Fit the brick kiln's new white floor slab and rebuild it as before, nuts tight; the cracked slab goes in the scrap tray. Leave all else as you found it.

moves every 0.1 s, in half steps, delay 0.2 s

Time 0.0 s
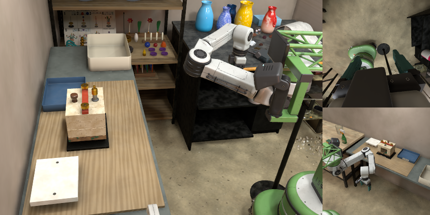C534 R604695615500600500497500600094e545647557

hold
R500496500
R500490500e500492500
R500482500e500482500
R500476500e500474500
R500468500e500466500
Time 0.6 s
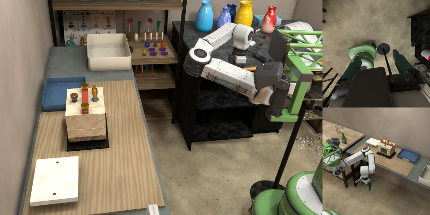C534 R604693615500600500497500600094e545646557

R500460500e500460500
R501452501e500454500
R501446501e501452501
R500446500e501454501
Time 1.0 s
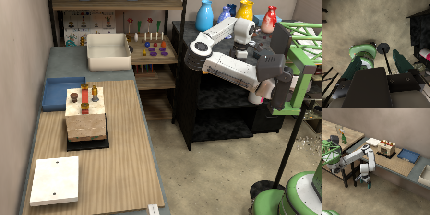C534 R604686615500600500497500600094e545639557

R501454499e500456500
R501460499e500458500
R500460500e500458500
R500456500e500458500
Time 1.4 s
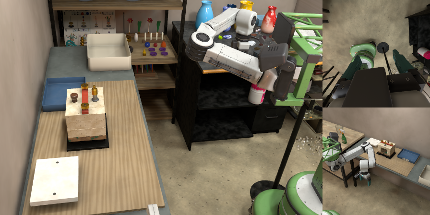C534 R604675615500600500497500600094e546629557

R500458500e500458500
R500458500e500458500
R500460500e500458500
R500456500e500458500
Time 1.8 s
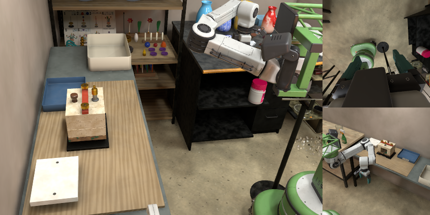C534 R604666615500600500497500600094e546620557

R500458500e500458500
R500456500e500458500
R501458499e500458500
R501456499e500458500
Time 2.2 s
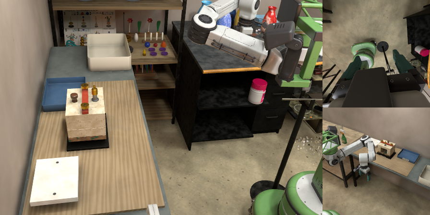C534 R604657615500600500497500600094e546611557

R500458500e500458500
R500458500e500458500
R500460500e500458500
R500458500e500458500
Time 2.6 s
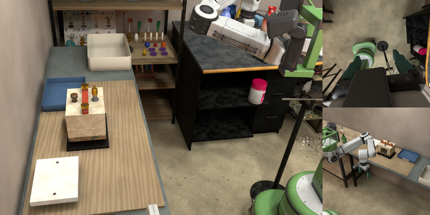C534 R604649615500600500497500600094e546602557

R500458500e500458500
R500456500e500458500
R500458500e500458500
R500456500e500458500
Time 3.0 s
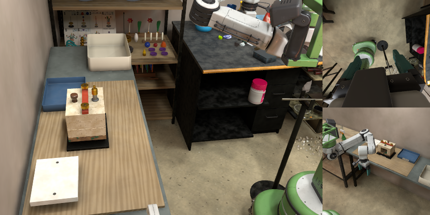C534 R604639615500600500497500600094e546593557

R500458500e500458500
R503456500e500458500
R503460500e500460500
R500462500e500462500
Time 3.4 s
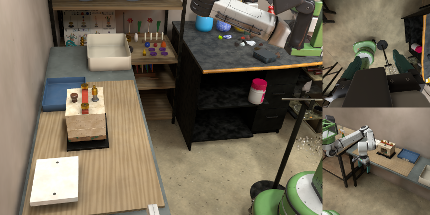C534 R604631615500600500497500600094e546584557

R500468500e500464500
R500474500e497470500
R500482500e499478501
R500490500
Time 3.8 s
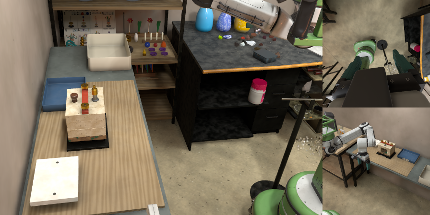C534 R604623615500600500497500600094e546576557

hold
hold
hold
hold
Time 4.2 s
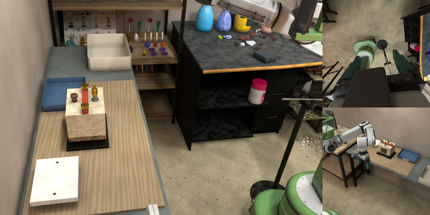C534 R604621615500600500497500600094e545573557

hold
B503499501
B508496502
B512494503
B516492504
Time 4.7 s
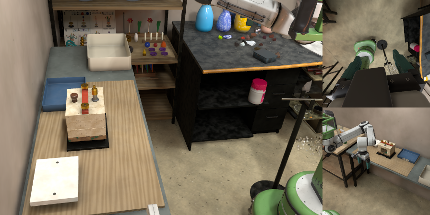C534 R603621615500600500496500600094e545573557

B521491506
B525489507
B528487507
B531486508
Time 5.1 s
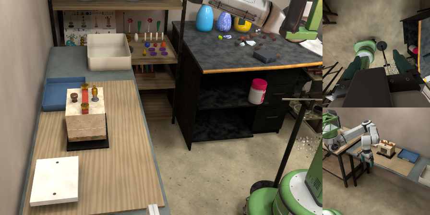C534 R593621617500600500495500600094e537573558

B534485509
B536484510
B537483510
B538482510
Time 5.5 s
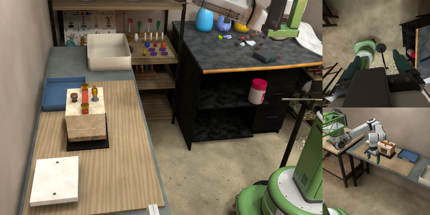C534 R577621619500600500492500600094e523573559

B539482510
B539482510
B538483510
B537483510
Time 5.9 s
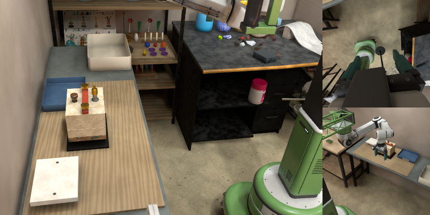C534 R559621622500600500490500599094e505573560

B535484510
B533485509
B530487508
B527488507
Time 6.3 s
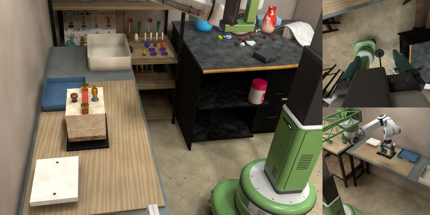C534 R540621624500600500486500599094e487573561

B523489506
B519491505
B515493504
B510496503
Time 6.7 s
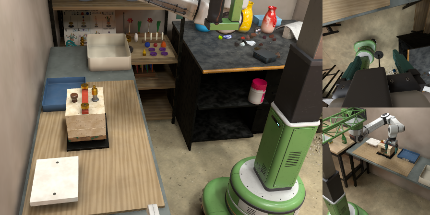C534 R525621625500600500484500599094e474573560

B505498501
hold
hold
hold
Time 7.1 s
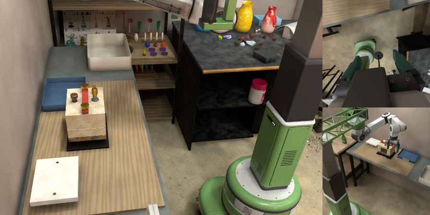C534 R520621625500600500483500599094e469573560

hold
R497500500
R486500500
R467502502503502500500
R448504499
R429506495506502500500
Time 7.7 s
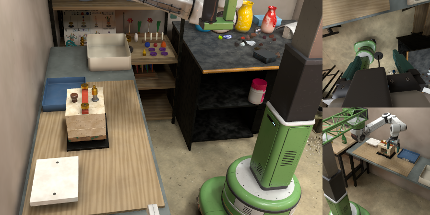C534 R518621625500600500484500599094e469573560

R411508488506504500500
R394512480504504501500
R378514467506504503500
R368518452504504504500
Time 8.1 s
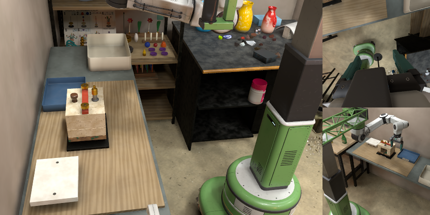C534 R504622624500600503486497599094e468578549

R361522431503504506500
R356528410503504506500
R357532388501504504500
R366536369499504504500
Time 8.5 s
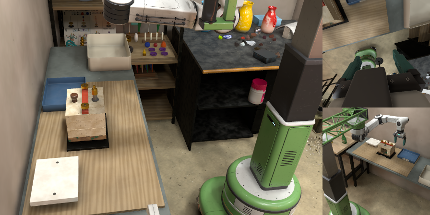C534 R476626614498600506489493599094e468586531

R378540353497504506500
R392542339496504504500e548544405
R410546331494504503500e554546410
R433548331494504500500e556540420
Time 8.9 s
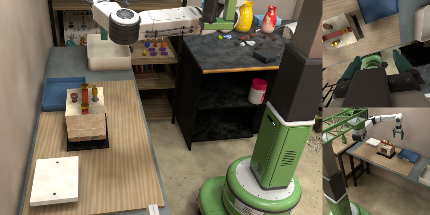C534 R444635583496600506492493599094e475594508

R453546334493504499500e559536426
R469544346494502497500e554532439
R482540362494502497500e552534450
R494534380496502496500
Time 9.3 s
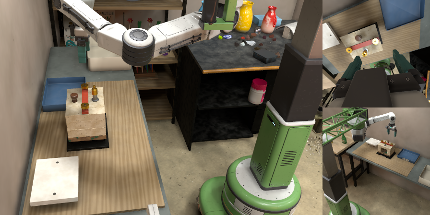C534 R431644552496600503495497600094e487604490

R500530402497502497500
R503522428497502497500
R504514453
R503506480
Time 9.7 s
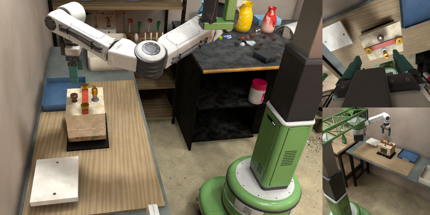C534 R429652524499600501497499600094e497609480

hold
R500498500
hold
hold
B498501500
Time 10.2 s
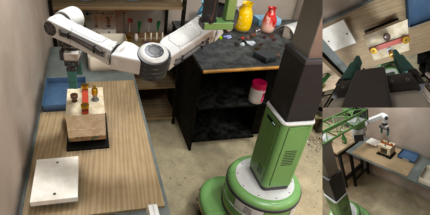C534 R429654519500600500497500600094e499610478

B493504500
B490506500
B493505500
hold
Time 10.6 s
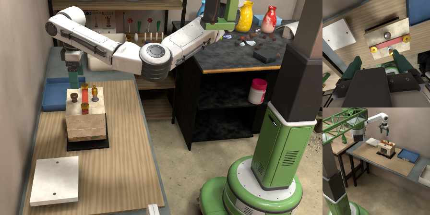C534 R431654519500600500497500600094e501610478

R499502501
hold
hold
hold
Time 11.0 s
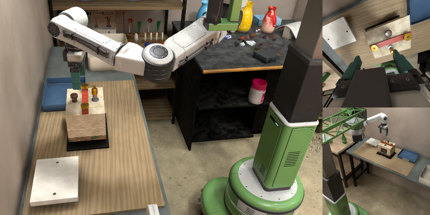C534 R432654518500600500497500600094e503610477

R504496499500520500460
R508496494500544500460
R510502493500568500460
R508510494500586500500e508494491
R508514497500596500500e508492491
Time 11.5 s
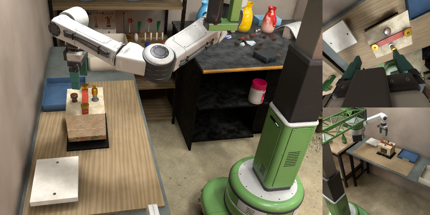C534 R433653518500600500507500600094e503610476

R506516497500600500500e507494493
R506518497500602500460e510500493
R504518499501602501460e510500493
R504518499501602501500e508502494
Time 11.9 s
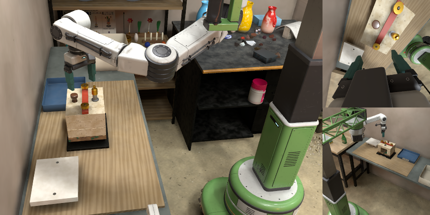C534 R435656516501600500572500569082e505609475

R504518499500602500500e503498497
R503518497499602501500e503498497
R501518499499602501500e503496497
R501518499500602500500
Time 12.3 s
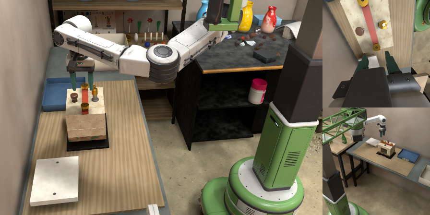C534 R436660516500600500600500501046e506609474

R501518499500600500500
R503518500501598501500
R501518501501594501500e501498499
R500516500500578500500
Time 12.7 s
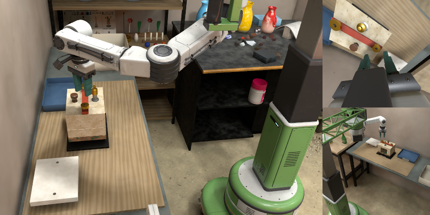C534 R436664516500600500574500433042e507609473

R500516500500558500500
R500510500500532500500
hold
hold
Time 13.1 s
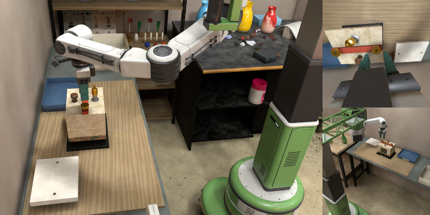C534 R436668516500600500530500405042e507609473

hold
hold
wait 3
R501528501500498500500
R501556501500496500500
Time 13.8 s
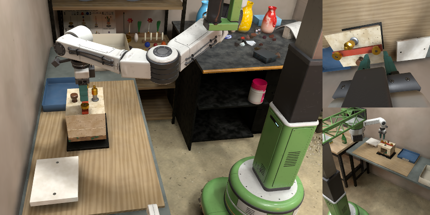C534 R436669516500600500521500402042e507609473

R500560500500496500500
R500542500
R500524500
hold
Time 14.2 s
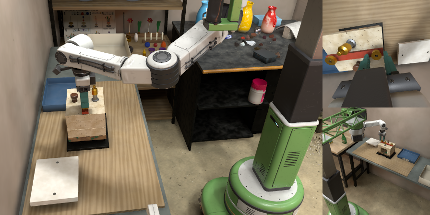C534 R436678516500600500523500403042e507614474

hold
R501498501500498500460
R500498500500498500460
R501500499500500500460
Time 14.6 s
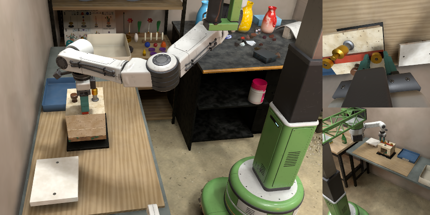C534 R436681516500600500523500403042e508616475

hold
hold
R500498500500500500465
R500498500
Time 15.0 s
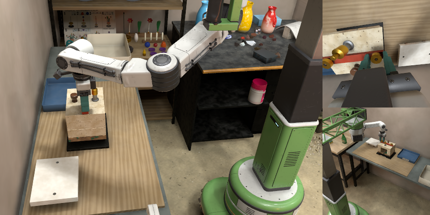C534 R436681515500600500524500403035e508616474

hold
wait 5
R500498500500450500500e501498499
R500498500500400500500
R500498500500380500500
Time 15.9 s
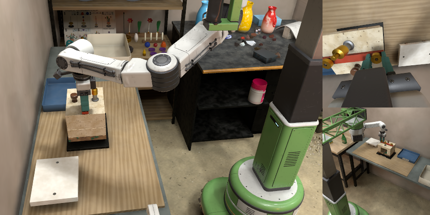C534 R436681516500600500524500403031e508616475

R500498500500380500500e501516504
R500498500500380500500
R500498500500380500500
R500498500500378500500e499518507
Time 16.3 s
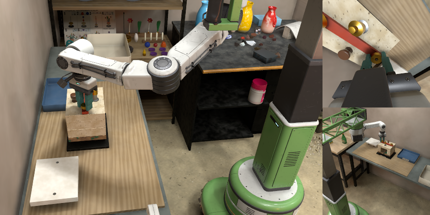C534 R436681516500600500591500459031e508619475

R500498500501378499500
R500498500501378499500
R499498499501378499500e500520508
R499498499501380499500
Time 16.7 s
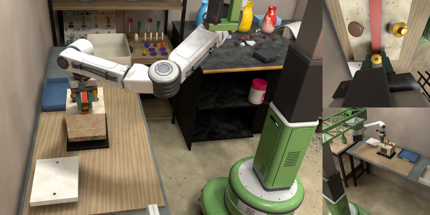C534 R436681516500600500594500535031e509623476

R499498499501380499500
R499498499501378499500
R499498499501378499500e503522511
R499498499500378500500
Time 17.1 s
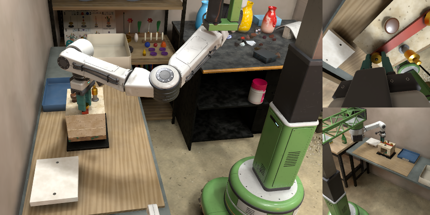C534 R436681516500600500521500598031e510628478

R499498499500378500500
R499498499500380500500e503528514
R499498499500380500500
R500498500500378500500e502526516
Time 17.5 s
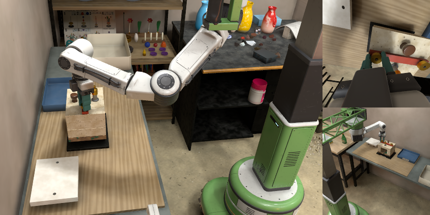C534 R436681516500600500437500578031e510634481

R500498500500378500500
R500498500500378500500
R500498500500386500510e503526520
R500498500500426500508
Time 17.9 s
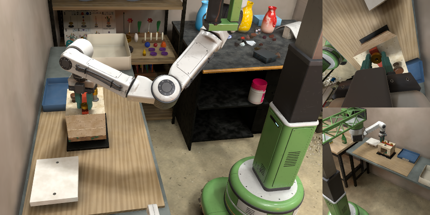C534 R436681515500600500401500511031e511640485

R500498500500478500500e500488492
R499498499500542500500e498452465
R499498499500594500500e497444460
R500498500500618500500
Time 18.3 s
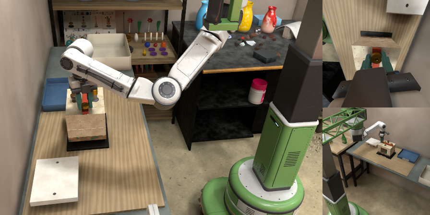C534 R436681515500600500409500458031e511643487

R501500501500622500500e498468482
R501500501500622500500
R500498500500622500500
R501500501500622500500e496472487
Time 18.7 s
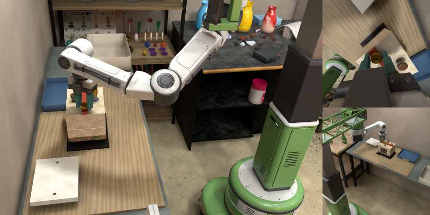C534 R436680515500600500410500544039e510633481

R500500500500622500500
R500498500500622500500
R501498501500622500500e496474490
R500498500500622500500
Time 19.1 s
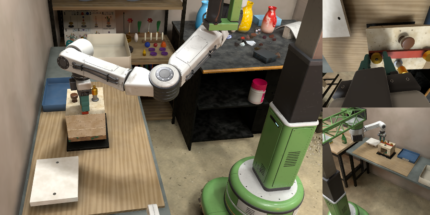C534 R436680515500600500478500598039e510627478

R501500499500620500500
R501500501500620500500e497474492
R501500501500622500500
R500498500500620500500
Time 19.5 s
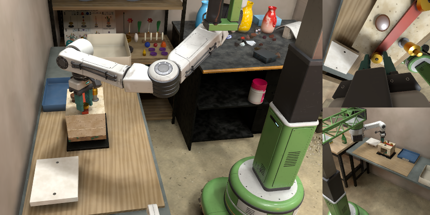C534 R436680515500600500554500584039e509623476

R500498500500616500500
R500498500500618500500
R500500500500620500500
R500500500500622500500
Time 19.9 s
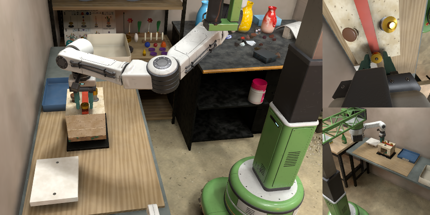C534 R436680515500600500600500502039e508619475

R500498500501622501500e499484496
R500498500501622501500
R503500500500616500461
R501500501500576500500
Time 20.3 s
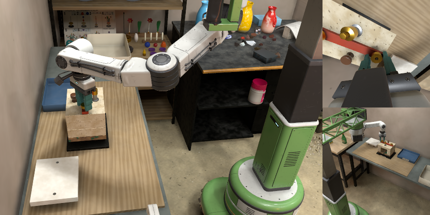C534 R436680516500600500572500431039e507616475

R500498500500530500500e499490499
hold
R500500500
hold
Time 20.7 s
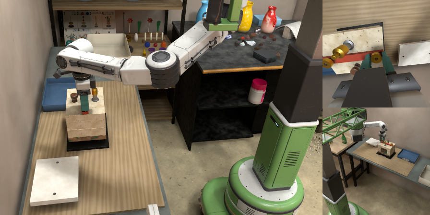C534 R436680516500600500523500403032e507614474

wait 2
R500500500500450500500
R500500500500400500500
R500500500500382500500e504514501
R500500500500380500500
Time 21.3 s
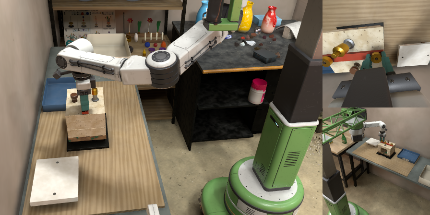C534 R436680516500600500537500407031e507614474

R500500500500378500500
R500500500500378500500e503516503
R500500500500380500500
R500500500500380500500
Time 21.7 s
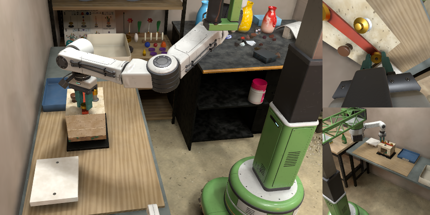C534 R436680515500600500595500469031e508618475

R500500500500378500500e503520506
R500500500500378500500
R500500500500378500500
R500500500500378500500e503522508
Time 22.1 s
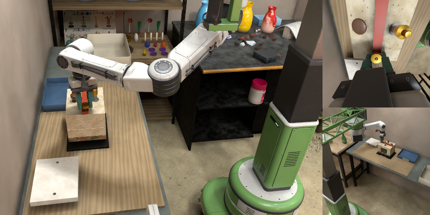C534 R436680515500600500584500555031e509622476

R500500500500380500500
R500500500500380500500
R500500500500378500500e504526510
R500500500501378501500
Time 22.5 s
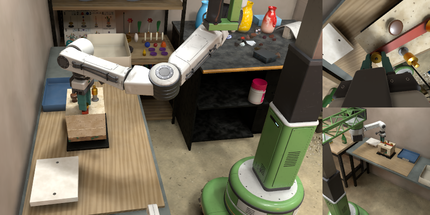C534 R436680516500600499510501599031e510627478

R500500500501380501500e503526511
R500500500501380501500
R500500500501378501500
R500500500501378501500e503528517
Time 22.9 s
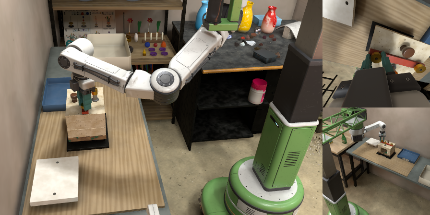C534 R436680516500600499429500571031e510632480

R500500500501378501500
R500500500501386501510
R500500500500426500508e501512507
R500500500500478500500e500486489
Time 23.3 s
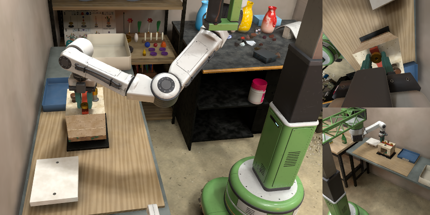C534 R436680516500600500401500489031e511639484

R500500500500542500500e497452469
R500500500501594501500e497446466
R501498499500618500500
R500500500500622500500e498470484
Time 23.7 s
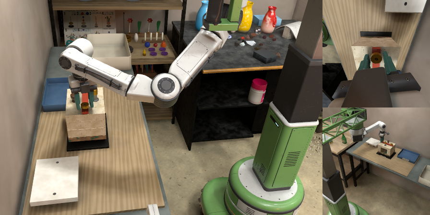C534 R436680516500600500405500470040e510636482

R500498500500622500500
R500500500500622500500
R500500500500622500500e497472489
R501500501500620500500
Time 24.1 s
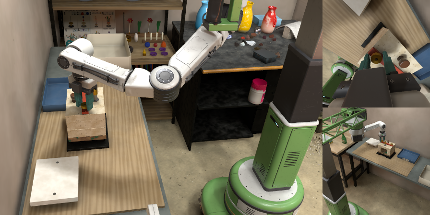C534 R436680515500600500416500554039e510629478

R500498500500620500500
R500498500500622500500e497476492
R500498500500622500500
R500498500500620500500
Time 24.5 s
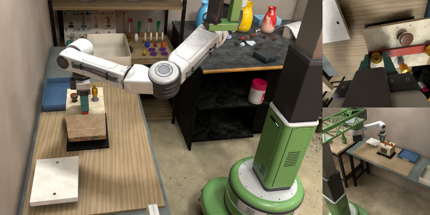C534 R436680515500600500489500599039e509624476

R501500501500620500500
R500500500500618500500
R500500500500618500500
R500500500500620500500
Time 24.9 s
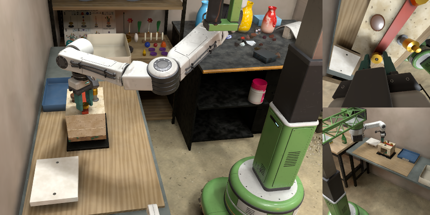C534 R436680516500600500571500571039e508620475

R500500500500622500500e499480496
R500500500501622501500
R500498500500620503500
R503500500499620501500e500482494
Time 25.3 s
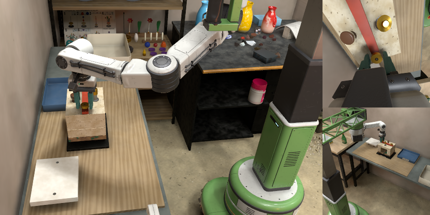C534 R436680515500600500600500490039e508617475

R501498501500622500500
R500498500500616500461
R500500500500576500500
R500500500500530500500
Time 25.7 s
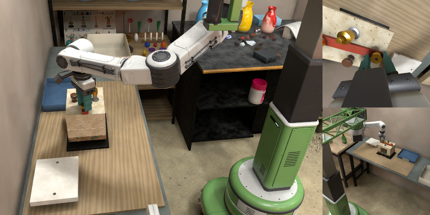C534 R436680515500600500555500416039e507613474

R500500500500506500500
hold
hold
hold
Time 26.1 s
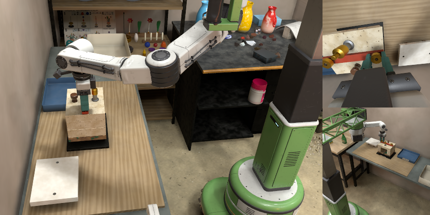C534 R436680516500600500523500403030e507613474

hold
R500498500500450500500e500500500
R500498500500400500500
R500498500500382500500e501510501
R500498500500380500500
R500498500500378500500
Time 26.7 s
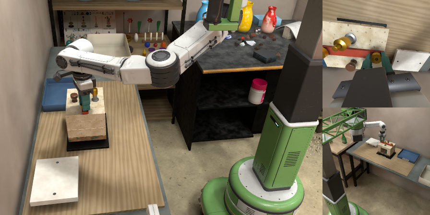C534 R436680516500600500546500411030e507614474

R500498500500378500500e503514503
R500498500500380500500
R500498500500380500500e503514503
R500498500500378500500
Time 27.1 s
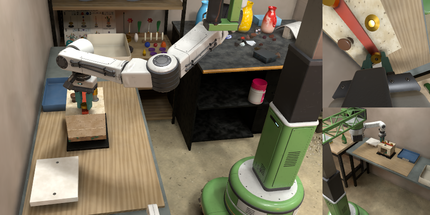C534 R436680515500600500600500491029e508617475

R500498500501378501500e504520504
R500498500501378501500
R499498499501380501500e503520506
R499498499501380501500
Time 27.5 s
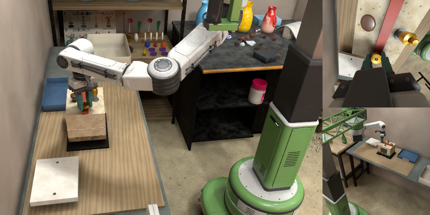C534 R436680515500600499570501572029e509621475

R499498499501378501500e504522507
R499498499501378501500
R499498499501378501500e503524508
R499498499501378501500
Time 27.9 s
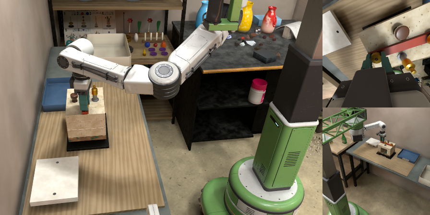C534 R436680516500600499499501600029e509625477

R499498499501378501500e504524510
R499498499501380501500
R499498499501380501500
R499498499500378500500e504528513
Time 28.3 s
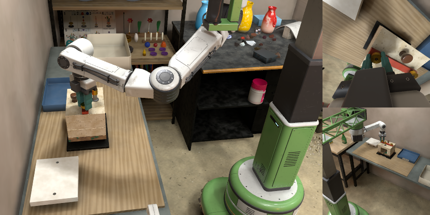C534 R436680516500600500415500553029e510631479

R500498497500386500510
R500498497501426501500e503512506
R500498497500476500500e501490493
R500498497500542500500e498470482
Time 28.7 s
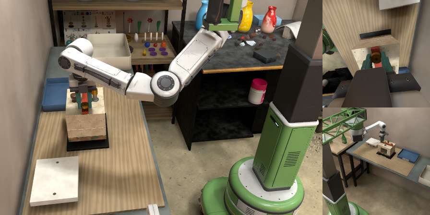C534 R436680516500600500402500479029e510637482

R500500500500594500500
R501500501500618500500e498470484
R501500501500622500500
R500498500500622500500e497468486
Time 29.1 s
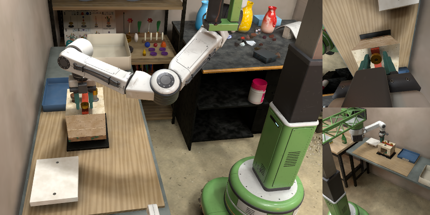C534 R436680515500600500401500490039e510632480

R500498500501620501500
R500498500501620501500
R501500501500622500500e497476492
R501500501500622500500
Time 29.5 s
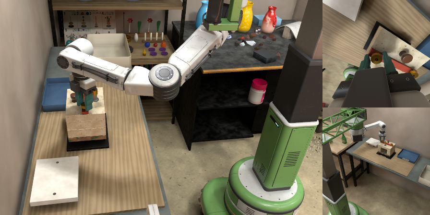C534 R436680515500600500423500563039e509626477

R500498500500622500500e496474493
R500498500500622500500
R499498501499622501500
R500500500499618501500
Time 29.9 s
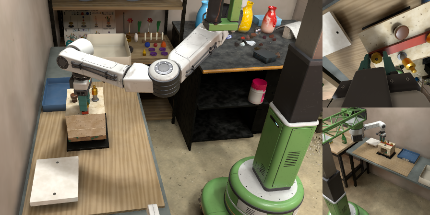C534 R436680515500600500501500600039e509622476

R500498500500616500500
R501498501500618500500
R501500501500620500500
R501500499500622500500e496480496
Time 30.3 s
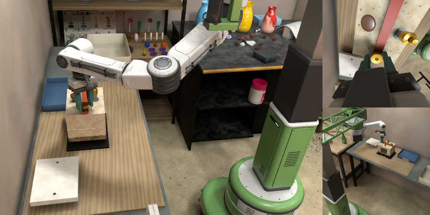C534 R436680515500600500584500554039e508618475

R500498500500622500500
R500498500500622500500
R500498500500622500500e497482497
R500498500501620501500
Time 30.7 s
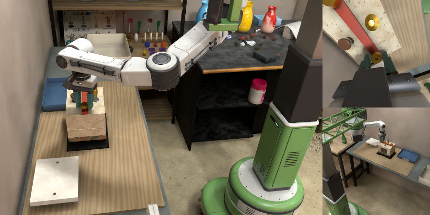C534 R436680515500600500595500469039e507615474

R500498500501616501461
R500500500500576500500
R500500500499530501500
hold
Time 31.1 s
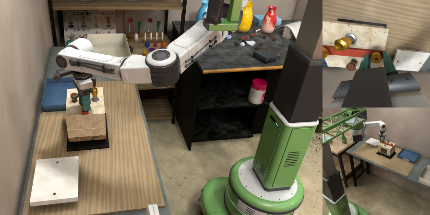C534 R436680515500600500536500407039e507612474

R501498499500500500500
hold
hold
hold
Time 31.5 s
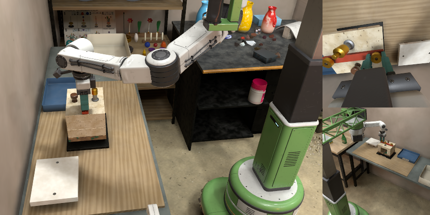C534 R436680516500600500523500403030e507612474

R500498500500452500500e500498500
R500498500500402500500
R500498500500382500500e501510501
R501498499500380500500
R501498499500380500500
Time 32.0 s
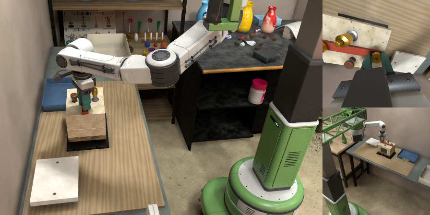C534 R436680515500600500564500423030e507613474

R500498500500380500500e503514503
R500498500500380500500
R500498500500382500500e503514503
R500498500501382501500
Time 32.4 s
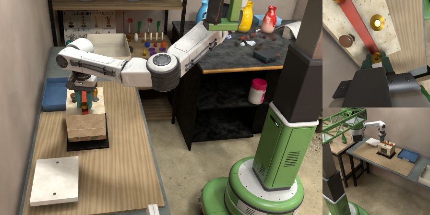C534 R436680515500600499600500500030e508616474

R500498500500380500500e503516503
R500498500500380500500
R499498499500380500500e503518506
R499498499501380501500
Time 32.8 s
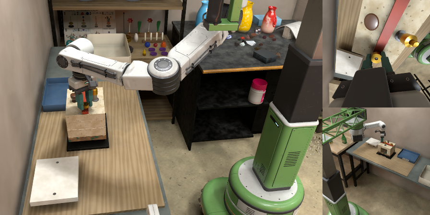C534 R436680515500600500572500570029e509620475

R499498499501380501500e503520506
R499498499500380500500
R499498499500380500500
R499498499500380500500e503522508
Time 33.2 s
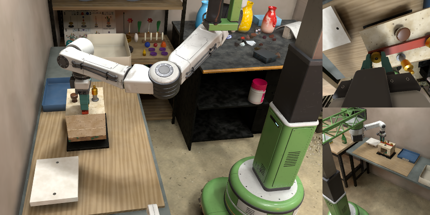C534 R436680516500600500492500600029e509624476

R499498499500380500500
R499498499500380500500
R500498497500380500500e504526513
R500498497500380500500
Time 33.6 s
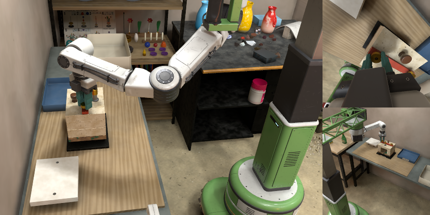C534 R436680516500600500418500557029e510630479

R500496497500382500500e504524513
R500496497500382500500
R500494497499388499500e500522514
R501496499499428499500
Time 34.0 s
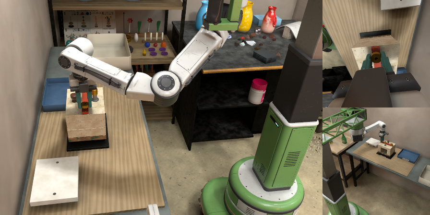C534 R436679516500600501407500463029e510635482

hold
R501498499
R501498499500500500500
hold
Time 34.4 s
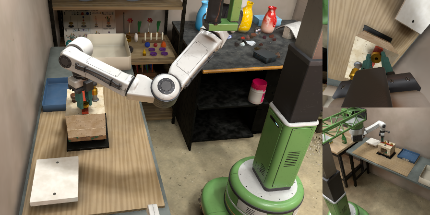C534 R436679516500600500431500428029e510639484

hold
R503470500
R506440503497506500500e490468487
R517424520499514501500e488444475
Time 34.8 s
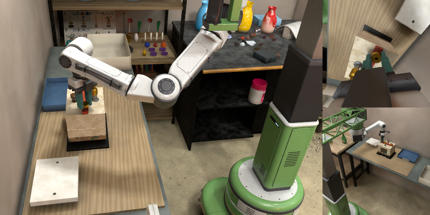C534 R436679516500600500431500427029e511639484

R529430539500522500500e490430468
R543446559501530499500e493428468
R556470574501536499500e494436475
R565502583501542499500e498474490
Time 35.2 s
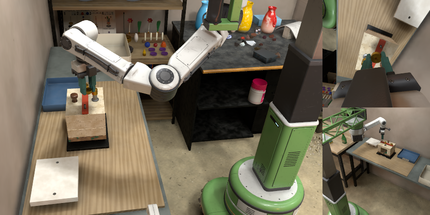C534 R440664521499600499424499436029e509629479

R566528584500544497500e497510506
R562550580500544497500e497532514
R557564573501544499500e499538518
R553574569501542499500e502540518
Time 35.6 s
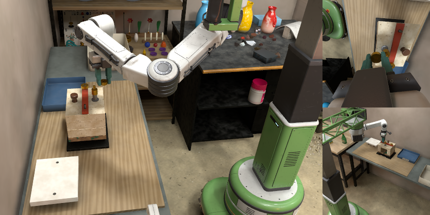C534 R453666538500600499408499461029e508622477

R550578563500542500500e502540521
R544584558500544500500e502540521
R540588553500544500500e503542523
R539590549500542500500e502538524
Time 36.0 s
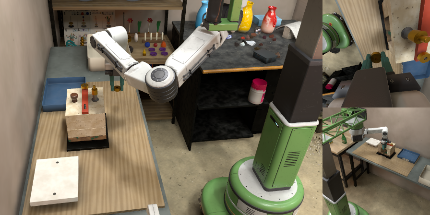C534 R465682552500600499400500492029e508631481

R536592546500542500500e500534525
R534596542500542500500e507544527
R532598539501540499500
R527592532500532500500
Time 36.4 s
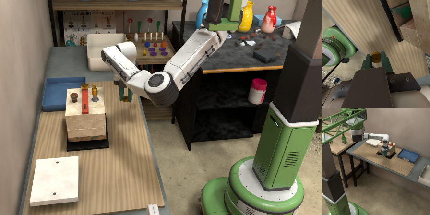C534 R472700561500600499402500520029e508639487

R519582524500520500500
R511562514500510500500
R504540504
R500518500
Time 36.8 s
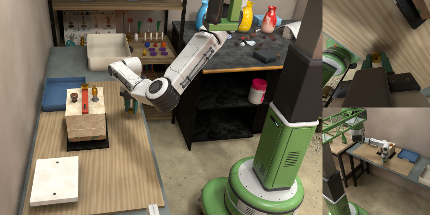C534 R477720568500600499409501542029e510648493

hold
hold
R500500500
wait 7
R500500500500500500513
hold
hold
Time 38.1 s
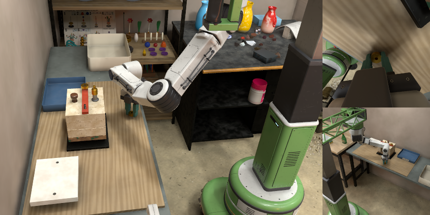C534 R478725568500600499410501544029e511650494

hold
hold
hold
hold
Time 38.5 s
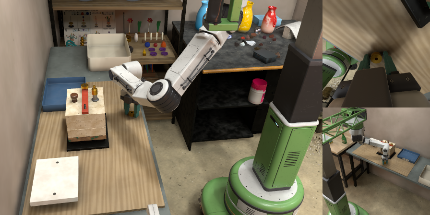C534 R478725568500600499410501544042e511650494

hold
R500472500500504500500
R499444499500514500500
R490430496500546500500
R483430495500580500500e452426481
R480434492500598500500e449416484
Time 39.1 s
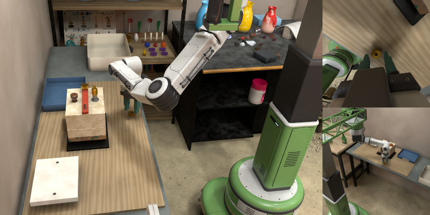C534 R478719568500600499412500548042e509648493

R477442492501604499500e456420488
R476448490501604499500e462422491
R474448492500604500500
R472448492500606500500
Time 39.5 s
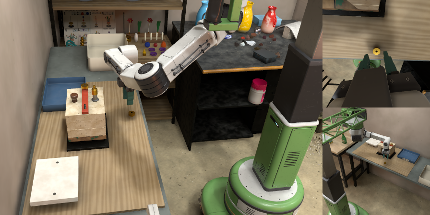C534 R473704567500600500470500595042e500632490

R469450489500606500500
R467454488500604500500e483438495
R466454489500604500500e483440500
R463454489500606500500e487446499
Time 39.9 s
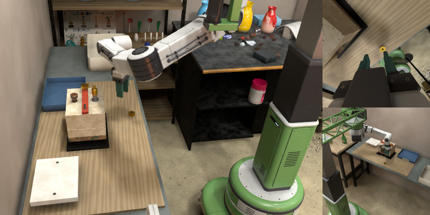C534 R468694565500600500536500593042e494617489

R462456488500606500500e491452497
R460458486500606500500e494458497
R459460485500606500500e494460500
R459462485500604500500e494468503
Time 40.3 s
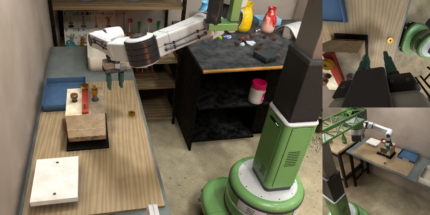C534 R460685562500600500591500541042e491605488

R456464485500604500500e497476500
R455466484501606501500e494476506
R455468484501606501500e496482504
R452470484501606501500e494482506
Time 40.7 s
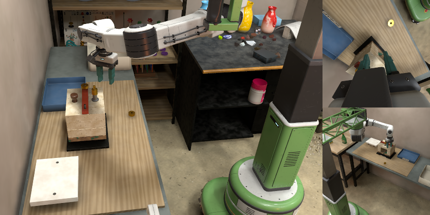C534 R451676559500600500594500466042e489598489

R449474484500604500500e492488511
R446478484499600501500e489492514
R446484484500592503500
R453498482501566501500
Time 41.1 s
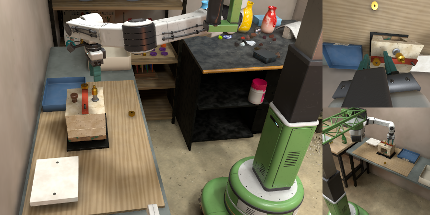C534 R439669556501600500535500406042e488595490

R462504485500538500500
R477504492
hold
R500500500
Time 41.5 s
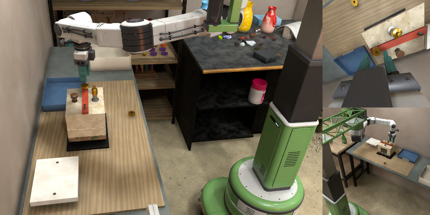C534 R430669552500600500495500400042e486596493

hold
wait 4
R500500500500502500500
R500502500
R500524500500498500500e499508504
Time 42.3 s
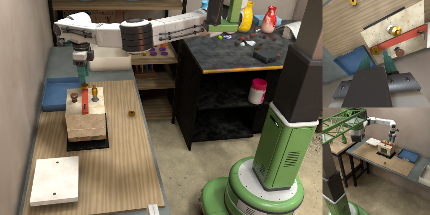C534 R429669552500600500494500400042e486596494

R499550501500494500500e497522506
R500556503500494500500e497528509
R501546501
R500520500
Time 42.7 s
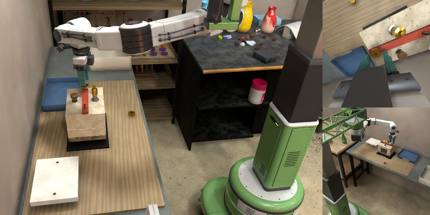C534 R429677552500600500496500400042e485598494

hold
hold
R500498500500498500460
R500498500500498500460
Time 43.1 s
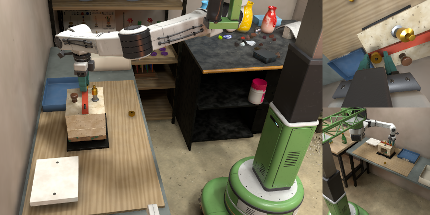C534 R429681552500600500497500400042e485602495

R500500500500500500460
hold
R500500500500500500468
hold
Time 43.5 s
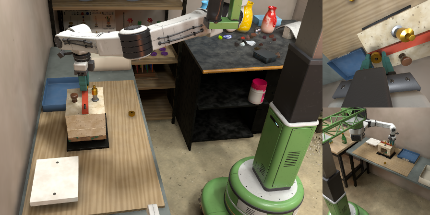C534 R429681552500600500497500400031e485602495

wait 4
R500500500500450500500
R500500500500402500500e501502499
R500498500500380500500
R500498500500378500500e500502500
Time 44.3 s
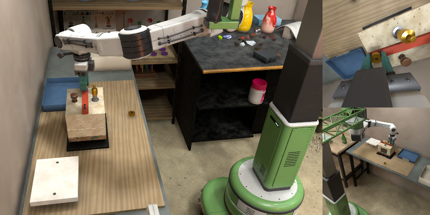C534 R429681552500600500511500401030e485602495

R500498500500378500500
R500498500500380500500e500500500
R500498500500380500500
R500498500501378499500e500502500
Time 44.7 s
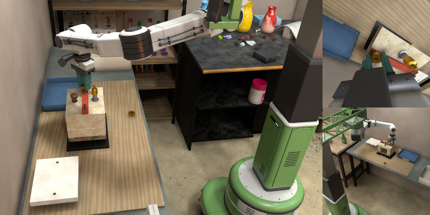C534 R429681552500600500577500436030e486603495

R500498500501378499500
R499498499500378497500e500498500
R499498499500380497500
R500498500500380500500
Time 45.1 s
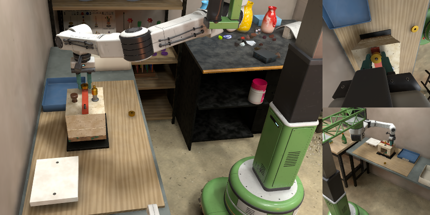C534 R429681552499600500595501531030e486604495

R500498500500378500500e501502499
R500498500500378500500
R500498500500378500500
R499498499500378500500e501502499
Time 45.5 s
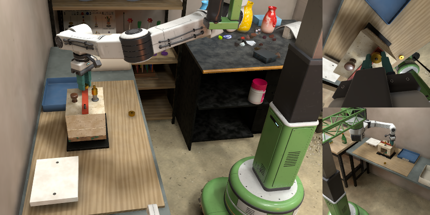C534 R429681552500600500547500588030e486604495

R499498499501378499500
R499498499501378499500e501502499
R500498500500380500500
R500498500500380500500
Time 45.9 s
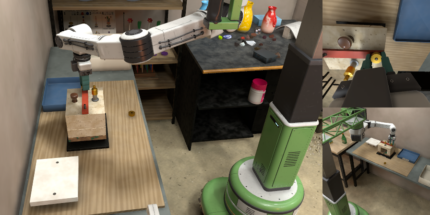C534 R429680552500600500460500592030e486606495

R500498500500378500500e503508500
R501498499500386500510
R501498499500426500508e500502500
R501498499500476500500
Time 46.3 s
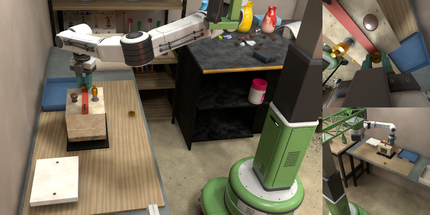C534 R429680553500600500401500516030e487607495

R500498500500542500500
R500500500500594500500e496488501
R500500500500618500500
R501500499499622501500
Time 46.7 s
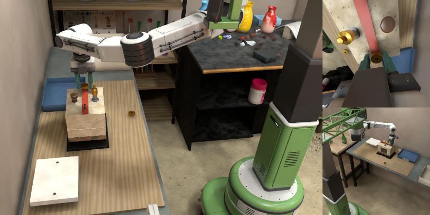C534 R429680552500600500400500496038e487608494

R500500500499622501500e499494501
R500500500500622500500
R500498500500622500500e497492503
R501500501500620500500
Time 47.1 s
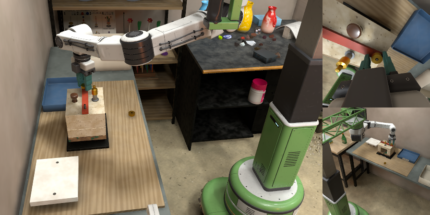C534 R429681552499600500425500567038e487606494

R500498500499620501500e496488501
R500500500499622501500
R500498500500622500500
R501498501500622500500e499494501
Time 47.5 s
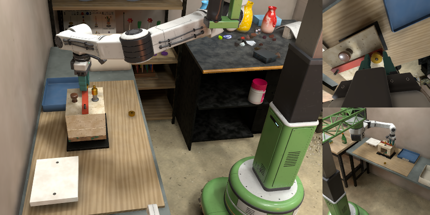C534 R429681552500600500516500599038e486604495

R500500500500622500500
R500498500499622501500e499494501
R500500500499622501500
R500498500500622500500e499494501
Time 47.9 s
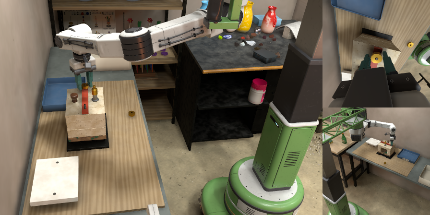C534 R429680552500600500587500549038e486603495

R500500500500622500500
R500500500500622500500e500494500
R501500501500620500500
R500498500500620500500e500490497
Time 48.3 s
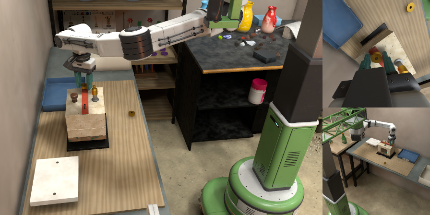C534 R429680552500600500593500462038e486603495

R501500501500622500500
R501498501500614500462
R500498500501572501500e501496499
hold
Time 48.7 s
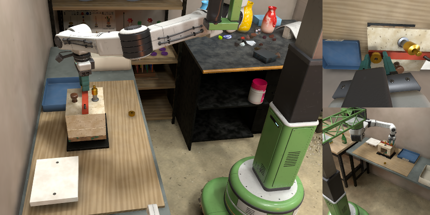C534 R429681552500600500529500404038e485602495

R500500500500504500500
R500500500
hold
hold
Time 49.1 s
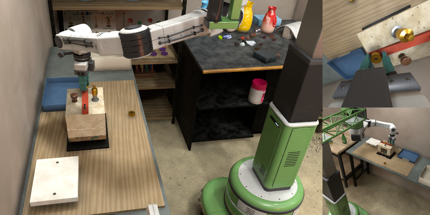C534 R429680552500600500497500400035e485602495

hold
R500498500499450501500
R500498500500400500500
R499498499500380500500e500500500
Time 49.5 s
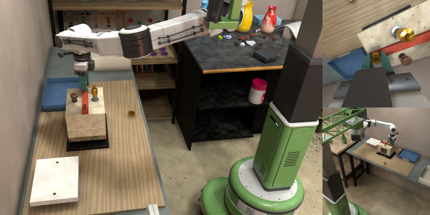C534 R429680552500600500497500400029e485602495

R499498499500380500500
R499498499500380500500e499500501
R499498499500380500500
R499498499500378500500e500500500
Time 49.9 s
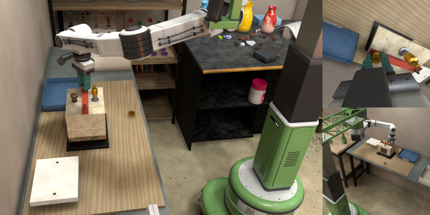C534 R429680552500600500577500436029e486602495

R499498499500378500500
R499498499501378499500e500502500
R499498499501378499500
R499498499501378499500e501502499
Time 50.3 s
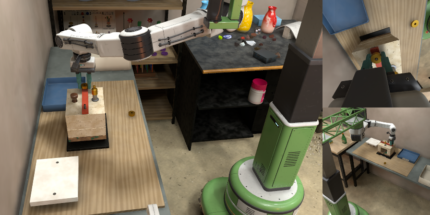C534 R429680552499600500598501520029e486603495

R499498499501380499500
R500498497501380499500e501502499
R500498497501378499500
R500498497501378499500e501504499
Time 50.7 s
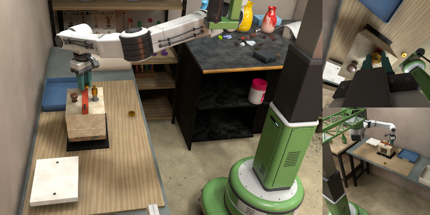C534 R429680552499600500547501588029e486604495

R500498497501378499500
R500498497501378499500e503506497
R500498497503378500500
R500498497501378501500e503504497
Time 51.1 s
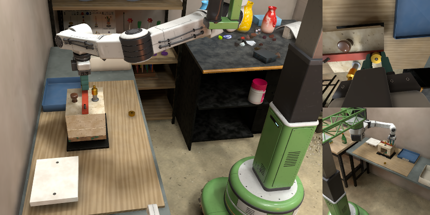C534 R429680552500600499471500596029e486605495

R500498497500378500500
R500498497500380500500e503504497
R500498497500386500510
R500498497500426500500
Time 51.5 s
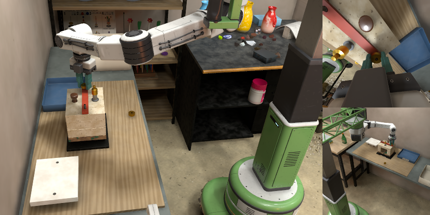C534 R429680552500600500404500526029e486606495

R500498497500476500500
R500498497500542500500e500490497
R501498499500594500500
R501500501500618500500
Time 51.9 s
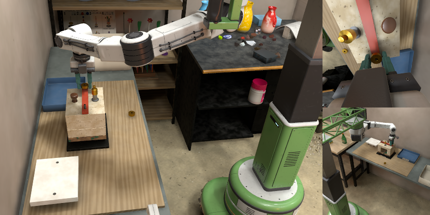C534 R429680552500600500401500488039e487607495

R501500501500622500500e500492500
R500500500500622500500
R500498500500622500500e499492501
R500500500500622500500
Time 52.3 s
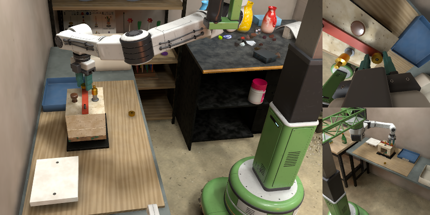C534 R429680552500600500418500558039e486606494

R500498500500622500500e497490500
R501500501500620500500
R501498501499620501500e499496501
R500498500499622501500e499492501
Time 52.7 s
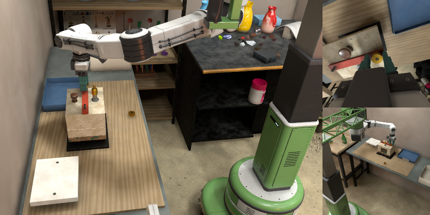C534 R429680552500600500505500600039e486604495

R500500500500622500500
R500500500500622500500e499498501
R500498500500622500500
R500498500500622500500e499494501
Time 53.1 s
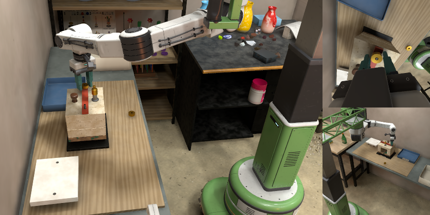C534 R429680552500600500574500567039e486604495

R500500500500622500500
R500500500499622501500e499490499
R501500501499620501500
R501498501500620500500e500498500
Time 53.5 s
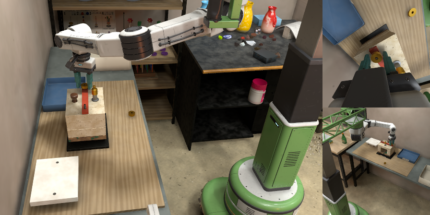C534 R429680552500600500596500473039e486603495

R500498500500622500500
R500500500500622500500e500496500
R500500500500614500461
R500498500500572500500
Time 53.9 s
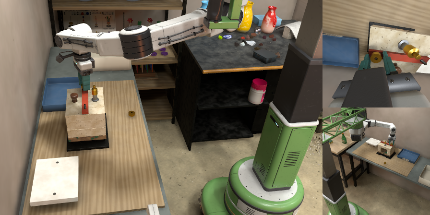C534 R429680552500600500539500408039e486602495

R501500499500526500500
R500500500500504500500
hold
hold
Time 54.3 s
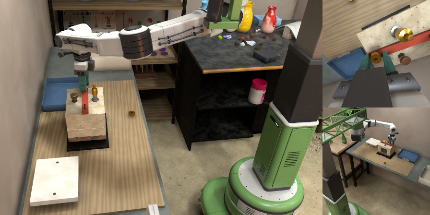C534 R429680552500600500497500400037e486602495

hold
hold
R500498497500450500500e500496500
R500498497500400500500
R500498497500380500500e500500500
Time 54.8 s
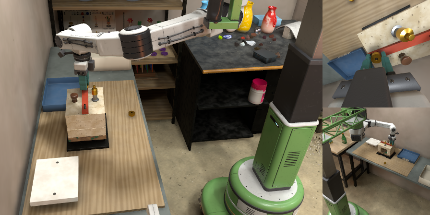C534 R429680552500600500497500400030e485602495

R500498497500378500500
R500498497500376500500e500500500
R500498497500376500500
R500498497500376500500e501496496
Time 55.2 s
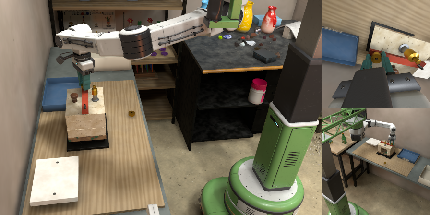C534 R429680552500600500568500427030e486602495

R500498497500378500500
R500498497500378500500
R499498499500378500500e500500500
R499498499500378500500
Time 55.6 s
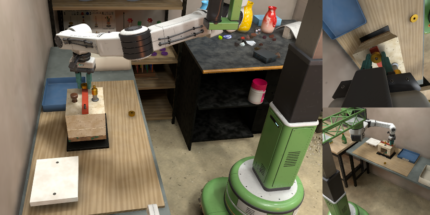C534 R429680552500600500600500497030e486603495

R499498499500378500500
R499498499500378500500e501506501
R497498497500378500500e500498500
R497498497500376500500
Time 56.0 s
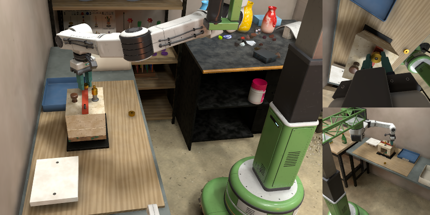C534 R429680552500600500557500582029e486604494

R497498497500376500500e501504499
R497498497500378500500
R496498496500378500500e503506500
R497498494500378500500
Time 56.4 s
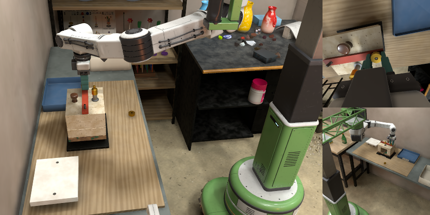C534 R429680553500600500471500596029e486604495

R497498494500378500500e503504497
R499498493500376500500
R500498494500384500510e503504497
R500498494500424500500
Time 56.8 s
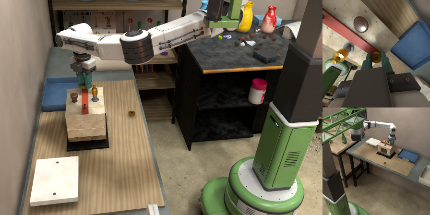C534 R429680553500600500408500538029e486606495

R501498493500476500500
R501498493500542500500
R501498493499592501500e500492497
R500498497500616500500
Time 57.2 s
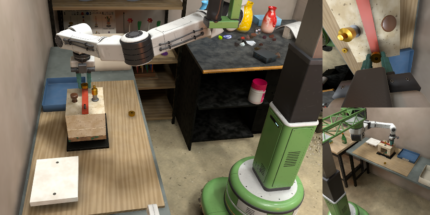C534 R429680553500600500401500485029e487607495

R500498500500622500500e497488500
R500498500500622500500
R500498500499622501500e497490500
R501500501500622500500
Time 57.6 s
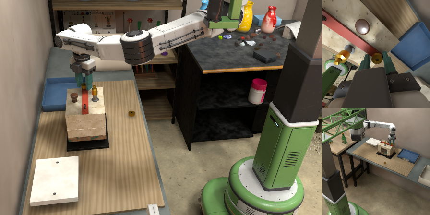C534 R429680552500600500418500558039e487605494

R501500501500622500500e499496501
R500498500500622500500
R500498500499622501500e497494503
R500500500500622500500
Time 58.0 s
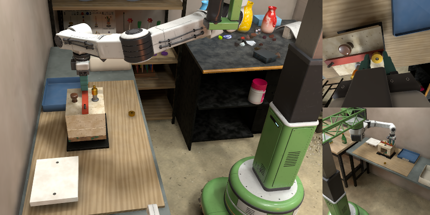C534 R429680552500600500483500599039e486604494

R500498500500622500500e497494503
R500500500500620500500
R500498500499620501500e499490499
R501500501499622501500
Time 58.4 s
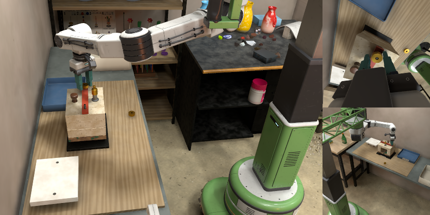C534 R429680552500600500574500567039e486603495

R501498501500622500500e499496501
R500498500500622500500
R500500500500622500500e499494501
R500500500500622500500
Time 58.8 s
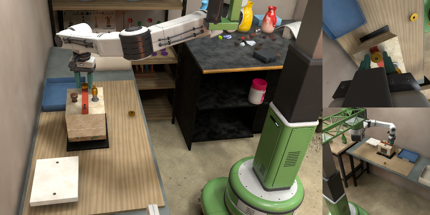C534 R429679552500600500599500484039e486602495

R500498500500622500500e499496501
R500498500500622500500
R501500501500614500461e500496500
R501500501500572500500
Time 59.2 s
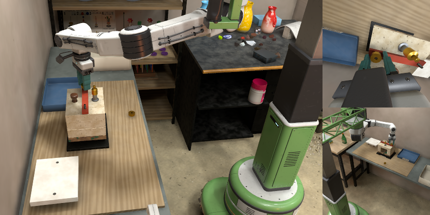C534 R429680552500600500549500413039e486602495

hold
hold
hold
hold
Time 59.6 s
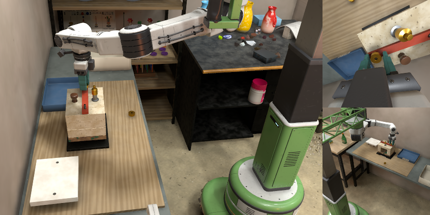C534 R429680552500600500497500400039e485601495

hold
hold
hold
hold
hold
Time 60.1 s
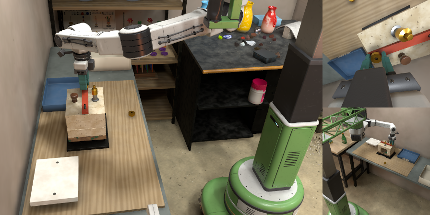C534 R429680552500600500497500400030e485601495

hold
R500500497499452501500
R500500497500404500500e501502499
R500500497500382500500
R500500497500378500500e500500500
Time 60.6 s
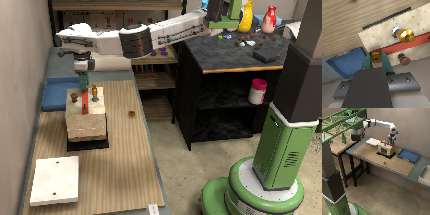C534 R429680552500600500501500400030e485602495

R500500497500378500500
R500500497500380500500e500502500
R499500496500380500500
R499498496500378500500e500498497
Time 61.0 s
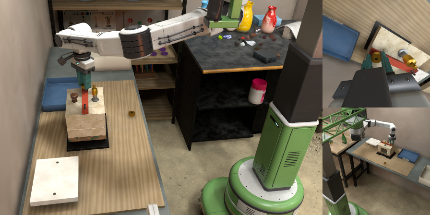C534 R429679552500600500582500443029e486602495

R499498496500378500500
R499498496500378500500
R499498496500378500500e501502499
R499498496500378500500
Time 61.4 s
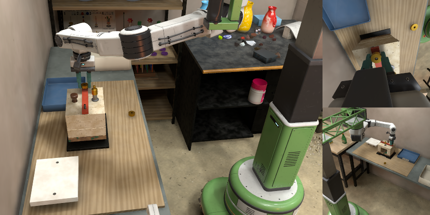C534 R429679552500600500596500527029e486602495

R499498496500378500500e501498499
R499498496500378500500
R499498496500380500500e503500497
R500498494500380500500
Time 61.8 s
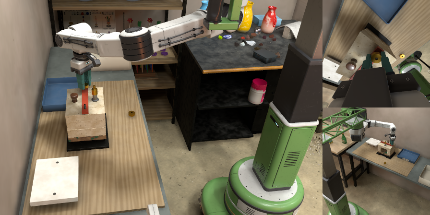C534 R429679552500600500540501591029e486603495

R500498494500378500500e503504497
R500498494500378500500
R500498494500378500500e503504497
R501498496500378500500
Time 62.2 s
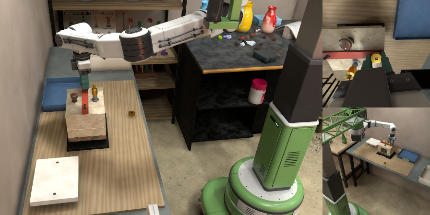C534 R429679552500600499456500590029e486604495

R501498496500378500500e504504496
R501498496500378500500
R501496496500378500500e504504496
R500494497500388500500
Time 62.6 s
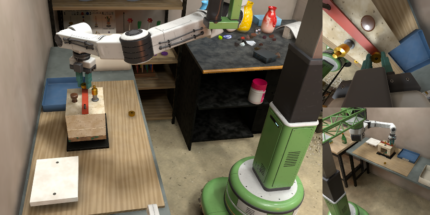C534 R429679552500600500406500533029e486605495

R500494497500428500500
hold
R500498497499494501500
hold
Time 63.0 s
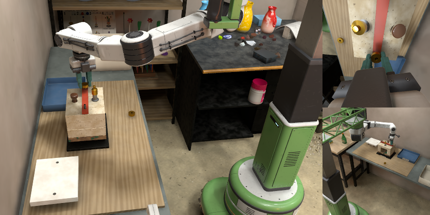C534 R429679552500600500411500454029e487607494

hold
R501476499e497478497
R503458500
R516458510500504500500
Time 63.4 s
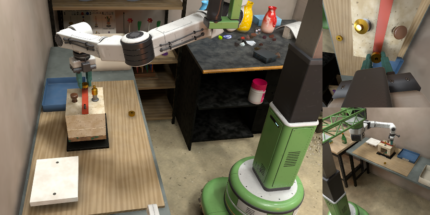C534 R429679552499600500414500449029e487607494

R530476524500512500500
R549498539499526499500
R564516552499538499500
R570536557500546500500e496516510
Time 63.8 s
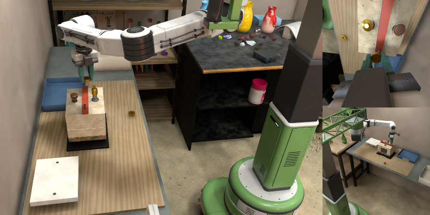C534 R432672554499600500412499452029e487602493

R570548557501550499500e494524514
R568560553501552499500e495530517
R567566552500552500500e493534521
R561568549500552500500e490534527
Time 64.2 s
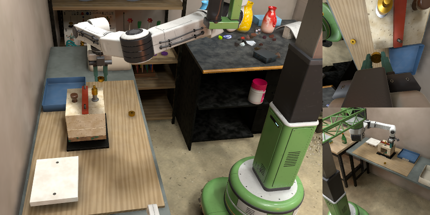C534 R446679565500600499402499482029e486606495

R558572546500552500500e490538530
R556576543500552500500e492542534
R554580542500552500500e492540537
R549582539501552499500e492540540
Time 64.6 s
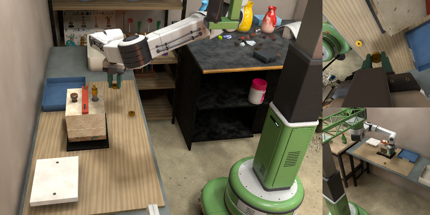C534 R460694576500600499402500521029e485613500

R544584535501550499500e495542540
R537580528500538500500e498540537
R527572521500526500500
R514554511
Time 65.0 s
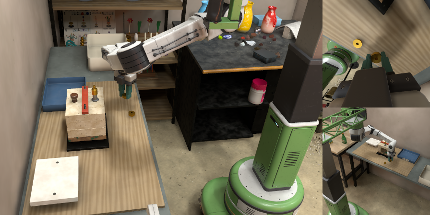C534 R470712584500600500417500556029e483622508

R504536504500504500500
R500516500
hold
hold
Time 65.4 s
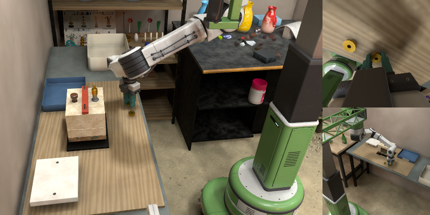C534 R474724587500600499425501566029e484629513

R500500500
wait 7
R500500500500500500513
hold
hold
hold
hold
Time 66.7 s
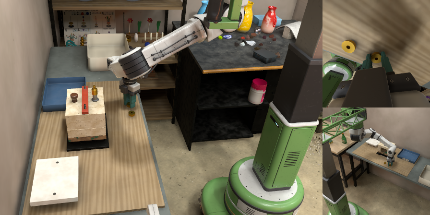C534 R474724587500600500425500566029e484629513

hold
hold
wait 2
Re520528488
Re538556481
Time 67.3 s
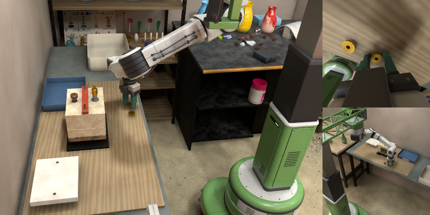C534 R474724587500600500425501566042e484629513

Re548566483
Re548564488
Re549562495
R500500500e551562499
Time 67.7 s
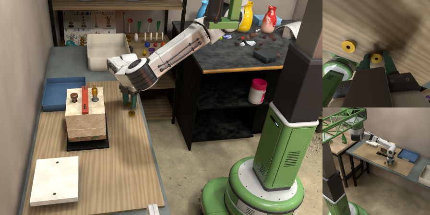C534 R474724587500600500425501566042e491639510

Re552560504
Re552558509
Re554556514
Re553554518
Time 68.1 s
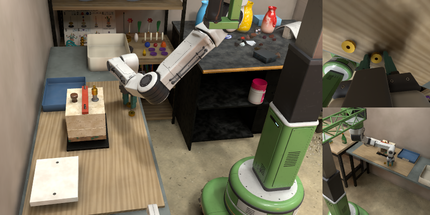C534 R474724587501600500425501566042e501652510

Re537536514
hold
hold
hold
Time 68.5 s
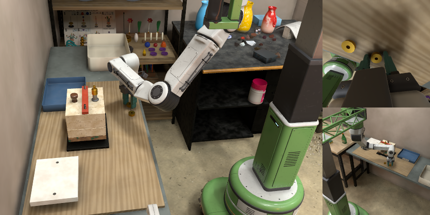C534 R474724587501600500425501566042e512662513

R499470499500500500494
R496440496500506500500
R490416485501524501500
R483404472500542500500e460446464
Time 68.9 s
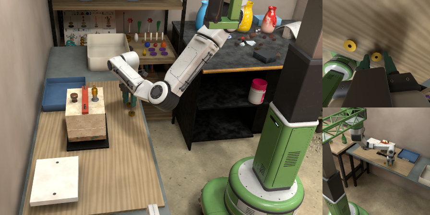C534 R474720587500600500425501566042e511662513

R474400458500558500500e453430454
R467404451500570500500e457422450
R464410442500574500500e467422448
R461414440499574499500e474420449
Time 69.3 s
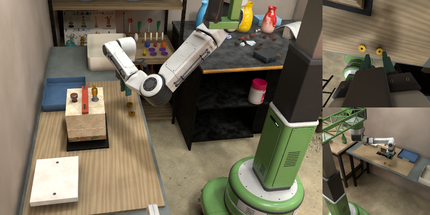C534 R469700580499600500452500588036e504651506

R458418437499574499500e481420451
R457420433500574500500e490422451
R455424428500574500500e497426452
R454428427500574500500e501428456
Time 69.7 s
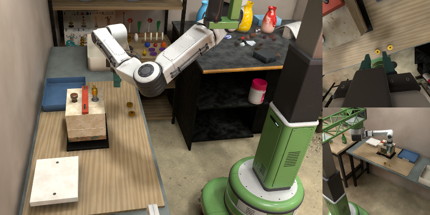C534 R461682567500600499505501600036e498634495

R451432424500574500500
R448436421500574500500
R447446417500576500500
R445456416500576500500
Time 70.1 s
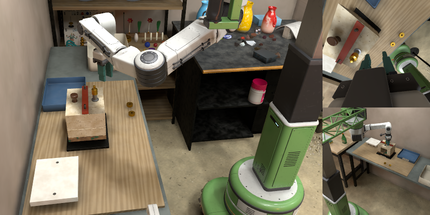C534 R450667551500600500556500583036e498619485

R448478419500570500500e510460479
R453502426499562501500
R463532441499550501500
R477552461499540501500
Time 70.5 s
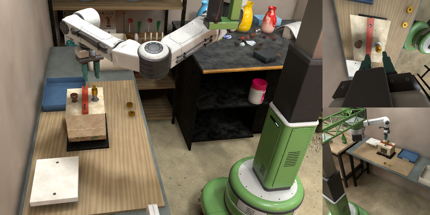C534 R439660534500600500590500543036e500609479

R488554480499526501500
R496544493500512500500
R499524499
hold
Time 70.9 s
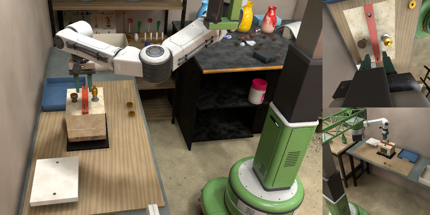C534 R434669526500600500598500519036e502611478

hold
hold
R500500500
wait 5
R500518500
R501536501
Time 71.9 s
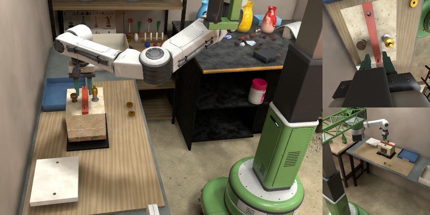C534 R434672526500600500598500519036e502613479

R501546501
R500546500e504518504
R500536500
R500526500
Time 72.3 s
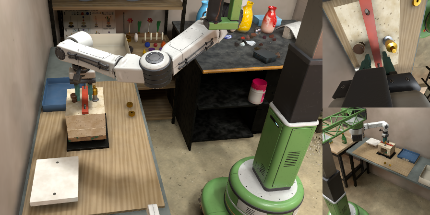C534 R434679526500600500598500519036e502617480

hold
R500502500
hold
R500500500500500503464
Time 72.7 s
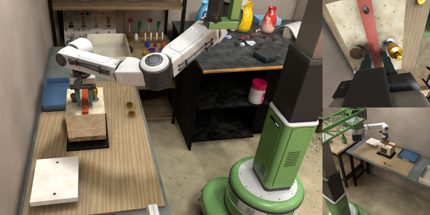C534 R434684526500600500598500519036e502619481

hold
R501498501500500500500
hold
hold
R501500499
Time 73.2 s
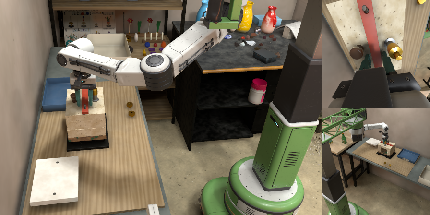C534 R434684526499600500598501519034e503619480

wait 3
R500500500
hold
hold
R500470500
R500438500
R499406504
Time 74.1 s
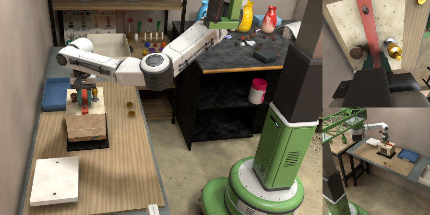C534 R434684526500600500598500519025e503619480

R502392513e486442494
R499398530e480446503
R499416550e473460516
R499452569e466478529
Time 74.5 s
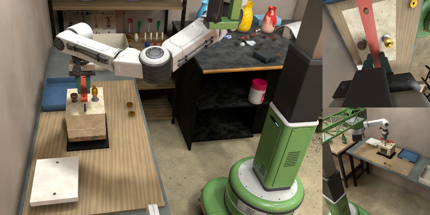C534 R434667527500600499598501519025e501611479

R498482585e458488540
R498512596501502499500
R497534600
R497552598
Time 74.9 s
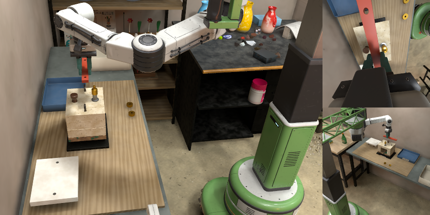C534 R434656541500600499598501519025e494605485

R498560593
R498566591e471534561
R498570588e472534565
R499574583e478534562
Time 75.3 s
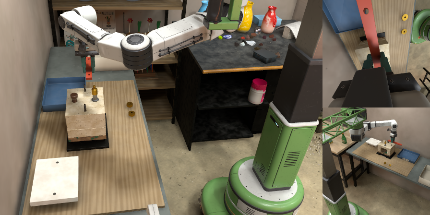C534 R433667561500600499598500518025e486611498

R499574581
R498576579
R498580576
R498582574
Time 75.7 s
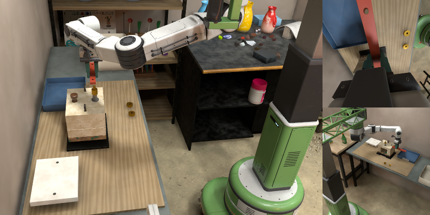C534 R433683580500600499598500518025e480619512

R498584571
R498586568e498534576
R496588564e501532579
R498584554e506532576
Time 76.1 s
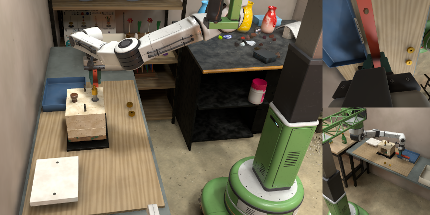C534 R433699594500600499598500518025e479628529

R499578541e511532566
R499558521
R499538507
R497514500
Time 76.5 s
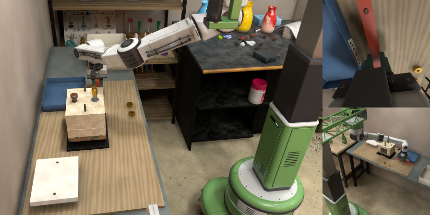C534 R433718606501600499598499518025e480635545

hold
R500502500
hold
R500496500
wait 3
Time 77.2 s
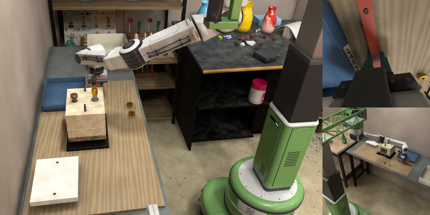C534 R433725608500600500598500518025e481637548

R500500500500500500511
hold
hold
hold
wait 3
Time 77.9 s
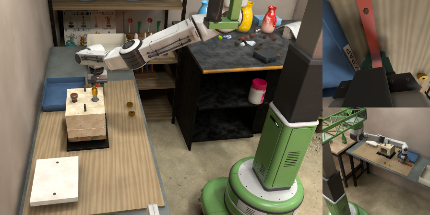C534 R432725608500600500598500518035e481637548

hold
R500472500500500500506
R500444494
R497422477
R495416456
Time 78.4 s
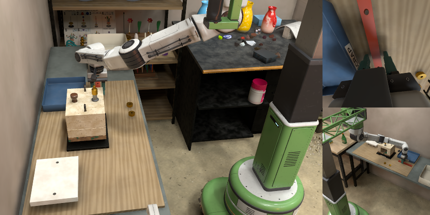C534 R432721608500600500598500518042e481636547

R492414439500500497500e491462427
R492420428e495460425
R491426421e502464424
R491432415e506470425
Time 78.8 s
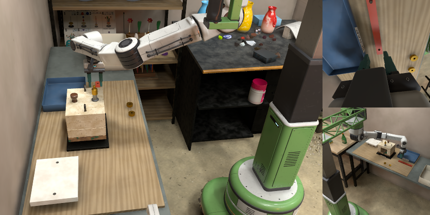C534 R431704598500600500598500518042e479630534

R489436414500500497500e511468426
R489440411
R489442408
R489444408
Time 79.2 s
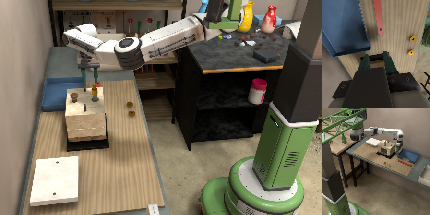C534 R429689580501600500598499518042e480623518

R490446407500500497500
R488448404
R488452404e522466446
R488454404
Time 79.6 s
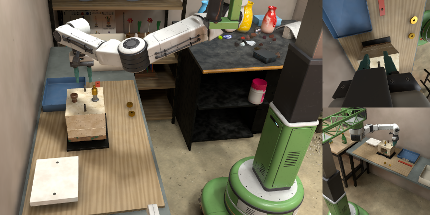C534 R426677560502600500598498518042e484617504

R489458408
R489466417501498499500
R492478436
R495488456
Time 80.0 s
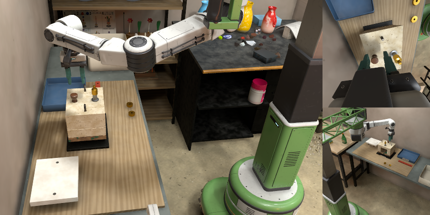C534 R423668540503600500598497518042e489611493

R498496479
hold
hold
hold
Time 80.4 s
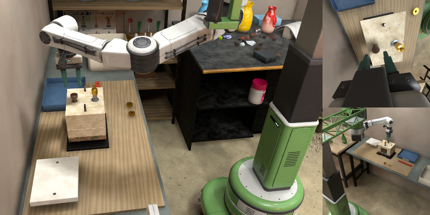C534 R422666532503600501598496519042e491609489

R501526501
R501554501e501520504
R503572500
R501572499
R500560500
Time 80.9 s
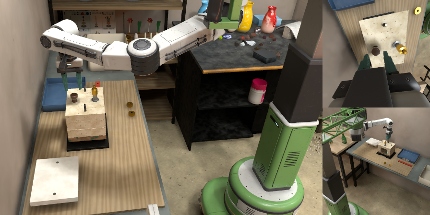C534 R422672532504600501598496519042e492612489

R500540500
R500518500
hold
R500504500499500499500
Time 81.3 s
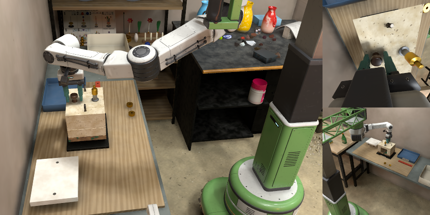C534 R422684532504600501598496519042e492618491

R501504499499500499460
hold
hold
hold
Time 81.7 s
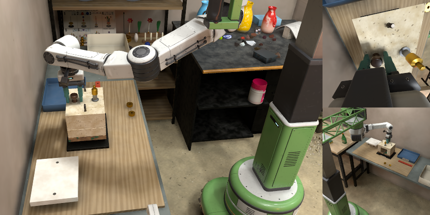C534 R422685532503600500598497519041e492618491

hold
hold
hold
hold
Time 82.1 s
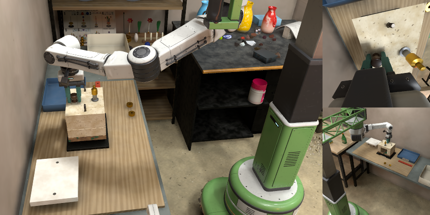C534 R422685532503600500598497519029e492618491

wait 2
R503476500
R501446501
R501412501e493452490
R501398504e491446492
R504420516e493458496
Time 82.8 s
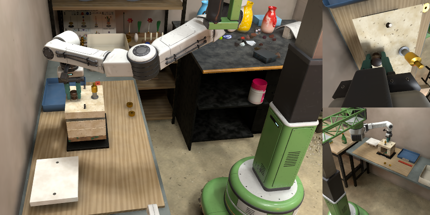C534 R422678532503600500598497519031e492616490

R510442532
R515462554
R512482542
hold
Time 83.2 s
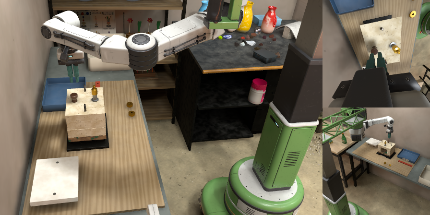C534 R423663535503600500598497519011e490607490

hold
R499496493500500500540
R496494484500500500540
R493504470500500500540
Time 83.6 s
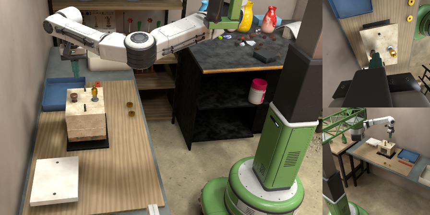C534 R425661541504600500598496519000e489607491

R490516462500500500540
R491524466501500501540
R494526475501500501534
R498518487
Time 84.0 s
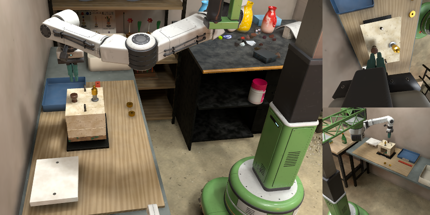C534 R423663534504600500598496519012e490607490

hold
hold
hold
R500526500
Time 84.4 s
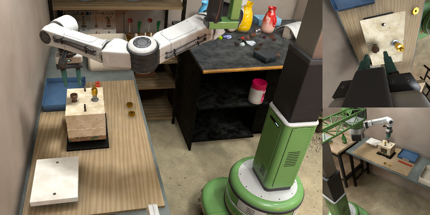C534 R422666532503600501598497519042e491609489

R500554500
R500574500e503534508
R501576501e502532510
R501560501
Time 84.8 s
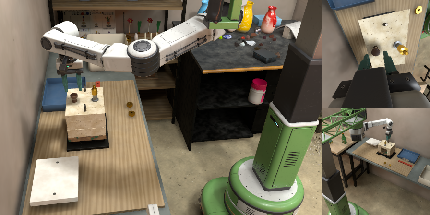C534 R422673532503600501598496519042e492612489

R500540500
R500518500
R500506500
hold
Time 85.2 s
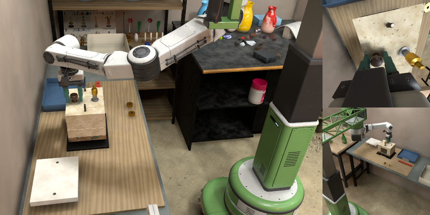C534 R422685532503600501598497519041e492618491

R500504500499500499460
hold
hold
hold
hold
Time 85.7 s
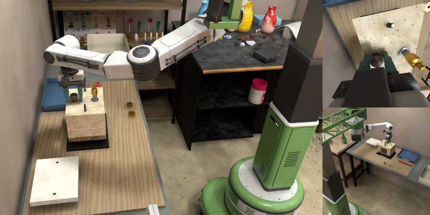C534 R422685532503600500598497519041e492618491

hold
hold
hold
hold
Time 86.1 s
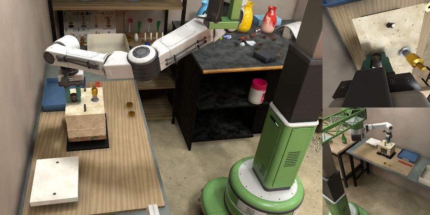C534 R422685532503600500598497519030e492618491

hold
R503500500
R503496500
R503490500
R503486500
R503482500
R500478500
R500480500
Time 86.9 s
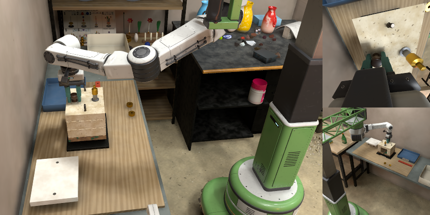C534 R422684532503600500598497519029e492618491

R501476501
R501476501501500496500
R501478501
R501484501
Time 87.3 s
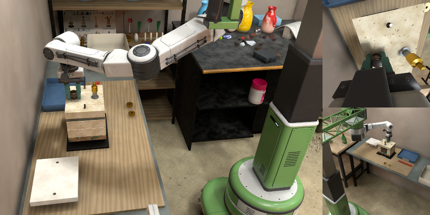C534 R422680532503600500598497519029e492617491

R501484501
R501482499
R501482499
R501482499
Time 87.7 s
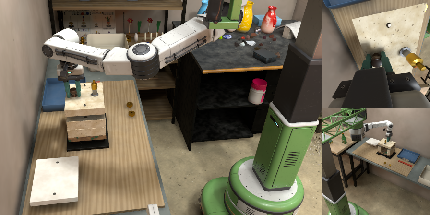C534 R422678532503600500598497519029e492615491

R501482501
R501482501
R501484501
R503484500
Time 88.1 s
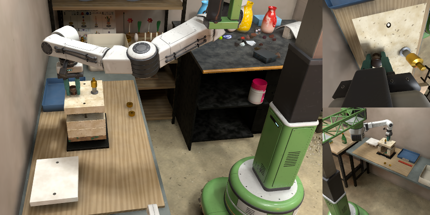C534 R422675532503600500598497519029e492614490

R503482500
R501482501
R501482501
R501482501
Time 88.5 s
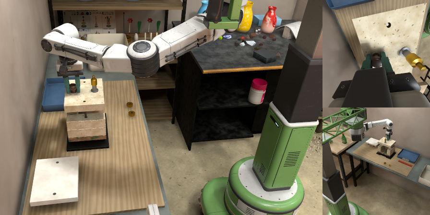C534 R422673532503600500598497519029e492613490

R501482499
R500482500
R501482501
R501482501
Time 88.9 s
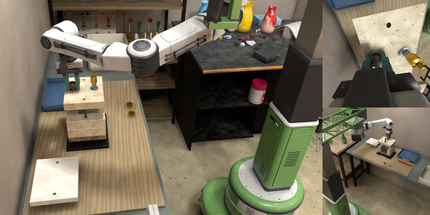C534 R422671532503600500598497519029e492612490

R503484500e500488497
Re500490497
hold
hold
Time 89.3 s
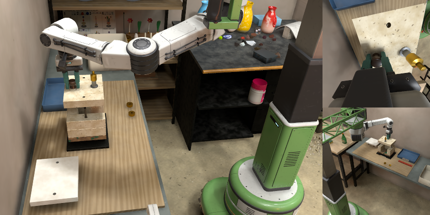C534 R422668532503600500598497519029e491611489

R506474514
R510456532
R518452562
R528462583e480486523
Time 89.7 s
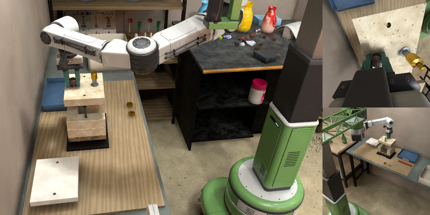C534 R423666534503600500598497519029e491610489

R531474597e476490530
R532488601501502496500e475500537
R532504601e474510544
R532514601e475516548
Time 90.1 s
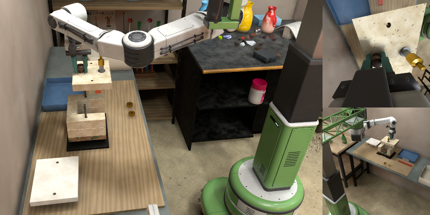C534 R428660551503600500598497519029e487607494

R531528597e477520550
R529536596e478524554
R529544590e481526554
R529550587
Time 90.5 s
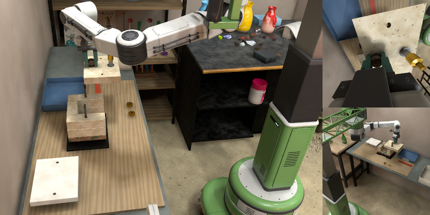C534 R434664570504600500598496518029e482610504

R528556583
R526560582
R523564576
R523568573
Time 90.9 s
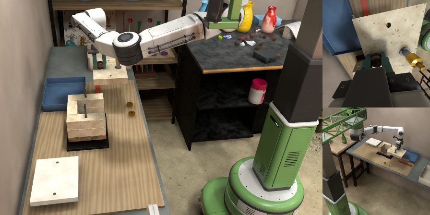C534 R441678591504600500598496518029e478617516

R525572569e498532559
R523574565
R520576562
R519580558
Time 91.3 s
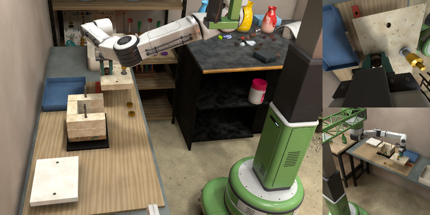C534 R446694607504600500598496518029e478626530

R517578548
R513570535
R506550520
R501530507
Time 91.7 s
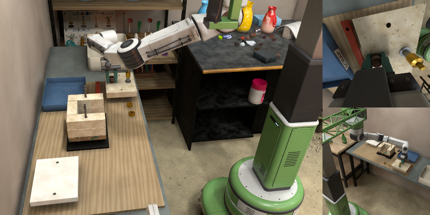C534 R450712618504600500598496518029e480634543

R500510500e501500504
Re497496500
hold
hold
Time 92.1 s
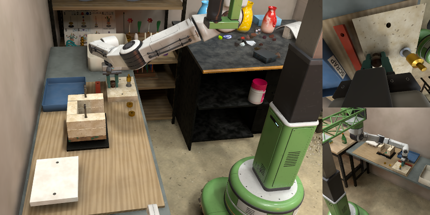C534 R450718620504600500598496518029e482637547

R500494500
hold
hold
hold
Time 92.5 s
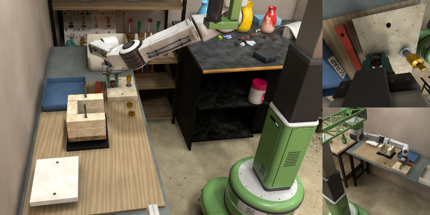C534 R450718620504600500598496518029e481637547

R500500500500500500513
hold
R500500500500500500500
hold
hold
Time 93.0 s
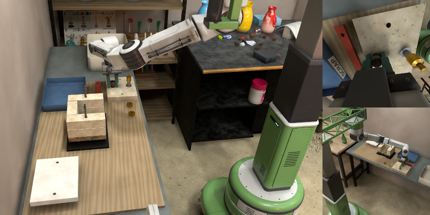C534 R450718620503600500598497518029e481637547

R501500499
hold
hold
R501474499
R501444499500498500512
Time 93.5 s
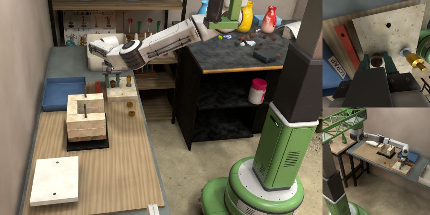C534 R450718620503600500598497518042e481637547

R499416496
R497400492e478454473
R493394479e478448465
R490396468e484450459
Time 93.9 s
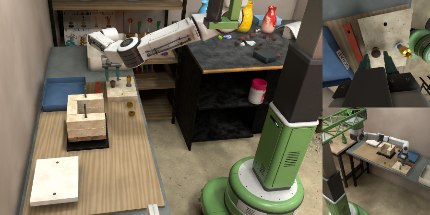C534 R450705619503600501598497519047e480633544

R484404451500500500500e488454449
R479414435499500501500
R475428420
R471440413
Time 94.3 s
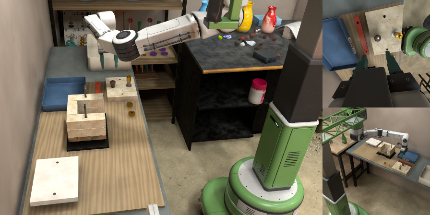C534 R447686613503600501598497519054e476623535

R469456406500500500500
R468468401e518478428
R466478397e522480429
R465486396499500501500e525488435
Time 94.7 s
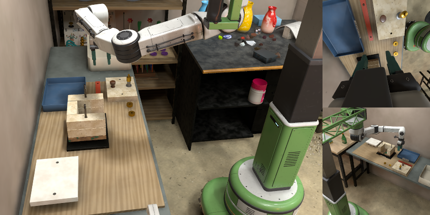C534 R440672592502600500598498519054e477617520

R465496396e528492437
R466504394e528494443
R466510394499500501500e529498447
R465516396e528500454
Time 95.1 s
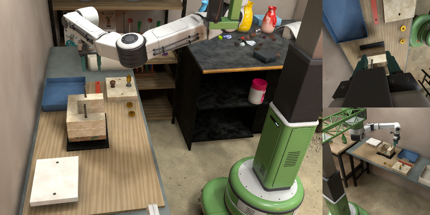C534 R434670572501600500598499519054e482614505

R466524397e526504462
R466532400e527508467
R469542408500500503500e521512476
R474546418
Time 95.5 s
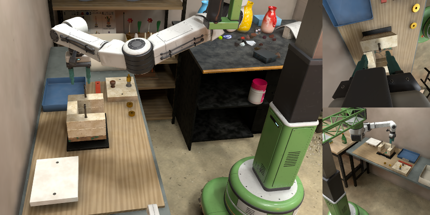C534 R425674547501600500598499519054e488614495

R482546441
R488540466
R494524486
R499508496
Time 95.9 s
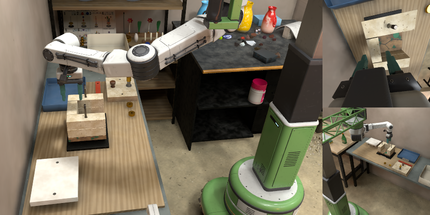C534 R420684532500600500598500519054e492617492

hold
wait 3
R501496501
hold
hold
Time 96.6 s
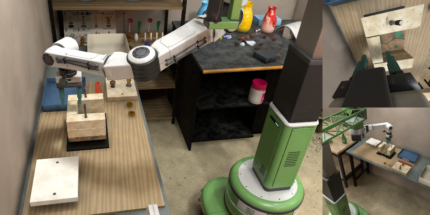C534 R419686531500600500598500519054e492619492

hold
R499514501
R497532503
R499544504
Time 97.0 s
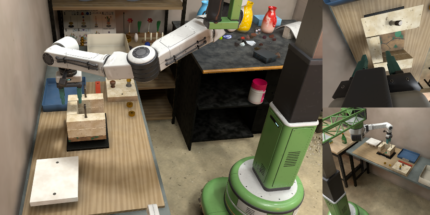C534 R420686531500600500598500519054e492619492

R500548503
R499540501
R500528500500502500500
R500512500
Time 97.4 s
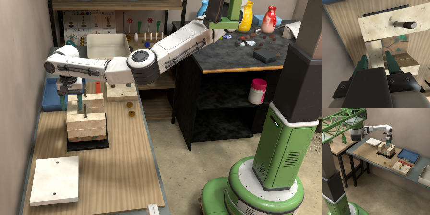C534 R419694531500600500598500519054e492623494

hold
hold
R500500500500500500460
R500500500500500500460
R500500500500500500460
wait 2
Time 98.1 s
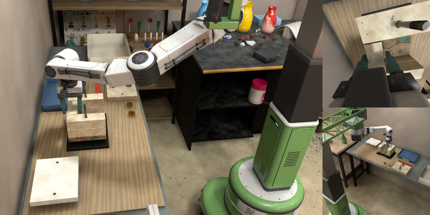C534 R419698531500600500598500518054e492625495

R501498501500500500460
R501498501500500500460
hold
hold
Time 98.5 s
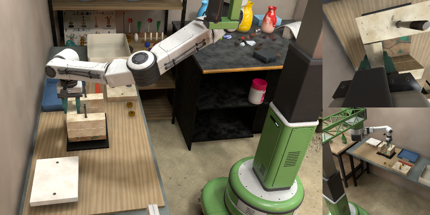C534 R419698531500600500598500518040e492625495

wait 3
R487492496
R470486493
R448486491
R435492487499498501500
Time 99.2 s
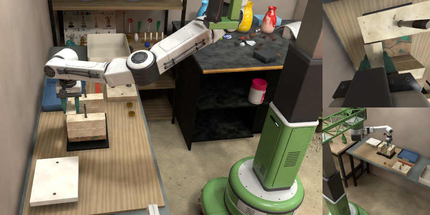C534 R417697531500600500598500518040e492625496

R442510488
R460532492
R480554495
R491566497
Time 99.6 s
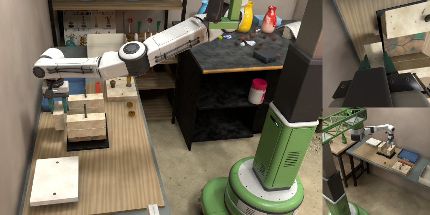C534 R406697529500600500598500519040e484622506

R499558499
R500538500
R500516500
hold
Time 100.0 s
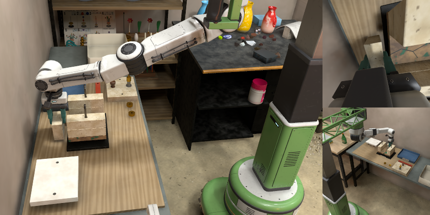C534 R404710528500600500598500519040e482626516

hold
R500502500500500500514
hold
hold
hold
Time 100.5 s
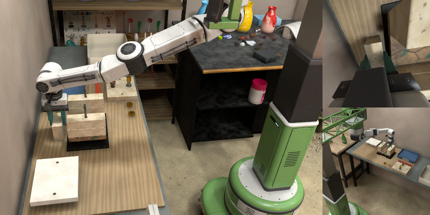C534 R403711528500600500598500519040e481627518

hold
hold
hold
hold
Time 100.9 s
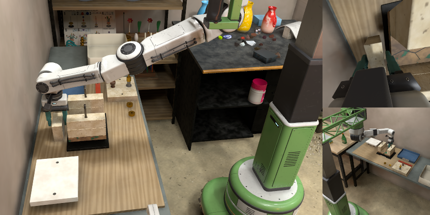C534 R403712528500600500598500519054e481627518

R501470501
R501440501500494500509e505472460
R503428497500472500500
R507434496500448500500
R513440493500436500500
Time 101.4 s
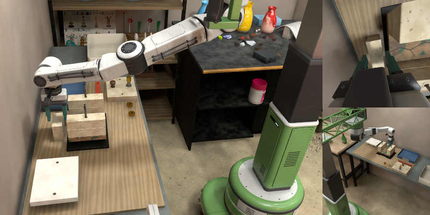C534 R403704528500600500597500523054e482624514

R520446488501434499500
R525454486501432499500
R531460483500430500500e522488452
R535466478500430500500e528488449
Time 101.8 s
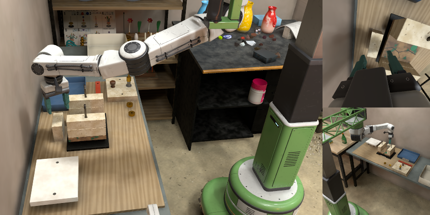C534 R407692526500600500577500564063e485620504

R541472476501432499500
R544480473501432499500
R546486473500432500500
R545492474500434500500
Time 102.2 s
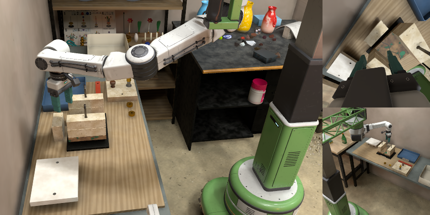C534 R413685522500600500542501591063e491618493

R541500476501440499500
R535506478501454499500e531510474
R529512481500470500500
R518508490500486500500
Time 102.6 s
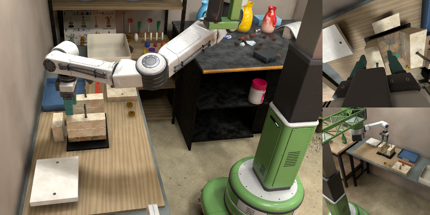C534 R422684516500600500495500600063e499622485

hold
hold
R500500500
hold
hold
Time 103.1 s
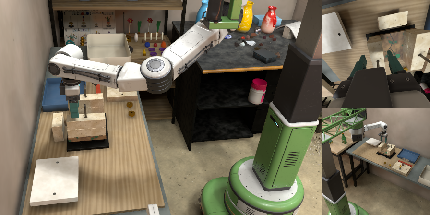C534 R426685514500600500481500598063e503623482

hold
R500500500
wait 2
R501524499
R504550499
R503572500
R501582501
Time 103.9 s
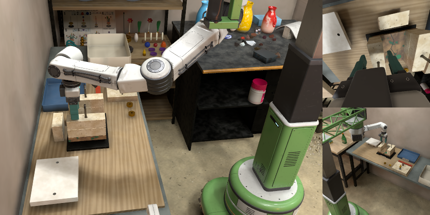C534 R427689513500600500481500598063e503624482

R500580500e497532520
R500568500
R500548500
R501532501500500500500
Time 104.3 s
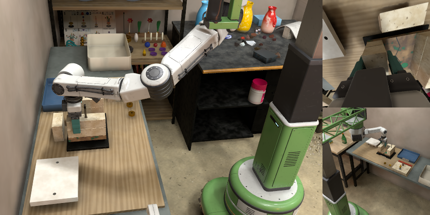C534 R427706513500600500481500598063e504632486

R501516501
R501504499
hold
R500498500500500500460
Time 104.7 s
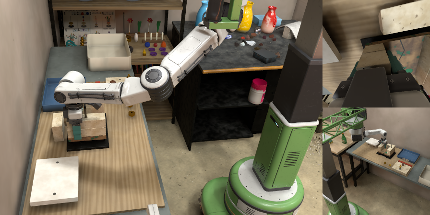C534 R427712514500600500481500598063e504635488

R500498500500500500460
R500498500500500500460
R500498500500500500460
R500500500500500500460
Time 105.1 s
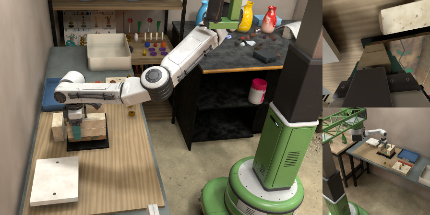C534 R427712514500600500481500598060e504635488

R500500500500500500490
R500500500500500500490
R500500500500500500490
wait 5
R500472500
R500442500
R500412500e497458475
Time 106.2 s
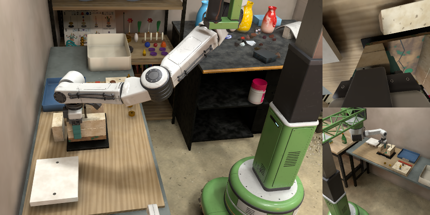C534 R427712514500600500481500598052e504635488

R501396501
R500388500
R500388500
R501390501e491446483
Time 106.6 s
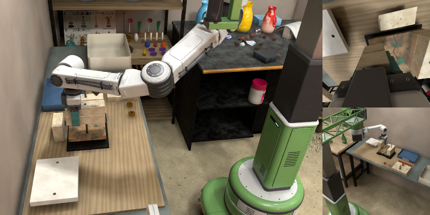C534 R427696514499600500481500598052e504628483

R503392500e490442485
R508404494
R515424490
R524458484
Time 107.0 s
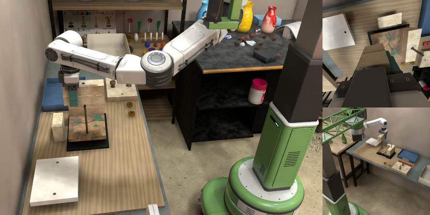C534 R427673513500600500481500598052e503617479

R532492478
R538528473
R544556470e544532478
R544576470e549540481
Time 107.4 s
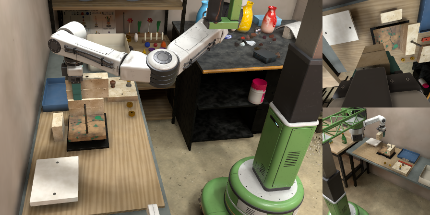C534 R432663510500600500481500598052e506613475

R544586470500500497500e547544487
R539592474e544546492
R535594476e541548498
R534596477e540548502
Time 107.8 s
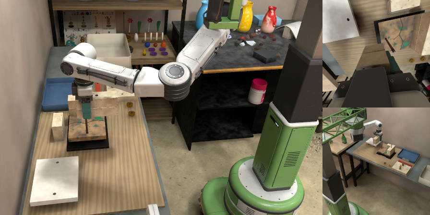C534 R441682503500600500482500598052e517622471

R532596478e537546505
R528598480e533546510
R525596483e526544514
R522590486e519538515
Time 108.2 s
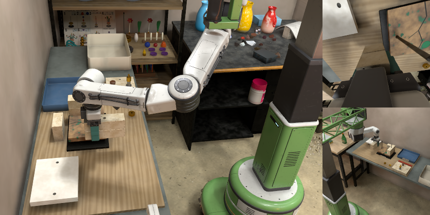C534 R448700498500600500482500598052e525633471

R517578489e513532515
R508556494e504522513
R503534500e499514510
R501512501e497504506
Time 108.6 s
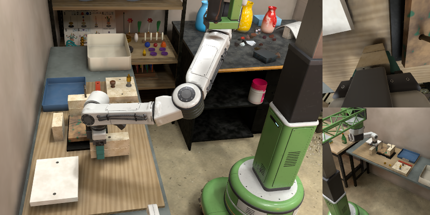C534 R452721495500600500482500598052e530642474

Re499500501
R500498500
hold
R500496500
hold
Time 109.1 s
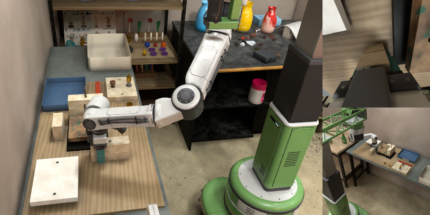C534 R452725495500600500482500598052e530644476

hold
hold
R501500501500500500510
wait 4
R500498500
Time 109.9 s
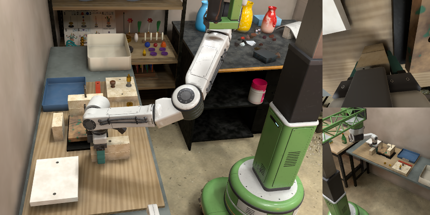C534 R452725495500600500482500598061e530644476

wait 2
R500500500
R500498500
R500478500
R500450500
R500422500
R500406500e503458472
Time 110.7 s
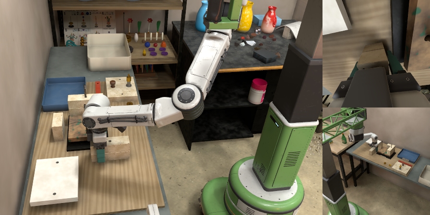C534 R452722495500600500482500598062e530643475

R499396501e497450472
R496392507e493452476
R489396520e481454485
R481400534
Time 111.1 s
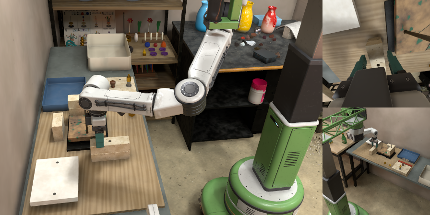C534 R452702495500600500481500598062e530635470

R472408548
R465418558
R458430568
R454442575e428468530
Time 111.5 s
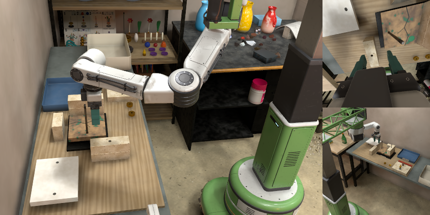C534 R448681503500600500482500598062e524626468

R450456583e425472539
R447468588e424478549
R444486591e424484557
R444500591
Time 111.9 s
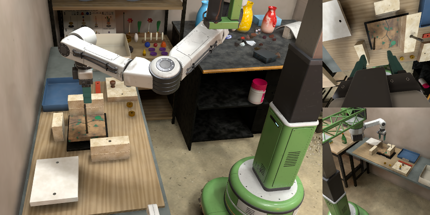C534 R439670517500600500481501598062e509619475

R446516590
R449532587
R457552573
R465564558
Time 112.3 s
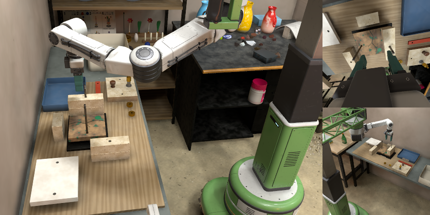C534 R426671540501600500481500598062e494617489

R479562536e483522540
R489550517e495516520
R497530503
R500512500
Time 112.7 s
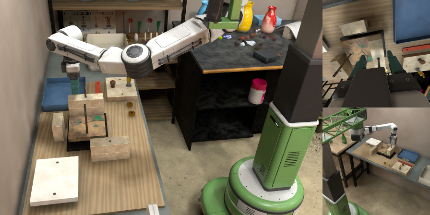C534 R420683550501600500481501598062e487622502

R500500500
hold
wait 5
R501522499
R503548500
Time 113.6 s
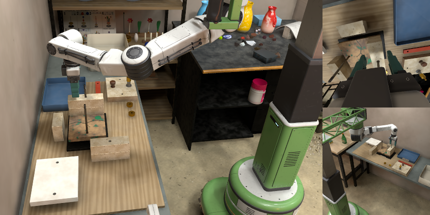C534 R419686551500600500482500598062e487623503

R503572500
R501580501
R501578501
R501566499e504524516
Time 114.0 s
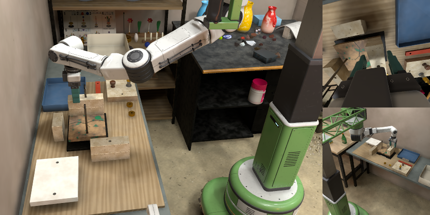C534 R420693551500600500481500598062e488628504

R501548499e503514511
R500532500
hold
R500504500
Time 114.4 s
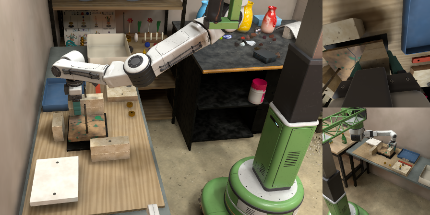C534 R420708550500600500481500598062e489634508

hold
R500498500500500500460
R500498500500500500460
R500498500500500500460
hold
R501500499500500500460
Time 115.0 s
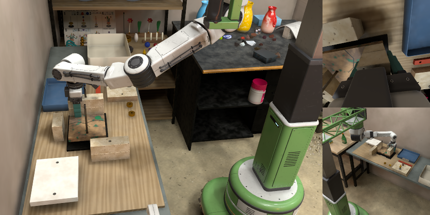C534 R420711551500600500482500598062e489634509

R501500499500500500460
R501500499500500500490
R500500500500500500490
R500500500500500500490
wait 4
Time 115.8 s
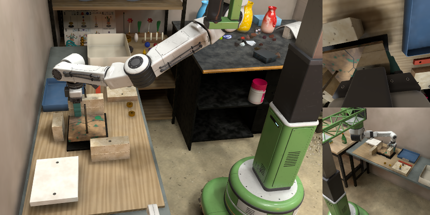C534 R420711551500600500482500598052e489634509

R500472500
R500442500
R500412500
R501396501e491454475
R501386501e488446475
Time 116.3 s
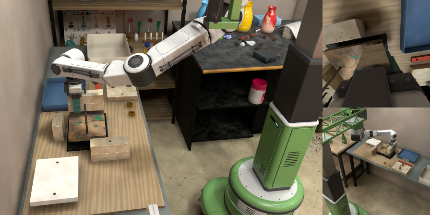C534 R420706550500600500482500598052e489633507

R501388501e488446480
R501390501e489448486
R503392503e489448489
R506406508e490456493
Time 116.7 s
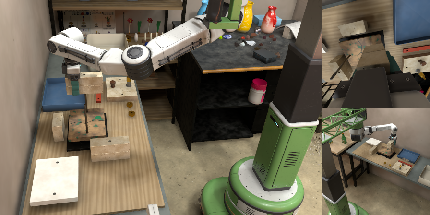C534 R420684550500600500481500598052e487623502

R510426518e490466499
R516458527e493484504
R520490534e496500507
R527526544e500522511
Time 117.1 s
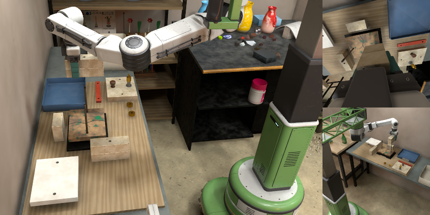C534 R421665552500600500481500598052e485614500

R530554549e502534516
R530576549e506544517
R530586546e507550521
R527592541e509552523
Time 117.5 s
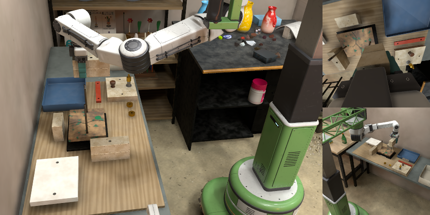C534 R426669561500600500481500598052e485617502

R524594538e510550524
R522596535e510550527
R522596532e512548528
R520596528e512546528
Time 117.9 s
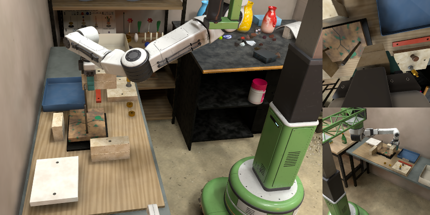C534 R432689570500600500481500598052e486628507

R516596524e513546530
R511590517e513540530
R509580511e510532527
R503558506
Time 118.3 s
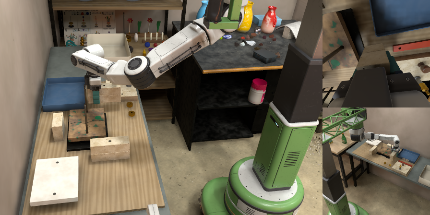C534 R436711576500600500481500598052e489638514

R501536501
R500512500
hold
hold
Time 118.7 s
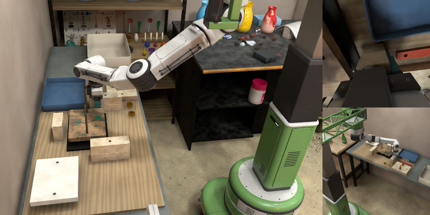C534 R437725577500600500481500598052e491644518

R500496500
hold
hold
hold
R500500500500500500510
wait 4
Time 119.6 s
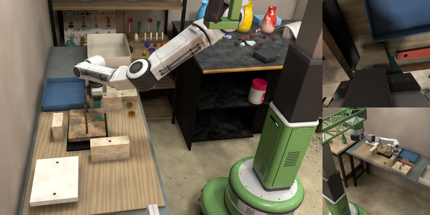C534 R437725577500600500482500598056e491644519

hold
R503470500
R503438500
R501410499
R500398500500502503478e484456470
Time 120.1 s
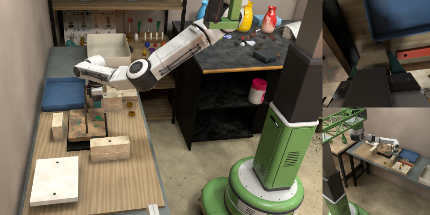C534 R437723578500600500482500598062e491644518

R499398496496516516500
R497408492490532530500
R500426483485542538500
R505442474481548543500
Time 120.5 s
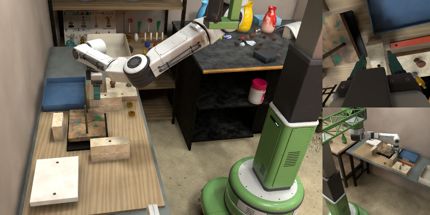C534 R437705577497600500483500599062e488635511

R515462464475548543500e512452442
R521478456472546543500
R522494452468544541500
R524506453464542540500
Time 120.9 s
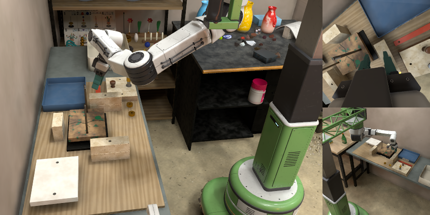C534 R438690572463593493518515597040e490626499

R524516453461538540500
R522522455458536540500e500482492
R522524457452532540500
R521524459450528540500
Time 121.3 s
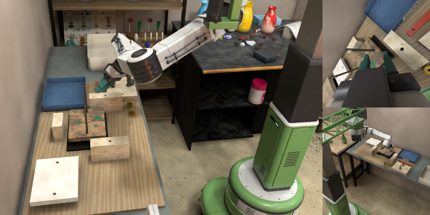C534 R442690563437577488536542583040e493620491

R519526460448524539500
R519528463447522537500e495538528
R521528464445518539500e519564515
R522530463445514539500e540582505
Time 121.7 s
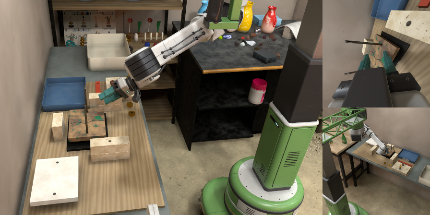C534 R446696553415549484534577554040e491620494

R525536460451508533500e551580497
R526544459461504526500e583588475
R524546464476502516500e613584456
R518542473e618570456
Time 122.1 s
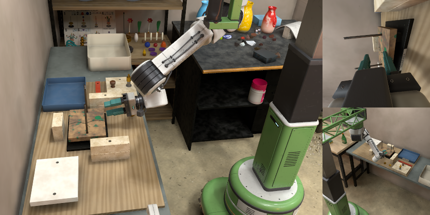C534 R451703544403513482511599511040e498635495

R510526484e582542474
hold
hold
hold
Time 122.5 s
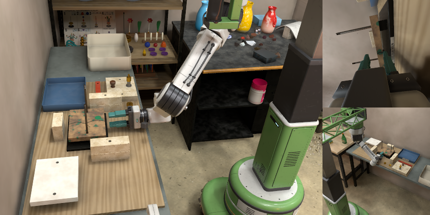C534 R455712538402504481504600501040e519650488

R489504497
R476510496
R466508495
R462502493
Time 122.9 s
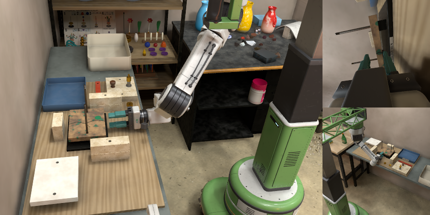C534 R455712538402505481504600501040e520650487

R466500492
R476500496
R489500497
hold
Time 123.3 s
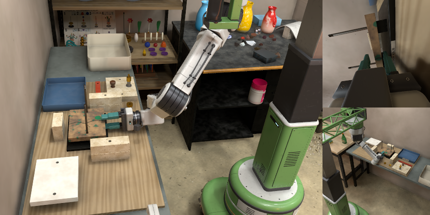C534 R447713537402504481504600501040e518650489

R500498500
R500498500500500500460
hold
hold
hold
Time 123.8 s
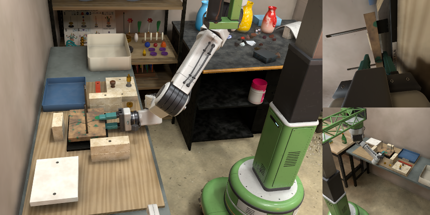C534 R445713536402505481505600501040e517649489

hold
hold
hold
hold
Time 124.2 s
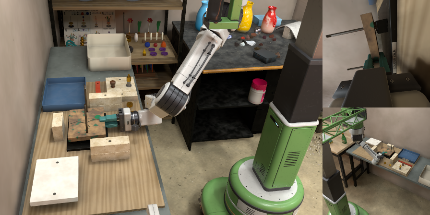C534 R445713536402505481505600501020e517649489

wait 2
R500490500499500504500
R500476500499500507500
R500454500500500508500
R500436500
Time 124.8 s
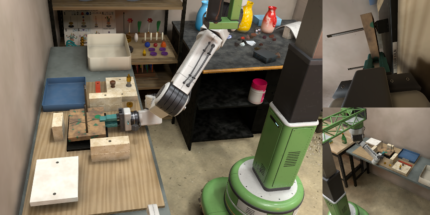C534 R445713536402503481503600500020e517650489

R499414499499500504500
R497398500
R499390501e517458457
R500388500e524462459
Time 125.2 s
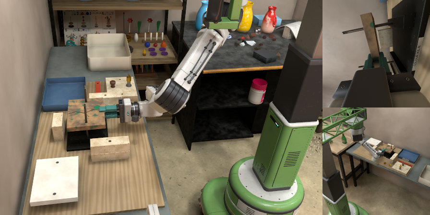C534 R445701536402502481502600501020e517643484

R500390500
R497398503
R489414514500500503500
R479428530500500500500
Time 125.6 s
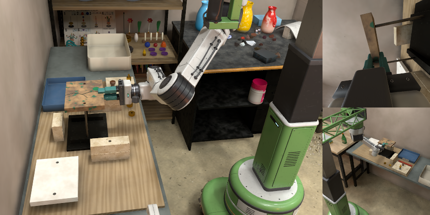C534 R445675536402502481502600500020e519633475

R464446554500502497500
R451462573501502496500e440508547
R443482584501500493500e431520564
R440496590503500491500e434526573
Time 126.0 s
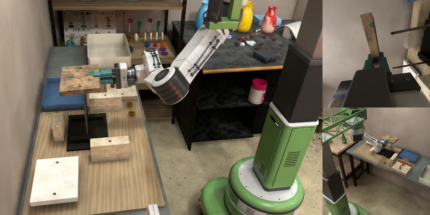C534 R441663543402505482505600501020e514629475

R442508588503500491500e440528578
R443518587501502493500e446526581
R444528585501502493500e453526583
R444536585503500491500e459526585
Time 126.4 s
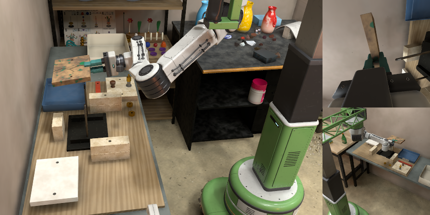C534 R427662563403514481514599503020e500633491

R444542583503500491500e463524587
R447548580501502493500e468520587
R451556575501502493500e475520585
R454560573500500492500e480518586
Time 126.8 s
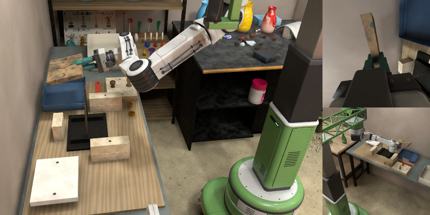C534 R415671582404523482522597505020e491639509

R455570568501500490500e485518589
R458574563503502491500e491518586
R467580551503502494500e497518578
R475578540500500497500
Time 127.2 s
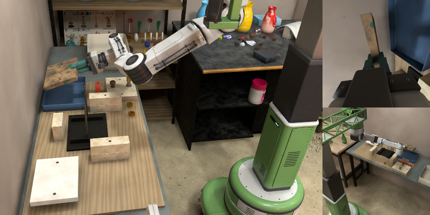C534 R405685597407531482531595506020e487643528

R485564524499500499500
R493546510
R497524500
R501506499500500503500
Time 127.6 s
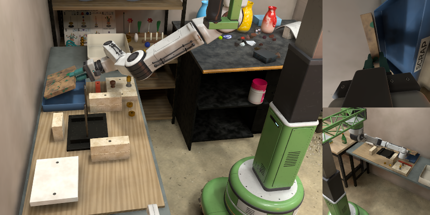C534 R401700605408535483535594506020e487646543

R500496500
hold
R500498500499500504500
R500510500
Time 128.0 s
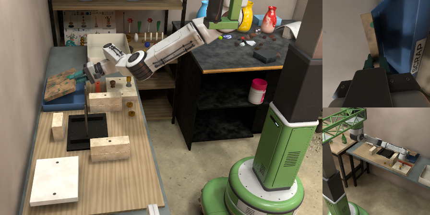C534 R401703605408536483535593507020e488647544

R499524501
R499532501500498503500
R500534500
R501528499
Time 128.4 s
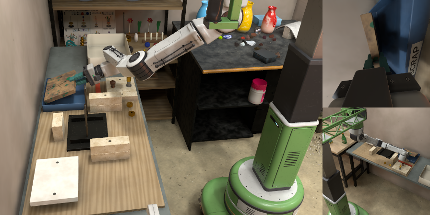C534 R400706605408535483534594506020e489648546

R501514499
R500504500
R501502501
hold
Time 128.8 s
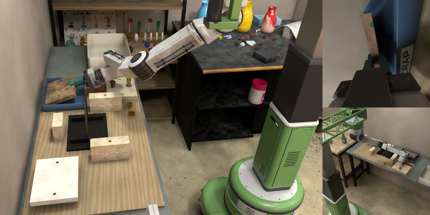C534 R400711605407533482533594506020e490650550

hold
R500502500500500497522
hold
hold
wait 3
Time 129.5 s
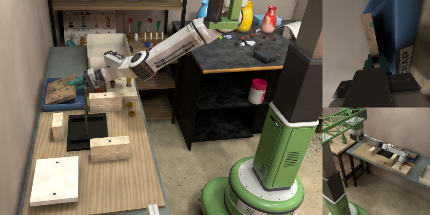C534 R400712605407533482532594506020e491650551

hold
hold
R500500500503500494500
R503506500505500483500
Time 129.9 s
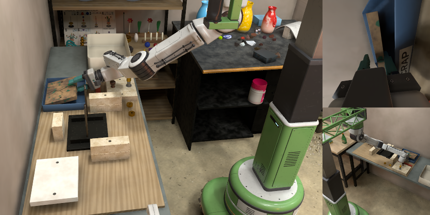C534 R400712605408534482533594506042e491650551

R503508500505500474500
R503508500504500473500
R501506501507500473500
R501506501507500473500
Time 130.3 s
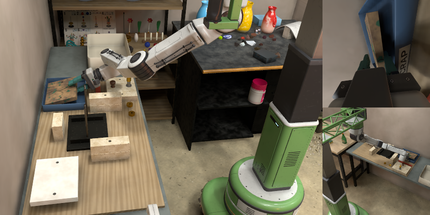C534 R400713605412544483543590509042e490649549

R504508501505500472500e486482497
R506512500505500472500e486482500
R506510500507500473500
R506510500507500473500
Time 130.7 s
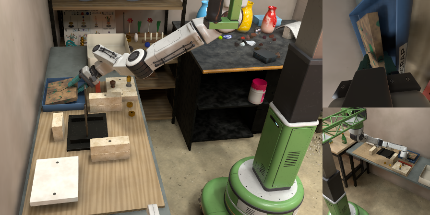C534 R401716605423562485561579512042e487646548

R506510503507500470500
R506512503507500467500
R509506503507500473500
R508496500
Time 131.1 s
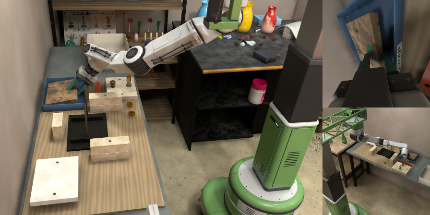C534 R402718605438577488576563515042e485644549

R507488501
R507488501
R506492500
R504496499499500499500
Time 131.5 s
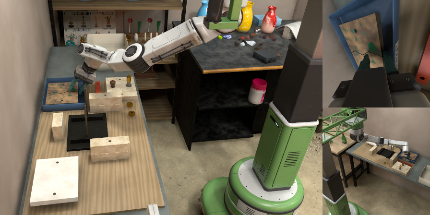C534 R404718606448585490583553517042e484642550

hold
hold
hold
R514476503
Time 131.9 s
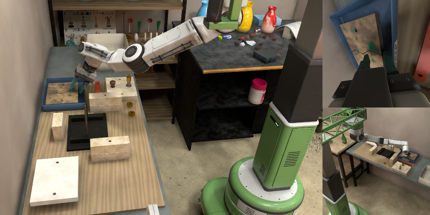C534 R404717606448585489583553516042e484642549

R531450505501500501510
R545428497499500504500
R554418482499500507500e502492432
R555416464497500511500
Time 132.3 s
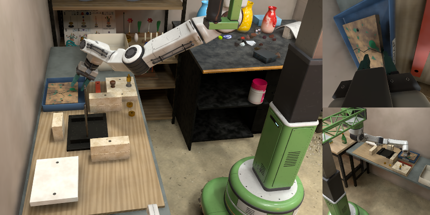C534 R407712606448585490583553517042e484642545

R553424446496500516500
R549436427495500517500
R544444415496500518500
R539454406496500518500e536494401
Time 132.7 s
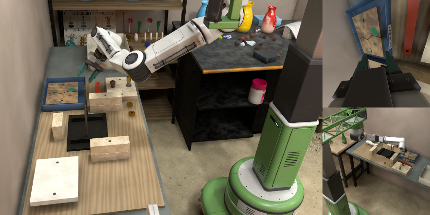C534 R417697601442581489579559516052e486641529

R534462402496500518500e540490402
R530470398496498518500e550490403
R530474395496498518500e557488405
R527478395495500517500
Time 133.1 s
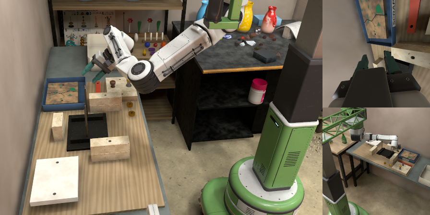C534 R427685580430570487569571513052e494641507

R524484395495500517500
R521486392496500518500
R521490392496500518500
R519492392496500518500e585470427
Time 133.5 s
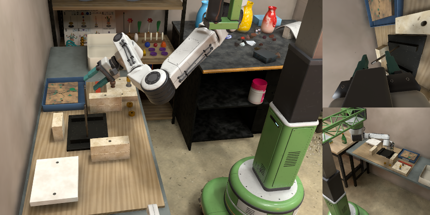C534 R432681560422561485560579512052e507638487

R517494394496500518500e587468434
R516494392496500518500e590470442
R516496392496500518500e593474451
R516498392496500518500e593476459
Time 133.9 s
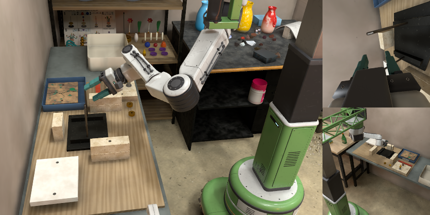C534 R436678534414548484547588509052e526632471

R516502392496500518500e592480469
R514502391496500518500e590488479
R513502392497500520500e588496488
R513506392497500520500e583504495
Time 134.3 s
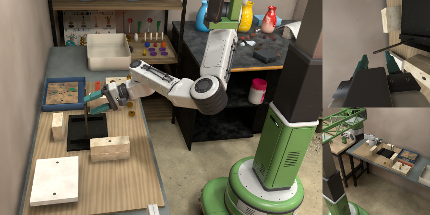C534 R439678514409537483536593507052e545627461

R513506392496500518500
R513508392496500518500
R510508392496500518500
R510510395496498516500
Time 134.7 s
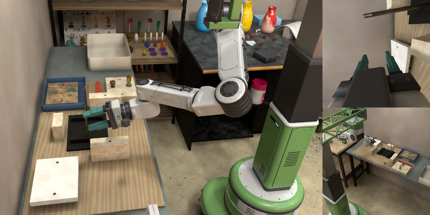C534 R442679488404521482521598504052e563627460

R510512404497498511500e540536525
R508514424e526528520
R504512445500500503500e514522514
R503508472e506514508
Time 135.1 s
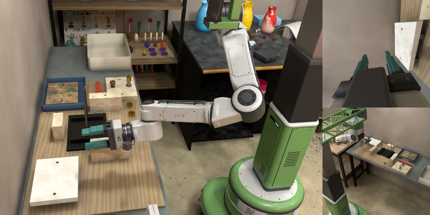C534 R444682466402510482510600502052e576636465

hold
hold
hold
hold
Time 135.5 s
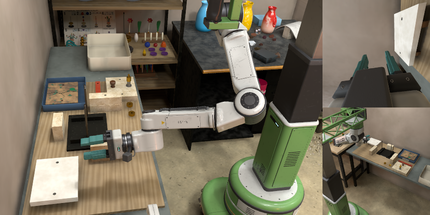C534 R444684458402509482509600502052e578639467

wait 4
R509524503
R518554504
R530578510
R534588511e529592585
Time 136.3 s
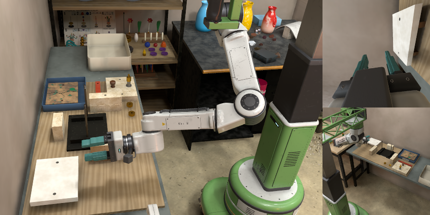C534 R445687458402509482509600502052e579640468

R524590510e511582580
R507582507
R482564502
R456544493
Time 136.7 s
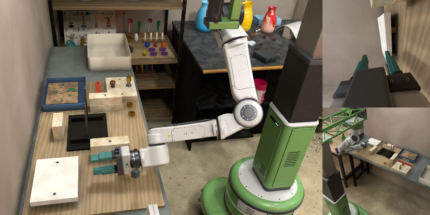C534 R451705460402509482509600502052e584658484

R435526489
R426510487
R440502487
R460500489499498499500
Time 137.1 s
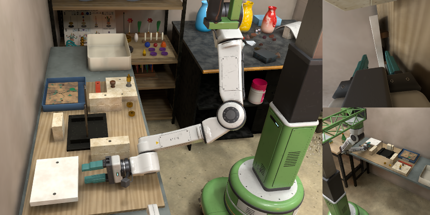C534 R440714459402508482508600502052e571661484

R482498493
hold
hold
R500500500500500500460
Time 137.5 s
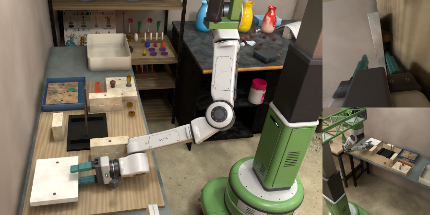C534 R433714457402509481509600501052e561661484

R500500500500500500460
R500498500500500500460
R500498500500500500460
R500498500500500500460
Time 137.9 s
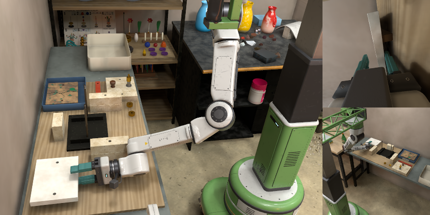C534 R433714457402509481509600501044e561661484

hold
hold
hold
hold
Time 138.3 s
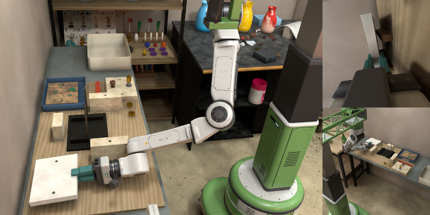C534 R433714457402509481509600501020e561661484

hold
R500470503
R500438506
R503412514499500507500
R503410525
R503410540499500507500
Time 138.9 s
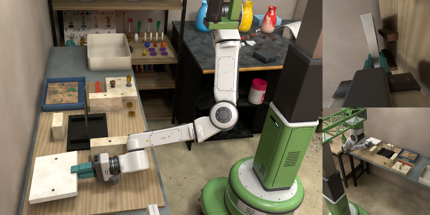C534 R433709458402511481511599502020e565662485

R505408555499502507500
R508410572499502507500
R512416579499502507500e511458469
R514424589499502507500e507472482
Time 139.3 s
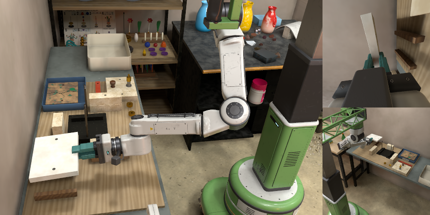C534 R434691465402507481507600502020e570651474

R514432595499502507500e503490494
R512440599497500509500e497504503
R512450605499502510500e492518511
R514458609
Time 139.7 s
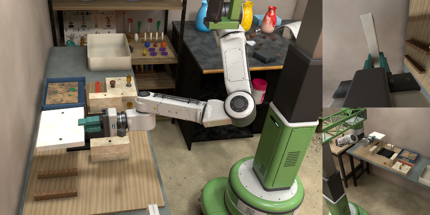C534 R437677481402505481505600501020e571643468

R517468609
R517478609499500504500
R515488613
R515500610
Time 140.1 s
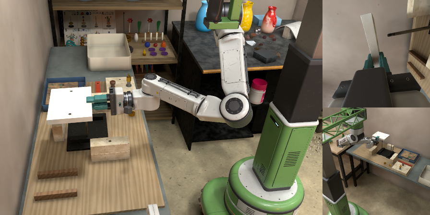C534 R441667503402502481502600501020e568646471

R515514602
R511524583
R508530555e482524527
R505526527e487508510
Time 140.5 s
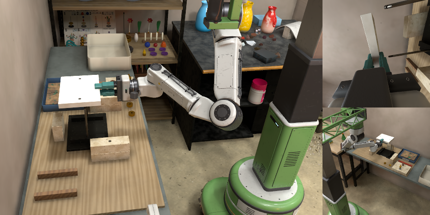C534 R445667529402501481501600500020e564658480

R501514507
hold
R500496500
R500496500499500504500
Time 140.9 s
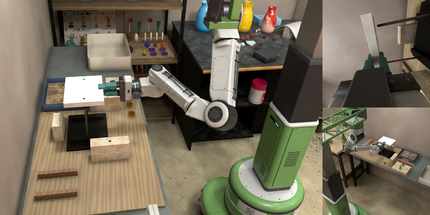C534 R446673536402501481501600500020e561662484

hold
hold
hold
hold
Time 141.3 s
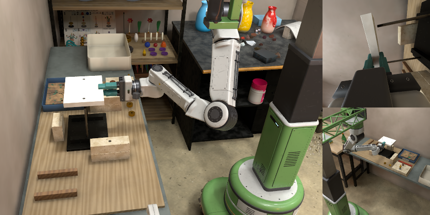C534 R446673536402500481500600500020e561662484

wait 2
R500496500500500506500
hold
R500502500
R501506499
R500508500
R501508501
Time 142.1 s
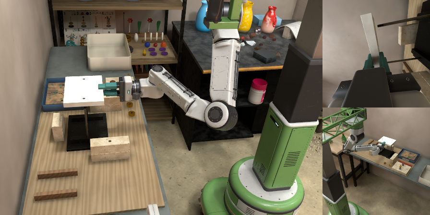C534 R446673536402499481499600500020e561662485

R501508501
R500508500
R499508499
R500508500
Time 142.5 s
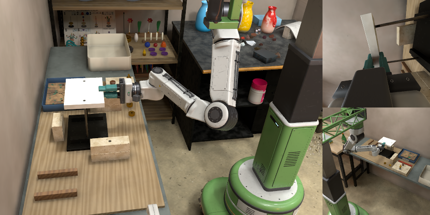C534 R446676536402499481499600500020e562662485

R500508500
R500508500
R500508500
R500508500
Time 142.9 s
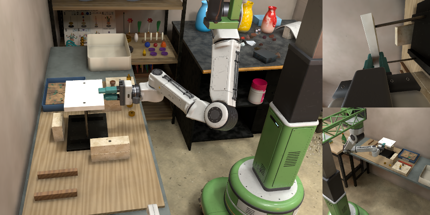C534 R446678536402499481499600500020e562663486

R500506500
hold
R500498500500500503500
R500498500500500500500
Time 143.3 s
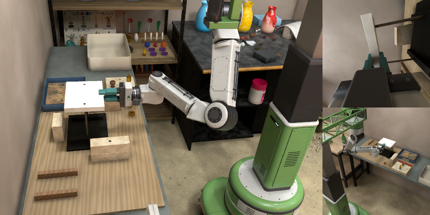C534 R446679536402497481497600499020e562663486

R500498500
hold
hold
hold
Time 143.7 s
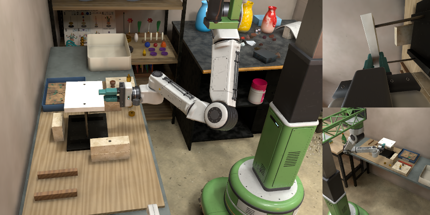C534 R446679536402497481498600499020e562663486

R500498500501500499500
R499500499
R496500499
R496500501
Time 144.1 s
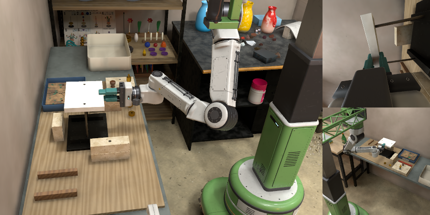C534 R446679536402498481498600499020e562663486

R497500503
R499500504
R501500504
R503500503
R506500500501502499500
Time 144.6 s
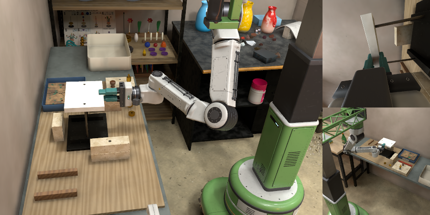C534 R446679536402498481498600499020e562663486

R506500497
R503500494
R497502494
R494502494
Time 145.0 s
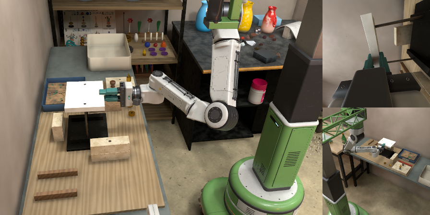C534 R447679536402498482498600499020e562663486

R494494500
R494494503
R497496503500500503500
R500500503500502500500
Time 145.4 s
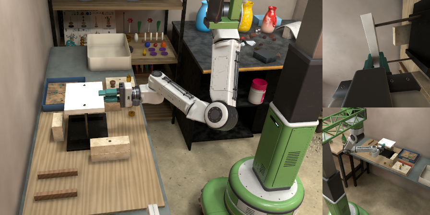C534 R446680536402500482500600500020e562663486

R501500501501502499500
hold
hold
hold
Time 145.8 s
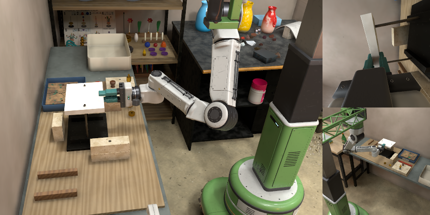C534 R446681536402502482502600501020e561662485

hold
R499526501499500504500
R499558501
R500586500497500503500
R500600500
R500600500499498499500
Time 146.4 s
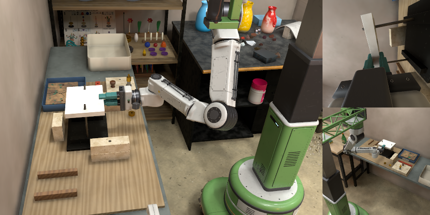C534 R446687536402501482501600501020e562664487

R500590500501498496500e495524534
R501566499500498497500e499518527
R500540500e499512518
R500518500
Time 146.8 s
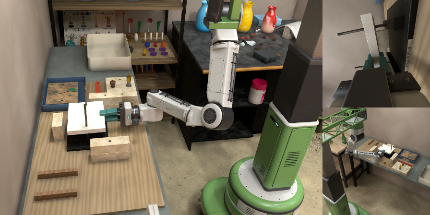C534 R446708536402503482503600501020e560669494

hold
R500498500500500500500
hold
hold
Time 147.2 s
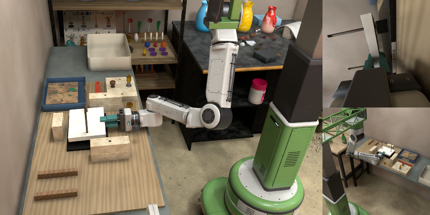C534 R446714536402503481503600500020e560671496

R500498500500500500520
hold
hold
hold
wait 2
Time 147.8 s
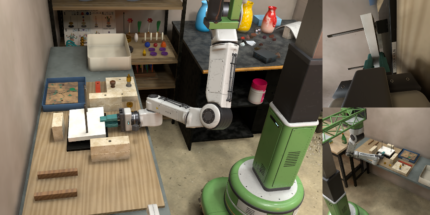C534 R446713536402504481504600500020e560670496

hold
hold
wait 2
R528500505
R557500511503500497522
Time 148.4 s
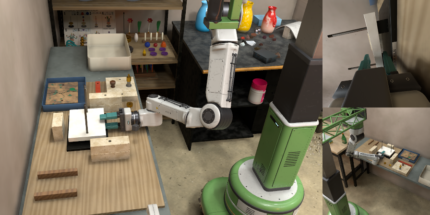C534 R446713536402504481504600500040e560670496

R569496503517498489500
R565494494532496478500e523460447
R548488477545492471500e516450438
R529484464552490467500e515446439
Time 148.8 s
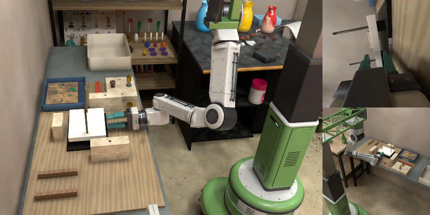C534 R454713538402506482506600502040e564668492

R512480456555484464500
R504480453553482463500
R497480455552478461500
R494480455549474461500
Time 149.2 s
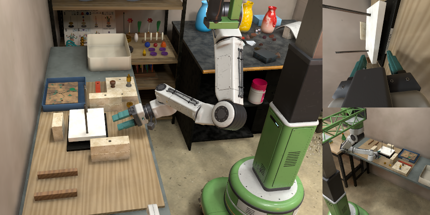C534 R463711531408533482525590536062e567657480

R491480455546470461500
R490482453543468461500
R490482456542464460500
R490482456539462460500
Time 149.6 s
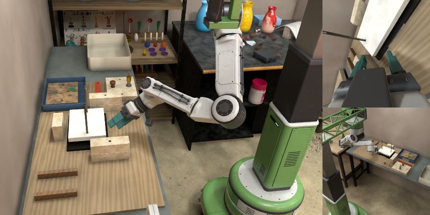C534 R462706520427567485537557573062e563648471

R488484458536460460500
R487484456532456459500
R487484456526456459500
R487484456522456457500
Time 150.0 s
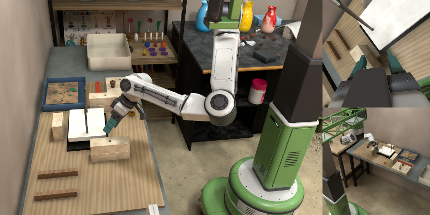C534 R459702510454588491525523594062e554643468

R484484456518456459500
R484488459514460463500e428474505
R484496465507470473500
R486504469504482484500
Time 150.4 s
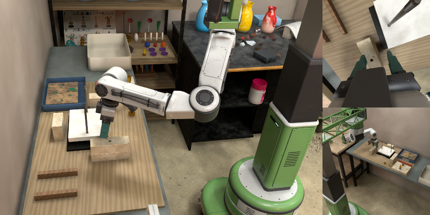C534 R456699502482598496500504600062e540640470

R491506483
R497502494
hold
hold
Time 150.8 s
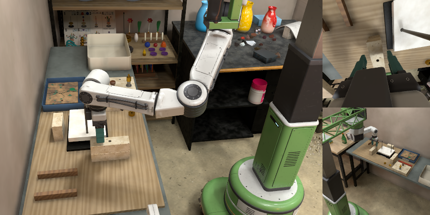C534 R453699495500600500481500598062e532637471

R501524499
R499550499
R499572499
R499582499
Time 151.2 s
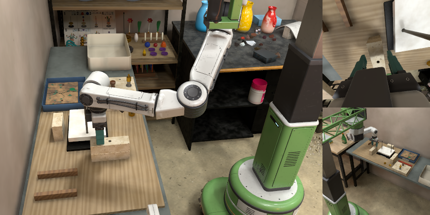C534 R453703495500600500481500598062e532638471

R500580500
R501570501e495520517
R500550500e494512511
R500530500
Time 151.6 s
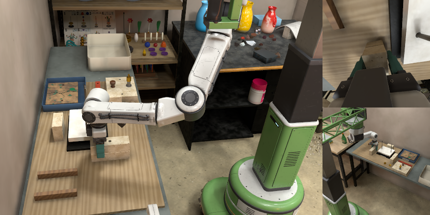C534 R452717494500600500481500598062e532645476

R500514500
hold
hold
R501498501500500500460
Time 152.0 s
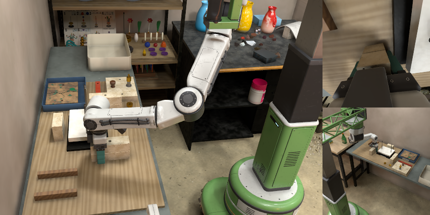C534 R452725494500600500481500598062e531647478

R501500501499500499460
R500500500499500499460
R500498500500500500500
R500498500501500501460
R500498500500500500460
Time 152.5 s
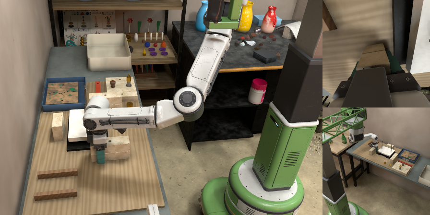C534 R452725494501600499481501598055e531647478

R500498500500500500490
R500498500500500500490
R500498500500500500490
hold
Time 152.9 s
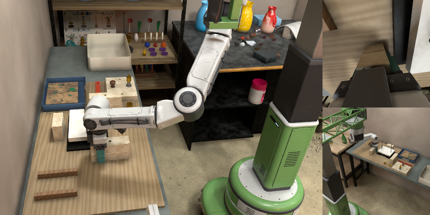C534 R452725495500600500481500598052e531647478

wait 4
R500470500
R499440501
R497412503
R496398504
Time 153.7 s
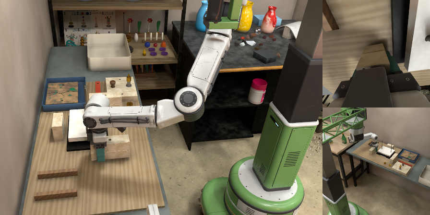C534 R452722495500600499481501598052e531646477

R490392507e486454475
R486394511e477450478
R479396516e469452486
R472398520e462452493
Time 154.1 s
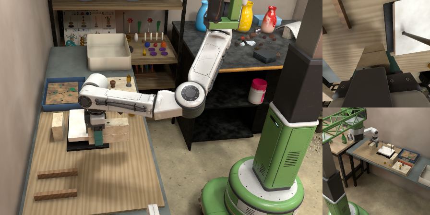C534 R451703495500600499481501598052e531639472

R462404527e450450499
R454414533e442454508
R444428540e432458521
R435444549e428462530
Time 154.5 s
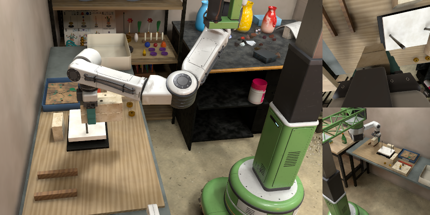C534 R445682500500600499481501598052e523629471

R435470549e431474539
R441496543e441486540
R461514529501500501500
R479522516
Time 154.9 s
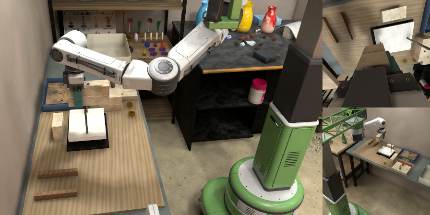C534 R432671510500600499481501598052e508621477

R493514504
hold
hold
R503498500500500497500
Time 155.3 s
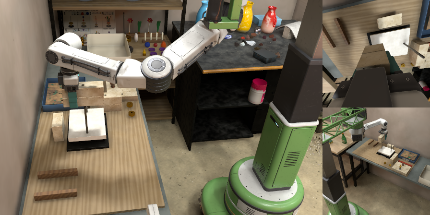C534 R426675514499600500481500598052e503622482

R503502500
R503506500500502497500
R503506500
R501506499500500497500
R501508499
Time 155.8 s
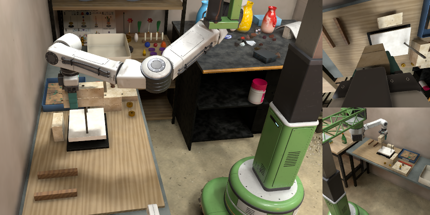C534 R426676514500600500482500598052e503622482

R500508500
R501508501
R501508501
R501508501
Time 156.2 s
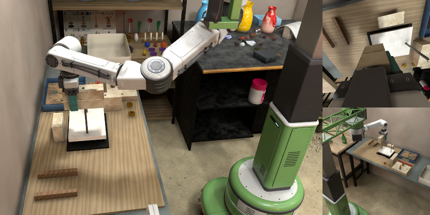C534 R427678513501600500482500598052e503623482

R500508500
R500508500
R501508501
R503504500
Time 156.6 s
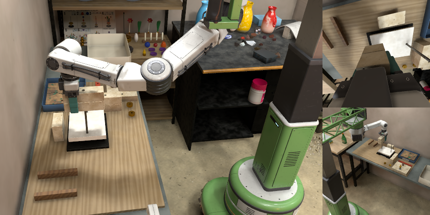C534 R427680514501600500482500598052e503625483

R501500499
hold
hold
R501522501
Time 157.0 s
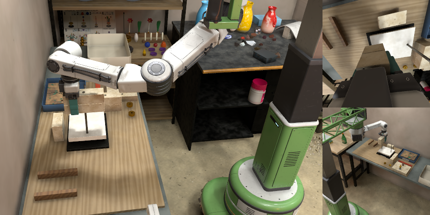C534 R427683513501600500482500598052e503626483

R501552501
R500578503e506530514
R499588501e504532518
R499588501501500501500e504536521
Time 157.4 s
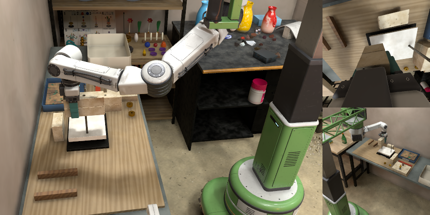C534 R427688514501600500482500598052e504628484

R499578501e503532520
R500554500
R500532500
R500512500
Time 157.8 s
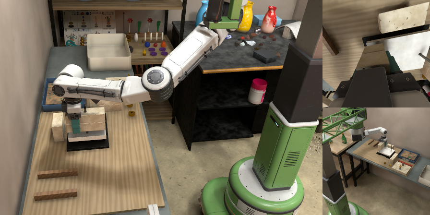C534 R426707514500600500482500598052e504636488

R500502500
hold
hold
hold
hold
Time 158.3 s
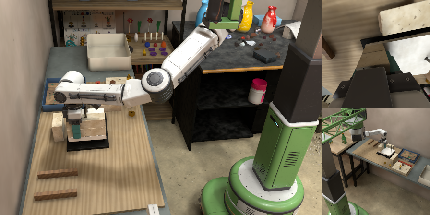C534 R426712514500600500482500598052e504638490

hold
hold
R500500500500500500510
R500500500500500500508
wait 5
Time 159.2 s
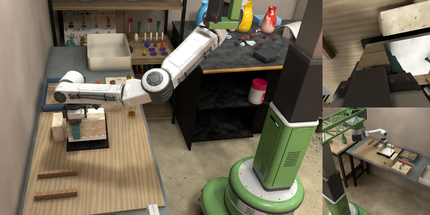C534 R426712514500600500482500598060e504638490

hold
R501472501
R500442500
R499414499
R500400500
R501394504e493452476
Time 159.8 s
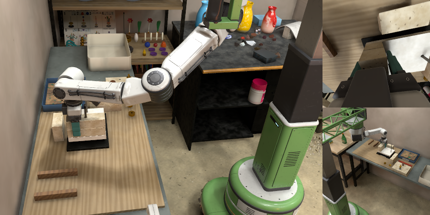C534 R426708514500600500482500598060e504636488

R502394513e488450480
R506400531e484456490
R509410554e480464500
R511430575
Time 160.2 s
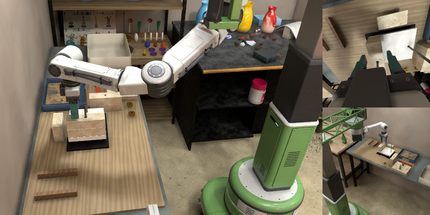C534 R426684515500600500482500598060e503627483

R514450589
R517474600
R517494606
R517516606e468510544
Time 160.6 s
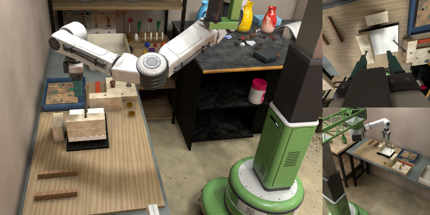C534 R429669530500600500482500598060e498621486

R517530603
R514542597
R515552593
R514562586
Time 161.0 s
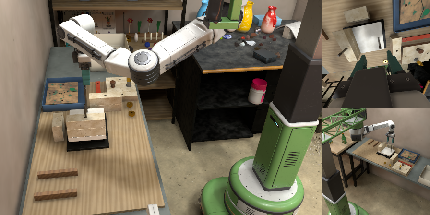C534 R433671552500600500482500598060e492624495

R514570578
R511578564e493534544
R506578548e498530537
R505566530
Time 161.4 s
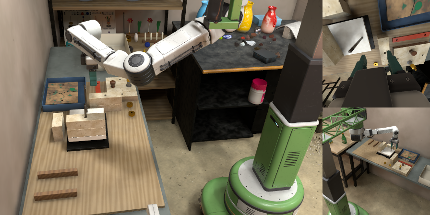C534 R436684570500600500482500598060e488632507

R503548514
R501526504
hold
hold
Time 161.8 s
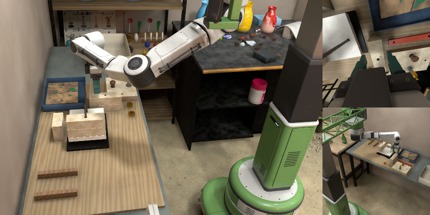C534 R437697577500600500482500598060e489637513

hold
R499522499
R499548499
R500572500
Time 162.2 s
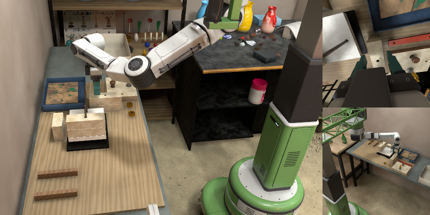C534 R437700578500600500482500598060e489638513

R500582500e511526517
R500580500
R499568499
R501548499
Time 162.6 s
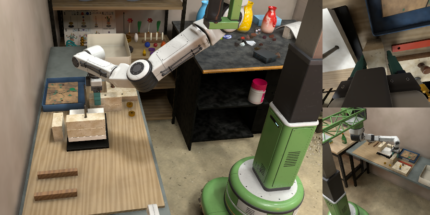C534 R437715578500600500482500598060e491643516

R501530501
R500514500
R500504500
hold
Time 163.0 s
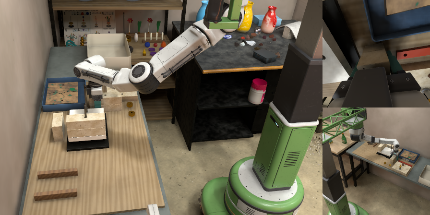C534 R437724577500600500482500598060e493647519

R500500500500500500460
R500498500500500500460
R500498500500500500460
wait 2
R501500501500500500460
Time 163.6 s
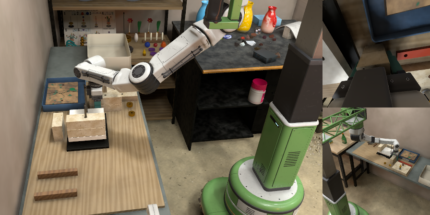C534 R437725577500600500482500598060e493647519

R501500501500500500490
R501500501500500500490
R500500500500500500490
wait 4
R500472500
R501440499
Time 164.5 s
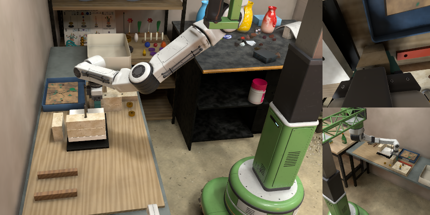C534 R436725577500600500482500598052e493647519

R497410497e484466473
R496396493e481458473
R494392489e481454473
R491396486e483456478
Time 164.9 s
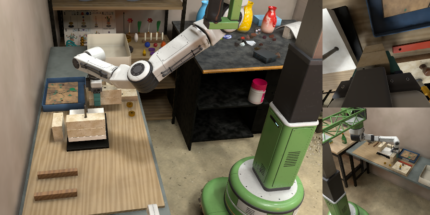C534 R436715577499600500482500598052e492644516

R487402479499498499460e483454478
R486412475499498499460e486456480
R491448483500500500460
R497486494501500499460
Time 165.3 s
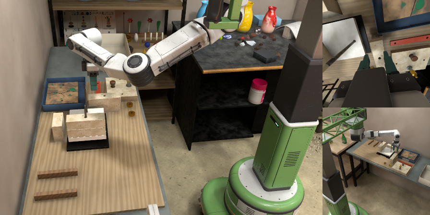C534 R434690573500600500481500598042e488634511

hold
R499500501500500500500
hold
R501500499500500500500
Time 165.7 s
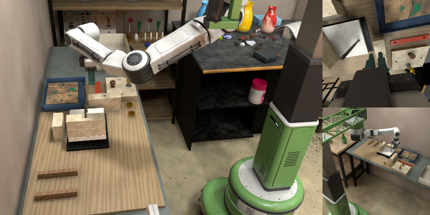C534 R433686572501600500481500598009e487631509

R503502500500500500540
R504504504500500500540
R507518510500498500540
R510540515500498500540
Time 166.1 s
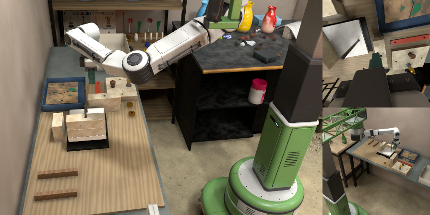C534 R433686572500600500481500598000e487631509

R511554517500498500540
R509554514500498500540
R506542508500498500540
R503522503499500501533
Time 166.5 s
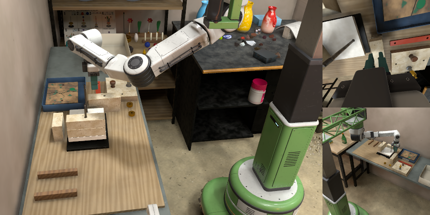C534 R435695575500600500480500598021e488635511

hold
R500498500500500500500
hold
hold
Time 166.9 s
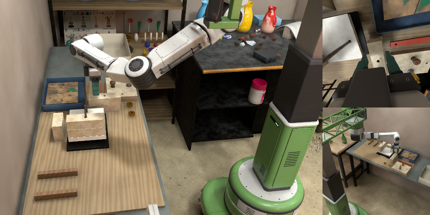C534 R436699576500600500480500598057e489638513

R501522501
R501548501
R501572501
R500582500
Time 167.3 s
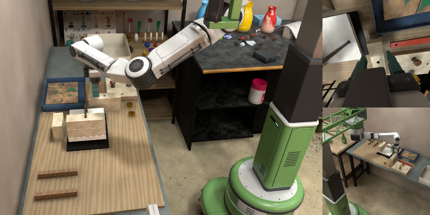C534 R436703576500600500479500598059e490639513

R500580500e510534515
R501568501e507528513
R500548500501498501500e506520508
R500530500
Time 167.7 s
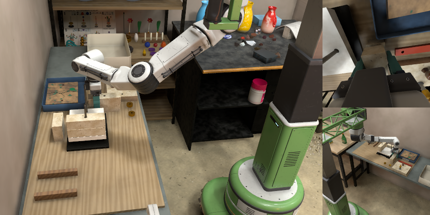C534 R436719576501600500479500598059e492646517

R501518499500500500460
R501508499499500499460
R501500499500500500460
hold
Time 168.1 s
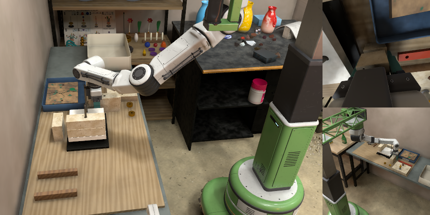C534 R436725576500600500479500598059e493649518

R500500500500500500460
R500500500500500500490
R500500500500500500490
R500500500500500500490
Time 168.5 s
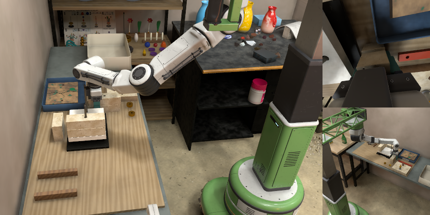C534 R436725576500600500479500598052e493649518

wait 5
R500472500
R500442500
R497412497
R497396494e483460475
R496390490e480452475
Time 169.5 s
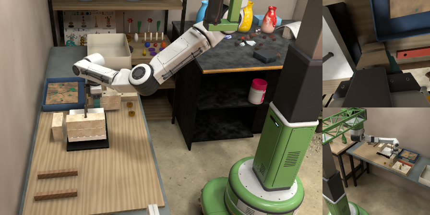C534 R436720576500600500479500598052e493647517

R493392487501502499500e481452476
R489394483e483454478
R484396476499502499500e483450478
R478400465e484450479
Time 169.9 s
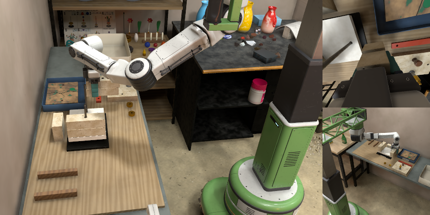C534 R435698574500600500479500598052e489638511

R473410454e488450477
R464426442501502499500e493454476
R460444435e495460476
R460472435e500474480
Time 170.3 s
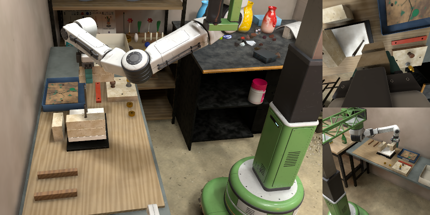C534 R430677567500600500480500598052e486628506

R464498440e503486486
R474516458
R487522479
R497516494
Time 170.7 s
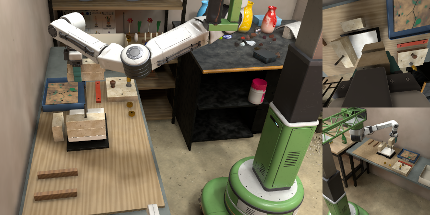C534 R421671553500600500481500598052e486622502

hold
hold
hold
hold
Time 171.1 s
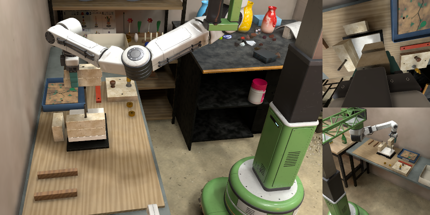C534 R420675550500600500481500598052e487623502

hold
R500500500
R501504501500502497500
R501508501
R501508501
R500508500
R500510500
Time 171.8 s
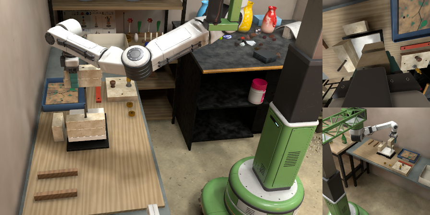C534 R420676551501600500482500598052e486624503

R500496500
hold
hold
hold
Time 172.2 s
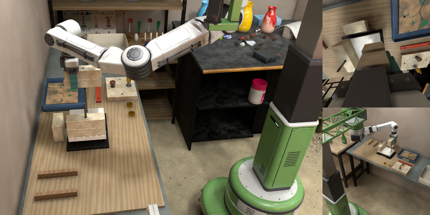C534 R419677551502600500482500598052e486624503

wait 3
R499498501
R497498500
R499498499
R501498496
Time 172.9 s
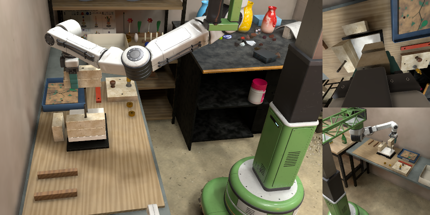C534 R419676551501600500482500598052e486624503

R506500497
R507500499
R506500503
R503500506
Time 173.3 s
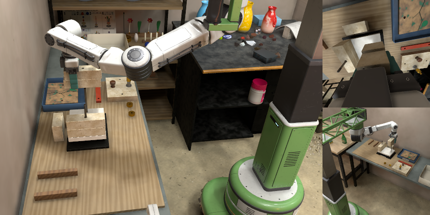C534 R419676550501600500482500598052e487624503

R501500507
R499500507
R496500504
R494500500
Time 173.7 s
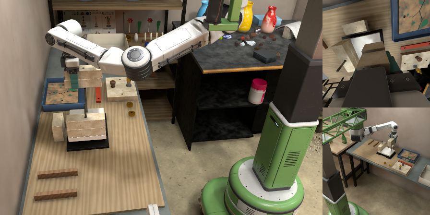C534 R420676551501600500482500598052e487624503

R496500496
R497500494
R501500496
R504500499
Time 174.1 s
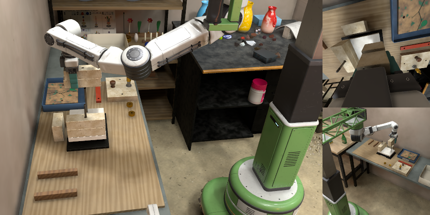C534 R419676551502600500482500598052e486624504

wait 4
R503504500
R503506500
R503512500
R503516500
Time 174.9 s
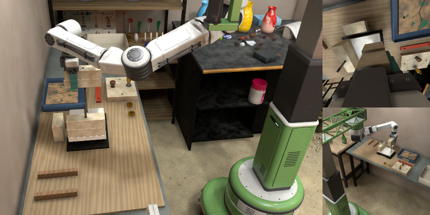C534 R419676551501600500482500598052e486624503

R500496500500500500500
hold
hold
R503496500
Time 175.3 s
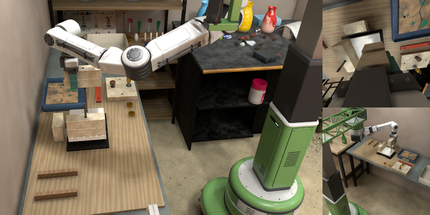C534 R419677551502600500482500598052e486624503

hold
hold
R501490501500500500500
R501484501
R500484500
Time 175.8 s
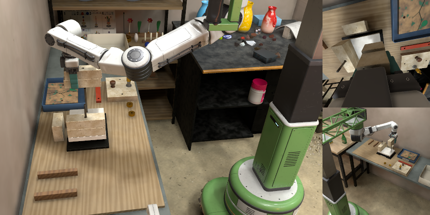C534 R419676551501600500482500598052e487625503

hold
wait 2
R503498500
R503502500
R503506500499498499500
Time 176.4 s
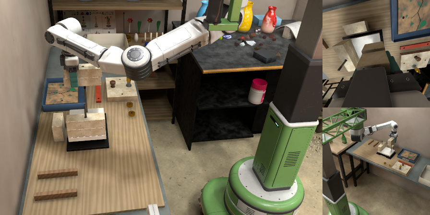C534 R419675551501600500482500598052e486624503

R501508499
R501510501
R501510501
R500496500
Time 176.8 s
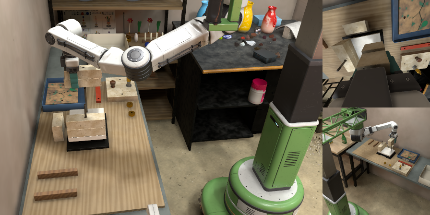C534 R420676551501600500481501598052e487625503

hold
hold
hold
hold
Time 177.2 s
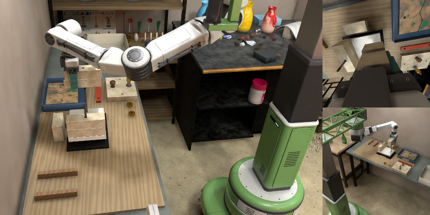C534 R419676551501600500481501598052e486625503

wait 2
R504498499
R507498496
R504498496
R497498497
R494498500
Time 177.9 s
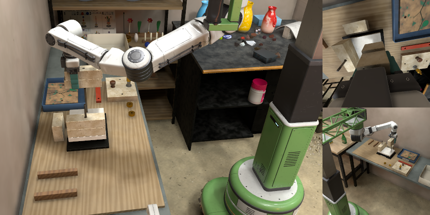C534 R420676550501600500481500598052e487625502

R493498501
R496498504
R497498506
R500500506
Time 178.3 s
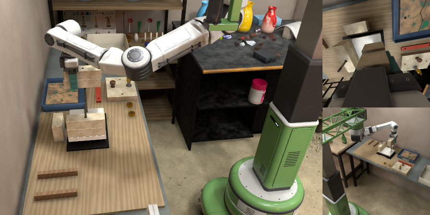C534 R419676550501600500481501598052e486625503

R501500507
R504500507
R507500504
R508500500
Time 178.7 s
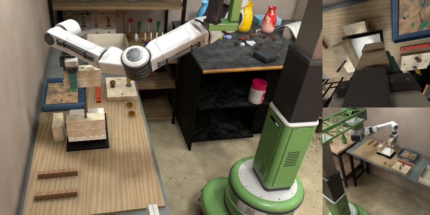C534 R419676551501600500481501598052e486625504

R507500499
R507500496
R506500494
R501500493
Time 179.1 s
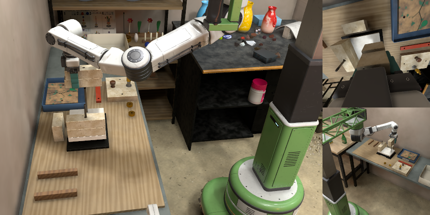C534 R420676551501600500481501598052e486625503

R497496494
R497496497
R494496500
R493496501
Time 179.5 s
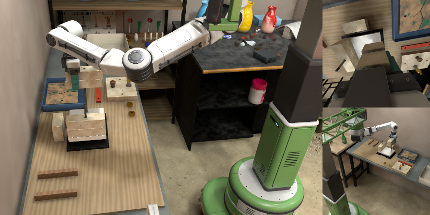C534 R421677550501600500481500598052e487626503

hold
R493494501500500503500
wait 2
R496496499501500504500
R499498499501500507500
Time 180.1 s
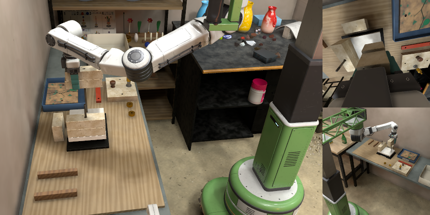C534 R421677551502600499482501598052e487626503

R499502499
R499506499
R499506499
R499508499
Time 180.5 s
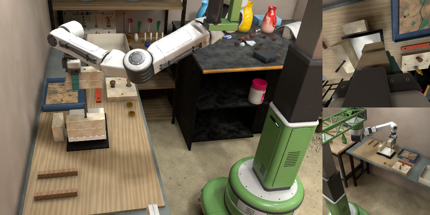C534 R421678551499600500482500598052e488627502

R499508499
R497508500
R499508499
R497508497
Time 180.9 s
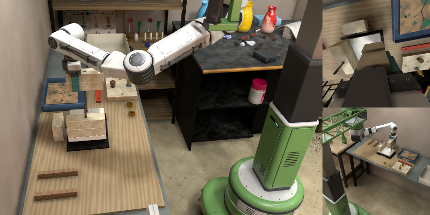C534 R421680551499600500482500598052e488628502

R500496500500500500500
R499496499
hold
hold
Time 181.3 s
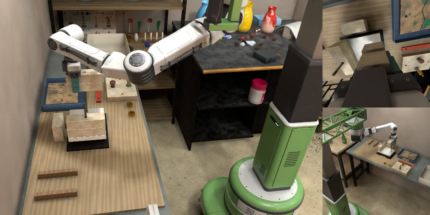C534 R421681551500600500482500598052e488628503

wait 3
R496496499
R494496497
R493496499
R494496500
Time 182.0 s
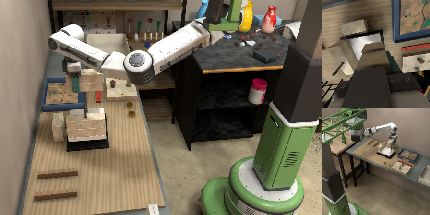C534 R421681551500600500482500598052e488628503

R496496501
R499496501500498503500
hold
R501498499
hold
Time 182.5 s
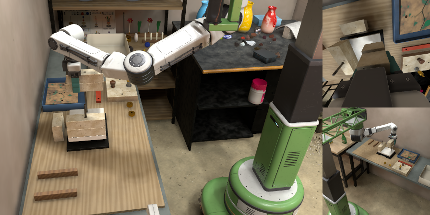C534 R421681551499600500481500598052e488628502

R501498496
R499498496
R497498494
R496498496
R493498499
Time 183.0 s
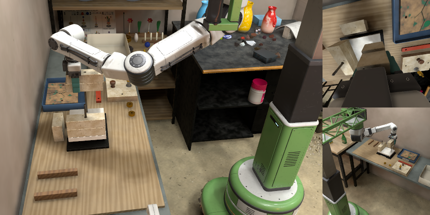C534 R421681550499600500481499598052e489629502

R493500499
R493506499
R494510497499500501500
R494516497
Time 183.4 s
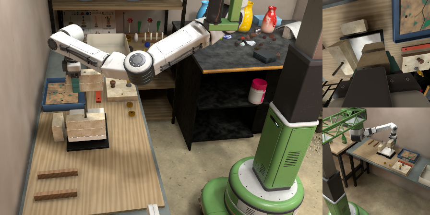C534 R421681551500600501481499598052e488628503

R494520497
R497498500500500500500
R496492499
R496484499
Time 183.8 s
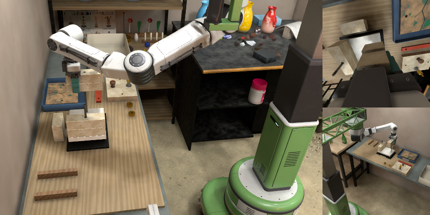C534 R421682550500600501481499598052e488629503

R496492499499500501500
hold
hold
R494494497
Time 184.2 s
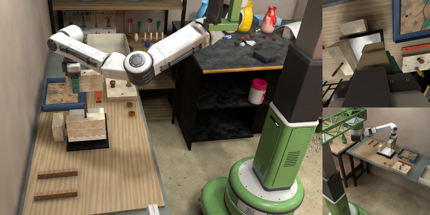C534 R421682551501600501481500598052e488629503

R496494496500500503500
R497494494
R500494497500500500500
R499494501
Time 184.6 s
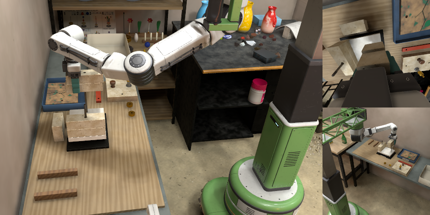C534 R421681550499600500481500598052e489629503

R497494503
R494494503
R492494503
R489494500
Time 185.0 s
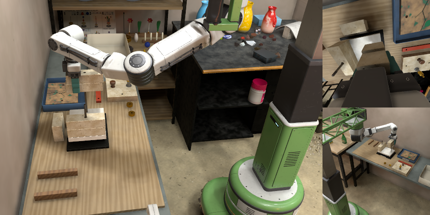C534 R421681551499600500481500598052e488629503

R489494497
R489494494
R490494493
R493494493
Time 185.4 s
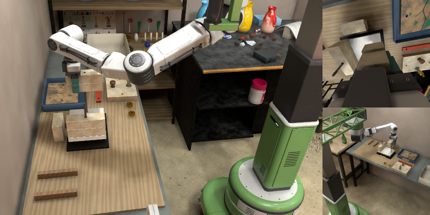C534 R421682551501600500482500598052e488629503

R496494493
R497496494
R497502494
R497506494
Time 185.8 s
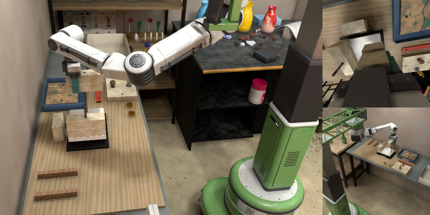C534 R420681550500600501481499598052e489629503

R497510494
R497510494
R499512496
R499512496
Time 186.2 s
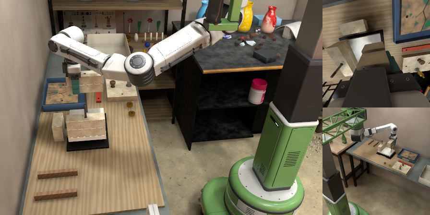C534 R421683550500600501481499598052e489630503

R497510497
R497508497
R497510497
R499510496
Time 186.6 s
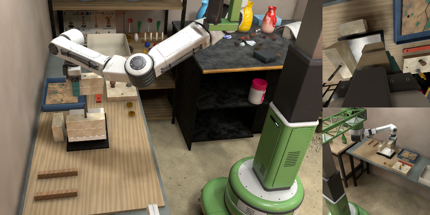C534 R421686550500600501481499598052e489631503

R497510497
R497516497
R497520497
R499498499500500500500
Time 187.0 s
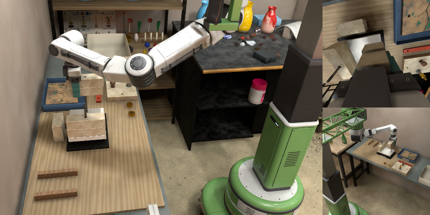C534 R421687551500600501481499598052e489632504

R497496497499500501500
hold
hold
R499496499
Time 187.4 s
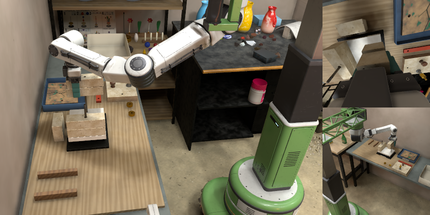C534 R420687550500600500481500598052e489632504

hold
R499490496
R499466496
R499440496
R500434497
R500448497
R500468497
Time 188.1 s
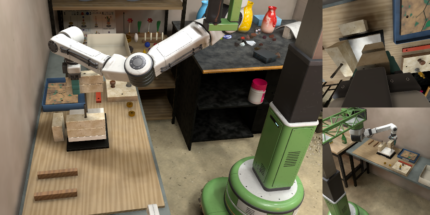C534 R420681550499600500481500598052e489630503

hold
hold
hold
R501496501
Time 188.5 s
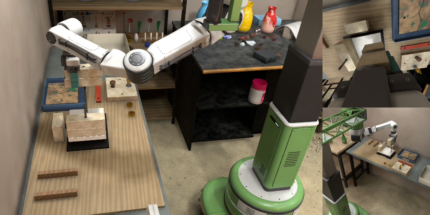C534 R420675550500600500481500598052e488627502

hold
R503496503
hold
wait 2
R499498501499500501500
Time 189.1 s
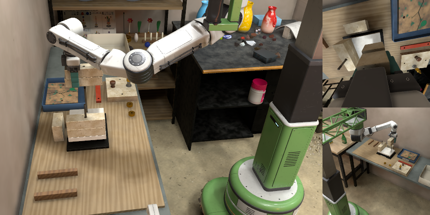C534 R420675550500600500481500598052e488627502

R494502503497500503500
R493504501497500503500
R494506500
R497506500
R500508503500500500500
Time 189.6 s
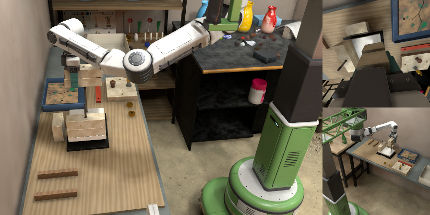C534 R419676551498600498481501598052e488627503

R501510501
R500496500500500500500
hold
hold
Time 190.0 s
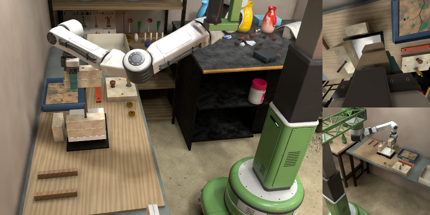C534 R419677550498600499481501598052e487627503

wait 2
R501496501
R501494501
R501488501
R501484501
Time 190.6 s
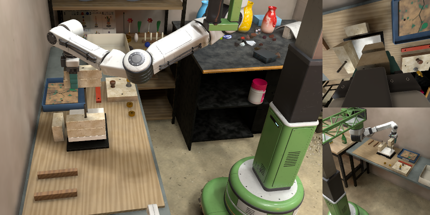C534 R419676550497600498481501598052e488627503

hold
R501494499
R501496499
hold
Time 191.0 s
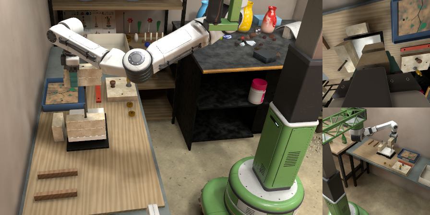C534 R419675551497600498481501598052e487627503

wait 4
R501498499
R500502497
R501506496
R501508499
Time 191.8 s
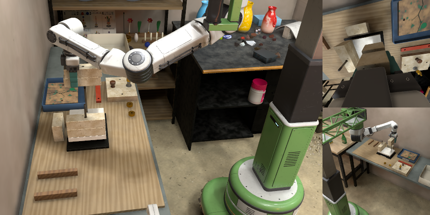C534 R419675550497600498481501598052e487627503

R500508500
R501508501
R500496500
hold
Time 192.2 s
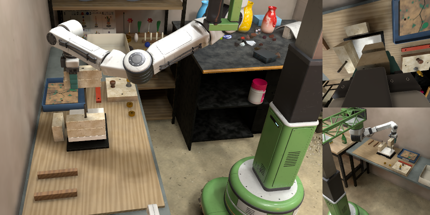C534 R419677550498600499481501598052e488628503

hold
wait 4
R503498503
R503498506
hold
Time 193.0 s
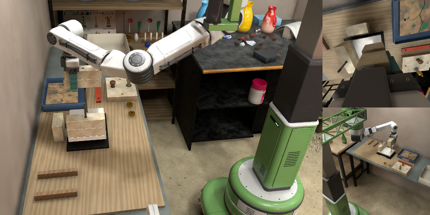C534 R419677550497600498481501598052e488628503

R497500503
R496500499500500500500
R496500496
R499500493
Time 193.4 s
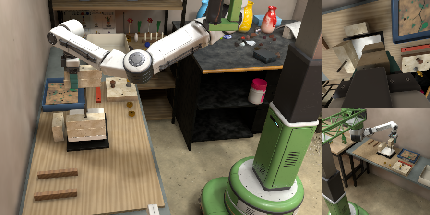C534 R419677551498600498481501598052e487628504

R503500491
R506500494
R507500499
R506500503
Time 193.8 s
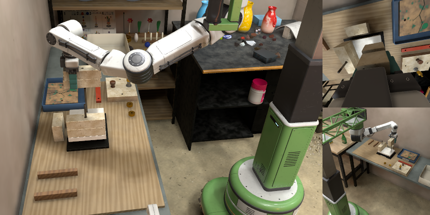C534 R419677550497600499481501598052e488628503

R506500506
R503500508
R499500507
hold
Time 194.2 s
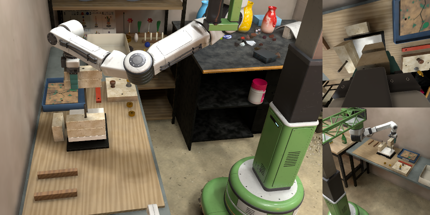C534 R420676550497600498481501598052e488628503

R496500499
R497500497
hold
hold
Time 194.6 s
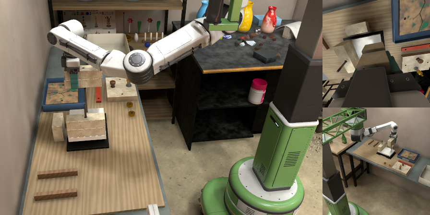C534 R419677550498600498482501598052e488628503

hold
R499502499
R499504499
R499508499
R499514499
R500496500500500500500
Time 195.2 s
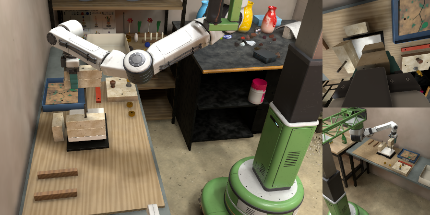C534 R419677550498600499481501598052e488628504

R500496500499500501500
hold
hold
hold
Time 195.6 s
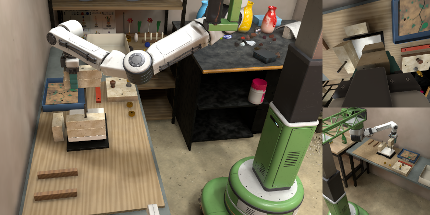C534 R419677550498600499481501598052e488628504

hold
R501496499
R501490499499500501500
R501484499
R500486500
R500492500
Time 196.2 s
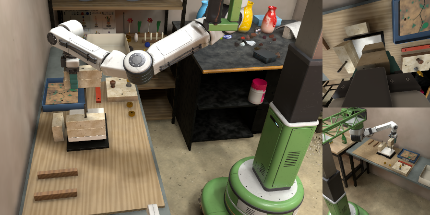C534 R419677550497600498481501598052e488628503

hold
hold
R501498501501500499500
R504502504
R504506504
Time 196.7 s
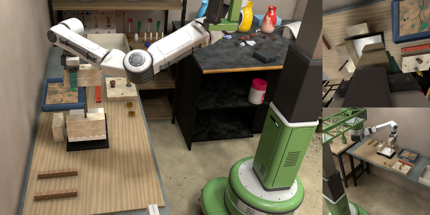C534 R419675550496600498481502598052e488627503

R503508503
R500508500
R500508500
R500514500
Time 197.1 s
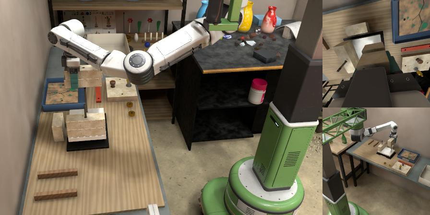C534 R419676550497600498481501598052e488629503

R500496500500500500500
hold
hold
hold
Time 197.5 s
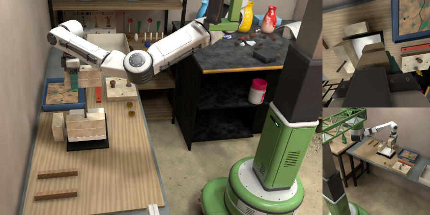C534 R419677550498600499481501598052e488629504

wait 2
R500496500
R494498500
R492498500
R496498504
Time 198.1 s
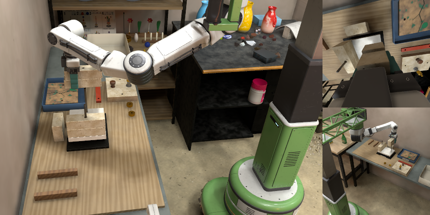C534 R419677550497600499481501598052e488629504

R501498507
R507498507
R509500506
R510500501
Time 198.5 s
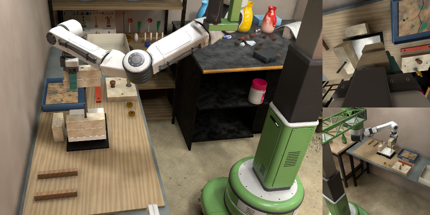C534 R418677551497600499481501598052e487628505

R510500498
R508500494500500500500
R506500491
R503500491
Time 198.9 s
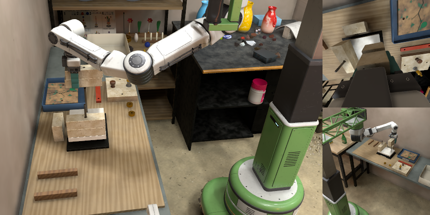C534 R420677552497600499481501598052e488629504

R499496493
R494496492
R491496492
R491496494
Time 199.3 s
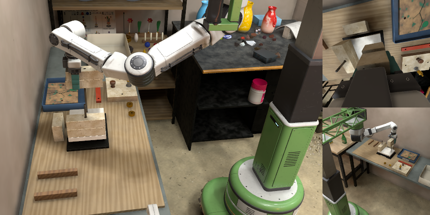C534 R420677550497600499481500598052e489630503

R487494496
R487494499
R489494500
R492494500
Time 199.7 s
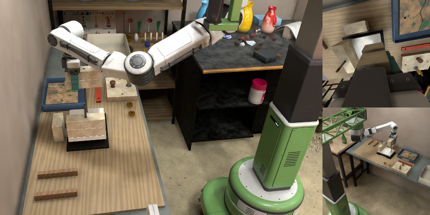C534 R420677550499600499482501598052e488629504

R494494500
hold
hold
R497496500
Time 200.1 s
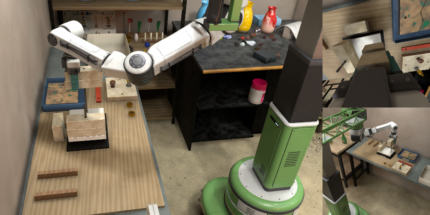C534 R420677550499600499482501598052e488629504

R499498501501498507500
R501502501500498508500
R501506501
R501506501
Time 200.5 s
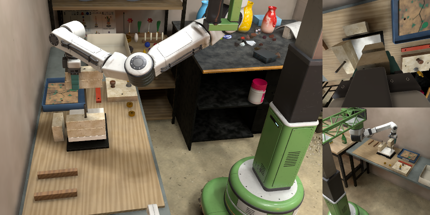C534 R420678551495600499481500598052e489630503

R500508500
R501508499
R501508499
R500508500
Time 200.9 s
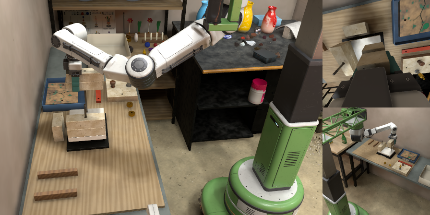C534 R420680551494600498481500598052e490632503

R500508500
R500508500
R500508500
R500508500
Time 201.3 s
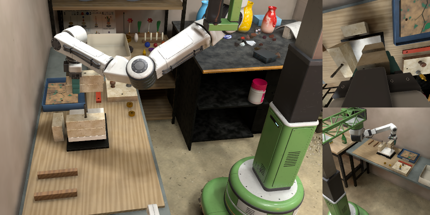C534 R420683551494600498481500598052e490633503

R500508500
R500508500
R500504500
hold
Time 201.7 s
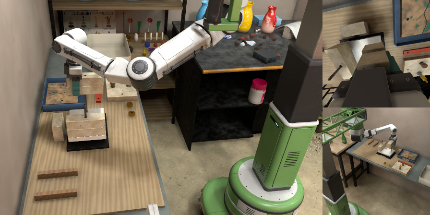C534 R420685551494600499481500598052e491634503

hold
R497498500500500500504
R496496499
R493496499
R491496497
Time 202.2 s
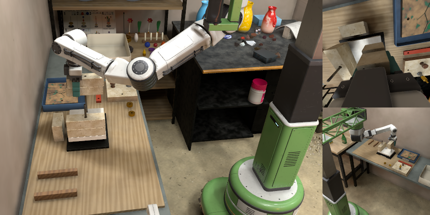C534 R420686551495600499481500598052e491635504

R489496497
Re496490499
R486494497
R486494497
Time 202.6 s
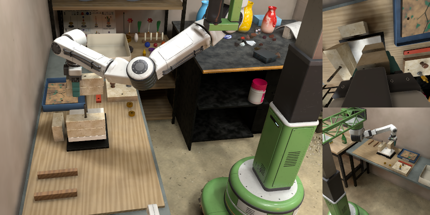C534 R420686551495600499481500598053e491634504

hold
hold
R487496496500498503505
R484496496
R483496495
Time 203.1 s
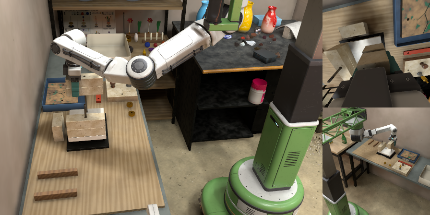C534 R419686551495600499481500598053e490633504

R482496496
R489496497500500500500
hold
hold
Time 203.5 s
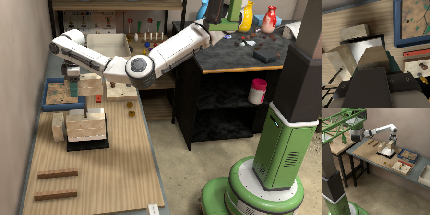C534 R418686550494600499481500598053e490633504

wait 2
R496496499500500500504
R497496500
R500496500
R503496500
R504496501
R506498503
R507498501
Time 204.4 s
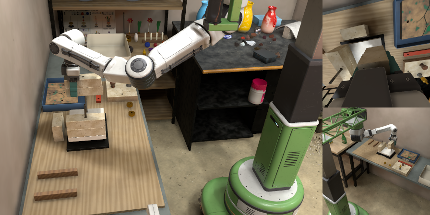C534 R418686550494600499481500598052e490633504

R507498501
R507498501
R509498503
R511500503
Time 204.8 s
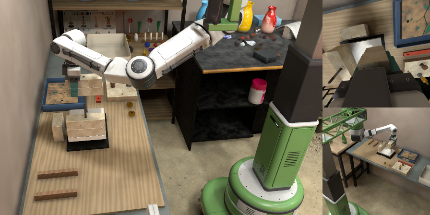C534 R418686550493600499481500598052e490634504

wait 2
R513500504
R514502503
R516502504
hold
R516502504
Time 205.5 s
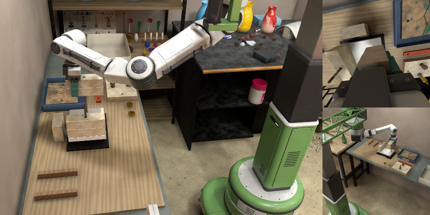C534 R419686550494600499481500598053e490634504

hold
hold
R511502503501500499490
R509502503
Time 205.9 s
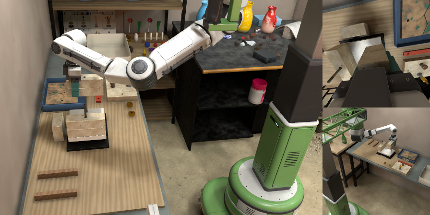C534 R419686550494600499481500598053e491634504

R504502501
R501504501499502499500
R499502501
R497498500
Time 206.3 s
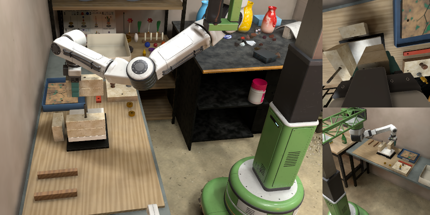C534 R419686550494600499481500598052e491634504

R496496499
hold
hold
R500498500
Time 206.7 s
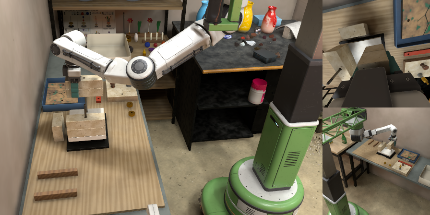C534 R419687550494600499481500598052e490634504

R500502500
R500508500
R500510500
R499508499
R499508499
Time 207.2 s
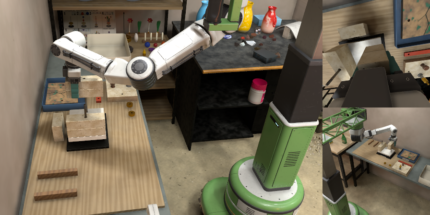C534 R419688550494600499481500598052e491635505

R499510499
R499510501
hold
hold
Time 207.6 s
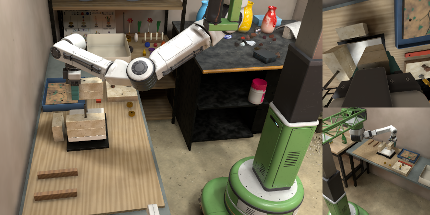C534 R419691550495600499481500598052e491636505

R499496499
hold
R499500499
R499524499
R499550499e507516507
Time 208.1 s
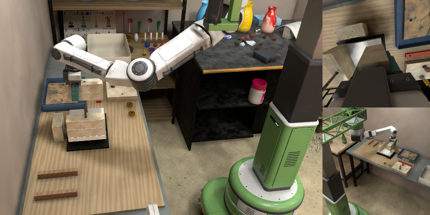C534 R419692550495600499481500598052e491636505

R499570499501500499500e507522513
R497574500e506522517
R497560500
R499538499500502500500
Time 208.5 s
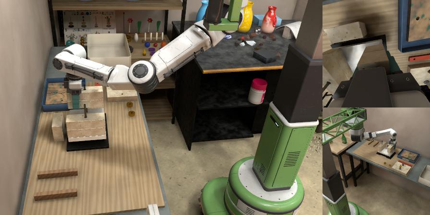C534 R419703550495600499481500598052e492639507

R499518499
hold
hold
R500496500
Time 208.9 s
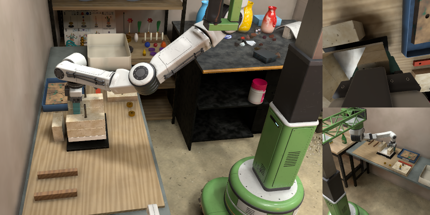C534 R419711550495600499482500598052e493643510

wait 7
R500500500500500500510
R500500500500500500508
hold
hold
hold
hold
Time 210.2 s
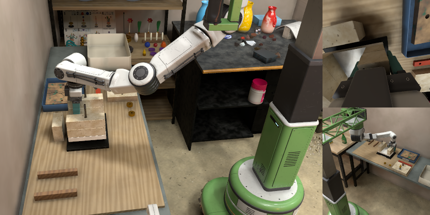C534 R418711550495600499482500598062e493642510

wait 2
R500470500
R499440499
R499412499
R500398500500502500494
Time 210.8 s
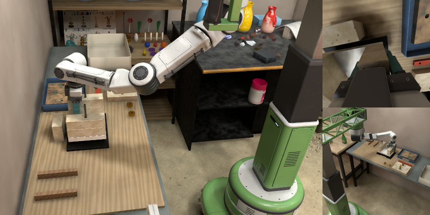C534 R418709550495600499482500598060e493642509

R499402496499522499500e483450478
R496418490499546499500
R487444479497560497500
R480466469497564497500
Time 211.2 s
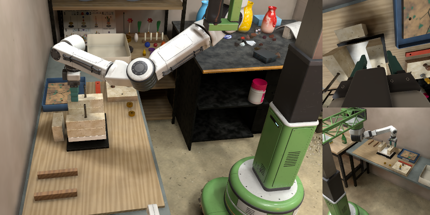C534 R418689550495600499488500599058e490634505

R474492464497566497500
R473512459499568499500
R474528461499570499500
R474532461499570499500
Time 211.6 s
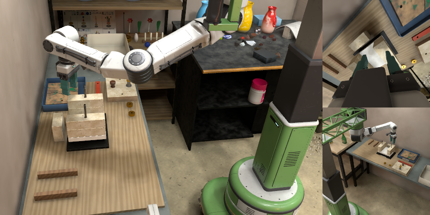C534 R414681544497600499534502594054e488626503

R477536463499568499500
R478538465499568499500e490492513
R478538468499568499500e490492516
R480538472499564499500e490498521
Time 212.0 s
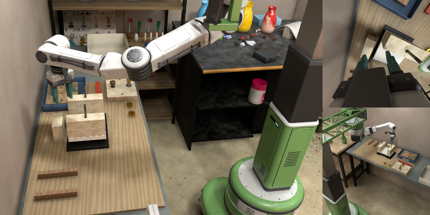C534 R409687537498600500571501570054e486625504

R484540476500550500500e490504521
R488534480500534500500
R494520489500518500500
R497506497
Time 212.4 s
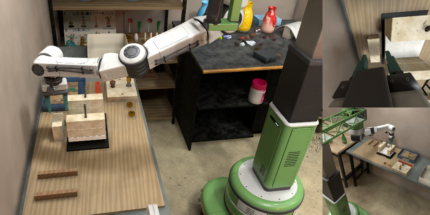C534 R404696530500600500596500527054e484625509

R500500500
hold
R501502499
R500518500
R500534500
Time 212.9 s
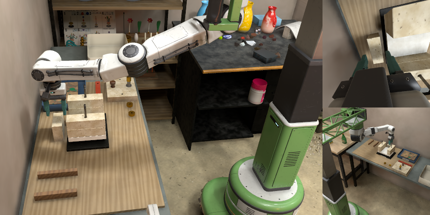C534 R403699528500600500598500519054e483625510

R501544501499500501500
R501544499
R500536500
R500524500
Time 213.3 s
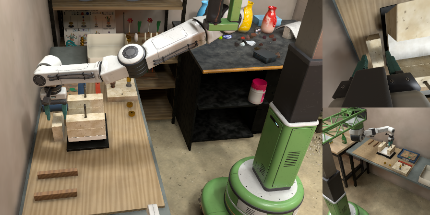C534 R403705528500600500598500519054e483627513

R500512500
hold
hold
R500498500500500500460
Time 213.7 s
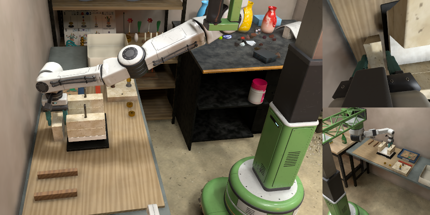C534 R404711528500600500598500519054e482629516

R500498500500500500460
R500498500500500500460
hold
R500498500500500500460
R500500500500500500460
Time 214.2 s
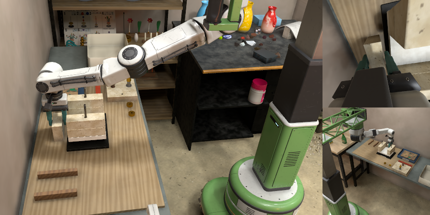C534 R403711528500600500598500519047e482629516

hold
hold
hold
hold
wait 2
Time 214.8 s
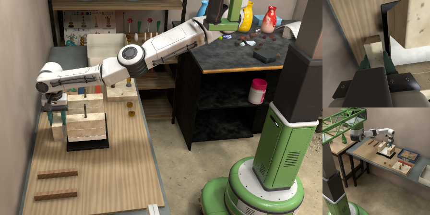C534 R403711528500600500598500519040e482629516

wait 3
R500472500
R500444500
R501428501
R507432501
R516454504
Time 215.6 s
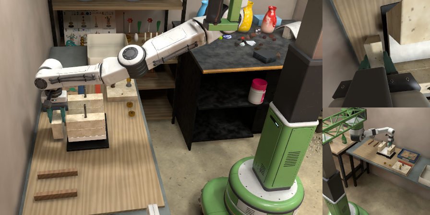C534 R403706528499600500598501519040e483628513

R521478507501502499500
R516496507e506498486
hold
hold
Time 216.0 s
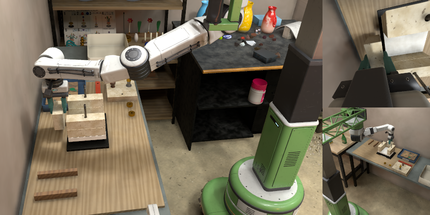C534 R406696529500600500598500518040e485626506

hold
R523498503
R544498507
R554500511500498500500
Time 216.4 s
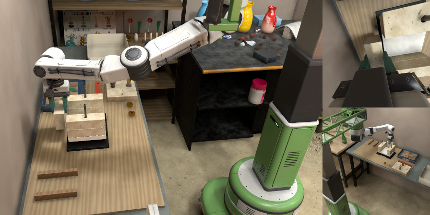C534 R407696529500600500598500518040e485625506

R550500512
R537506508
R520508503
hold
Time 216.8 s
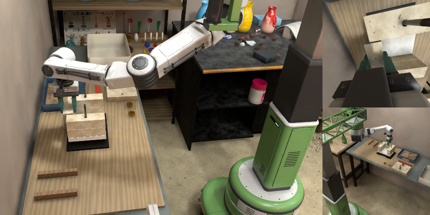C534 R417697531500600500598500519040e492630498

hold
hold
R500502500500500500512
hold
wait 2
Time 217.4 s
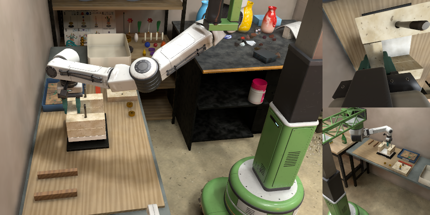C534 R419698531500600500598500519040e494631496

hold
hold
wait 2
R500470500
R501440501500500500491
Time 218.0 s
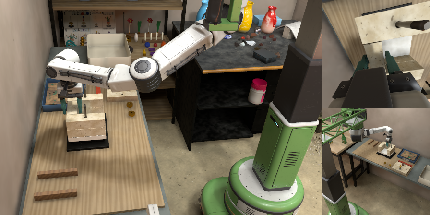C534 R419698531500600500598500519052e494631496

R506418511e493464485
R510412527e489458489
R518422551
R525442575
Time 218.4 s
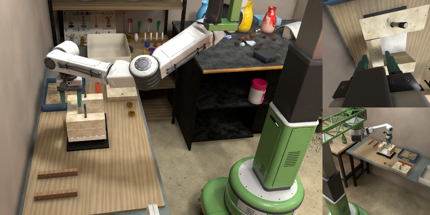C534 R419688532500600500598500519052e493627494

R531464592500502497500
R534482600
R535498604
R535508604e476510544
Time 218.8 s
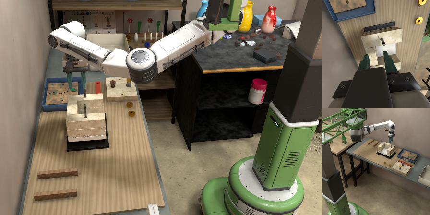C534 R423675544500600500598500519043e490623496

R536514603500500497500
R535520601
R535526601
R534532600501500499500
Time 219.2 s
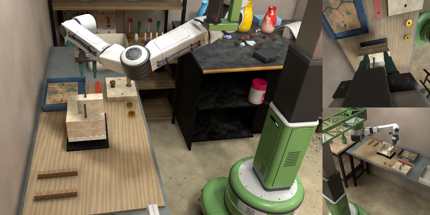C534 R432676568501600499598499518043e485625506

R534534600
R534538597e485516567
R534540597
R534542594501502499500
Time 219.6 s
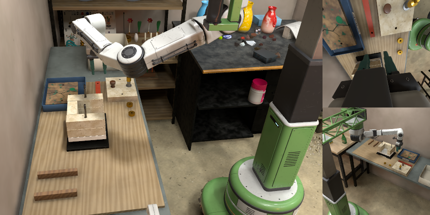C534 R440682590502600500598498518043e482630520

R532546590
R528548583
R522544563
R515536542
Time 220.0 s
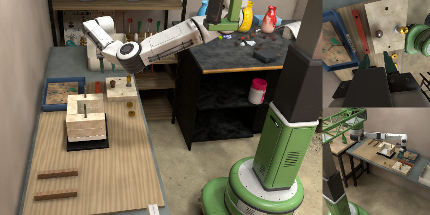C534 R447692610503600500598497517043e480634535

R506522520
hold
R500498500
hold
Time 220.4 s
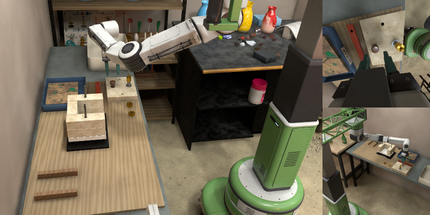C534 R450700620503600500598497517043e481638544

hold
hold
R499526499
R499554499e507516507
R500572500e511522511
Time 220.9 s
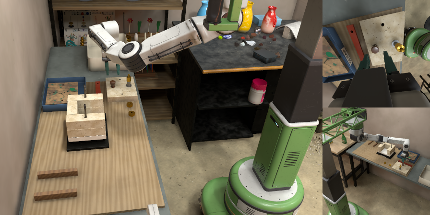C534 R450700620503600500598497517043e481638544

R500572500e514524514
R501560499
R501540499
R500518500500500500500
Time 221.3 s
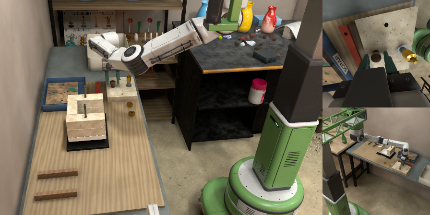C534 R450715620503600500598497517043e484642546

hold
hold
R500504500501500499460
R500504500501500499460
R500504500500500500460
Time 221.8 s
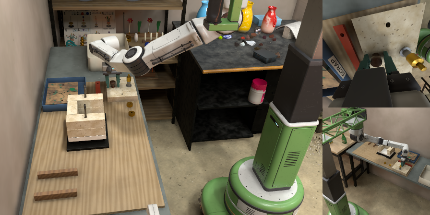C534 R450718620503600500598497517042e485644547

hold
R504502501500500497462
hold
hold
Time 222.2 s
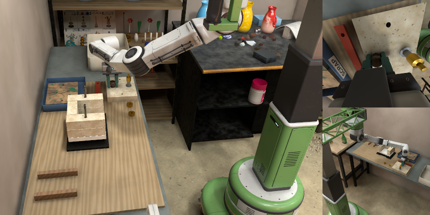C534 R450718620503600500598497517030e485644547

hold
R501476496
R498446490
R491414477
R488396463
R485396452e482460446
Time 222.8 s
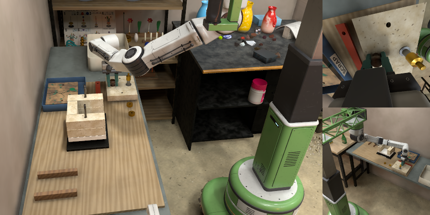C534 R450714619503600500598497517029e484643545

R484402445e485458444
R482410438e489460442
R479412432e494464443
R479416430e498466442
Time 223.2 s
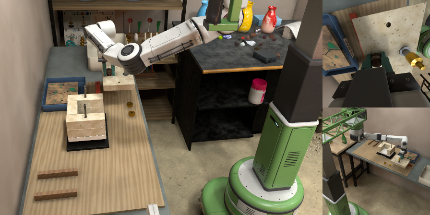C534 R447696611503600500598497517029e481635534

R479422427501498499500e501464442
R477428421e504464442
R475432417e506468445
R475440414e506454439
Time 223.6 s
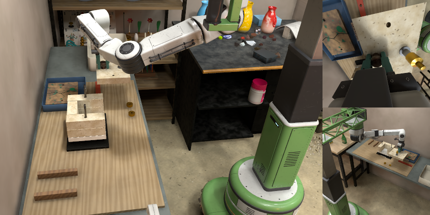C534 R443679596503600500598497518029e480628522

R475446411e508444438
R472454406e513454440
R471462404e519470446
R471474401e523482450
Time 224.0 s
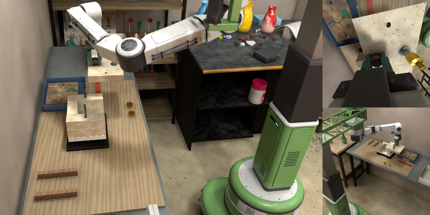C534 R436665576503600500598497518029e482619509

R471482401500500500500e524486456
R472494400e524490459
R472506403e524496464
R475518411500498497500e521502473
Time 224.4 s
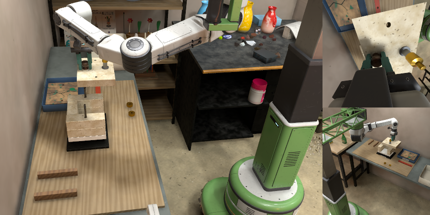C534 R429660555502600500598498518029e486614497

R479524424e517502480
R487524448e511506489
R493518470e504504496
R498508490e500502500
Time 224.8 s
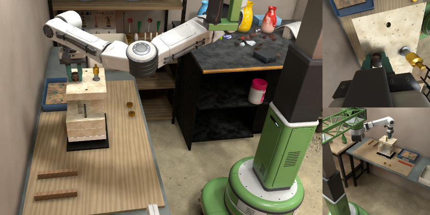C534 R423664536502600500598498518029e491615491

R500498497e499498501
R501494501e497498503
Re497496503
hold
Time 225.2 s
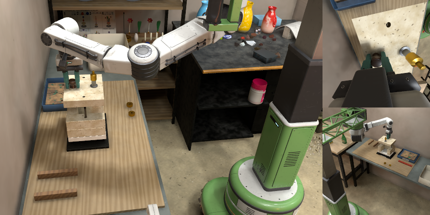C534 R422668532502600500598498518029e492616490

hold
R503494500501500496500
R503492500
hold
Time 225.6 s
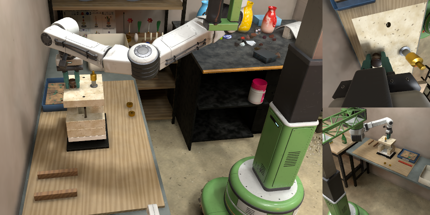C534 R422668532502600500598498518029e492616490

hold
R501494501
hold
R501496501
R503500500500500497500
R503504500
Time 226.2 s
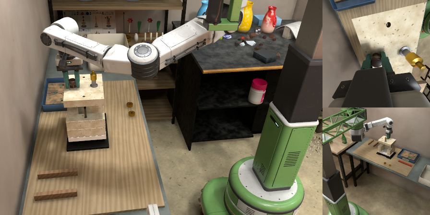C534 R422668532503600500598497518029e492616490

R503504500
R503504500
R503506500
R503506500
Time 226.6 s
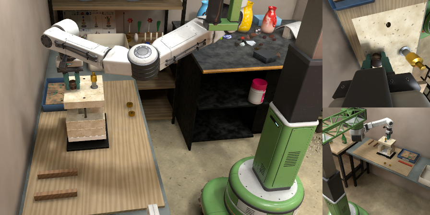C534 R422669532503600500598497518029e492617490

R503506500
R503504500
R501504501
R501504501
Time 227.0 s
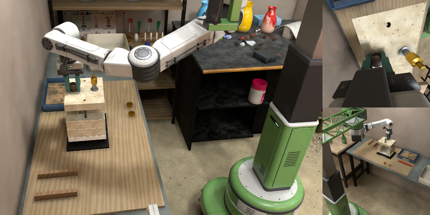C534 R423672532503600500598497518029e492618490

R501506501
R503504500
R503500500
hold
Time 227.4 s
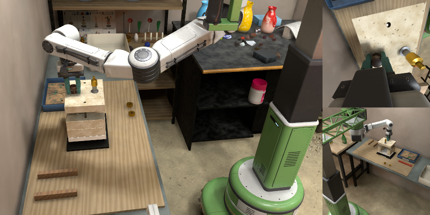C534 R422675532503600500598497518029e493619491

hold
R500518500
R500540500501500496500
R503544500e501518507
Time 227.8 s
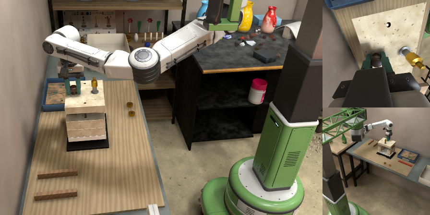C534 R423675532503600500598497518029e493620491

R503530500e501510504
R501514499e500502503
hold
hold
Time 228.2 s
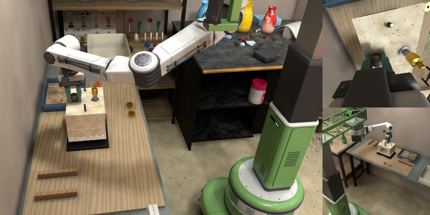C534 R423685532503600500598497518029e493624492

R500494500
hold
hold
hold
R501500501500500500511
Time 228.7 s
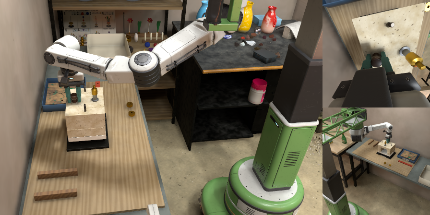C534 R422685532503600500598497518029e493623492

hold
hold
hold
hold
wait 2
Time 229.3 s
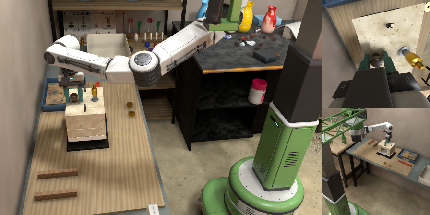C534 R422685532503600500598497518040e493624492

hold
R501502499
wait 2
R501476499
R501448501499500499496
R501418504
R500402508
R502402521e484448499
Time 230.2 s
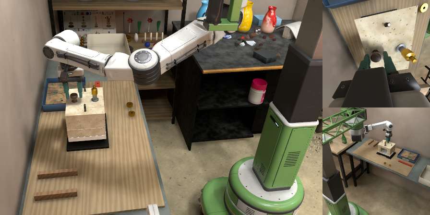C534 R423677532504600500598497518040e493621491

R505416538
R508446558501500501500
R509476573
R511508586
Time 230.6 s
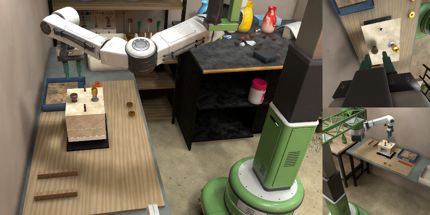C534 R423658538503600500598497518036e490612491

R512530593
R514548595499502501500e477526550
R512558590e479526550
R511566586e484528548
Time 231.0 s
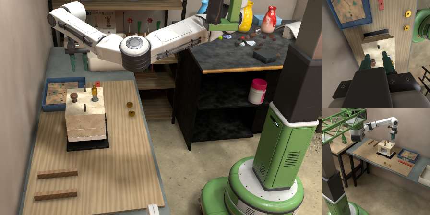C534 R425660554503600500598497518036e485614499

R511568583
R511572580
R511574578
R509576576500500503500
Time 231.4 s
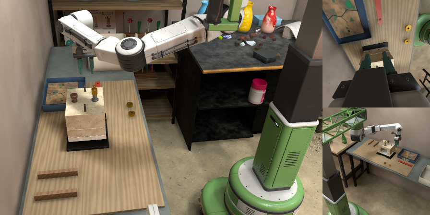C534 R428674572502600499598498518036e481620510

R511576575
R509578573
R509580571
R509580568e501528565
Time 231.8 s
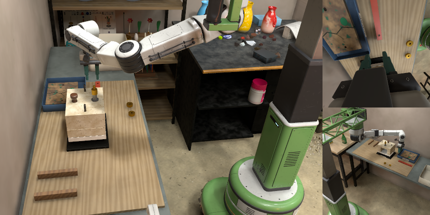C534 R431692591501600499598499518036e480628523

R509576562e502524564
R506562548e505520552
R506546534
R503522517
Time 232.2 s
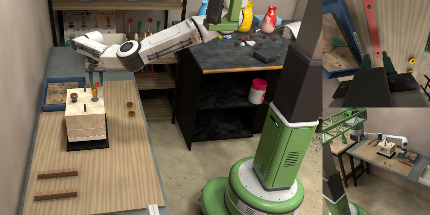C534 R432707603501600499598499518036e480634538

R500506506
R500500500501500501500
hold
hold
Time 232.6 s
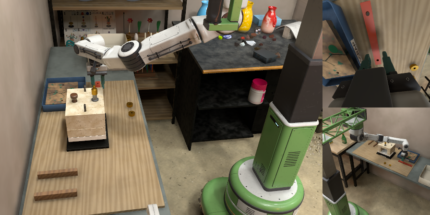C534 R433713608501600499598499518036e481637543

hold
hold
R500498500
R499496501
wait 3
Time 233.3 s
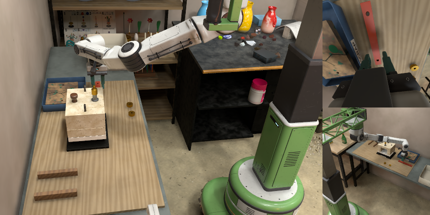C534 R433714608501600500598499518036e481637543

R500516500
R500534500
R500544500
R497542500
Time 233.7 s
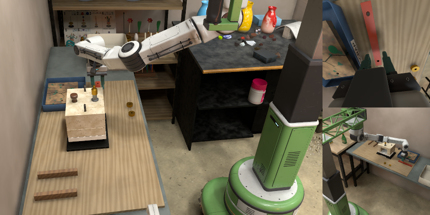C534 R433716608501600500598499517036e481637543

R500536500499500501500
R501526501
R500512500
hold
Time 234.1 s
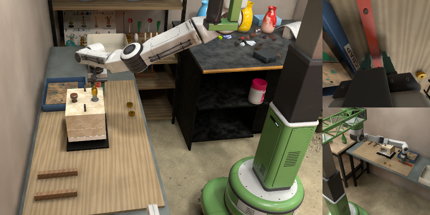C534 R433724608501600499598500517036e483640547

hold
R500500500500500500464
hold
hold
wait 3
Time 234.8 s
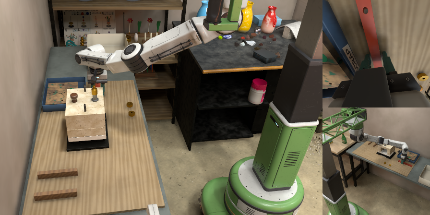C534 R433725608500600499598500518036e483641548

R501498499
hold
hold
hold
R501470496
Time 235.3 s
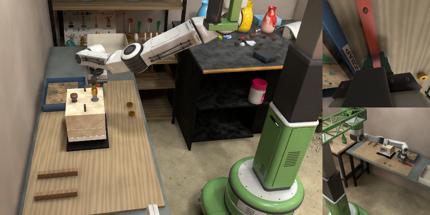C534 R433725608500600499598500518025e483641548

R501442490
R498416476e487470445
R500404460e488464429
R502402446e492466422
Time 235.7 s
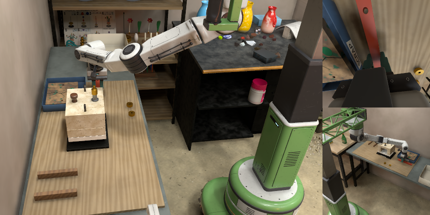C534 R433718606500600499598500517025e482639544

R504406439e498468425
R502412435e502468426
R501414431e506470428
R502418426e511470426
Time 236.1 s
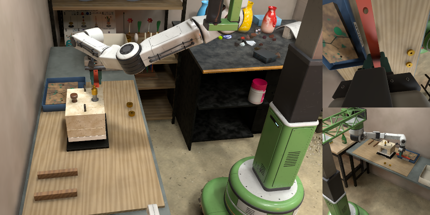C534 R433698595500600499598500517025e480633529

R501420422503498500500e512466428
R502424421e516466429
R502428418e519468432
R502432415500500500500e522470435
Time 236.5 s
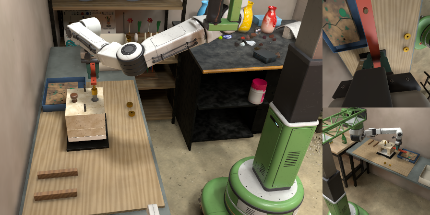C534 R433682579500600500598500518025e482626514

R502436412e526472436
R503440408e532474436
R505448407e535476439
R503458402e538474439
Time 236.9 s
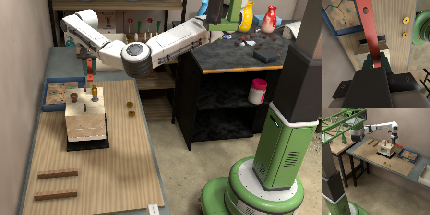C534 R433668560500600500598500518025e486620500

R502470401
R502490404
R503512414
R504538433
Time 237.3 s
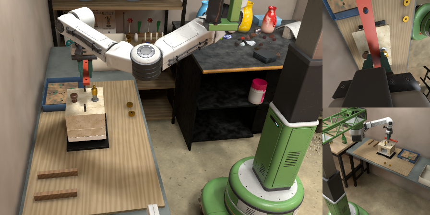C534 R434661539500600500598500518025e494615487

R502554455
R501554479
R500542492e511518497
R501522499e507510499
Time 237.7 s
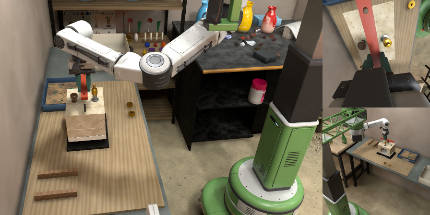C534 R434670527500600500598500518025e502619481

Re504504499
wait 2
R499498501501500501500
R499504501
R499506501503500500500
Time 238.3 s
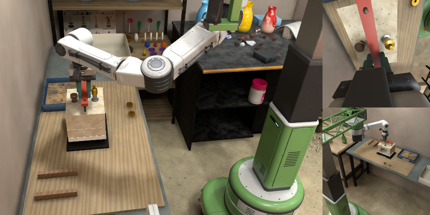C534 R434675526500600500598500518025e503622481

R499508501
R500508500
R501508501501500501500
R501508501
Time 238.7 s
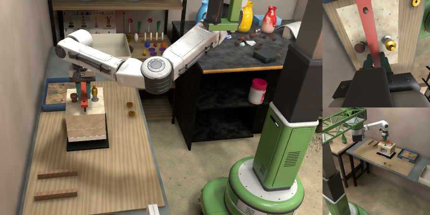C534 R434676526500600501598500518025e503623481

R501508501
R500508500
R500508500
R500508500
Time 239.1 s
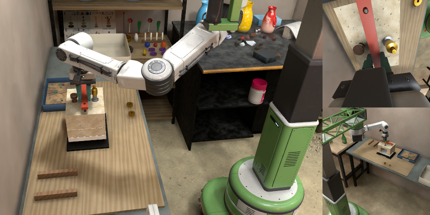C534 R434679526500600501598500518025e504624481

R500508500
R500508500
R501508501
R501508501
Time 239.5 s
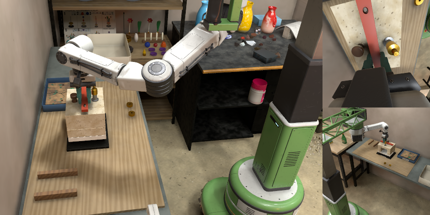C534 R434682526500600501598500518025e504626481

R500506500
R500504500
hold
hold
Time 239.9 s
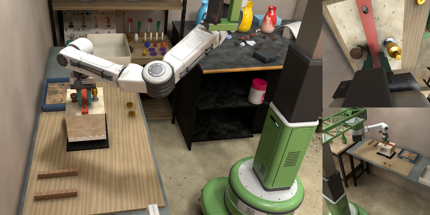C534 R434684526500600501598500518025e504627482

R501500501501500501510
hold
hold
hold
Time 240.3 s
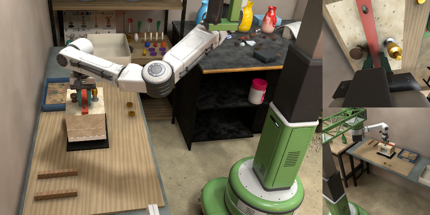C534 R434684526500600500598500518025e504627482

R500500500
hold
hold
R500472500e494480494
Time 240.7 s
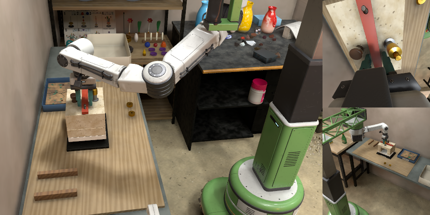C534 R434684526499600501598501518035e505627482

R500442500500500500507e491466492
R501416501e491458489
R504406504500498500500e490456490
R511404511499494499500e489452492
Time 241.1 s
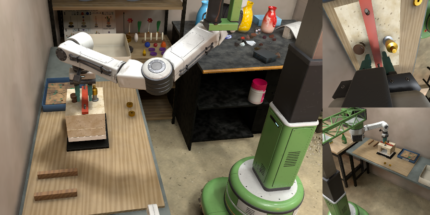C534 R434676526499600501598501518035e504623481

R523414522501490499500e489444492
R537438536501488499500e497452489
R549464548500488500500e500468492
R561494560499488499500e500478494
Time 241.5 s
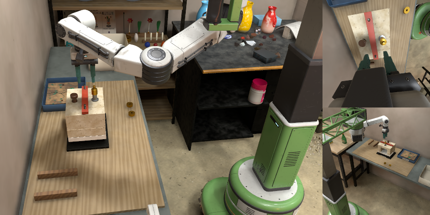C534 R437657529499600501597500524042e502613479

R569518567500484497500e499498501
R569538567501484499500e499522507
R566552564500484500500e499538510
R563562562500484500500e499544513
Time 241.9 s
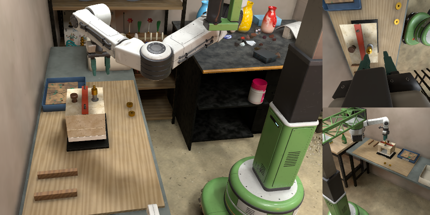C534 R451657542500600500594500534042e502608477

R559566557501484499500
R554572553501484499500
R550578549500484497500
R546584545499484499500
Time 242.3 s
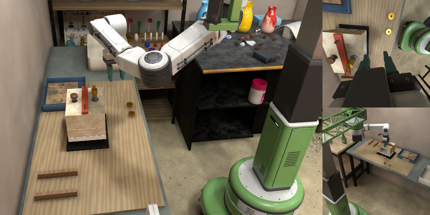C534 R464671555500600500590500545042e501617480

R541588541500484500500
R537590536500484500500
R531592531500484500500e514554522
R523592522500486500500
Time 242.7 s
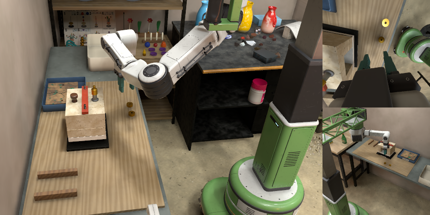C534 R473690564500600500583500555042e503631486

R516584513500490500500
R509564506500494500500
R503544503
R501522501
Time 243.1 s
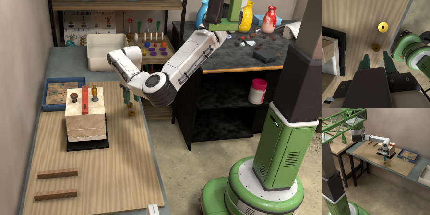C534 R478708568500600500578500562042e506642490

hold
hold
hold
R500514500
R499532499
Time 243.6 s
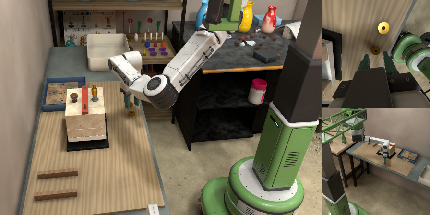C534 R478713568500600500578500563042e508645491

R499544499
R500546497
R500538500
R501526501
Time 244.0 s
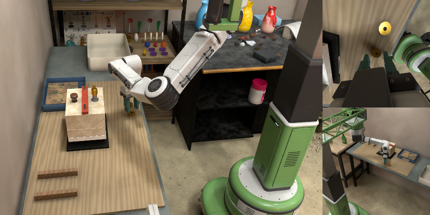C534 R478719568500600500578500563042e509647492

R501512501
hold
hold
R500500500500498500460
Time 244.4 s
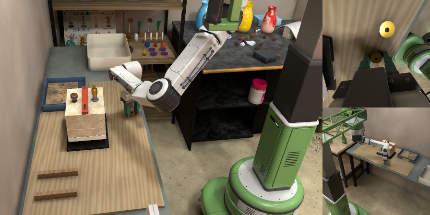C534 R478725568500600500578500563042e510649493

R500500500500498500460
R500498500500500500460
R500498500
R500500500500500500468
hold
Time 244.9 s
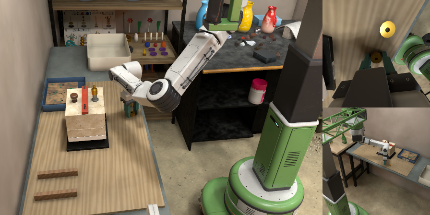C534 R478725568500600500577500563037e510649493

hold
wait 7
R499470499500494500500e494486492
R497438497500484500500e493480485
R493414490500458500500e501484484
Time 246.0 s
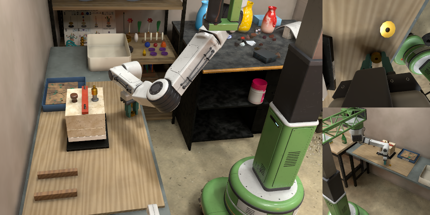C534 R478725568500600500577500563031e510649493

R489406483500432500500e511496486
R481402476500416500500e511500489
R478406473500410500500e504496490
R474410466499410499500e491472483
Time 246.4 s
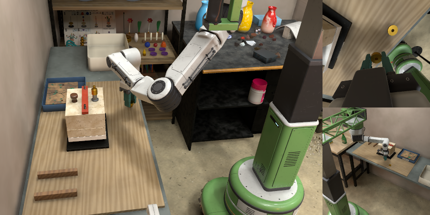C534 R476706565500600500549500587031e511646490

R471412461499410499500e476436471
R468414458500408500500e473416462
R464418454500408500500e478414462
R460424450500408500500e488424466
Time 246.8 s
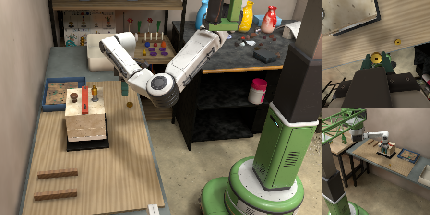C534 R470686558500600500484500599031e509640486

R456430445500410500500e495434470
R451440438500410500500e503454477
R448448433500408500500e507452476
R444462428500408500500e508454477
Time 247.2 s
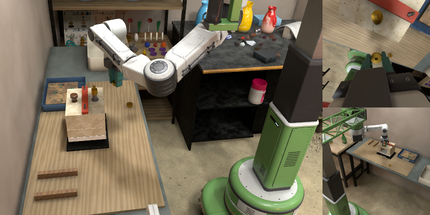C534 R462672548500600500432500573031e506624479

R440476424500410500500e508470483
R438496423500410500500e508494491
R441514423500412500500e506506497
R448532430499424501500
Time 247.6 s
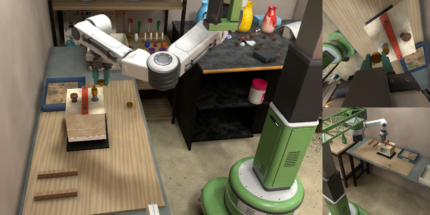C534 R450664533500600500401500514031e507615474

R453542440499440501500
R467540459499464501500
R483534478499484501500
R494520492
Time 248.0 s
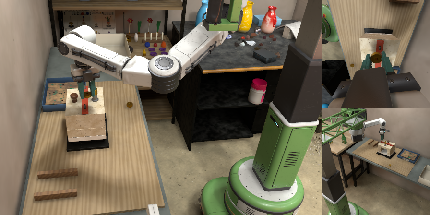C534 R437670517500600500410501456031e508618475

hold
hold
hold
R500500500
R499504501
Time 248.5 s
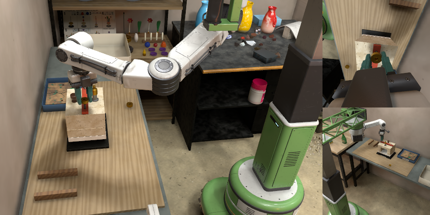C534 R436674515500600500412500452031e509620475

R500508503
R501510501
R500510500
R500512500
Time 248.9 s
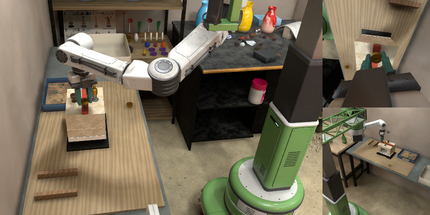C534 R436675516500600500412500452031e508621476

R500512500
R500510500
R500510500
R501510501e500498500
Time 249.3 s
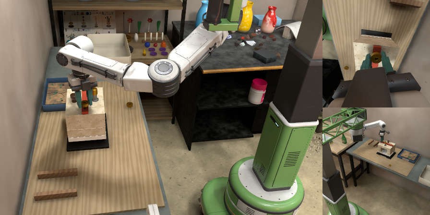C534 R436678516500600500412500453031e509622476

hold
hold
hold
R500500500501550499500
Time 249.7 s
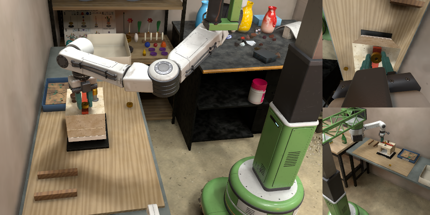C534 R436680516500600500412500452031e509622476

R500500500500600500500e497482494
R500500500500618500500
R501500501500620500500
R501500501500622500500e499484496
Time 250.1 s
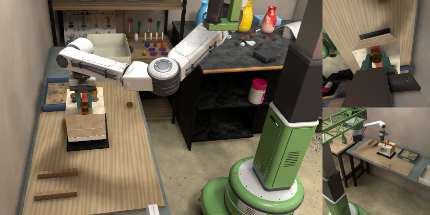C534 R436680516500600500400500497031e509621476

R500500500500622500500e497478494
R500500500500620500500
R500500500500620500500e499482496
R500502500501622501500
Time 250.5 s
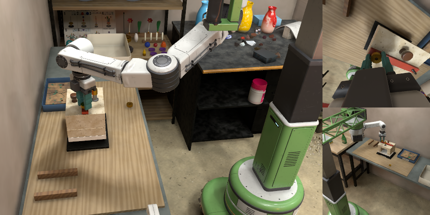C534 R436680516500600500435500576031e508617475

R500502500500622500500e501484496
R500502500500622500500
R500502500501620501500e501486496
R500502500501620501500
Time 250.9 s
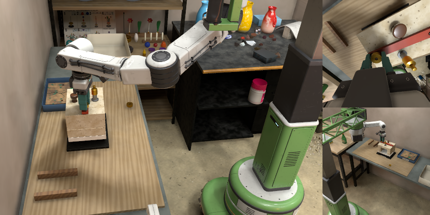C534 R436680516500600500518500598031e507613474

R500502500500622500500
R500502500500622500500e499488499
R500502500501622501500
R500502500500620500500e499488499
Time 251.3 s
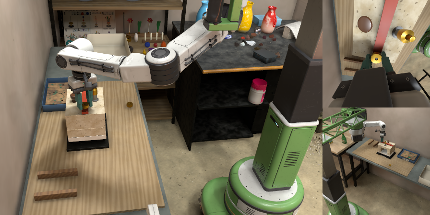C534 R436680515500600500582500558031e507611474

R500502500500620500500
R500502500500622503500e499490499
R500502500500622503500
R500502500500622500500
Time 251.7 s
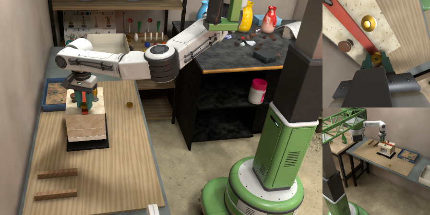C534 R436680515500600500593500462031e506609474

R500502500500614500510e496492501
R500502500501574501508
R500502500501522501500
R500502500500458500500
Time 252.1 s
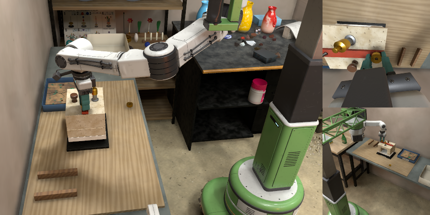C534 R436680515501600500541500409031e506607474

R500500500500406500500e504508499
R501498501500382500500
R500498500500378500500e504506499
R500500500500378500500
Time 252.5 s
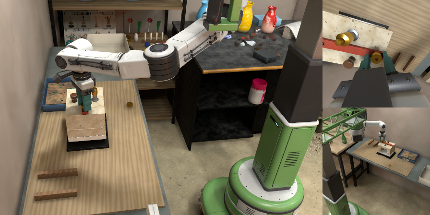C534 R436680515500600500568500426039e506607474

R500500500500378500500e503510500
R501498501500378500500
R500498500500378500500e503508500
R500500500500378500500
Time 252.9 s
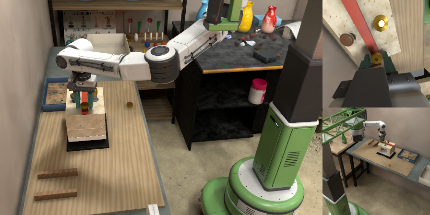C534 R436680516500600500600500507039e506609474

R500500500501378499500e503508500
R501498501501380499500
R501498499500380497500
R501500501499378499500e500512503
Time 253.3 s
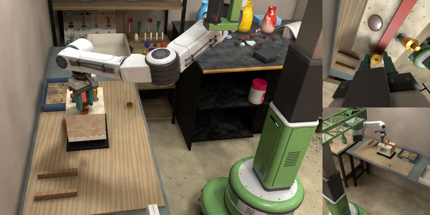C534 R436680515500600500557500582039e507612474

R500500500500378500500
R500498500500378500500e504514501
R500500500500378500500
R500498500500378500500e503514503
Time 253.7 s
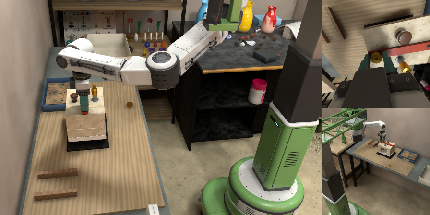C534 R436680515500600500471500596039e507614474

R501500501501378499500
R500498500500380500500e501516504
R501500501500380500500
R500498500500378500500e501516504
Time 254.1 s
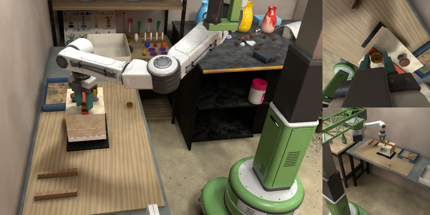C534 R436680515500600500407500537039e508618475

R500500500501386499461
R500500500500428500500
R501500501
R500498500500496500500
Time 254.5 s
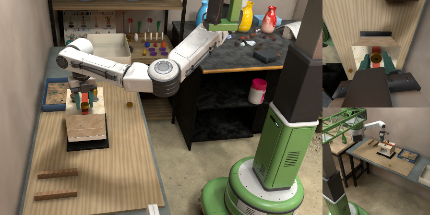C534 R436680516500600500410500457039e509622476

hold
hold
hold
hold
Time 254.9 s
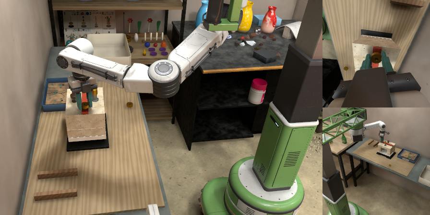C534 R436680516500600500412500452031e509623476

R500500500500550500500e499486496
R500500500500600500500
R500500500499618501500e499478493
R500500500499620501500
R500500500500622500500e497478494
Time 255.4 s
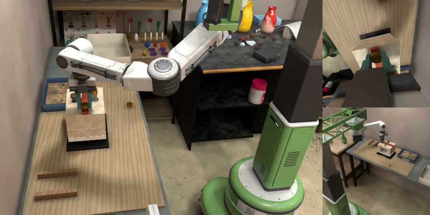C534 R436680516500600500400500497031e508621476

R500500500500622500500
R500500500500620500500
R500500500501620501500e499482496
R500500500501622501500
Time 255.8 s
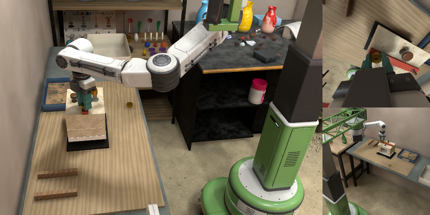C534 R436680516500600500435500576031e508617475

R500500500501622501500
R500500500501620501500e501486496
R500500500501620501500
R500500500500622500500
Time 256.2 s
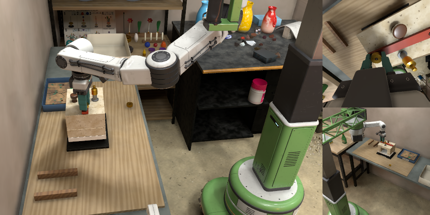C534 R436680516500600500507500600031e507614474

R500500500499622501500e500486497
R500500500499622501500
R500500500499622501500e500486497
R500500500500620500500
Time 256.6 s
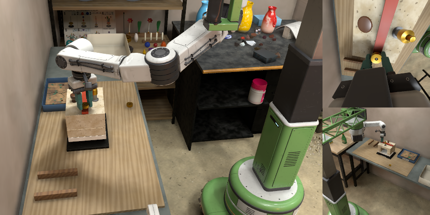C534 R436680516500600500588500548031e507611474

R500500500501620501500e499488499
R500500500501622501500
R500500500500622503500
R500500500500622503500e499490499
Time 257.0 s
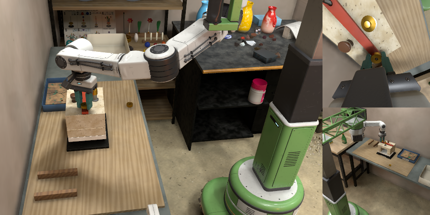C534 R436680516500600500596500473031e506608474

R500500500501614501510
R500500500500574500508
R500500500500522500500
R500500500500458500500
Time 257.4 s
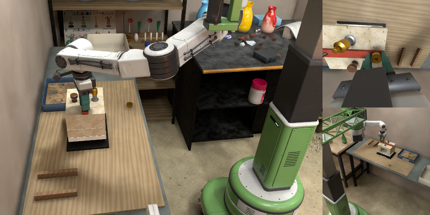C534 R436680516500600500541500409031e506606474

R500498500500406500500e506504497
R500498500500382500500
R500498500500378500500e500502500
R501500501500378500500
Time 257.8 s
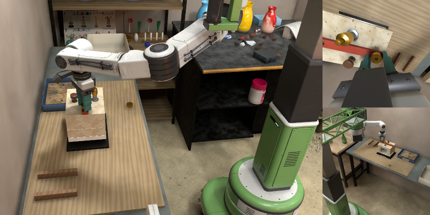C534 R436680515500600500559500420039e506607474

R501500501500380500500
R500500500500380500500e501510501
R500500500499378499500
R501498499499378499500
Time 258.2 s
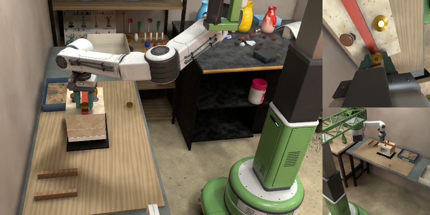C534 R436680516500600500600500507039e506609474

R501500501500378500500e503510500
R501500501500378500500
R500500500500378500500e501510501
R500500500500378500500
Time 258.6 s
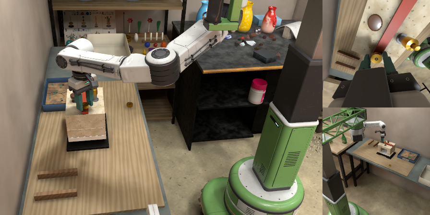C534 R436680516500600500557500582039e507611474

R500498500500378500500e500512503
R501498501501380499500
R500500500500380500500e504514501
R500500500500378500500
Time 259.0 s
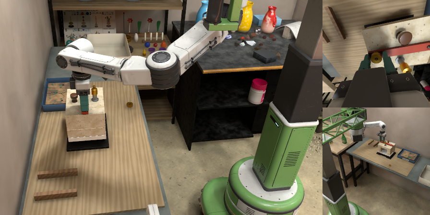C534 R436680516500600500471500596039e507614474

R500498500500378500500e503516503
R500500500500378500500
R500498500500378500500e503514503
R501500501500378500500
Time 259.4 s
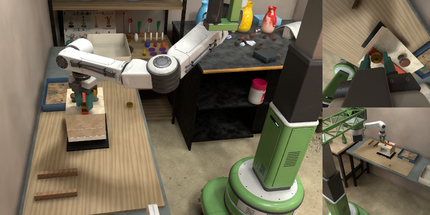C534 R436680515500600500407500537039e508618475

R500500500500388500461
R500500500500428500500
hold
R501498501500496500500
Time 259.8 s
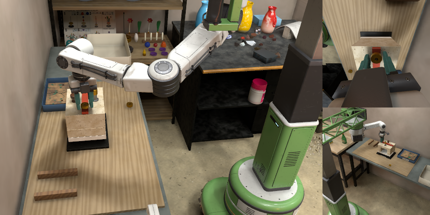C534 R436680515500600500410500457039e509622476

hold
hold
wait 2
R500500500500550500500e499486496
R500500500500600500500
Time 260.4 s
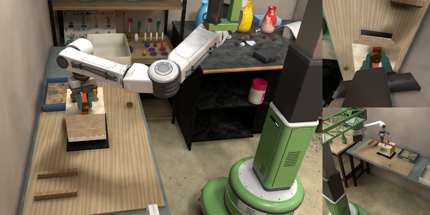C534 R436680516500600500412500452029e509623476

R500500500500620500500e499478493
R500500500500620500500
R500500500500620500500e497478494
R500500500500620500500
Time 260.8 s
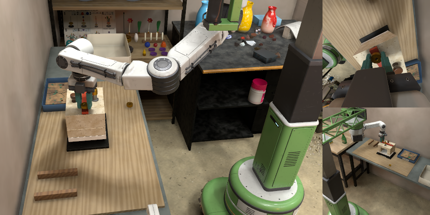C534 R436680516500600500400500508029e508620475

R500500500500622500500e499482496
R500500500500622500500
R501500499501620501500e499482496
R501500499501620501500
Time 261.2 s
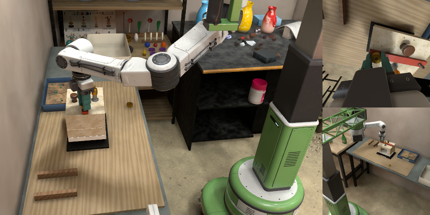C534 R436680516500600500443500582029e507616475

R501500499500622500500
R500500500500622500500e500488497
R500500500500622500500
R501500499500620500500e500488497
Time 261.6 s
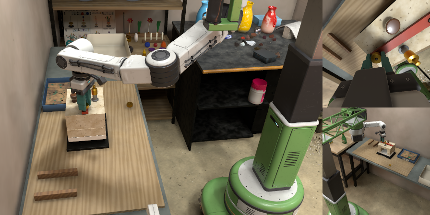C534 R436680516500600500539500592029e507613474

R501500499500620500500
R501500499500622500500e500486497
R500500500500622500500
R500500500500622500500e499488499
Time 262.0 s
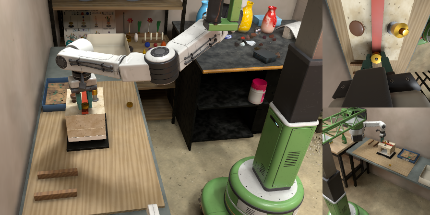C534 R436680516500600500596500528029e506610474

R500500500500620500500
R501500499500620500500e497490500
R501500499500622500500
R501500499500614500510
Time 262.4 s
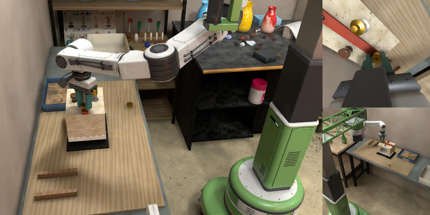C534 R436680516500600499582500443029e506608474

R500500500500574500500e501496499
R500500500500522500500
R500500500500458500500
R501500499500408500500e500502500
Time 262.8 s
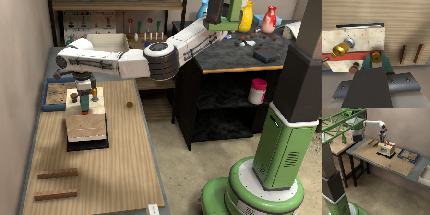C534 R436680516500600499531499405029e506607474

R501498501500384500500
R501498501500378500500
R500500500500378500500e503510500
R500500500500378500500
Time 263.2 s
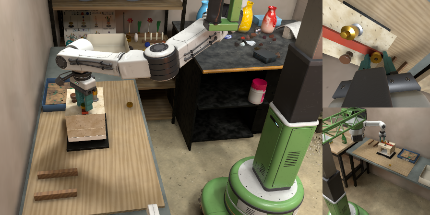C534 R436680515500600499575500434039e506607474

R501498501500378500500e504506499
R501498501500378500500
R500498500500378500500e503508500
R500500500500378500500
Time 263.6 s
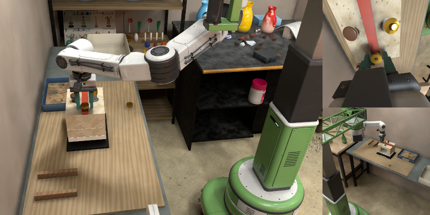C534 R436680515500600500596500529039e506610474

R500500500500378500500e501510501
R500500500501380499500
R500500500500380500500e500512503
R500500500500378500500
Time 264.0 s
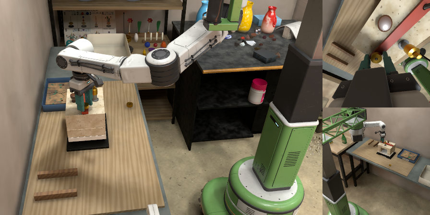C534 R436680516500600500537500593039e507612474

R501498501500378500500e500512503
R503500500501378499500
R500498500500378500500e503514503
R500500500500378500500
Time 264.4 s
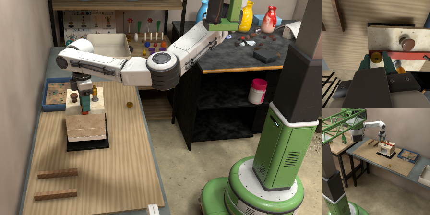C534 R436680515500600500451500587039e508615474

R500500500500380500500e501516504
R500500500500380500500
R500498500500378500500e501516504
R500498503500386500461
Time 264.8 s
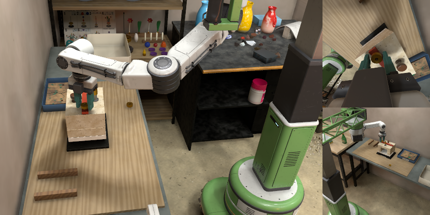C534 R436680515500600500401500516039e508619475

R501500501500428500500
hold
R500500500500496500500
R500498500
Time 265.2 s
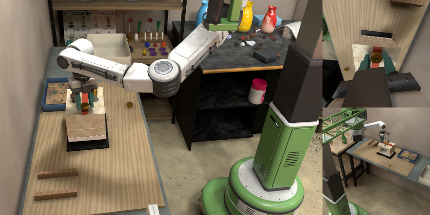C534 R436681516500600500412500453039e509622476

hold
hold
hold
hold
hold
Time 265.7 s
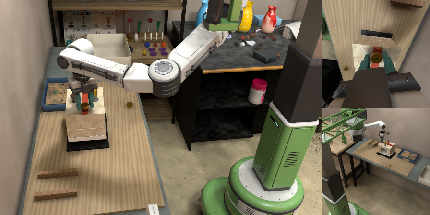C534 R436680516500600500412500452039e509622476

hold
hold
R500500500500550500500
R500500500500598500500e497480494
R500500500500618500500
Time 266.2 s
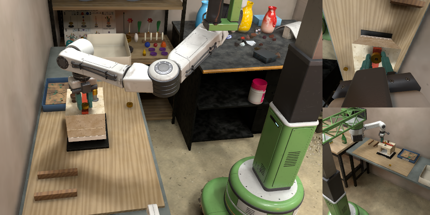C534 R436680515500600500410500456030e509622476

R501500499500620500500e497478494
R501500501500622500500
R501500501500622500500e494480497
R501500501500622500500
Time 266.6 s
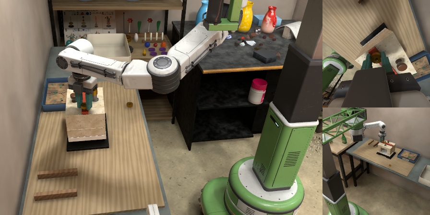C534 R436681515500600500408500540029e508618475

R501500499500620500500
R501500499500620500500e497482497
R503500500500622500500
R501500501501622501500
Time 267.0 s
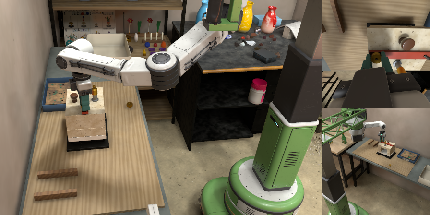C534 R436681516500600500463500593029e507615474

R501500501501620501500e501488496
R501500499501620501500
R501500499500622500500e500486497
R501500499500622500500
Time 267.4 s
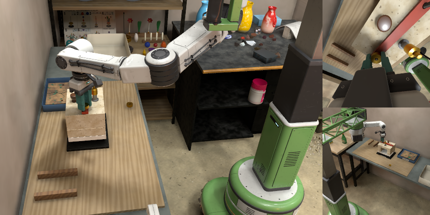C534 R436681516500600500548500587029e507612474

R501500501501618501500e499488499
R500500500501602501500
R501500499501584501500
R501500499501574501500
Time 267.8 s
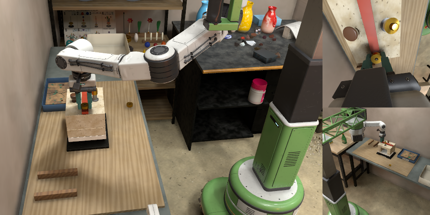C534 R436681516500600500598500518029e506609474

R501500499501574501500e499492499
R500500500501574501500
R500500500501572501500
R500500500501572501500
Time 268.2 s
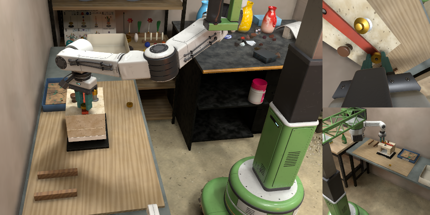C534 R436681516501600500589499454029e506608474

R501500499501574501500e503496497
R501500499501574501500
R501500499500572500500
R500500500500556500500
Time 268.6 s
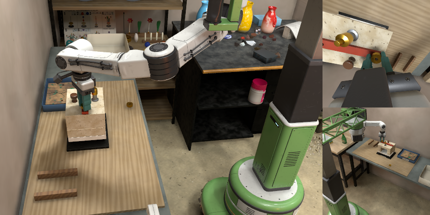C534 R436681516500600500553500415029e506607474

R500500500500488500500
hold
hold
hold
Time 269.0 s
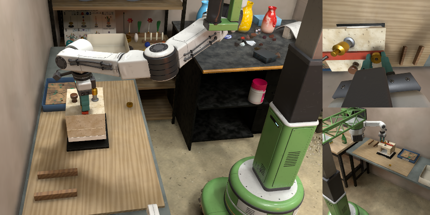C534 R436681516500600500539500408029e506607474

hold
R500500500500498500513
hold
hold
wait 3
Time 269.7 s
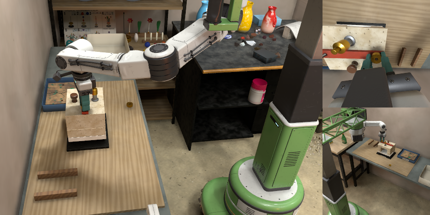C534 R436681516500600500540500408031e506608474

hold
hold
Re503508500
Re510536501
Re514562506
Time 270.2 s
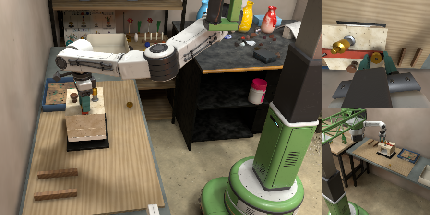C534 R436681515500600500541500409042e506608474

Re516570510
Re513568515
R500498500e507564521
Re507564524
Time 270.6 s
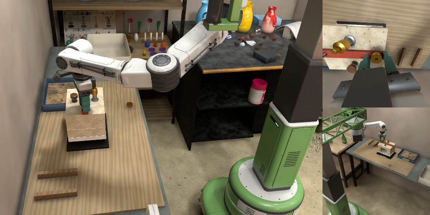C534 R436681516500600500541500409042e508618475

Re507562527
Re506560531
Re505550530
hold
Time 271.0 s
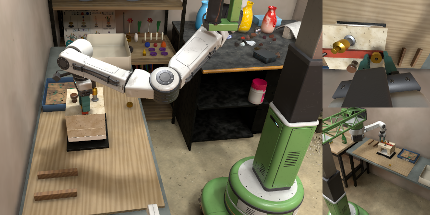C534 R436681515500600500541500409042e510632480

hold
hold
hold
R501472501e494476489
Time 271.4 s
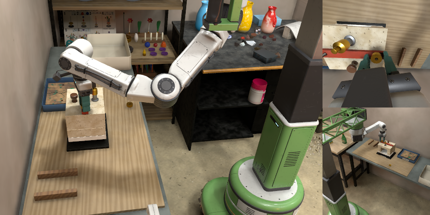C534 R436681515500600500541500409042e511639484

R504444504500496500500e488446475
R510426518500486500500e486428469
R520426539500476500500e484426473
R532438565500462500500e483430480
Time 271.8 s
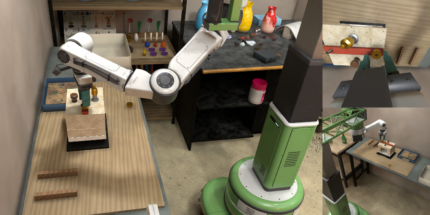C534 R436673516500600500543500410042e509633481

R542454580500448500500e480434489
R548478591501442499500e479448499
R549500596501442499500e476470510
R549520596501442499500e475504523
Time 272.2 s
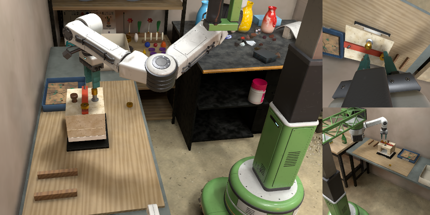C534 R444661530500600499569500427042e506618477

R548534594501442499500
R545548589500442500500
R543556584500442500500
R540564579500442500500
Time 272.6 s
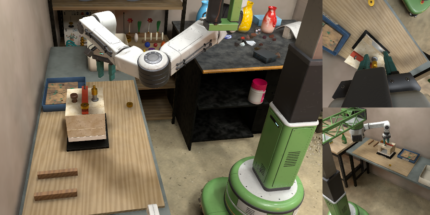C534 R453665548500600500590500457042e501617481

R539570575501442499500
R536574572500442500500
R535578568500442500500
R533580563500442500500e509564548
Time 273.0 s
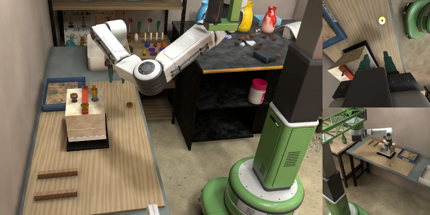C534 R462679565500600500600500498042e498631491

R532584559500442500500e515564548
R527586555500448500500
R525584549501454501500
R519568538501470501500
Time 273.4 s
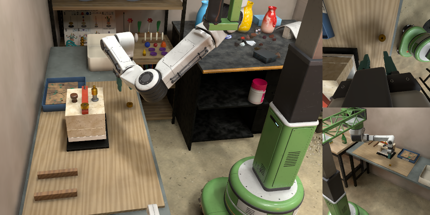C534 R470699580500600500589500545042e499645502

R514550525500486500500
R507528513
hold
hold
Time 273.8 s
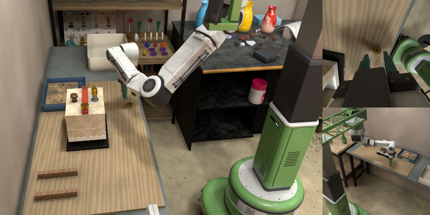C534 R474712587500600500579500561042e504655509

hold
R500514497
R501530496
R501542496
R503546497
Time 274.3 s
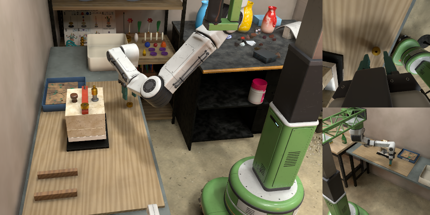C534 R474714587500600500580500561042e505656510

R501540499
R500526500
R500514500
hold
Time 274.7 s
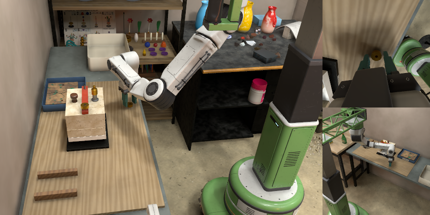C534 R474723587500600500580500560042e507659511

hold
R500498500501498501460
R500498500501498501460
R500498500500500500460
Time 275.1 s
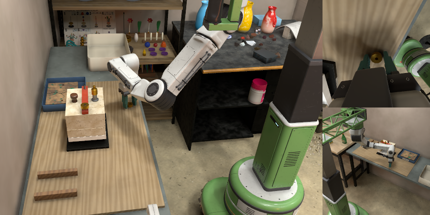C534 R474725586500600500580500560042e508660511

hold
hold
R501500501500500500468
hold
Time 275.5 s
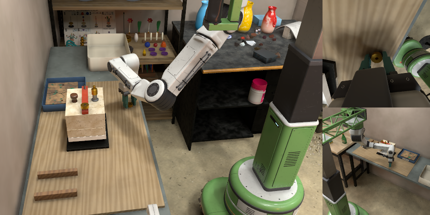C534 R474724586500600500579500561037e508660511

hold
hold
R500500500
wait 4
R497470497500490500500e491490494
R493440496500476500500
R484422487500448500500
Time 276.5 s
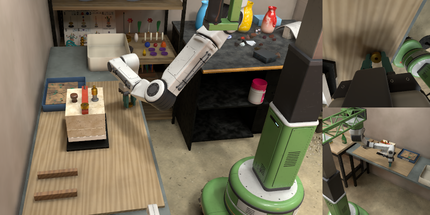C534 R474724587500600500579500561030e508660511

R477420480500422500500
R470422476500410500500e496496499
R466426472499408499500e472468486
R460430469499406499500e454440472
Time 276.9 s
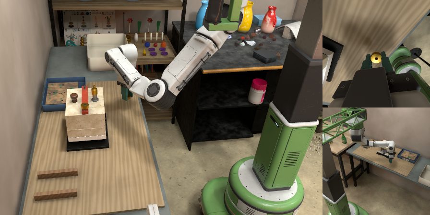C534 R471710584500600500553500585030e508659510

R459434468500406500500e452424464
R456436465500406500500e459426465
R453440462501406499500e469432469
R450444462501404499500e473434471
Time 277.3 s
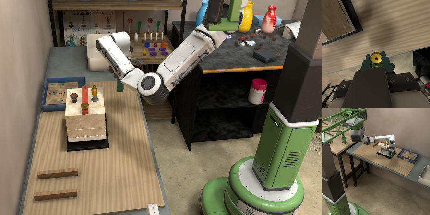C534 R463695578500600500487500599030e500648505

R447446460500404500500e481448476
R446450455500406500500e484454482
R443454455500406500500e489462486
R440462453500406500500e490472493
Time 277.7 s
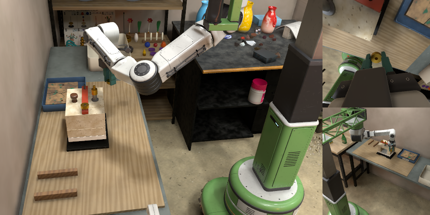C534 R453684571500600500432500573030e494635499

R440468453500408500500
R439476451499418501500
R442486454499434501500
R457500467499460501500
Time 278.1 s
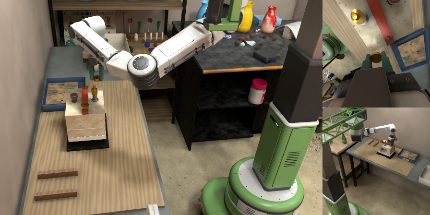C534 R439674560500600500400500504030e492629497

R474510480500482500500
R489510492
hold
hold
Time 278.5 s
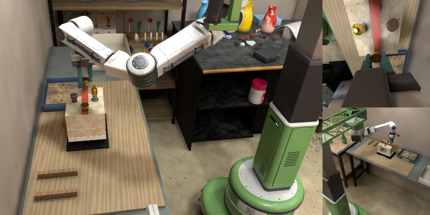C534 R430673553500600500404500471030e491628498

hold
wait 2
R501502501
R500506503
R499510501
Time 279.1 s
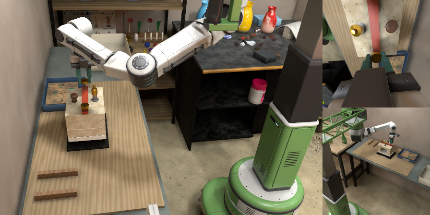C534 R429674552500600500404500471030e491628498

R500510500
R500510500e501500499
R500510500e501500499
R500512500e501502499
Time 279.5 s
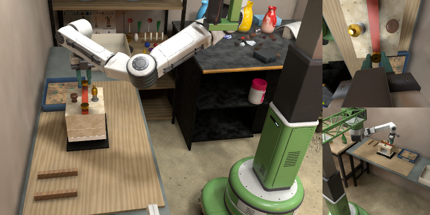C534 R429676553500600500404500471029e491629499

R501512499
R501510499
R501508501
hold
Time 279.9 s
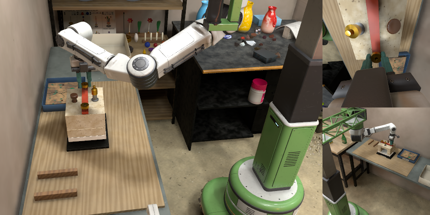C534 R429679552500600500404500471029e491630499

R503502500
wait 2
R503502500500548500500
R503502500500598500500e497480492
R503502500499620501500
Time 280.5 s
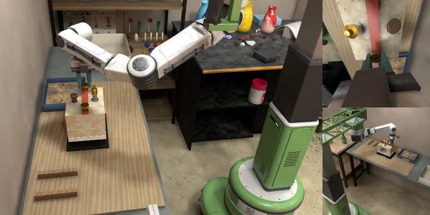C534 R429679553500600500404500471029e492630499

R503502500499622501500
R503502500500622500500e496476490
R501502499500622500500
R501502499499624501500
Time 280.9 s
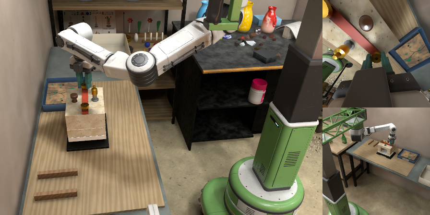C534 R429679553500600500412500547029e491626497

R501502499499622501500e496478493
R501502499500622500500
R500502500500622500500
R500502500500622500500e497480494
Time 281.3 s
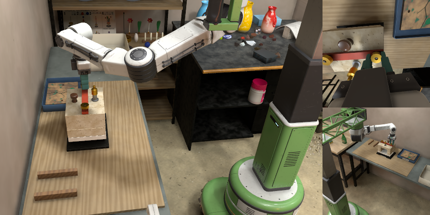C534 R429679552500600500481500598029e490621496

R500502500501622501500
R500502500501622501500
R501502501500622500500e497484497
R501502501500622500500
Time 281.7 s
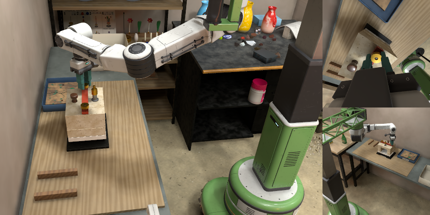C534 R429679552500600500565500576029e489617495

R501502501500620500500e499488499
R501502501500620500500
R501502501500622500500e499488499
R501502501500622500500
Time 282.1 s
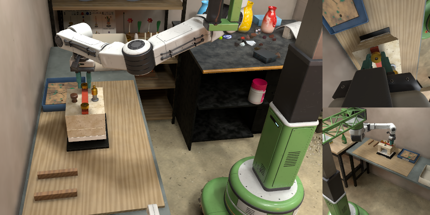C534 R429680552500600500600500508029e488614495

R501502501500622500500e497484497
R501502501500622500500
R501504501500614500510
R501504501500574500500
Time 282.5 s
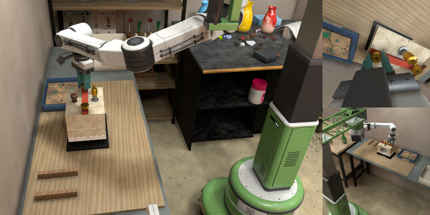C534 R429680552500600500560500420029e487611495

R503504500500522500500
R503502500500458500500e501500499
R501500501501406501500
R501498501501382501500e503508500
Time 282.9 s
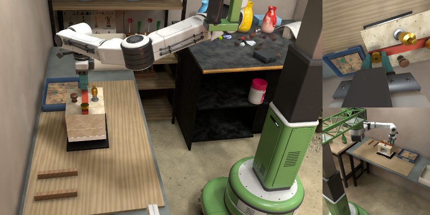C534 R429680552500600499511499401035e487611495

R500500500501378499500
R500498500500378500500e501510501
R500498500500380500500
R501498501500380500500e501510501
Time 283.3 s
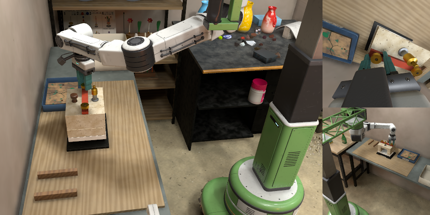C534 R429680552500600500570500429039e488612495

R501500501501378499500
R500500500500378500500e501510501
R500500500500378500500
R500498500500378500500
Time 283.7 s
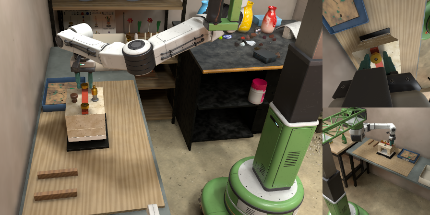C534 R429680552500600500600500509039e488615495

R501498501501378499500e503514503
R500498500501378499500
R500500500499380499500
R501500501499380499500
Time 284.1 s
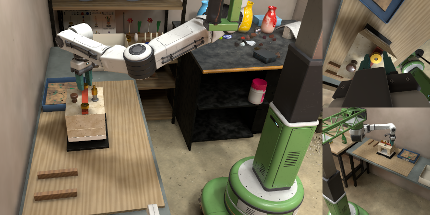C534 R429680553500600500545500589039e489618495

R500498500500378500500e504518504
R500500500500378500500
R501500499500378500500e504518504
R501500501500378500500
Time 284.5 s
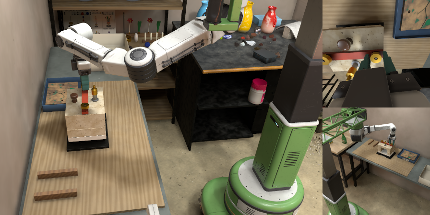C534 R429680553500600500458500591039e490622496

R500498500500378500500
R500500500500380500500e506522508
R500498500500388500461
R500498500500428500500
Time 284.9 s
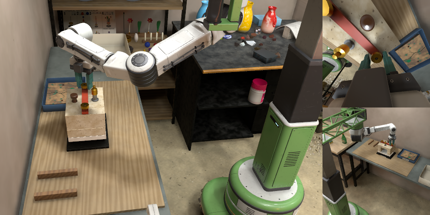C534 R429680553500600500403500524039e491627498

R501500501500472500500
hold
hold
hold
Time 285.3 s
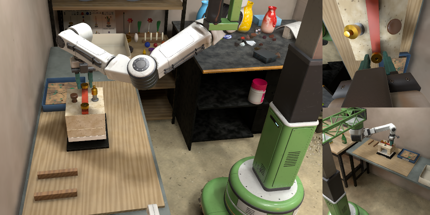C534 R429680552500600500405500470038e492630499

hold
hold
R503500500500550500500e496484493
R503500500500600500500
R503500500500622500500
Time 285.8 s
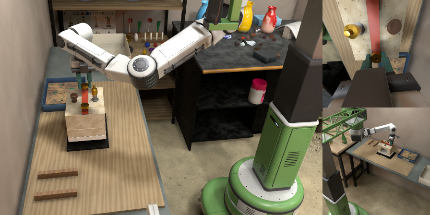C534 R429680552500600500405500470030e492630499

R503500500500624500500e494476492
R504500501500622500500
R504500501499622501500e494474492
R504500501499624501500
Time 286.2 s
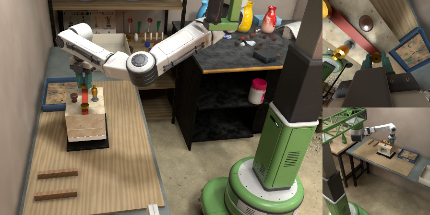C534 R429680552500600500412500547030e491626497

R501500499500624500500
R500500500500622500500e494476494
R500500500500620500500
R500500500500622500500
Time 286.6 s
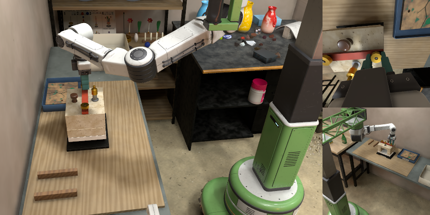C534 R429680552500600500482500598029e490621496

R501500501500622500500e496482499
R501500501500622500500
R501500501500622500500
R501500501500622500500e496484499
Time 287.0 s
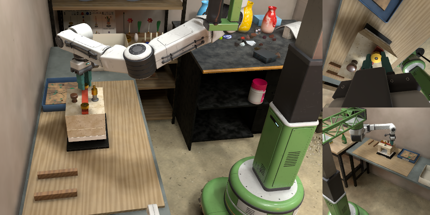C534 R429680552500600500565500576029e489617495

R503500503500620500500
R503500503500620500500
R503500503500622500500e499488499
R503500503500622500500
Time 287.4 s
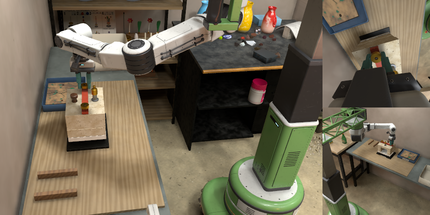C534 R429680552500600500600500498029e488614495

R503500503501622501500e497484497
R506500503501622501500
R506500503500614500510
R506500503500574500500
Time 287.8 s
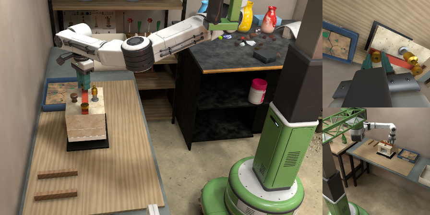C534 R428680552500600500561500421029e487611495

R506500500500524500500
R506500500501458499500e501500499
R501498499501406499500
R500498500500382500500
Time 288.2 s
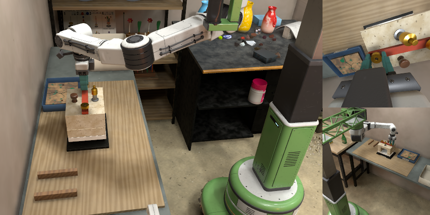C534 R429680552500600500511500401037e487610495

R501500501499378499500e501510501
R501500501499378499500
R500498500500378500500e501510501
R500498500500378500500
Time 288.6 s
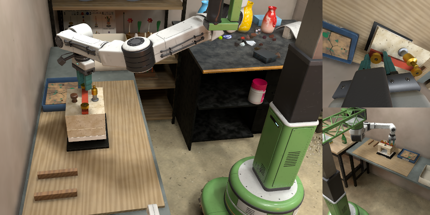C534 R429680552500600500578500437039e488612495

R500500500500380500500e501512501
R500500500499380499500
R500498500499378499500e503514503
R501500501500378500500
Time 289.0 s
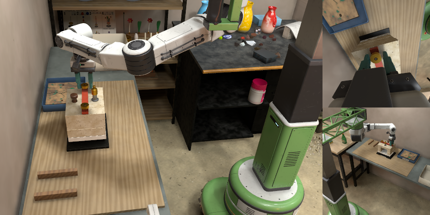C534 R429680552500600500598500521039e488615495

R501500501500378500500e504514501
R500500500500378500500
R500498500499378499500e503514503
R501500501500380500500
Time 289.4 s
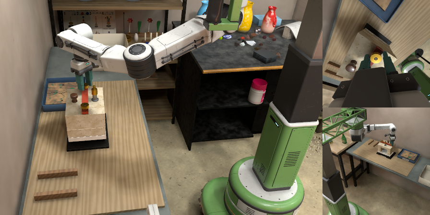C534 R429680552500600500545500589039e489618495

R500498500500380500500e503514503
R501500499500378500500
R500500500500378500500
R500500500499378499500e504520507
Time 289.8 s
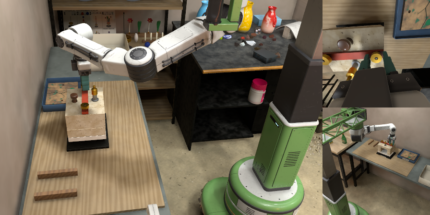C534 R429680552500600500459500591039e490622496

R500500500500378500500
R500498500500378500500
R501500501500388500461e506522508
R500500500500428500500
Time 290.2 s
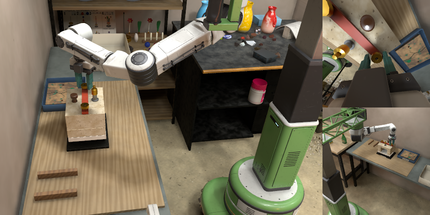C534 R429680552500600500403500524039e491626497

hold
R500500500500496500500
hold
hold
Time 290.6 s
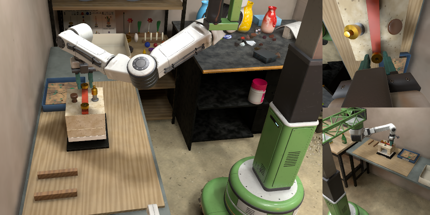C534 R429680552500600500405500470039e492630498

hold
hold
R503498500500550500500
R503498503500600500500e494478492
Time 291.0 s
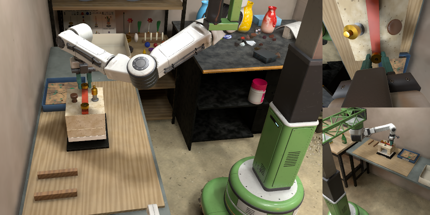C534 R429680552500600500405500470030e492629498

R503498503500620500500
R504498501500622500500
R503498500500624500500e494474492
R504498501500624500500
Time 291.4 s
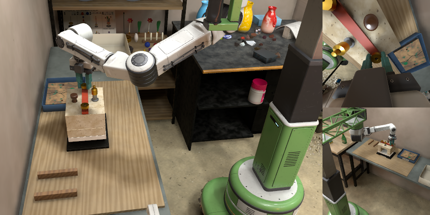C534 R429680552500600500407500536029e491626497

R504498501500624500500
R504498501500624500500e494478494
R504498501500622500500
R504498501500622500500e496478496
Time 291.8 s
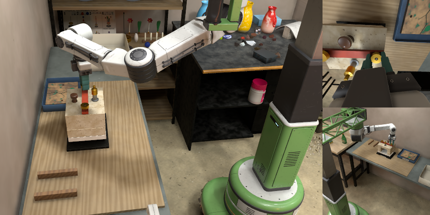C534 R429680552500600500460500591029e490622496

R504498501500624500500
R504498501500624500500
R504500501500624500500e496480496
R504500501500624500500
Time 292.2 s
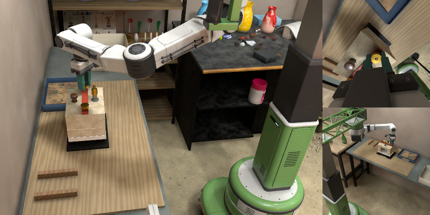C534 R429680552500600500546500589029e489618495

R504500501500624500500
R504500501500624500500e500488497
R504500501501622501500
R504500501501622501500e499484496
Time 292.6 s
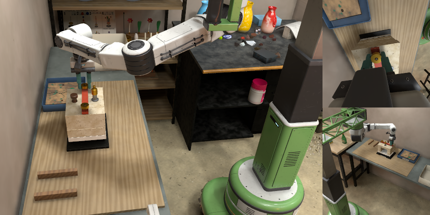C534 R429680552500600500600500509029e488615495

R504500501501624501500
R504500501500624500500
R504500501500624500500e500490497
R504500501501616499510
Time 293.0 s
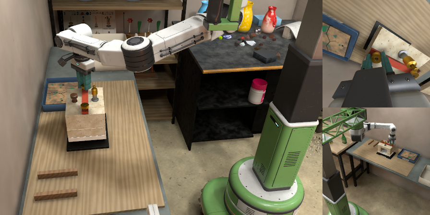C534 R429680552500600500577500437029e487612495

R506498500501576499500
R506498500500524500500
R506498500500460500500e501500499
R500500500500408500500
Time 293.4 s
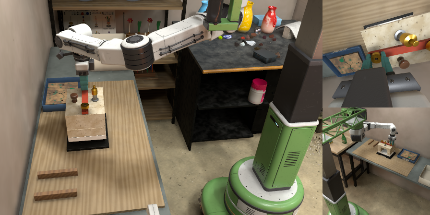C534 R429680552500600500513500401029e487610495

R499500501501384499500e501510501
R501500501501380499500
R501498501500378500500e501506499
R500500500499378499500
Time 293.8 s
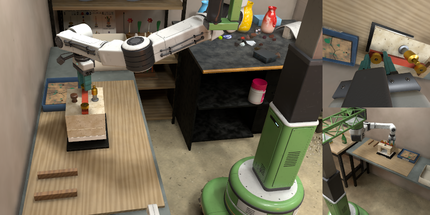C534 R429680552500600500561500421039e488612495

R500500500499378499500
R500500500500378500500e501510501
R500498500500378500500
R500498500499378499500
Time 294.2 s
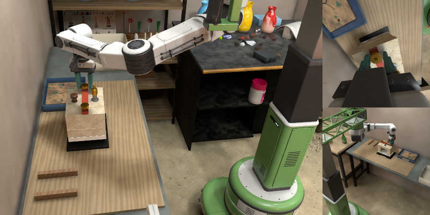C534 R429681553501600500599499510039e488614495

R501500501499380499500e501514504
R501500501499380499500
R500498500500378500500
R500500500500378500500e504516501
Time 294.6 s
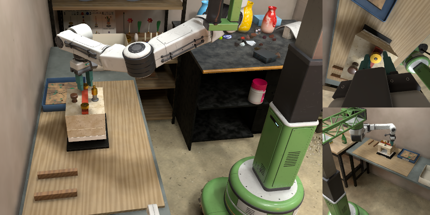C534 R429680553501600500555500584039e489617495

R500500500499378499500
R500498500499378499500
R501500501500378500500e504518504
R501500501500380500500
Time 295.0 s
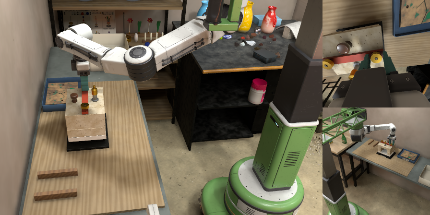C534 R429680552501600500479500598039e489620496

R501498499499380499500
R500500500499378499500e504522507
R500500500499378501500
R500500500499386501461e506520506
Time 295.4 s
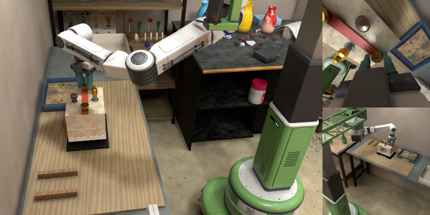C534 R429680552501600500406501535039e491625497

R500498500500428500500
hold
R501500501500496500500
hold
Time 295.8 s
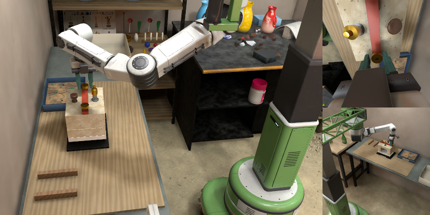C534 R429680552500600500404500471039e491629498

hold
hold
hold
R504500501501550499500
R504500501501600499500e496480493
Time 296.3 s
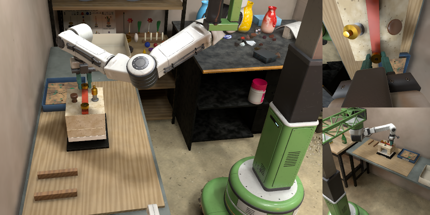C534 R429680552500600500405500470030e491629498

R503500503500620500500
R503500503500622500500e493474493
R504500501500624500500
R504500501500624500500
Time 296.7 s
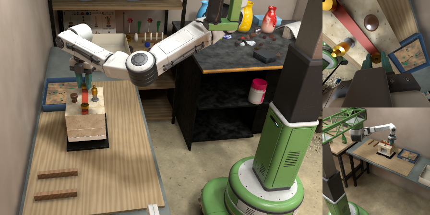C534 R429680552500600500407500536029e491626497

R506500503500624500500e494478494
R506500503500624500500
R506500503500624500500
R506500503500624500500e496480496
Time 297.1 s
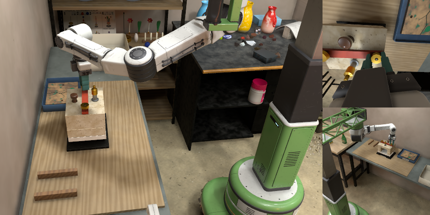C534 R429680552500600500469500595029e490621496

R506500503500624500500
R507500501500624500500
R506500500500624500500e497484497
R506500500500624500500
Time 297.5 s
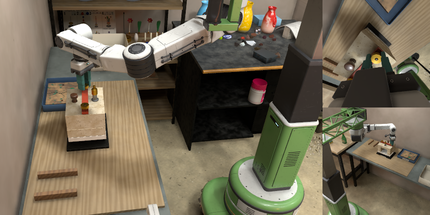C534 R429680552500600500555500583029e489618495

R506500500500624500500e497482497
R506500500500620500500
R506500500500604500500
R506500500500586500500
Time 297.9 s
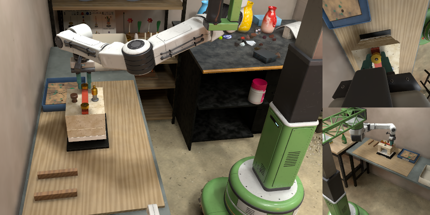C534 R429681553500600500598500520029e488614495

R506500500500578500500e497486497
R504500499500576500500
R504500499500574500500
R503500500500574500500
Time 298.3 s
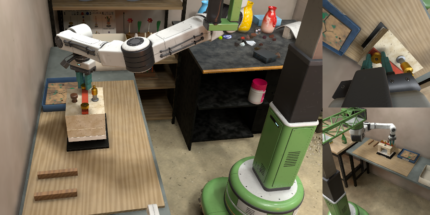C534 R429681553500600500589500455029e487612495

R503500500500576500500
R503500500500576500500e500488497
R503500500500574500500
R503500500500574500500
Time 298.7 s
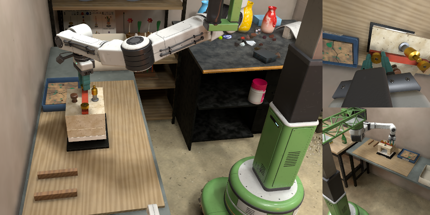C534 R429681552500600500548500412029e487611495

R503500500500576500500
R503500500500572500500
R503500500501546499500
R503500500501520499500
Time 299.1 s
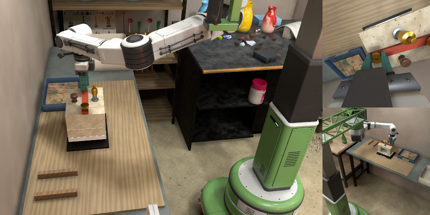C534 R429681552500600500497500400029e487610495

R500500500500500500500
hold
hold
hold
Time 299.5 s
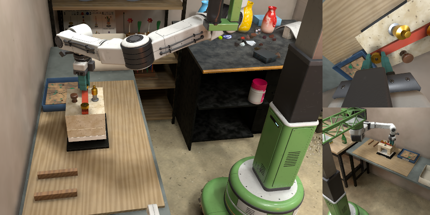C534 R429681552500600499485500401029e487610495

hold
R500500500500498500513
hold
hold
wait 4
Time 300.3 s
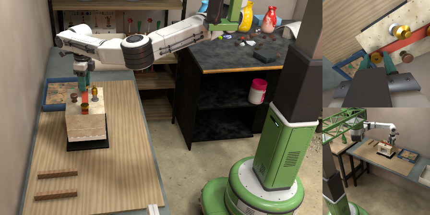C534 R429681552500600499486500401042e487610495

hold
R501470501500498500540
R504440504500496500540
R519426518500486500540
R536430535500474500540e496464499
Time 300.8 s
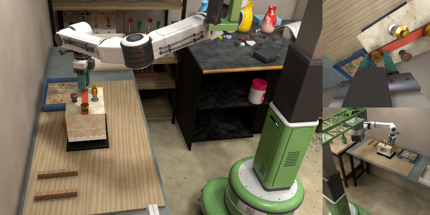C534 R429677553500600499487499401042e487609495

R554438553500464500540e493468504
R567448566500460500538e490476510
R572462573500462500500e487486516
R569472570501464499500e485488521
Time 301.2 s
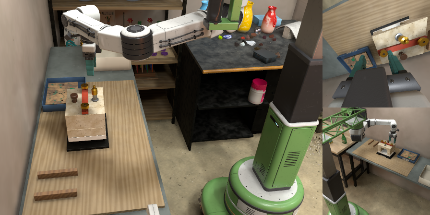C534 R438663561500600499508499400070e486602494

R556482557500474497500
R539488541499484499500
R520492522500492500500
hold
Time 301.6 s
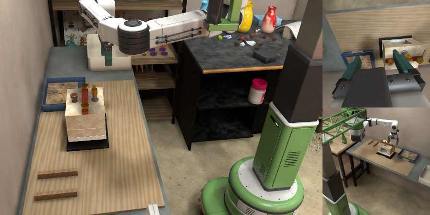C534 R451657574500600499530499405094e483599498

R500500500
hold
hold
hold
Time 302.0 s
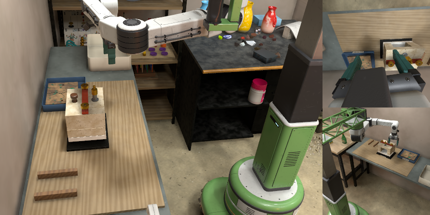C534 R453657576500600499532500405094e483599499

hold
hold
hold
hold
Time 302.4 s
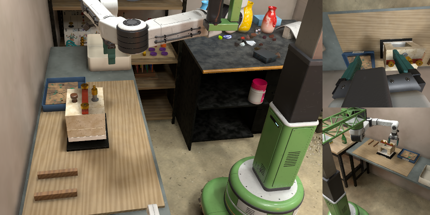C534 R453657576500600499532500405094e483599499

hold
hold
hold
hold
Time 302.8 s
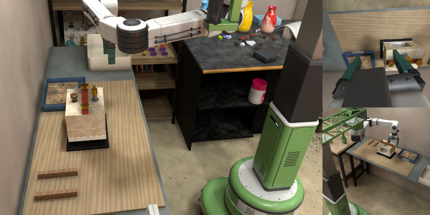C534 R453657576500600499532500405094e483599499

done
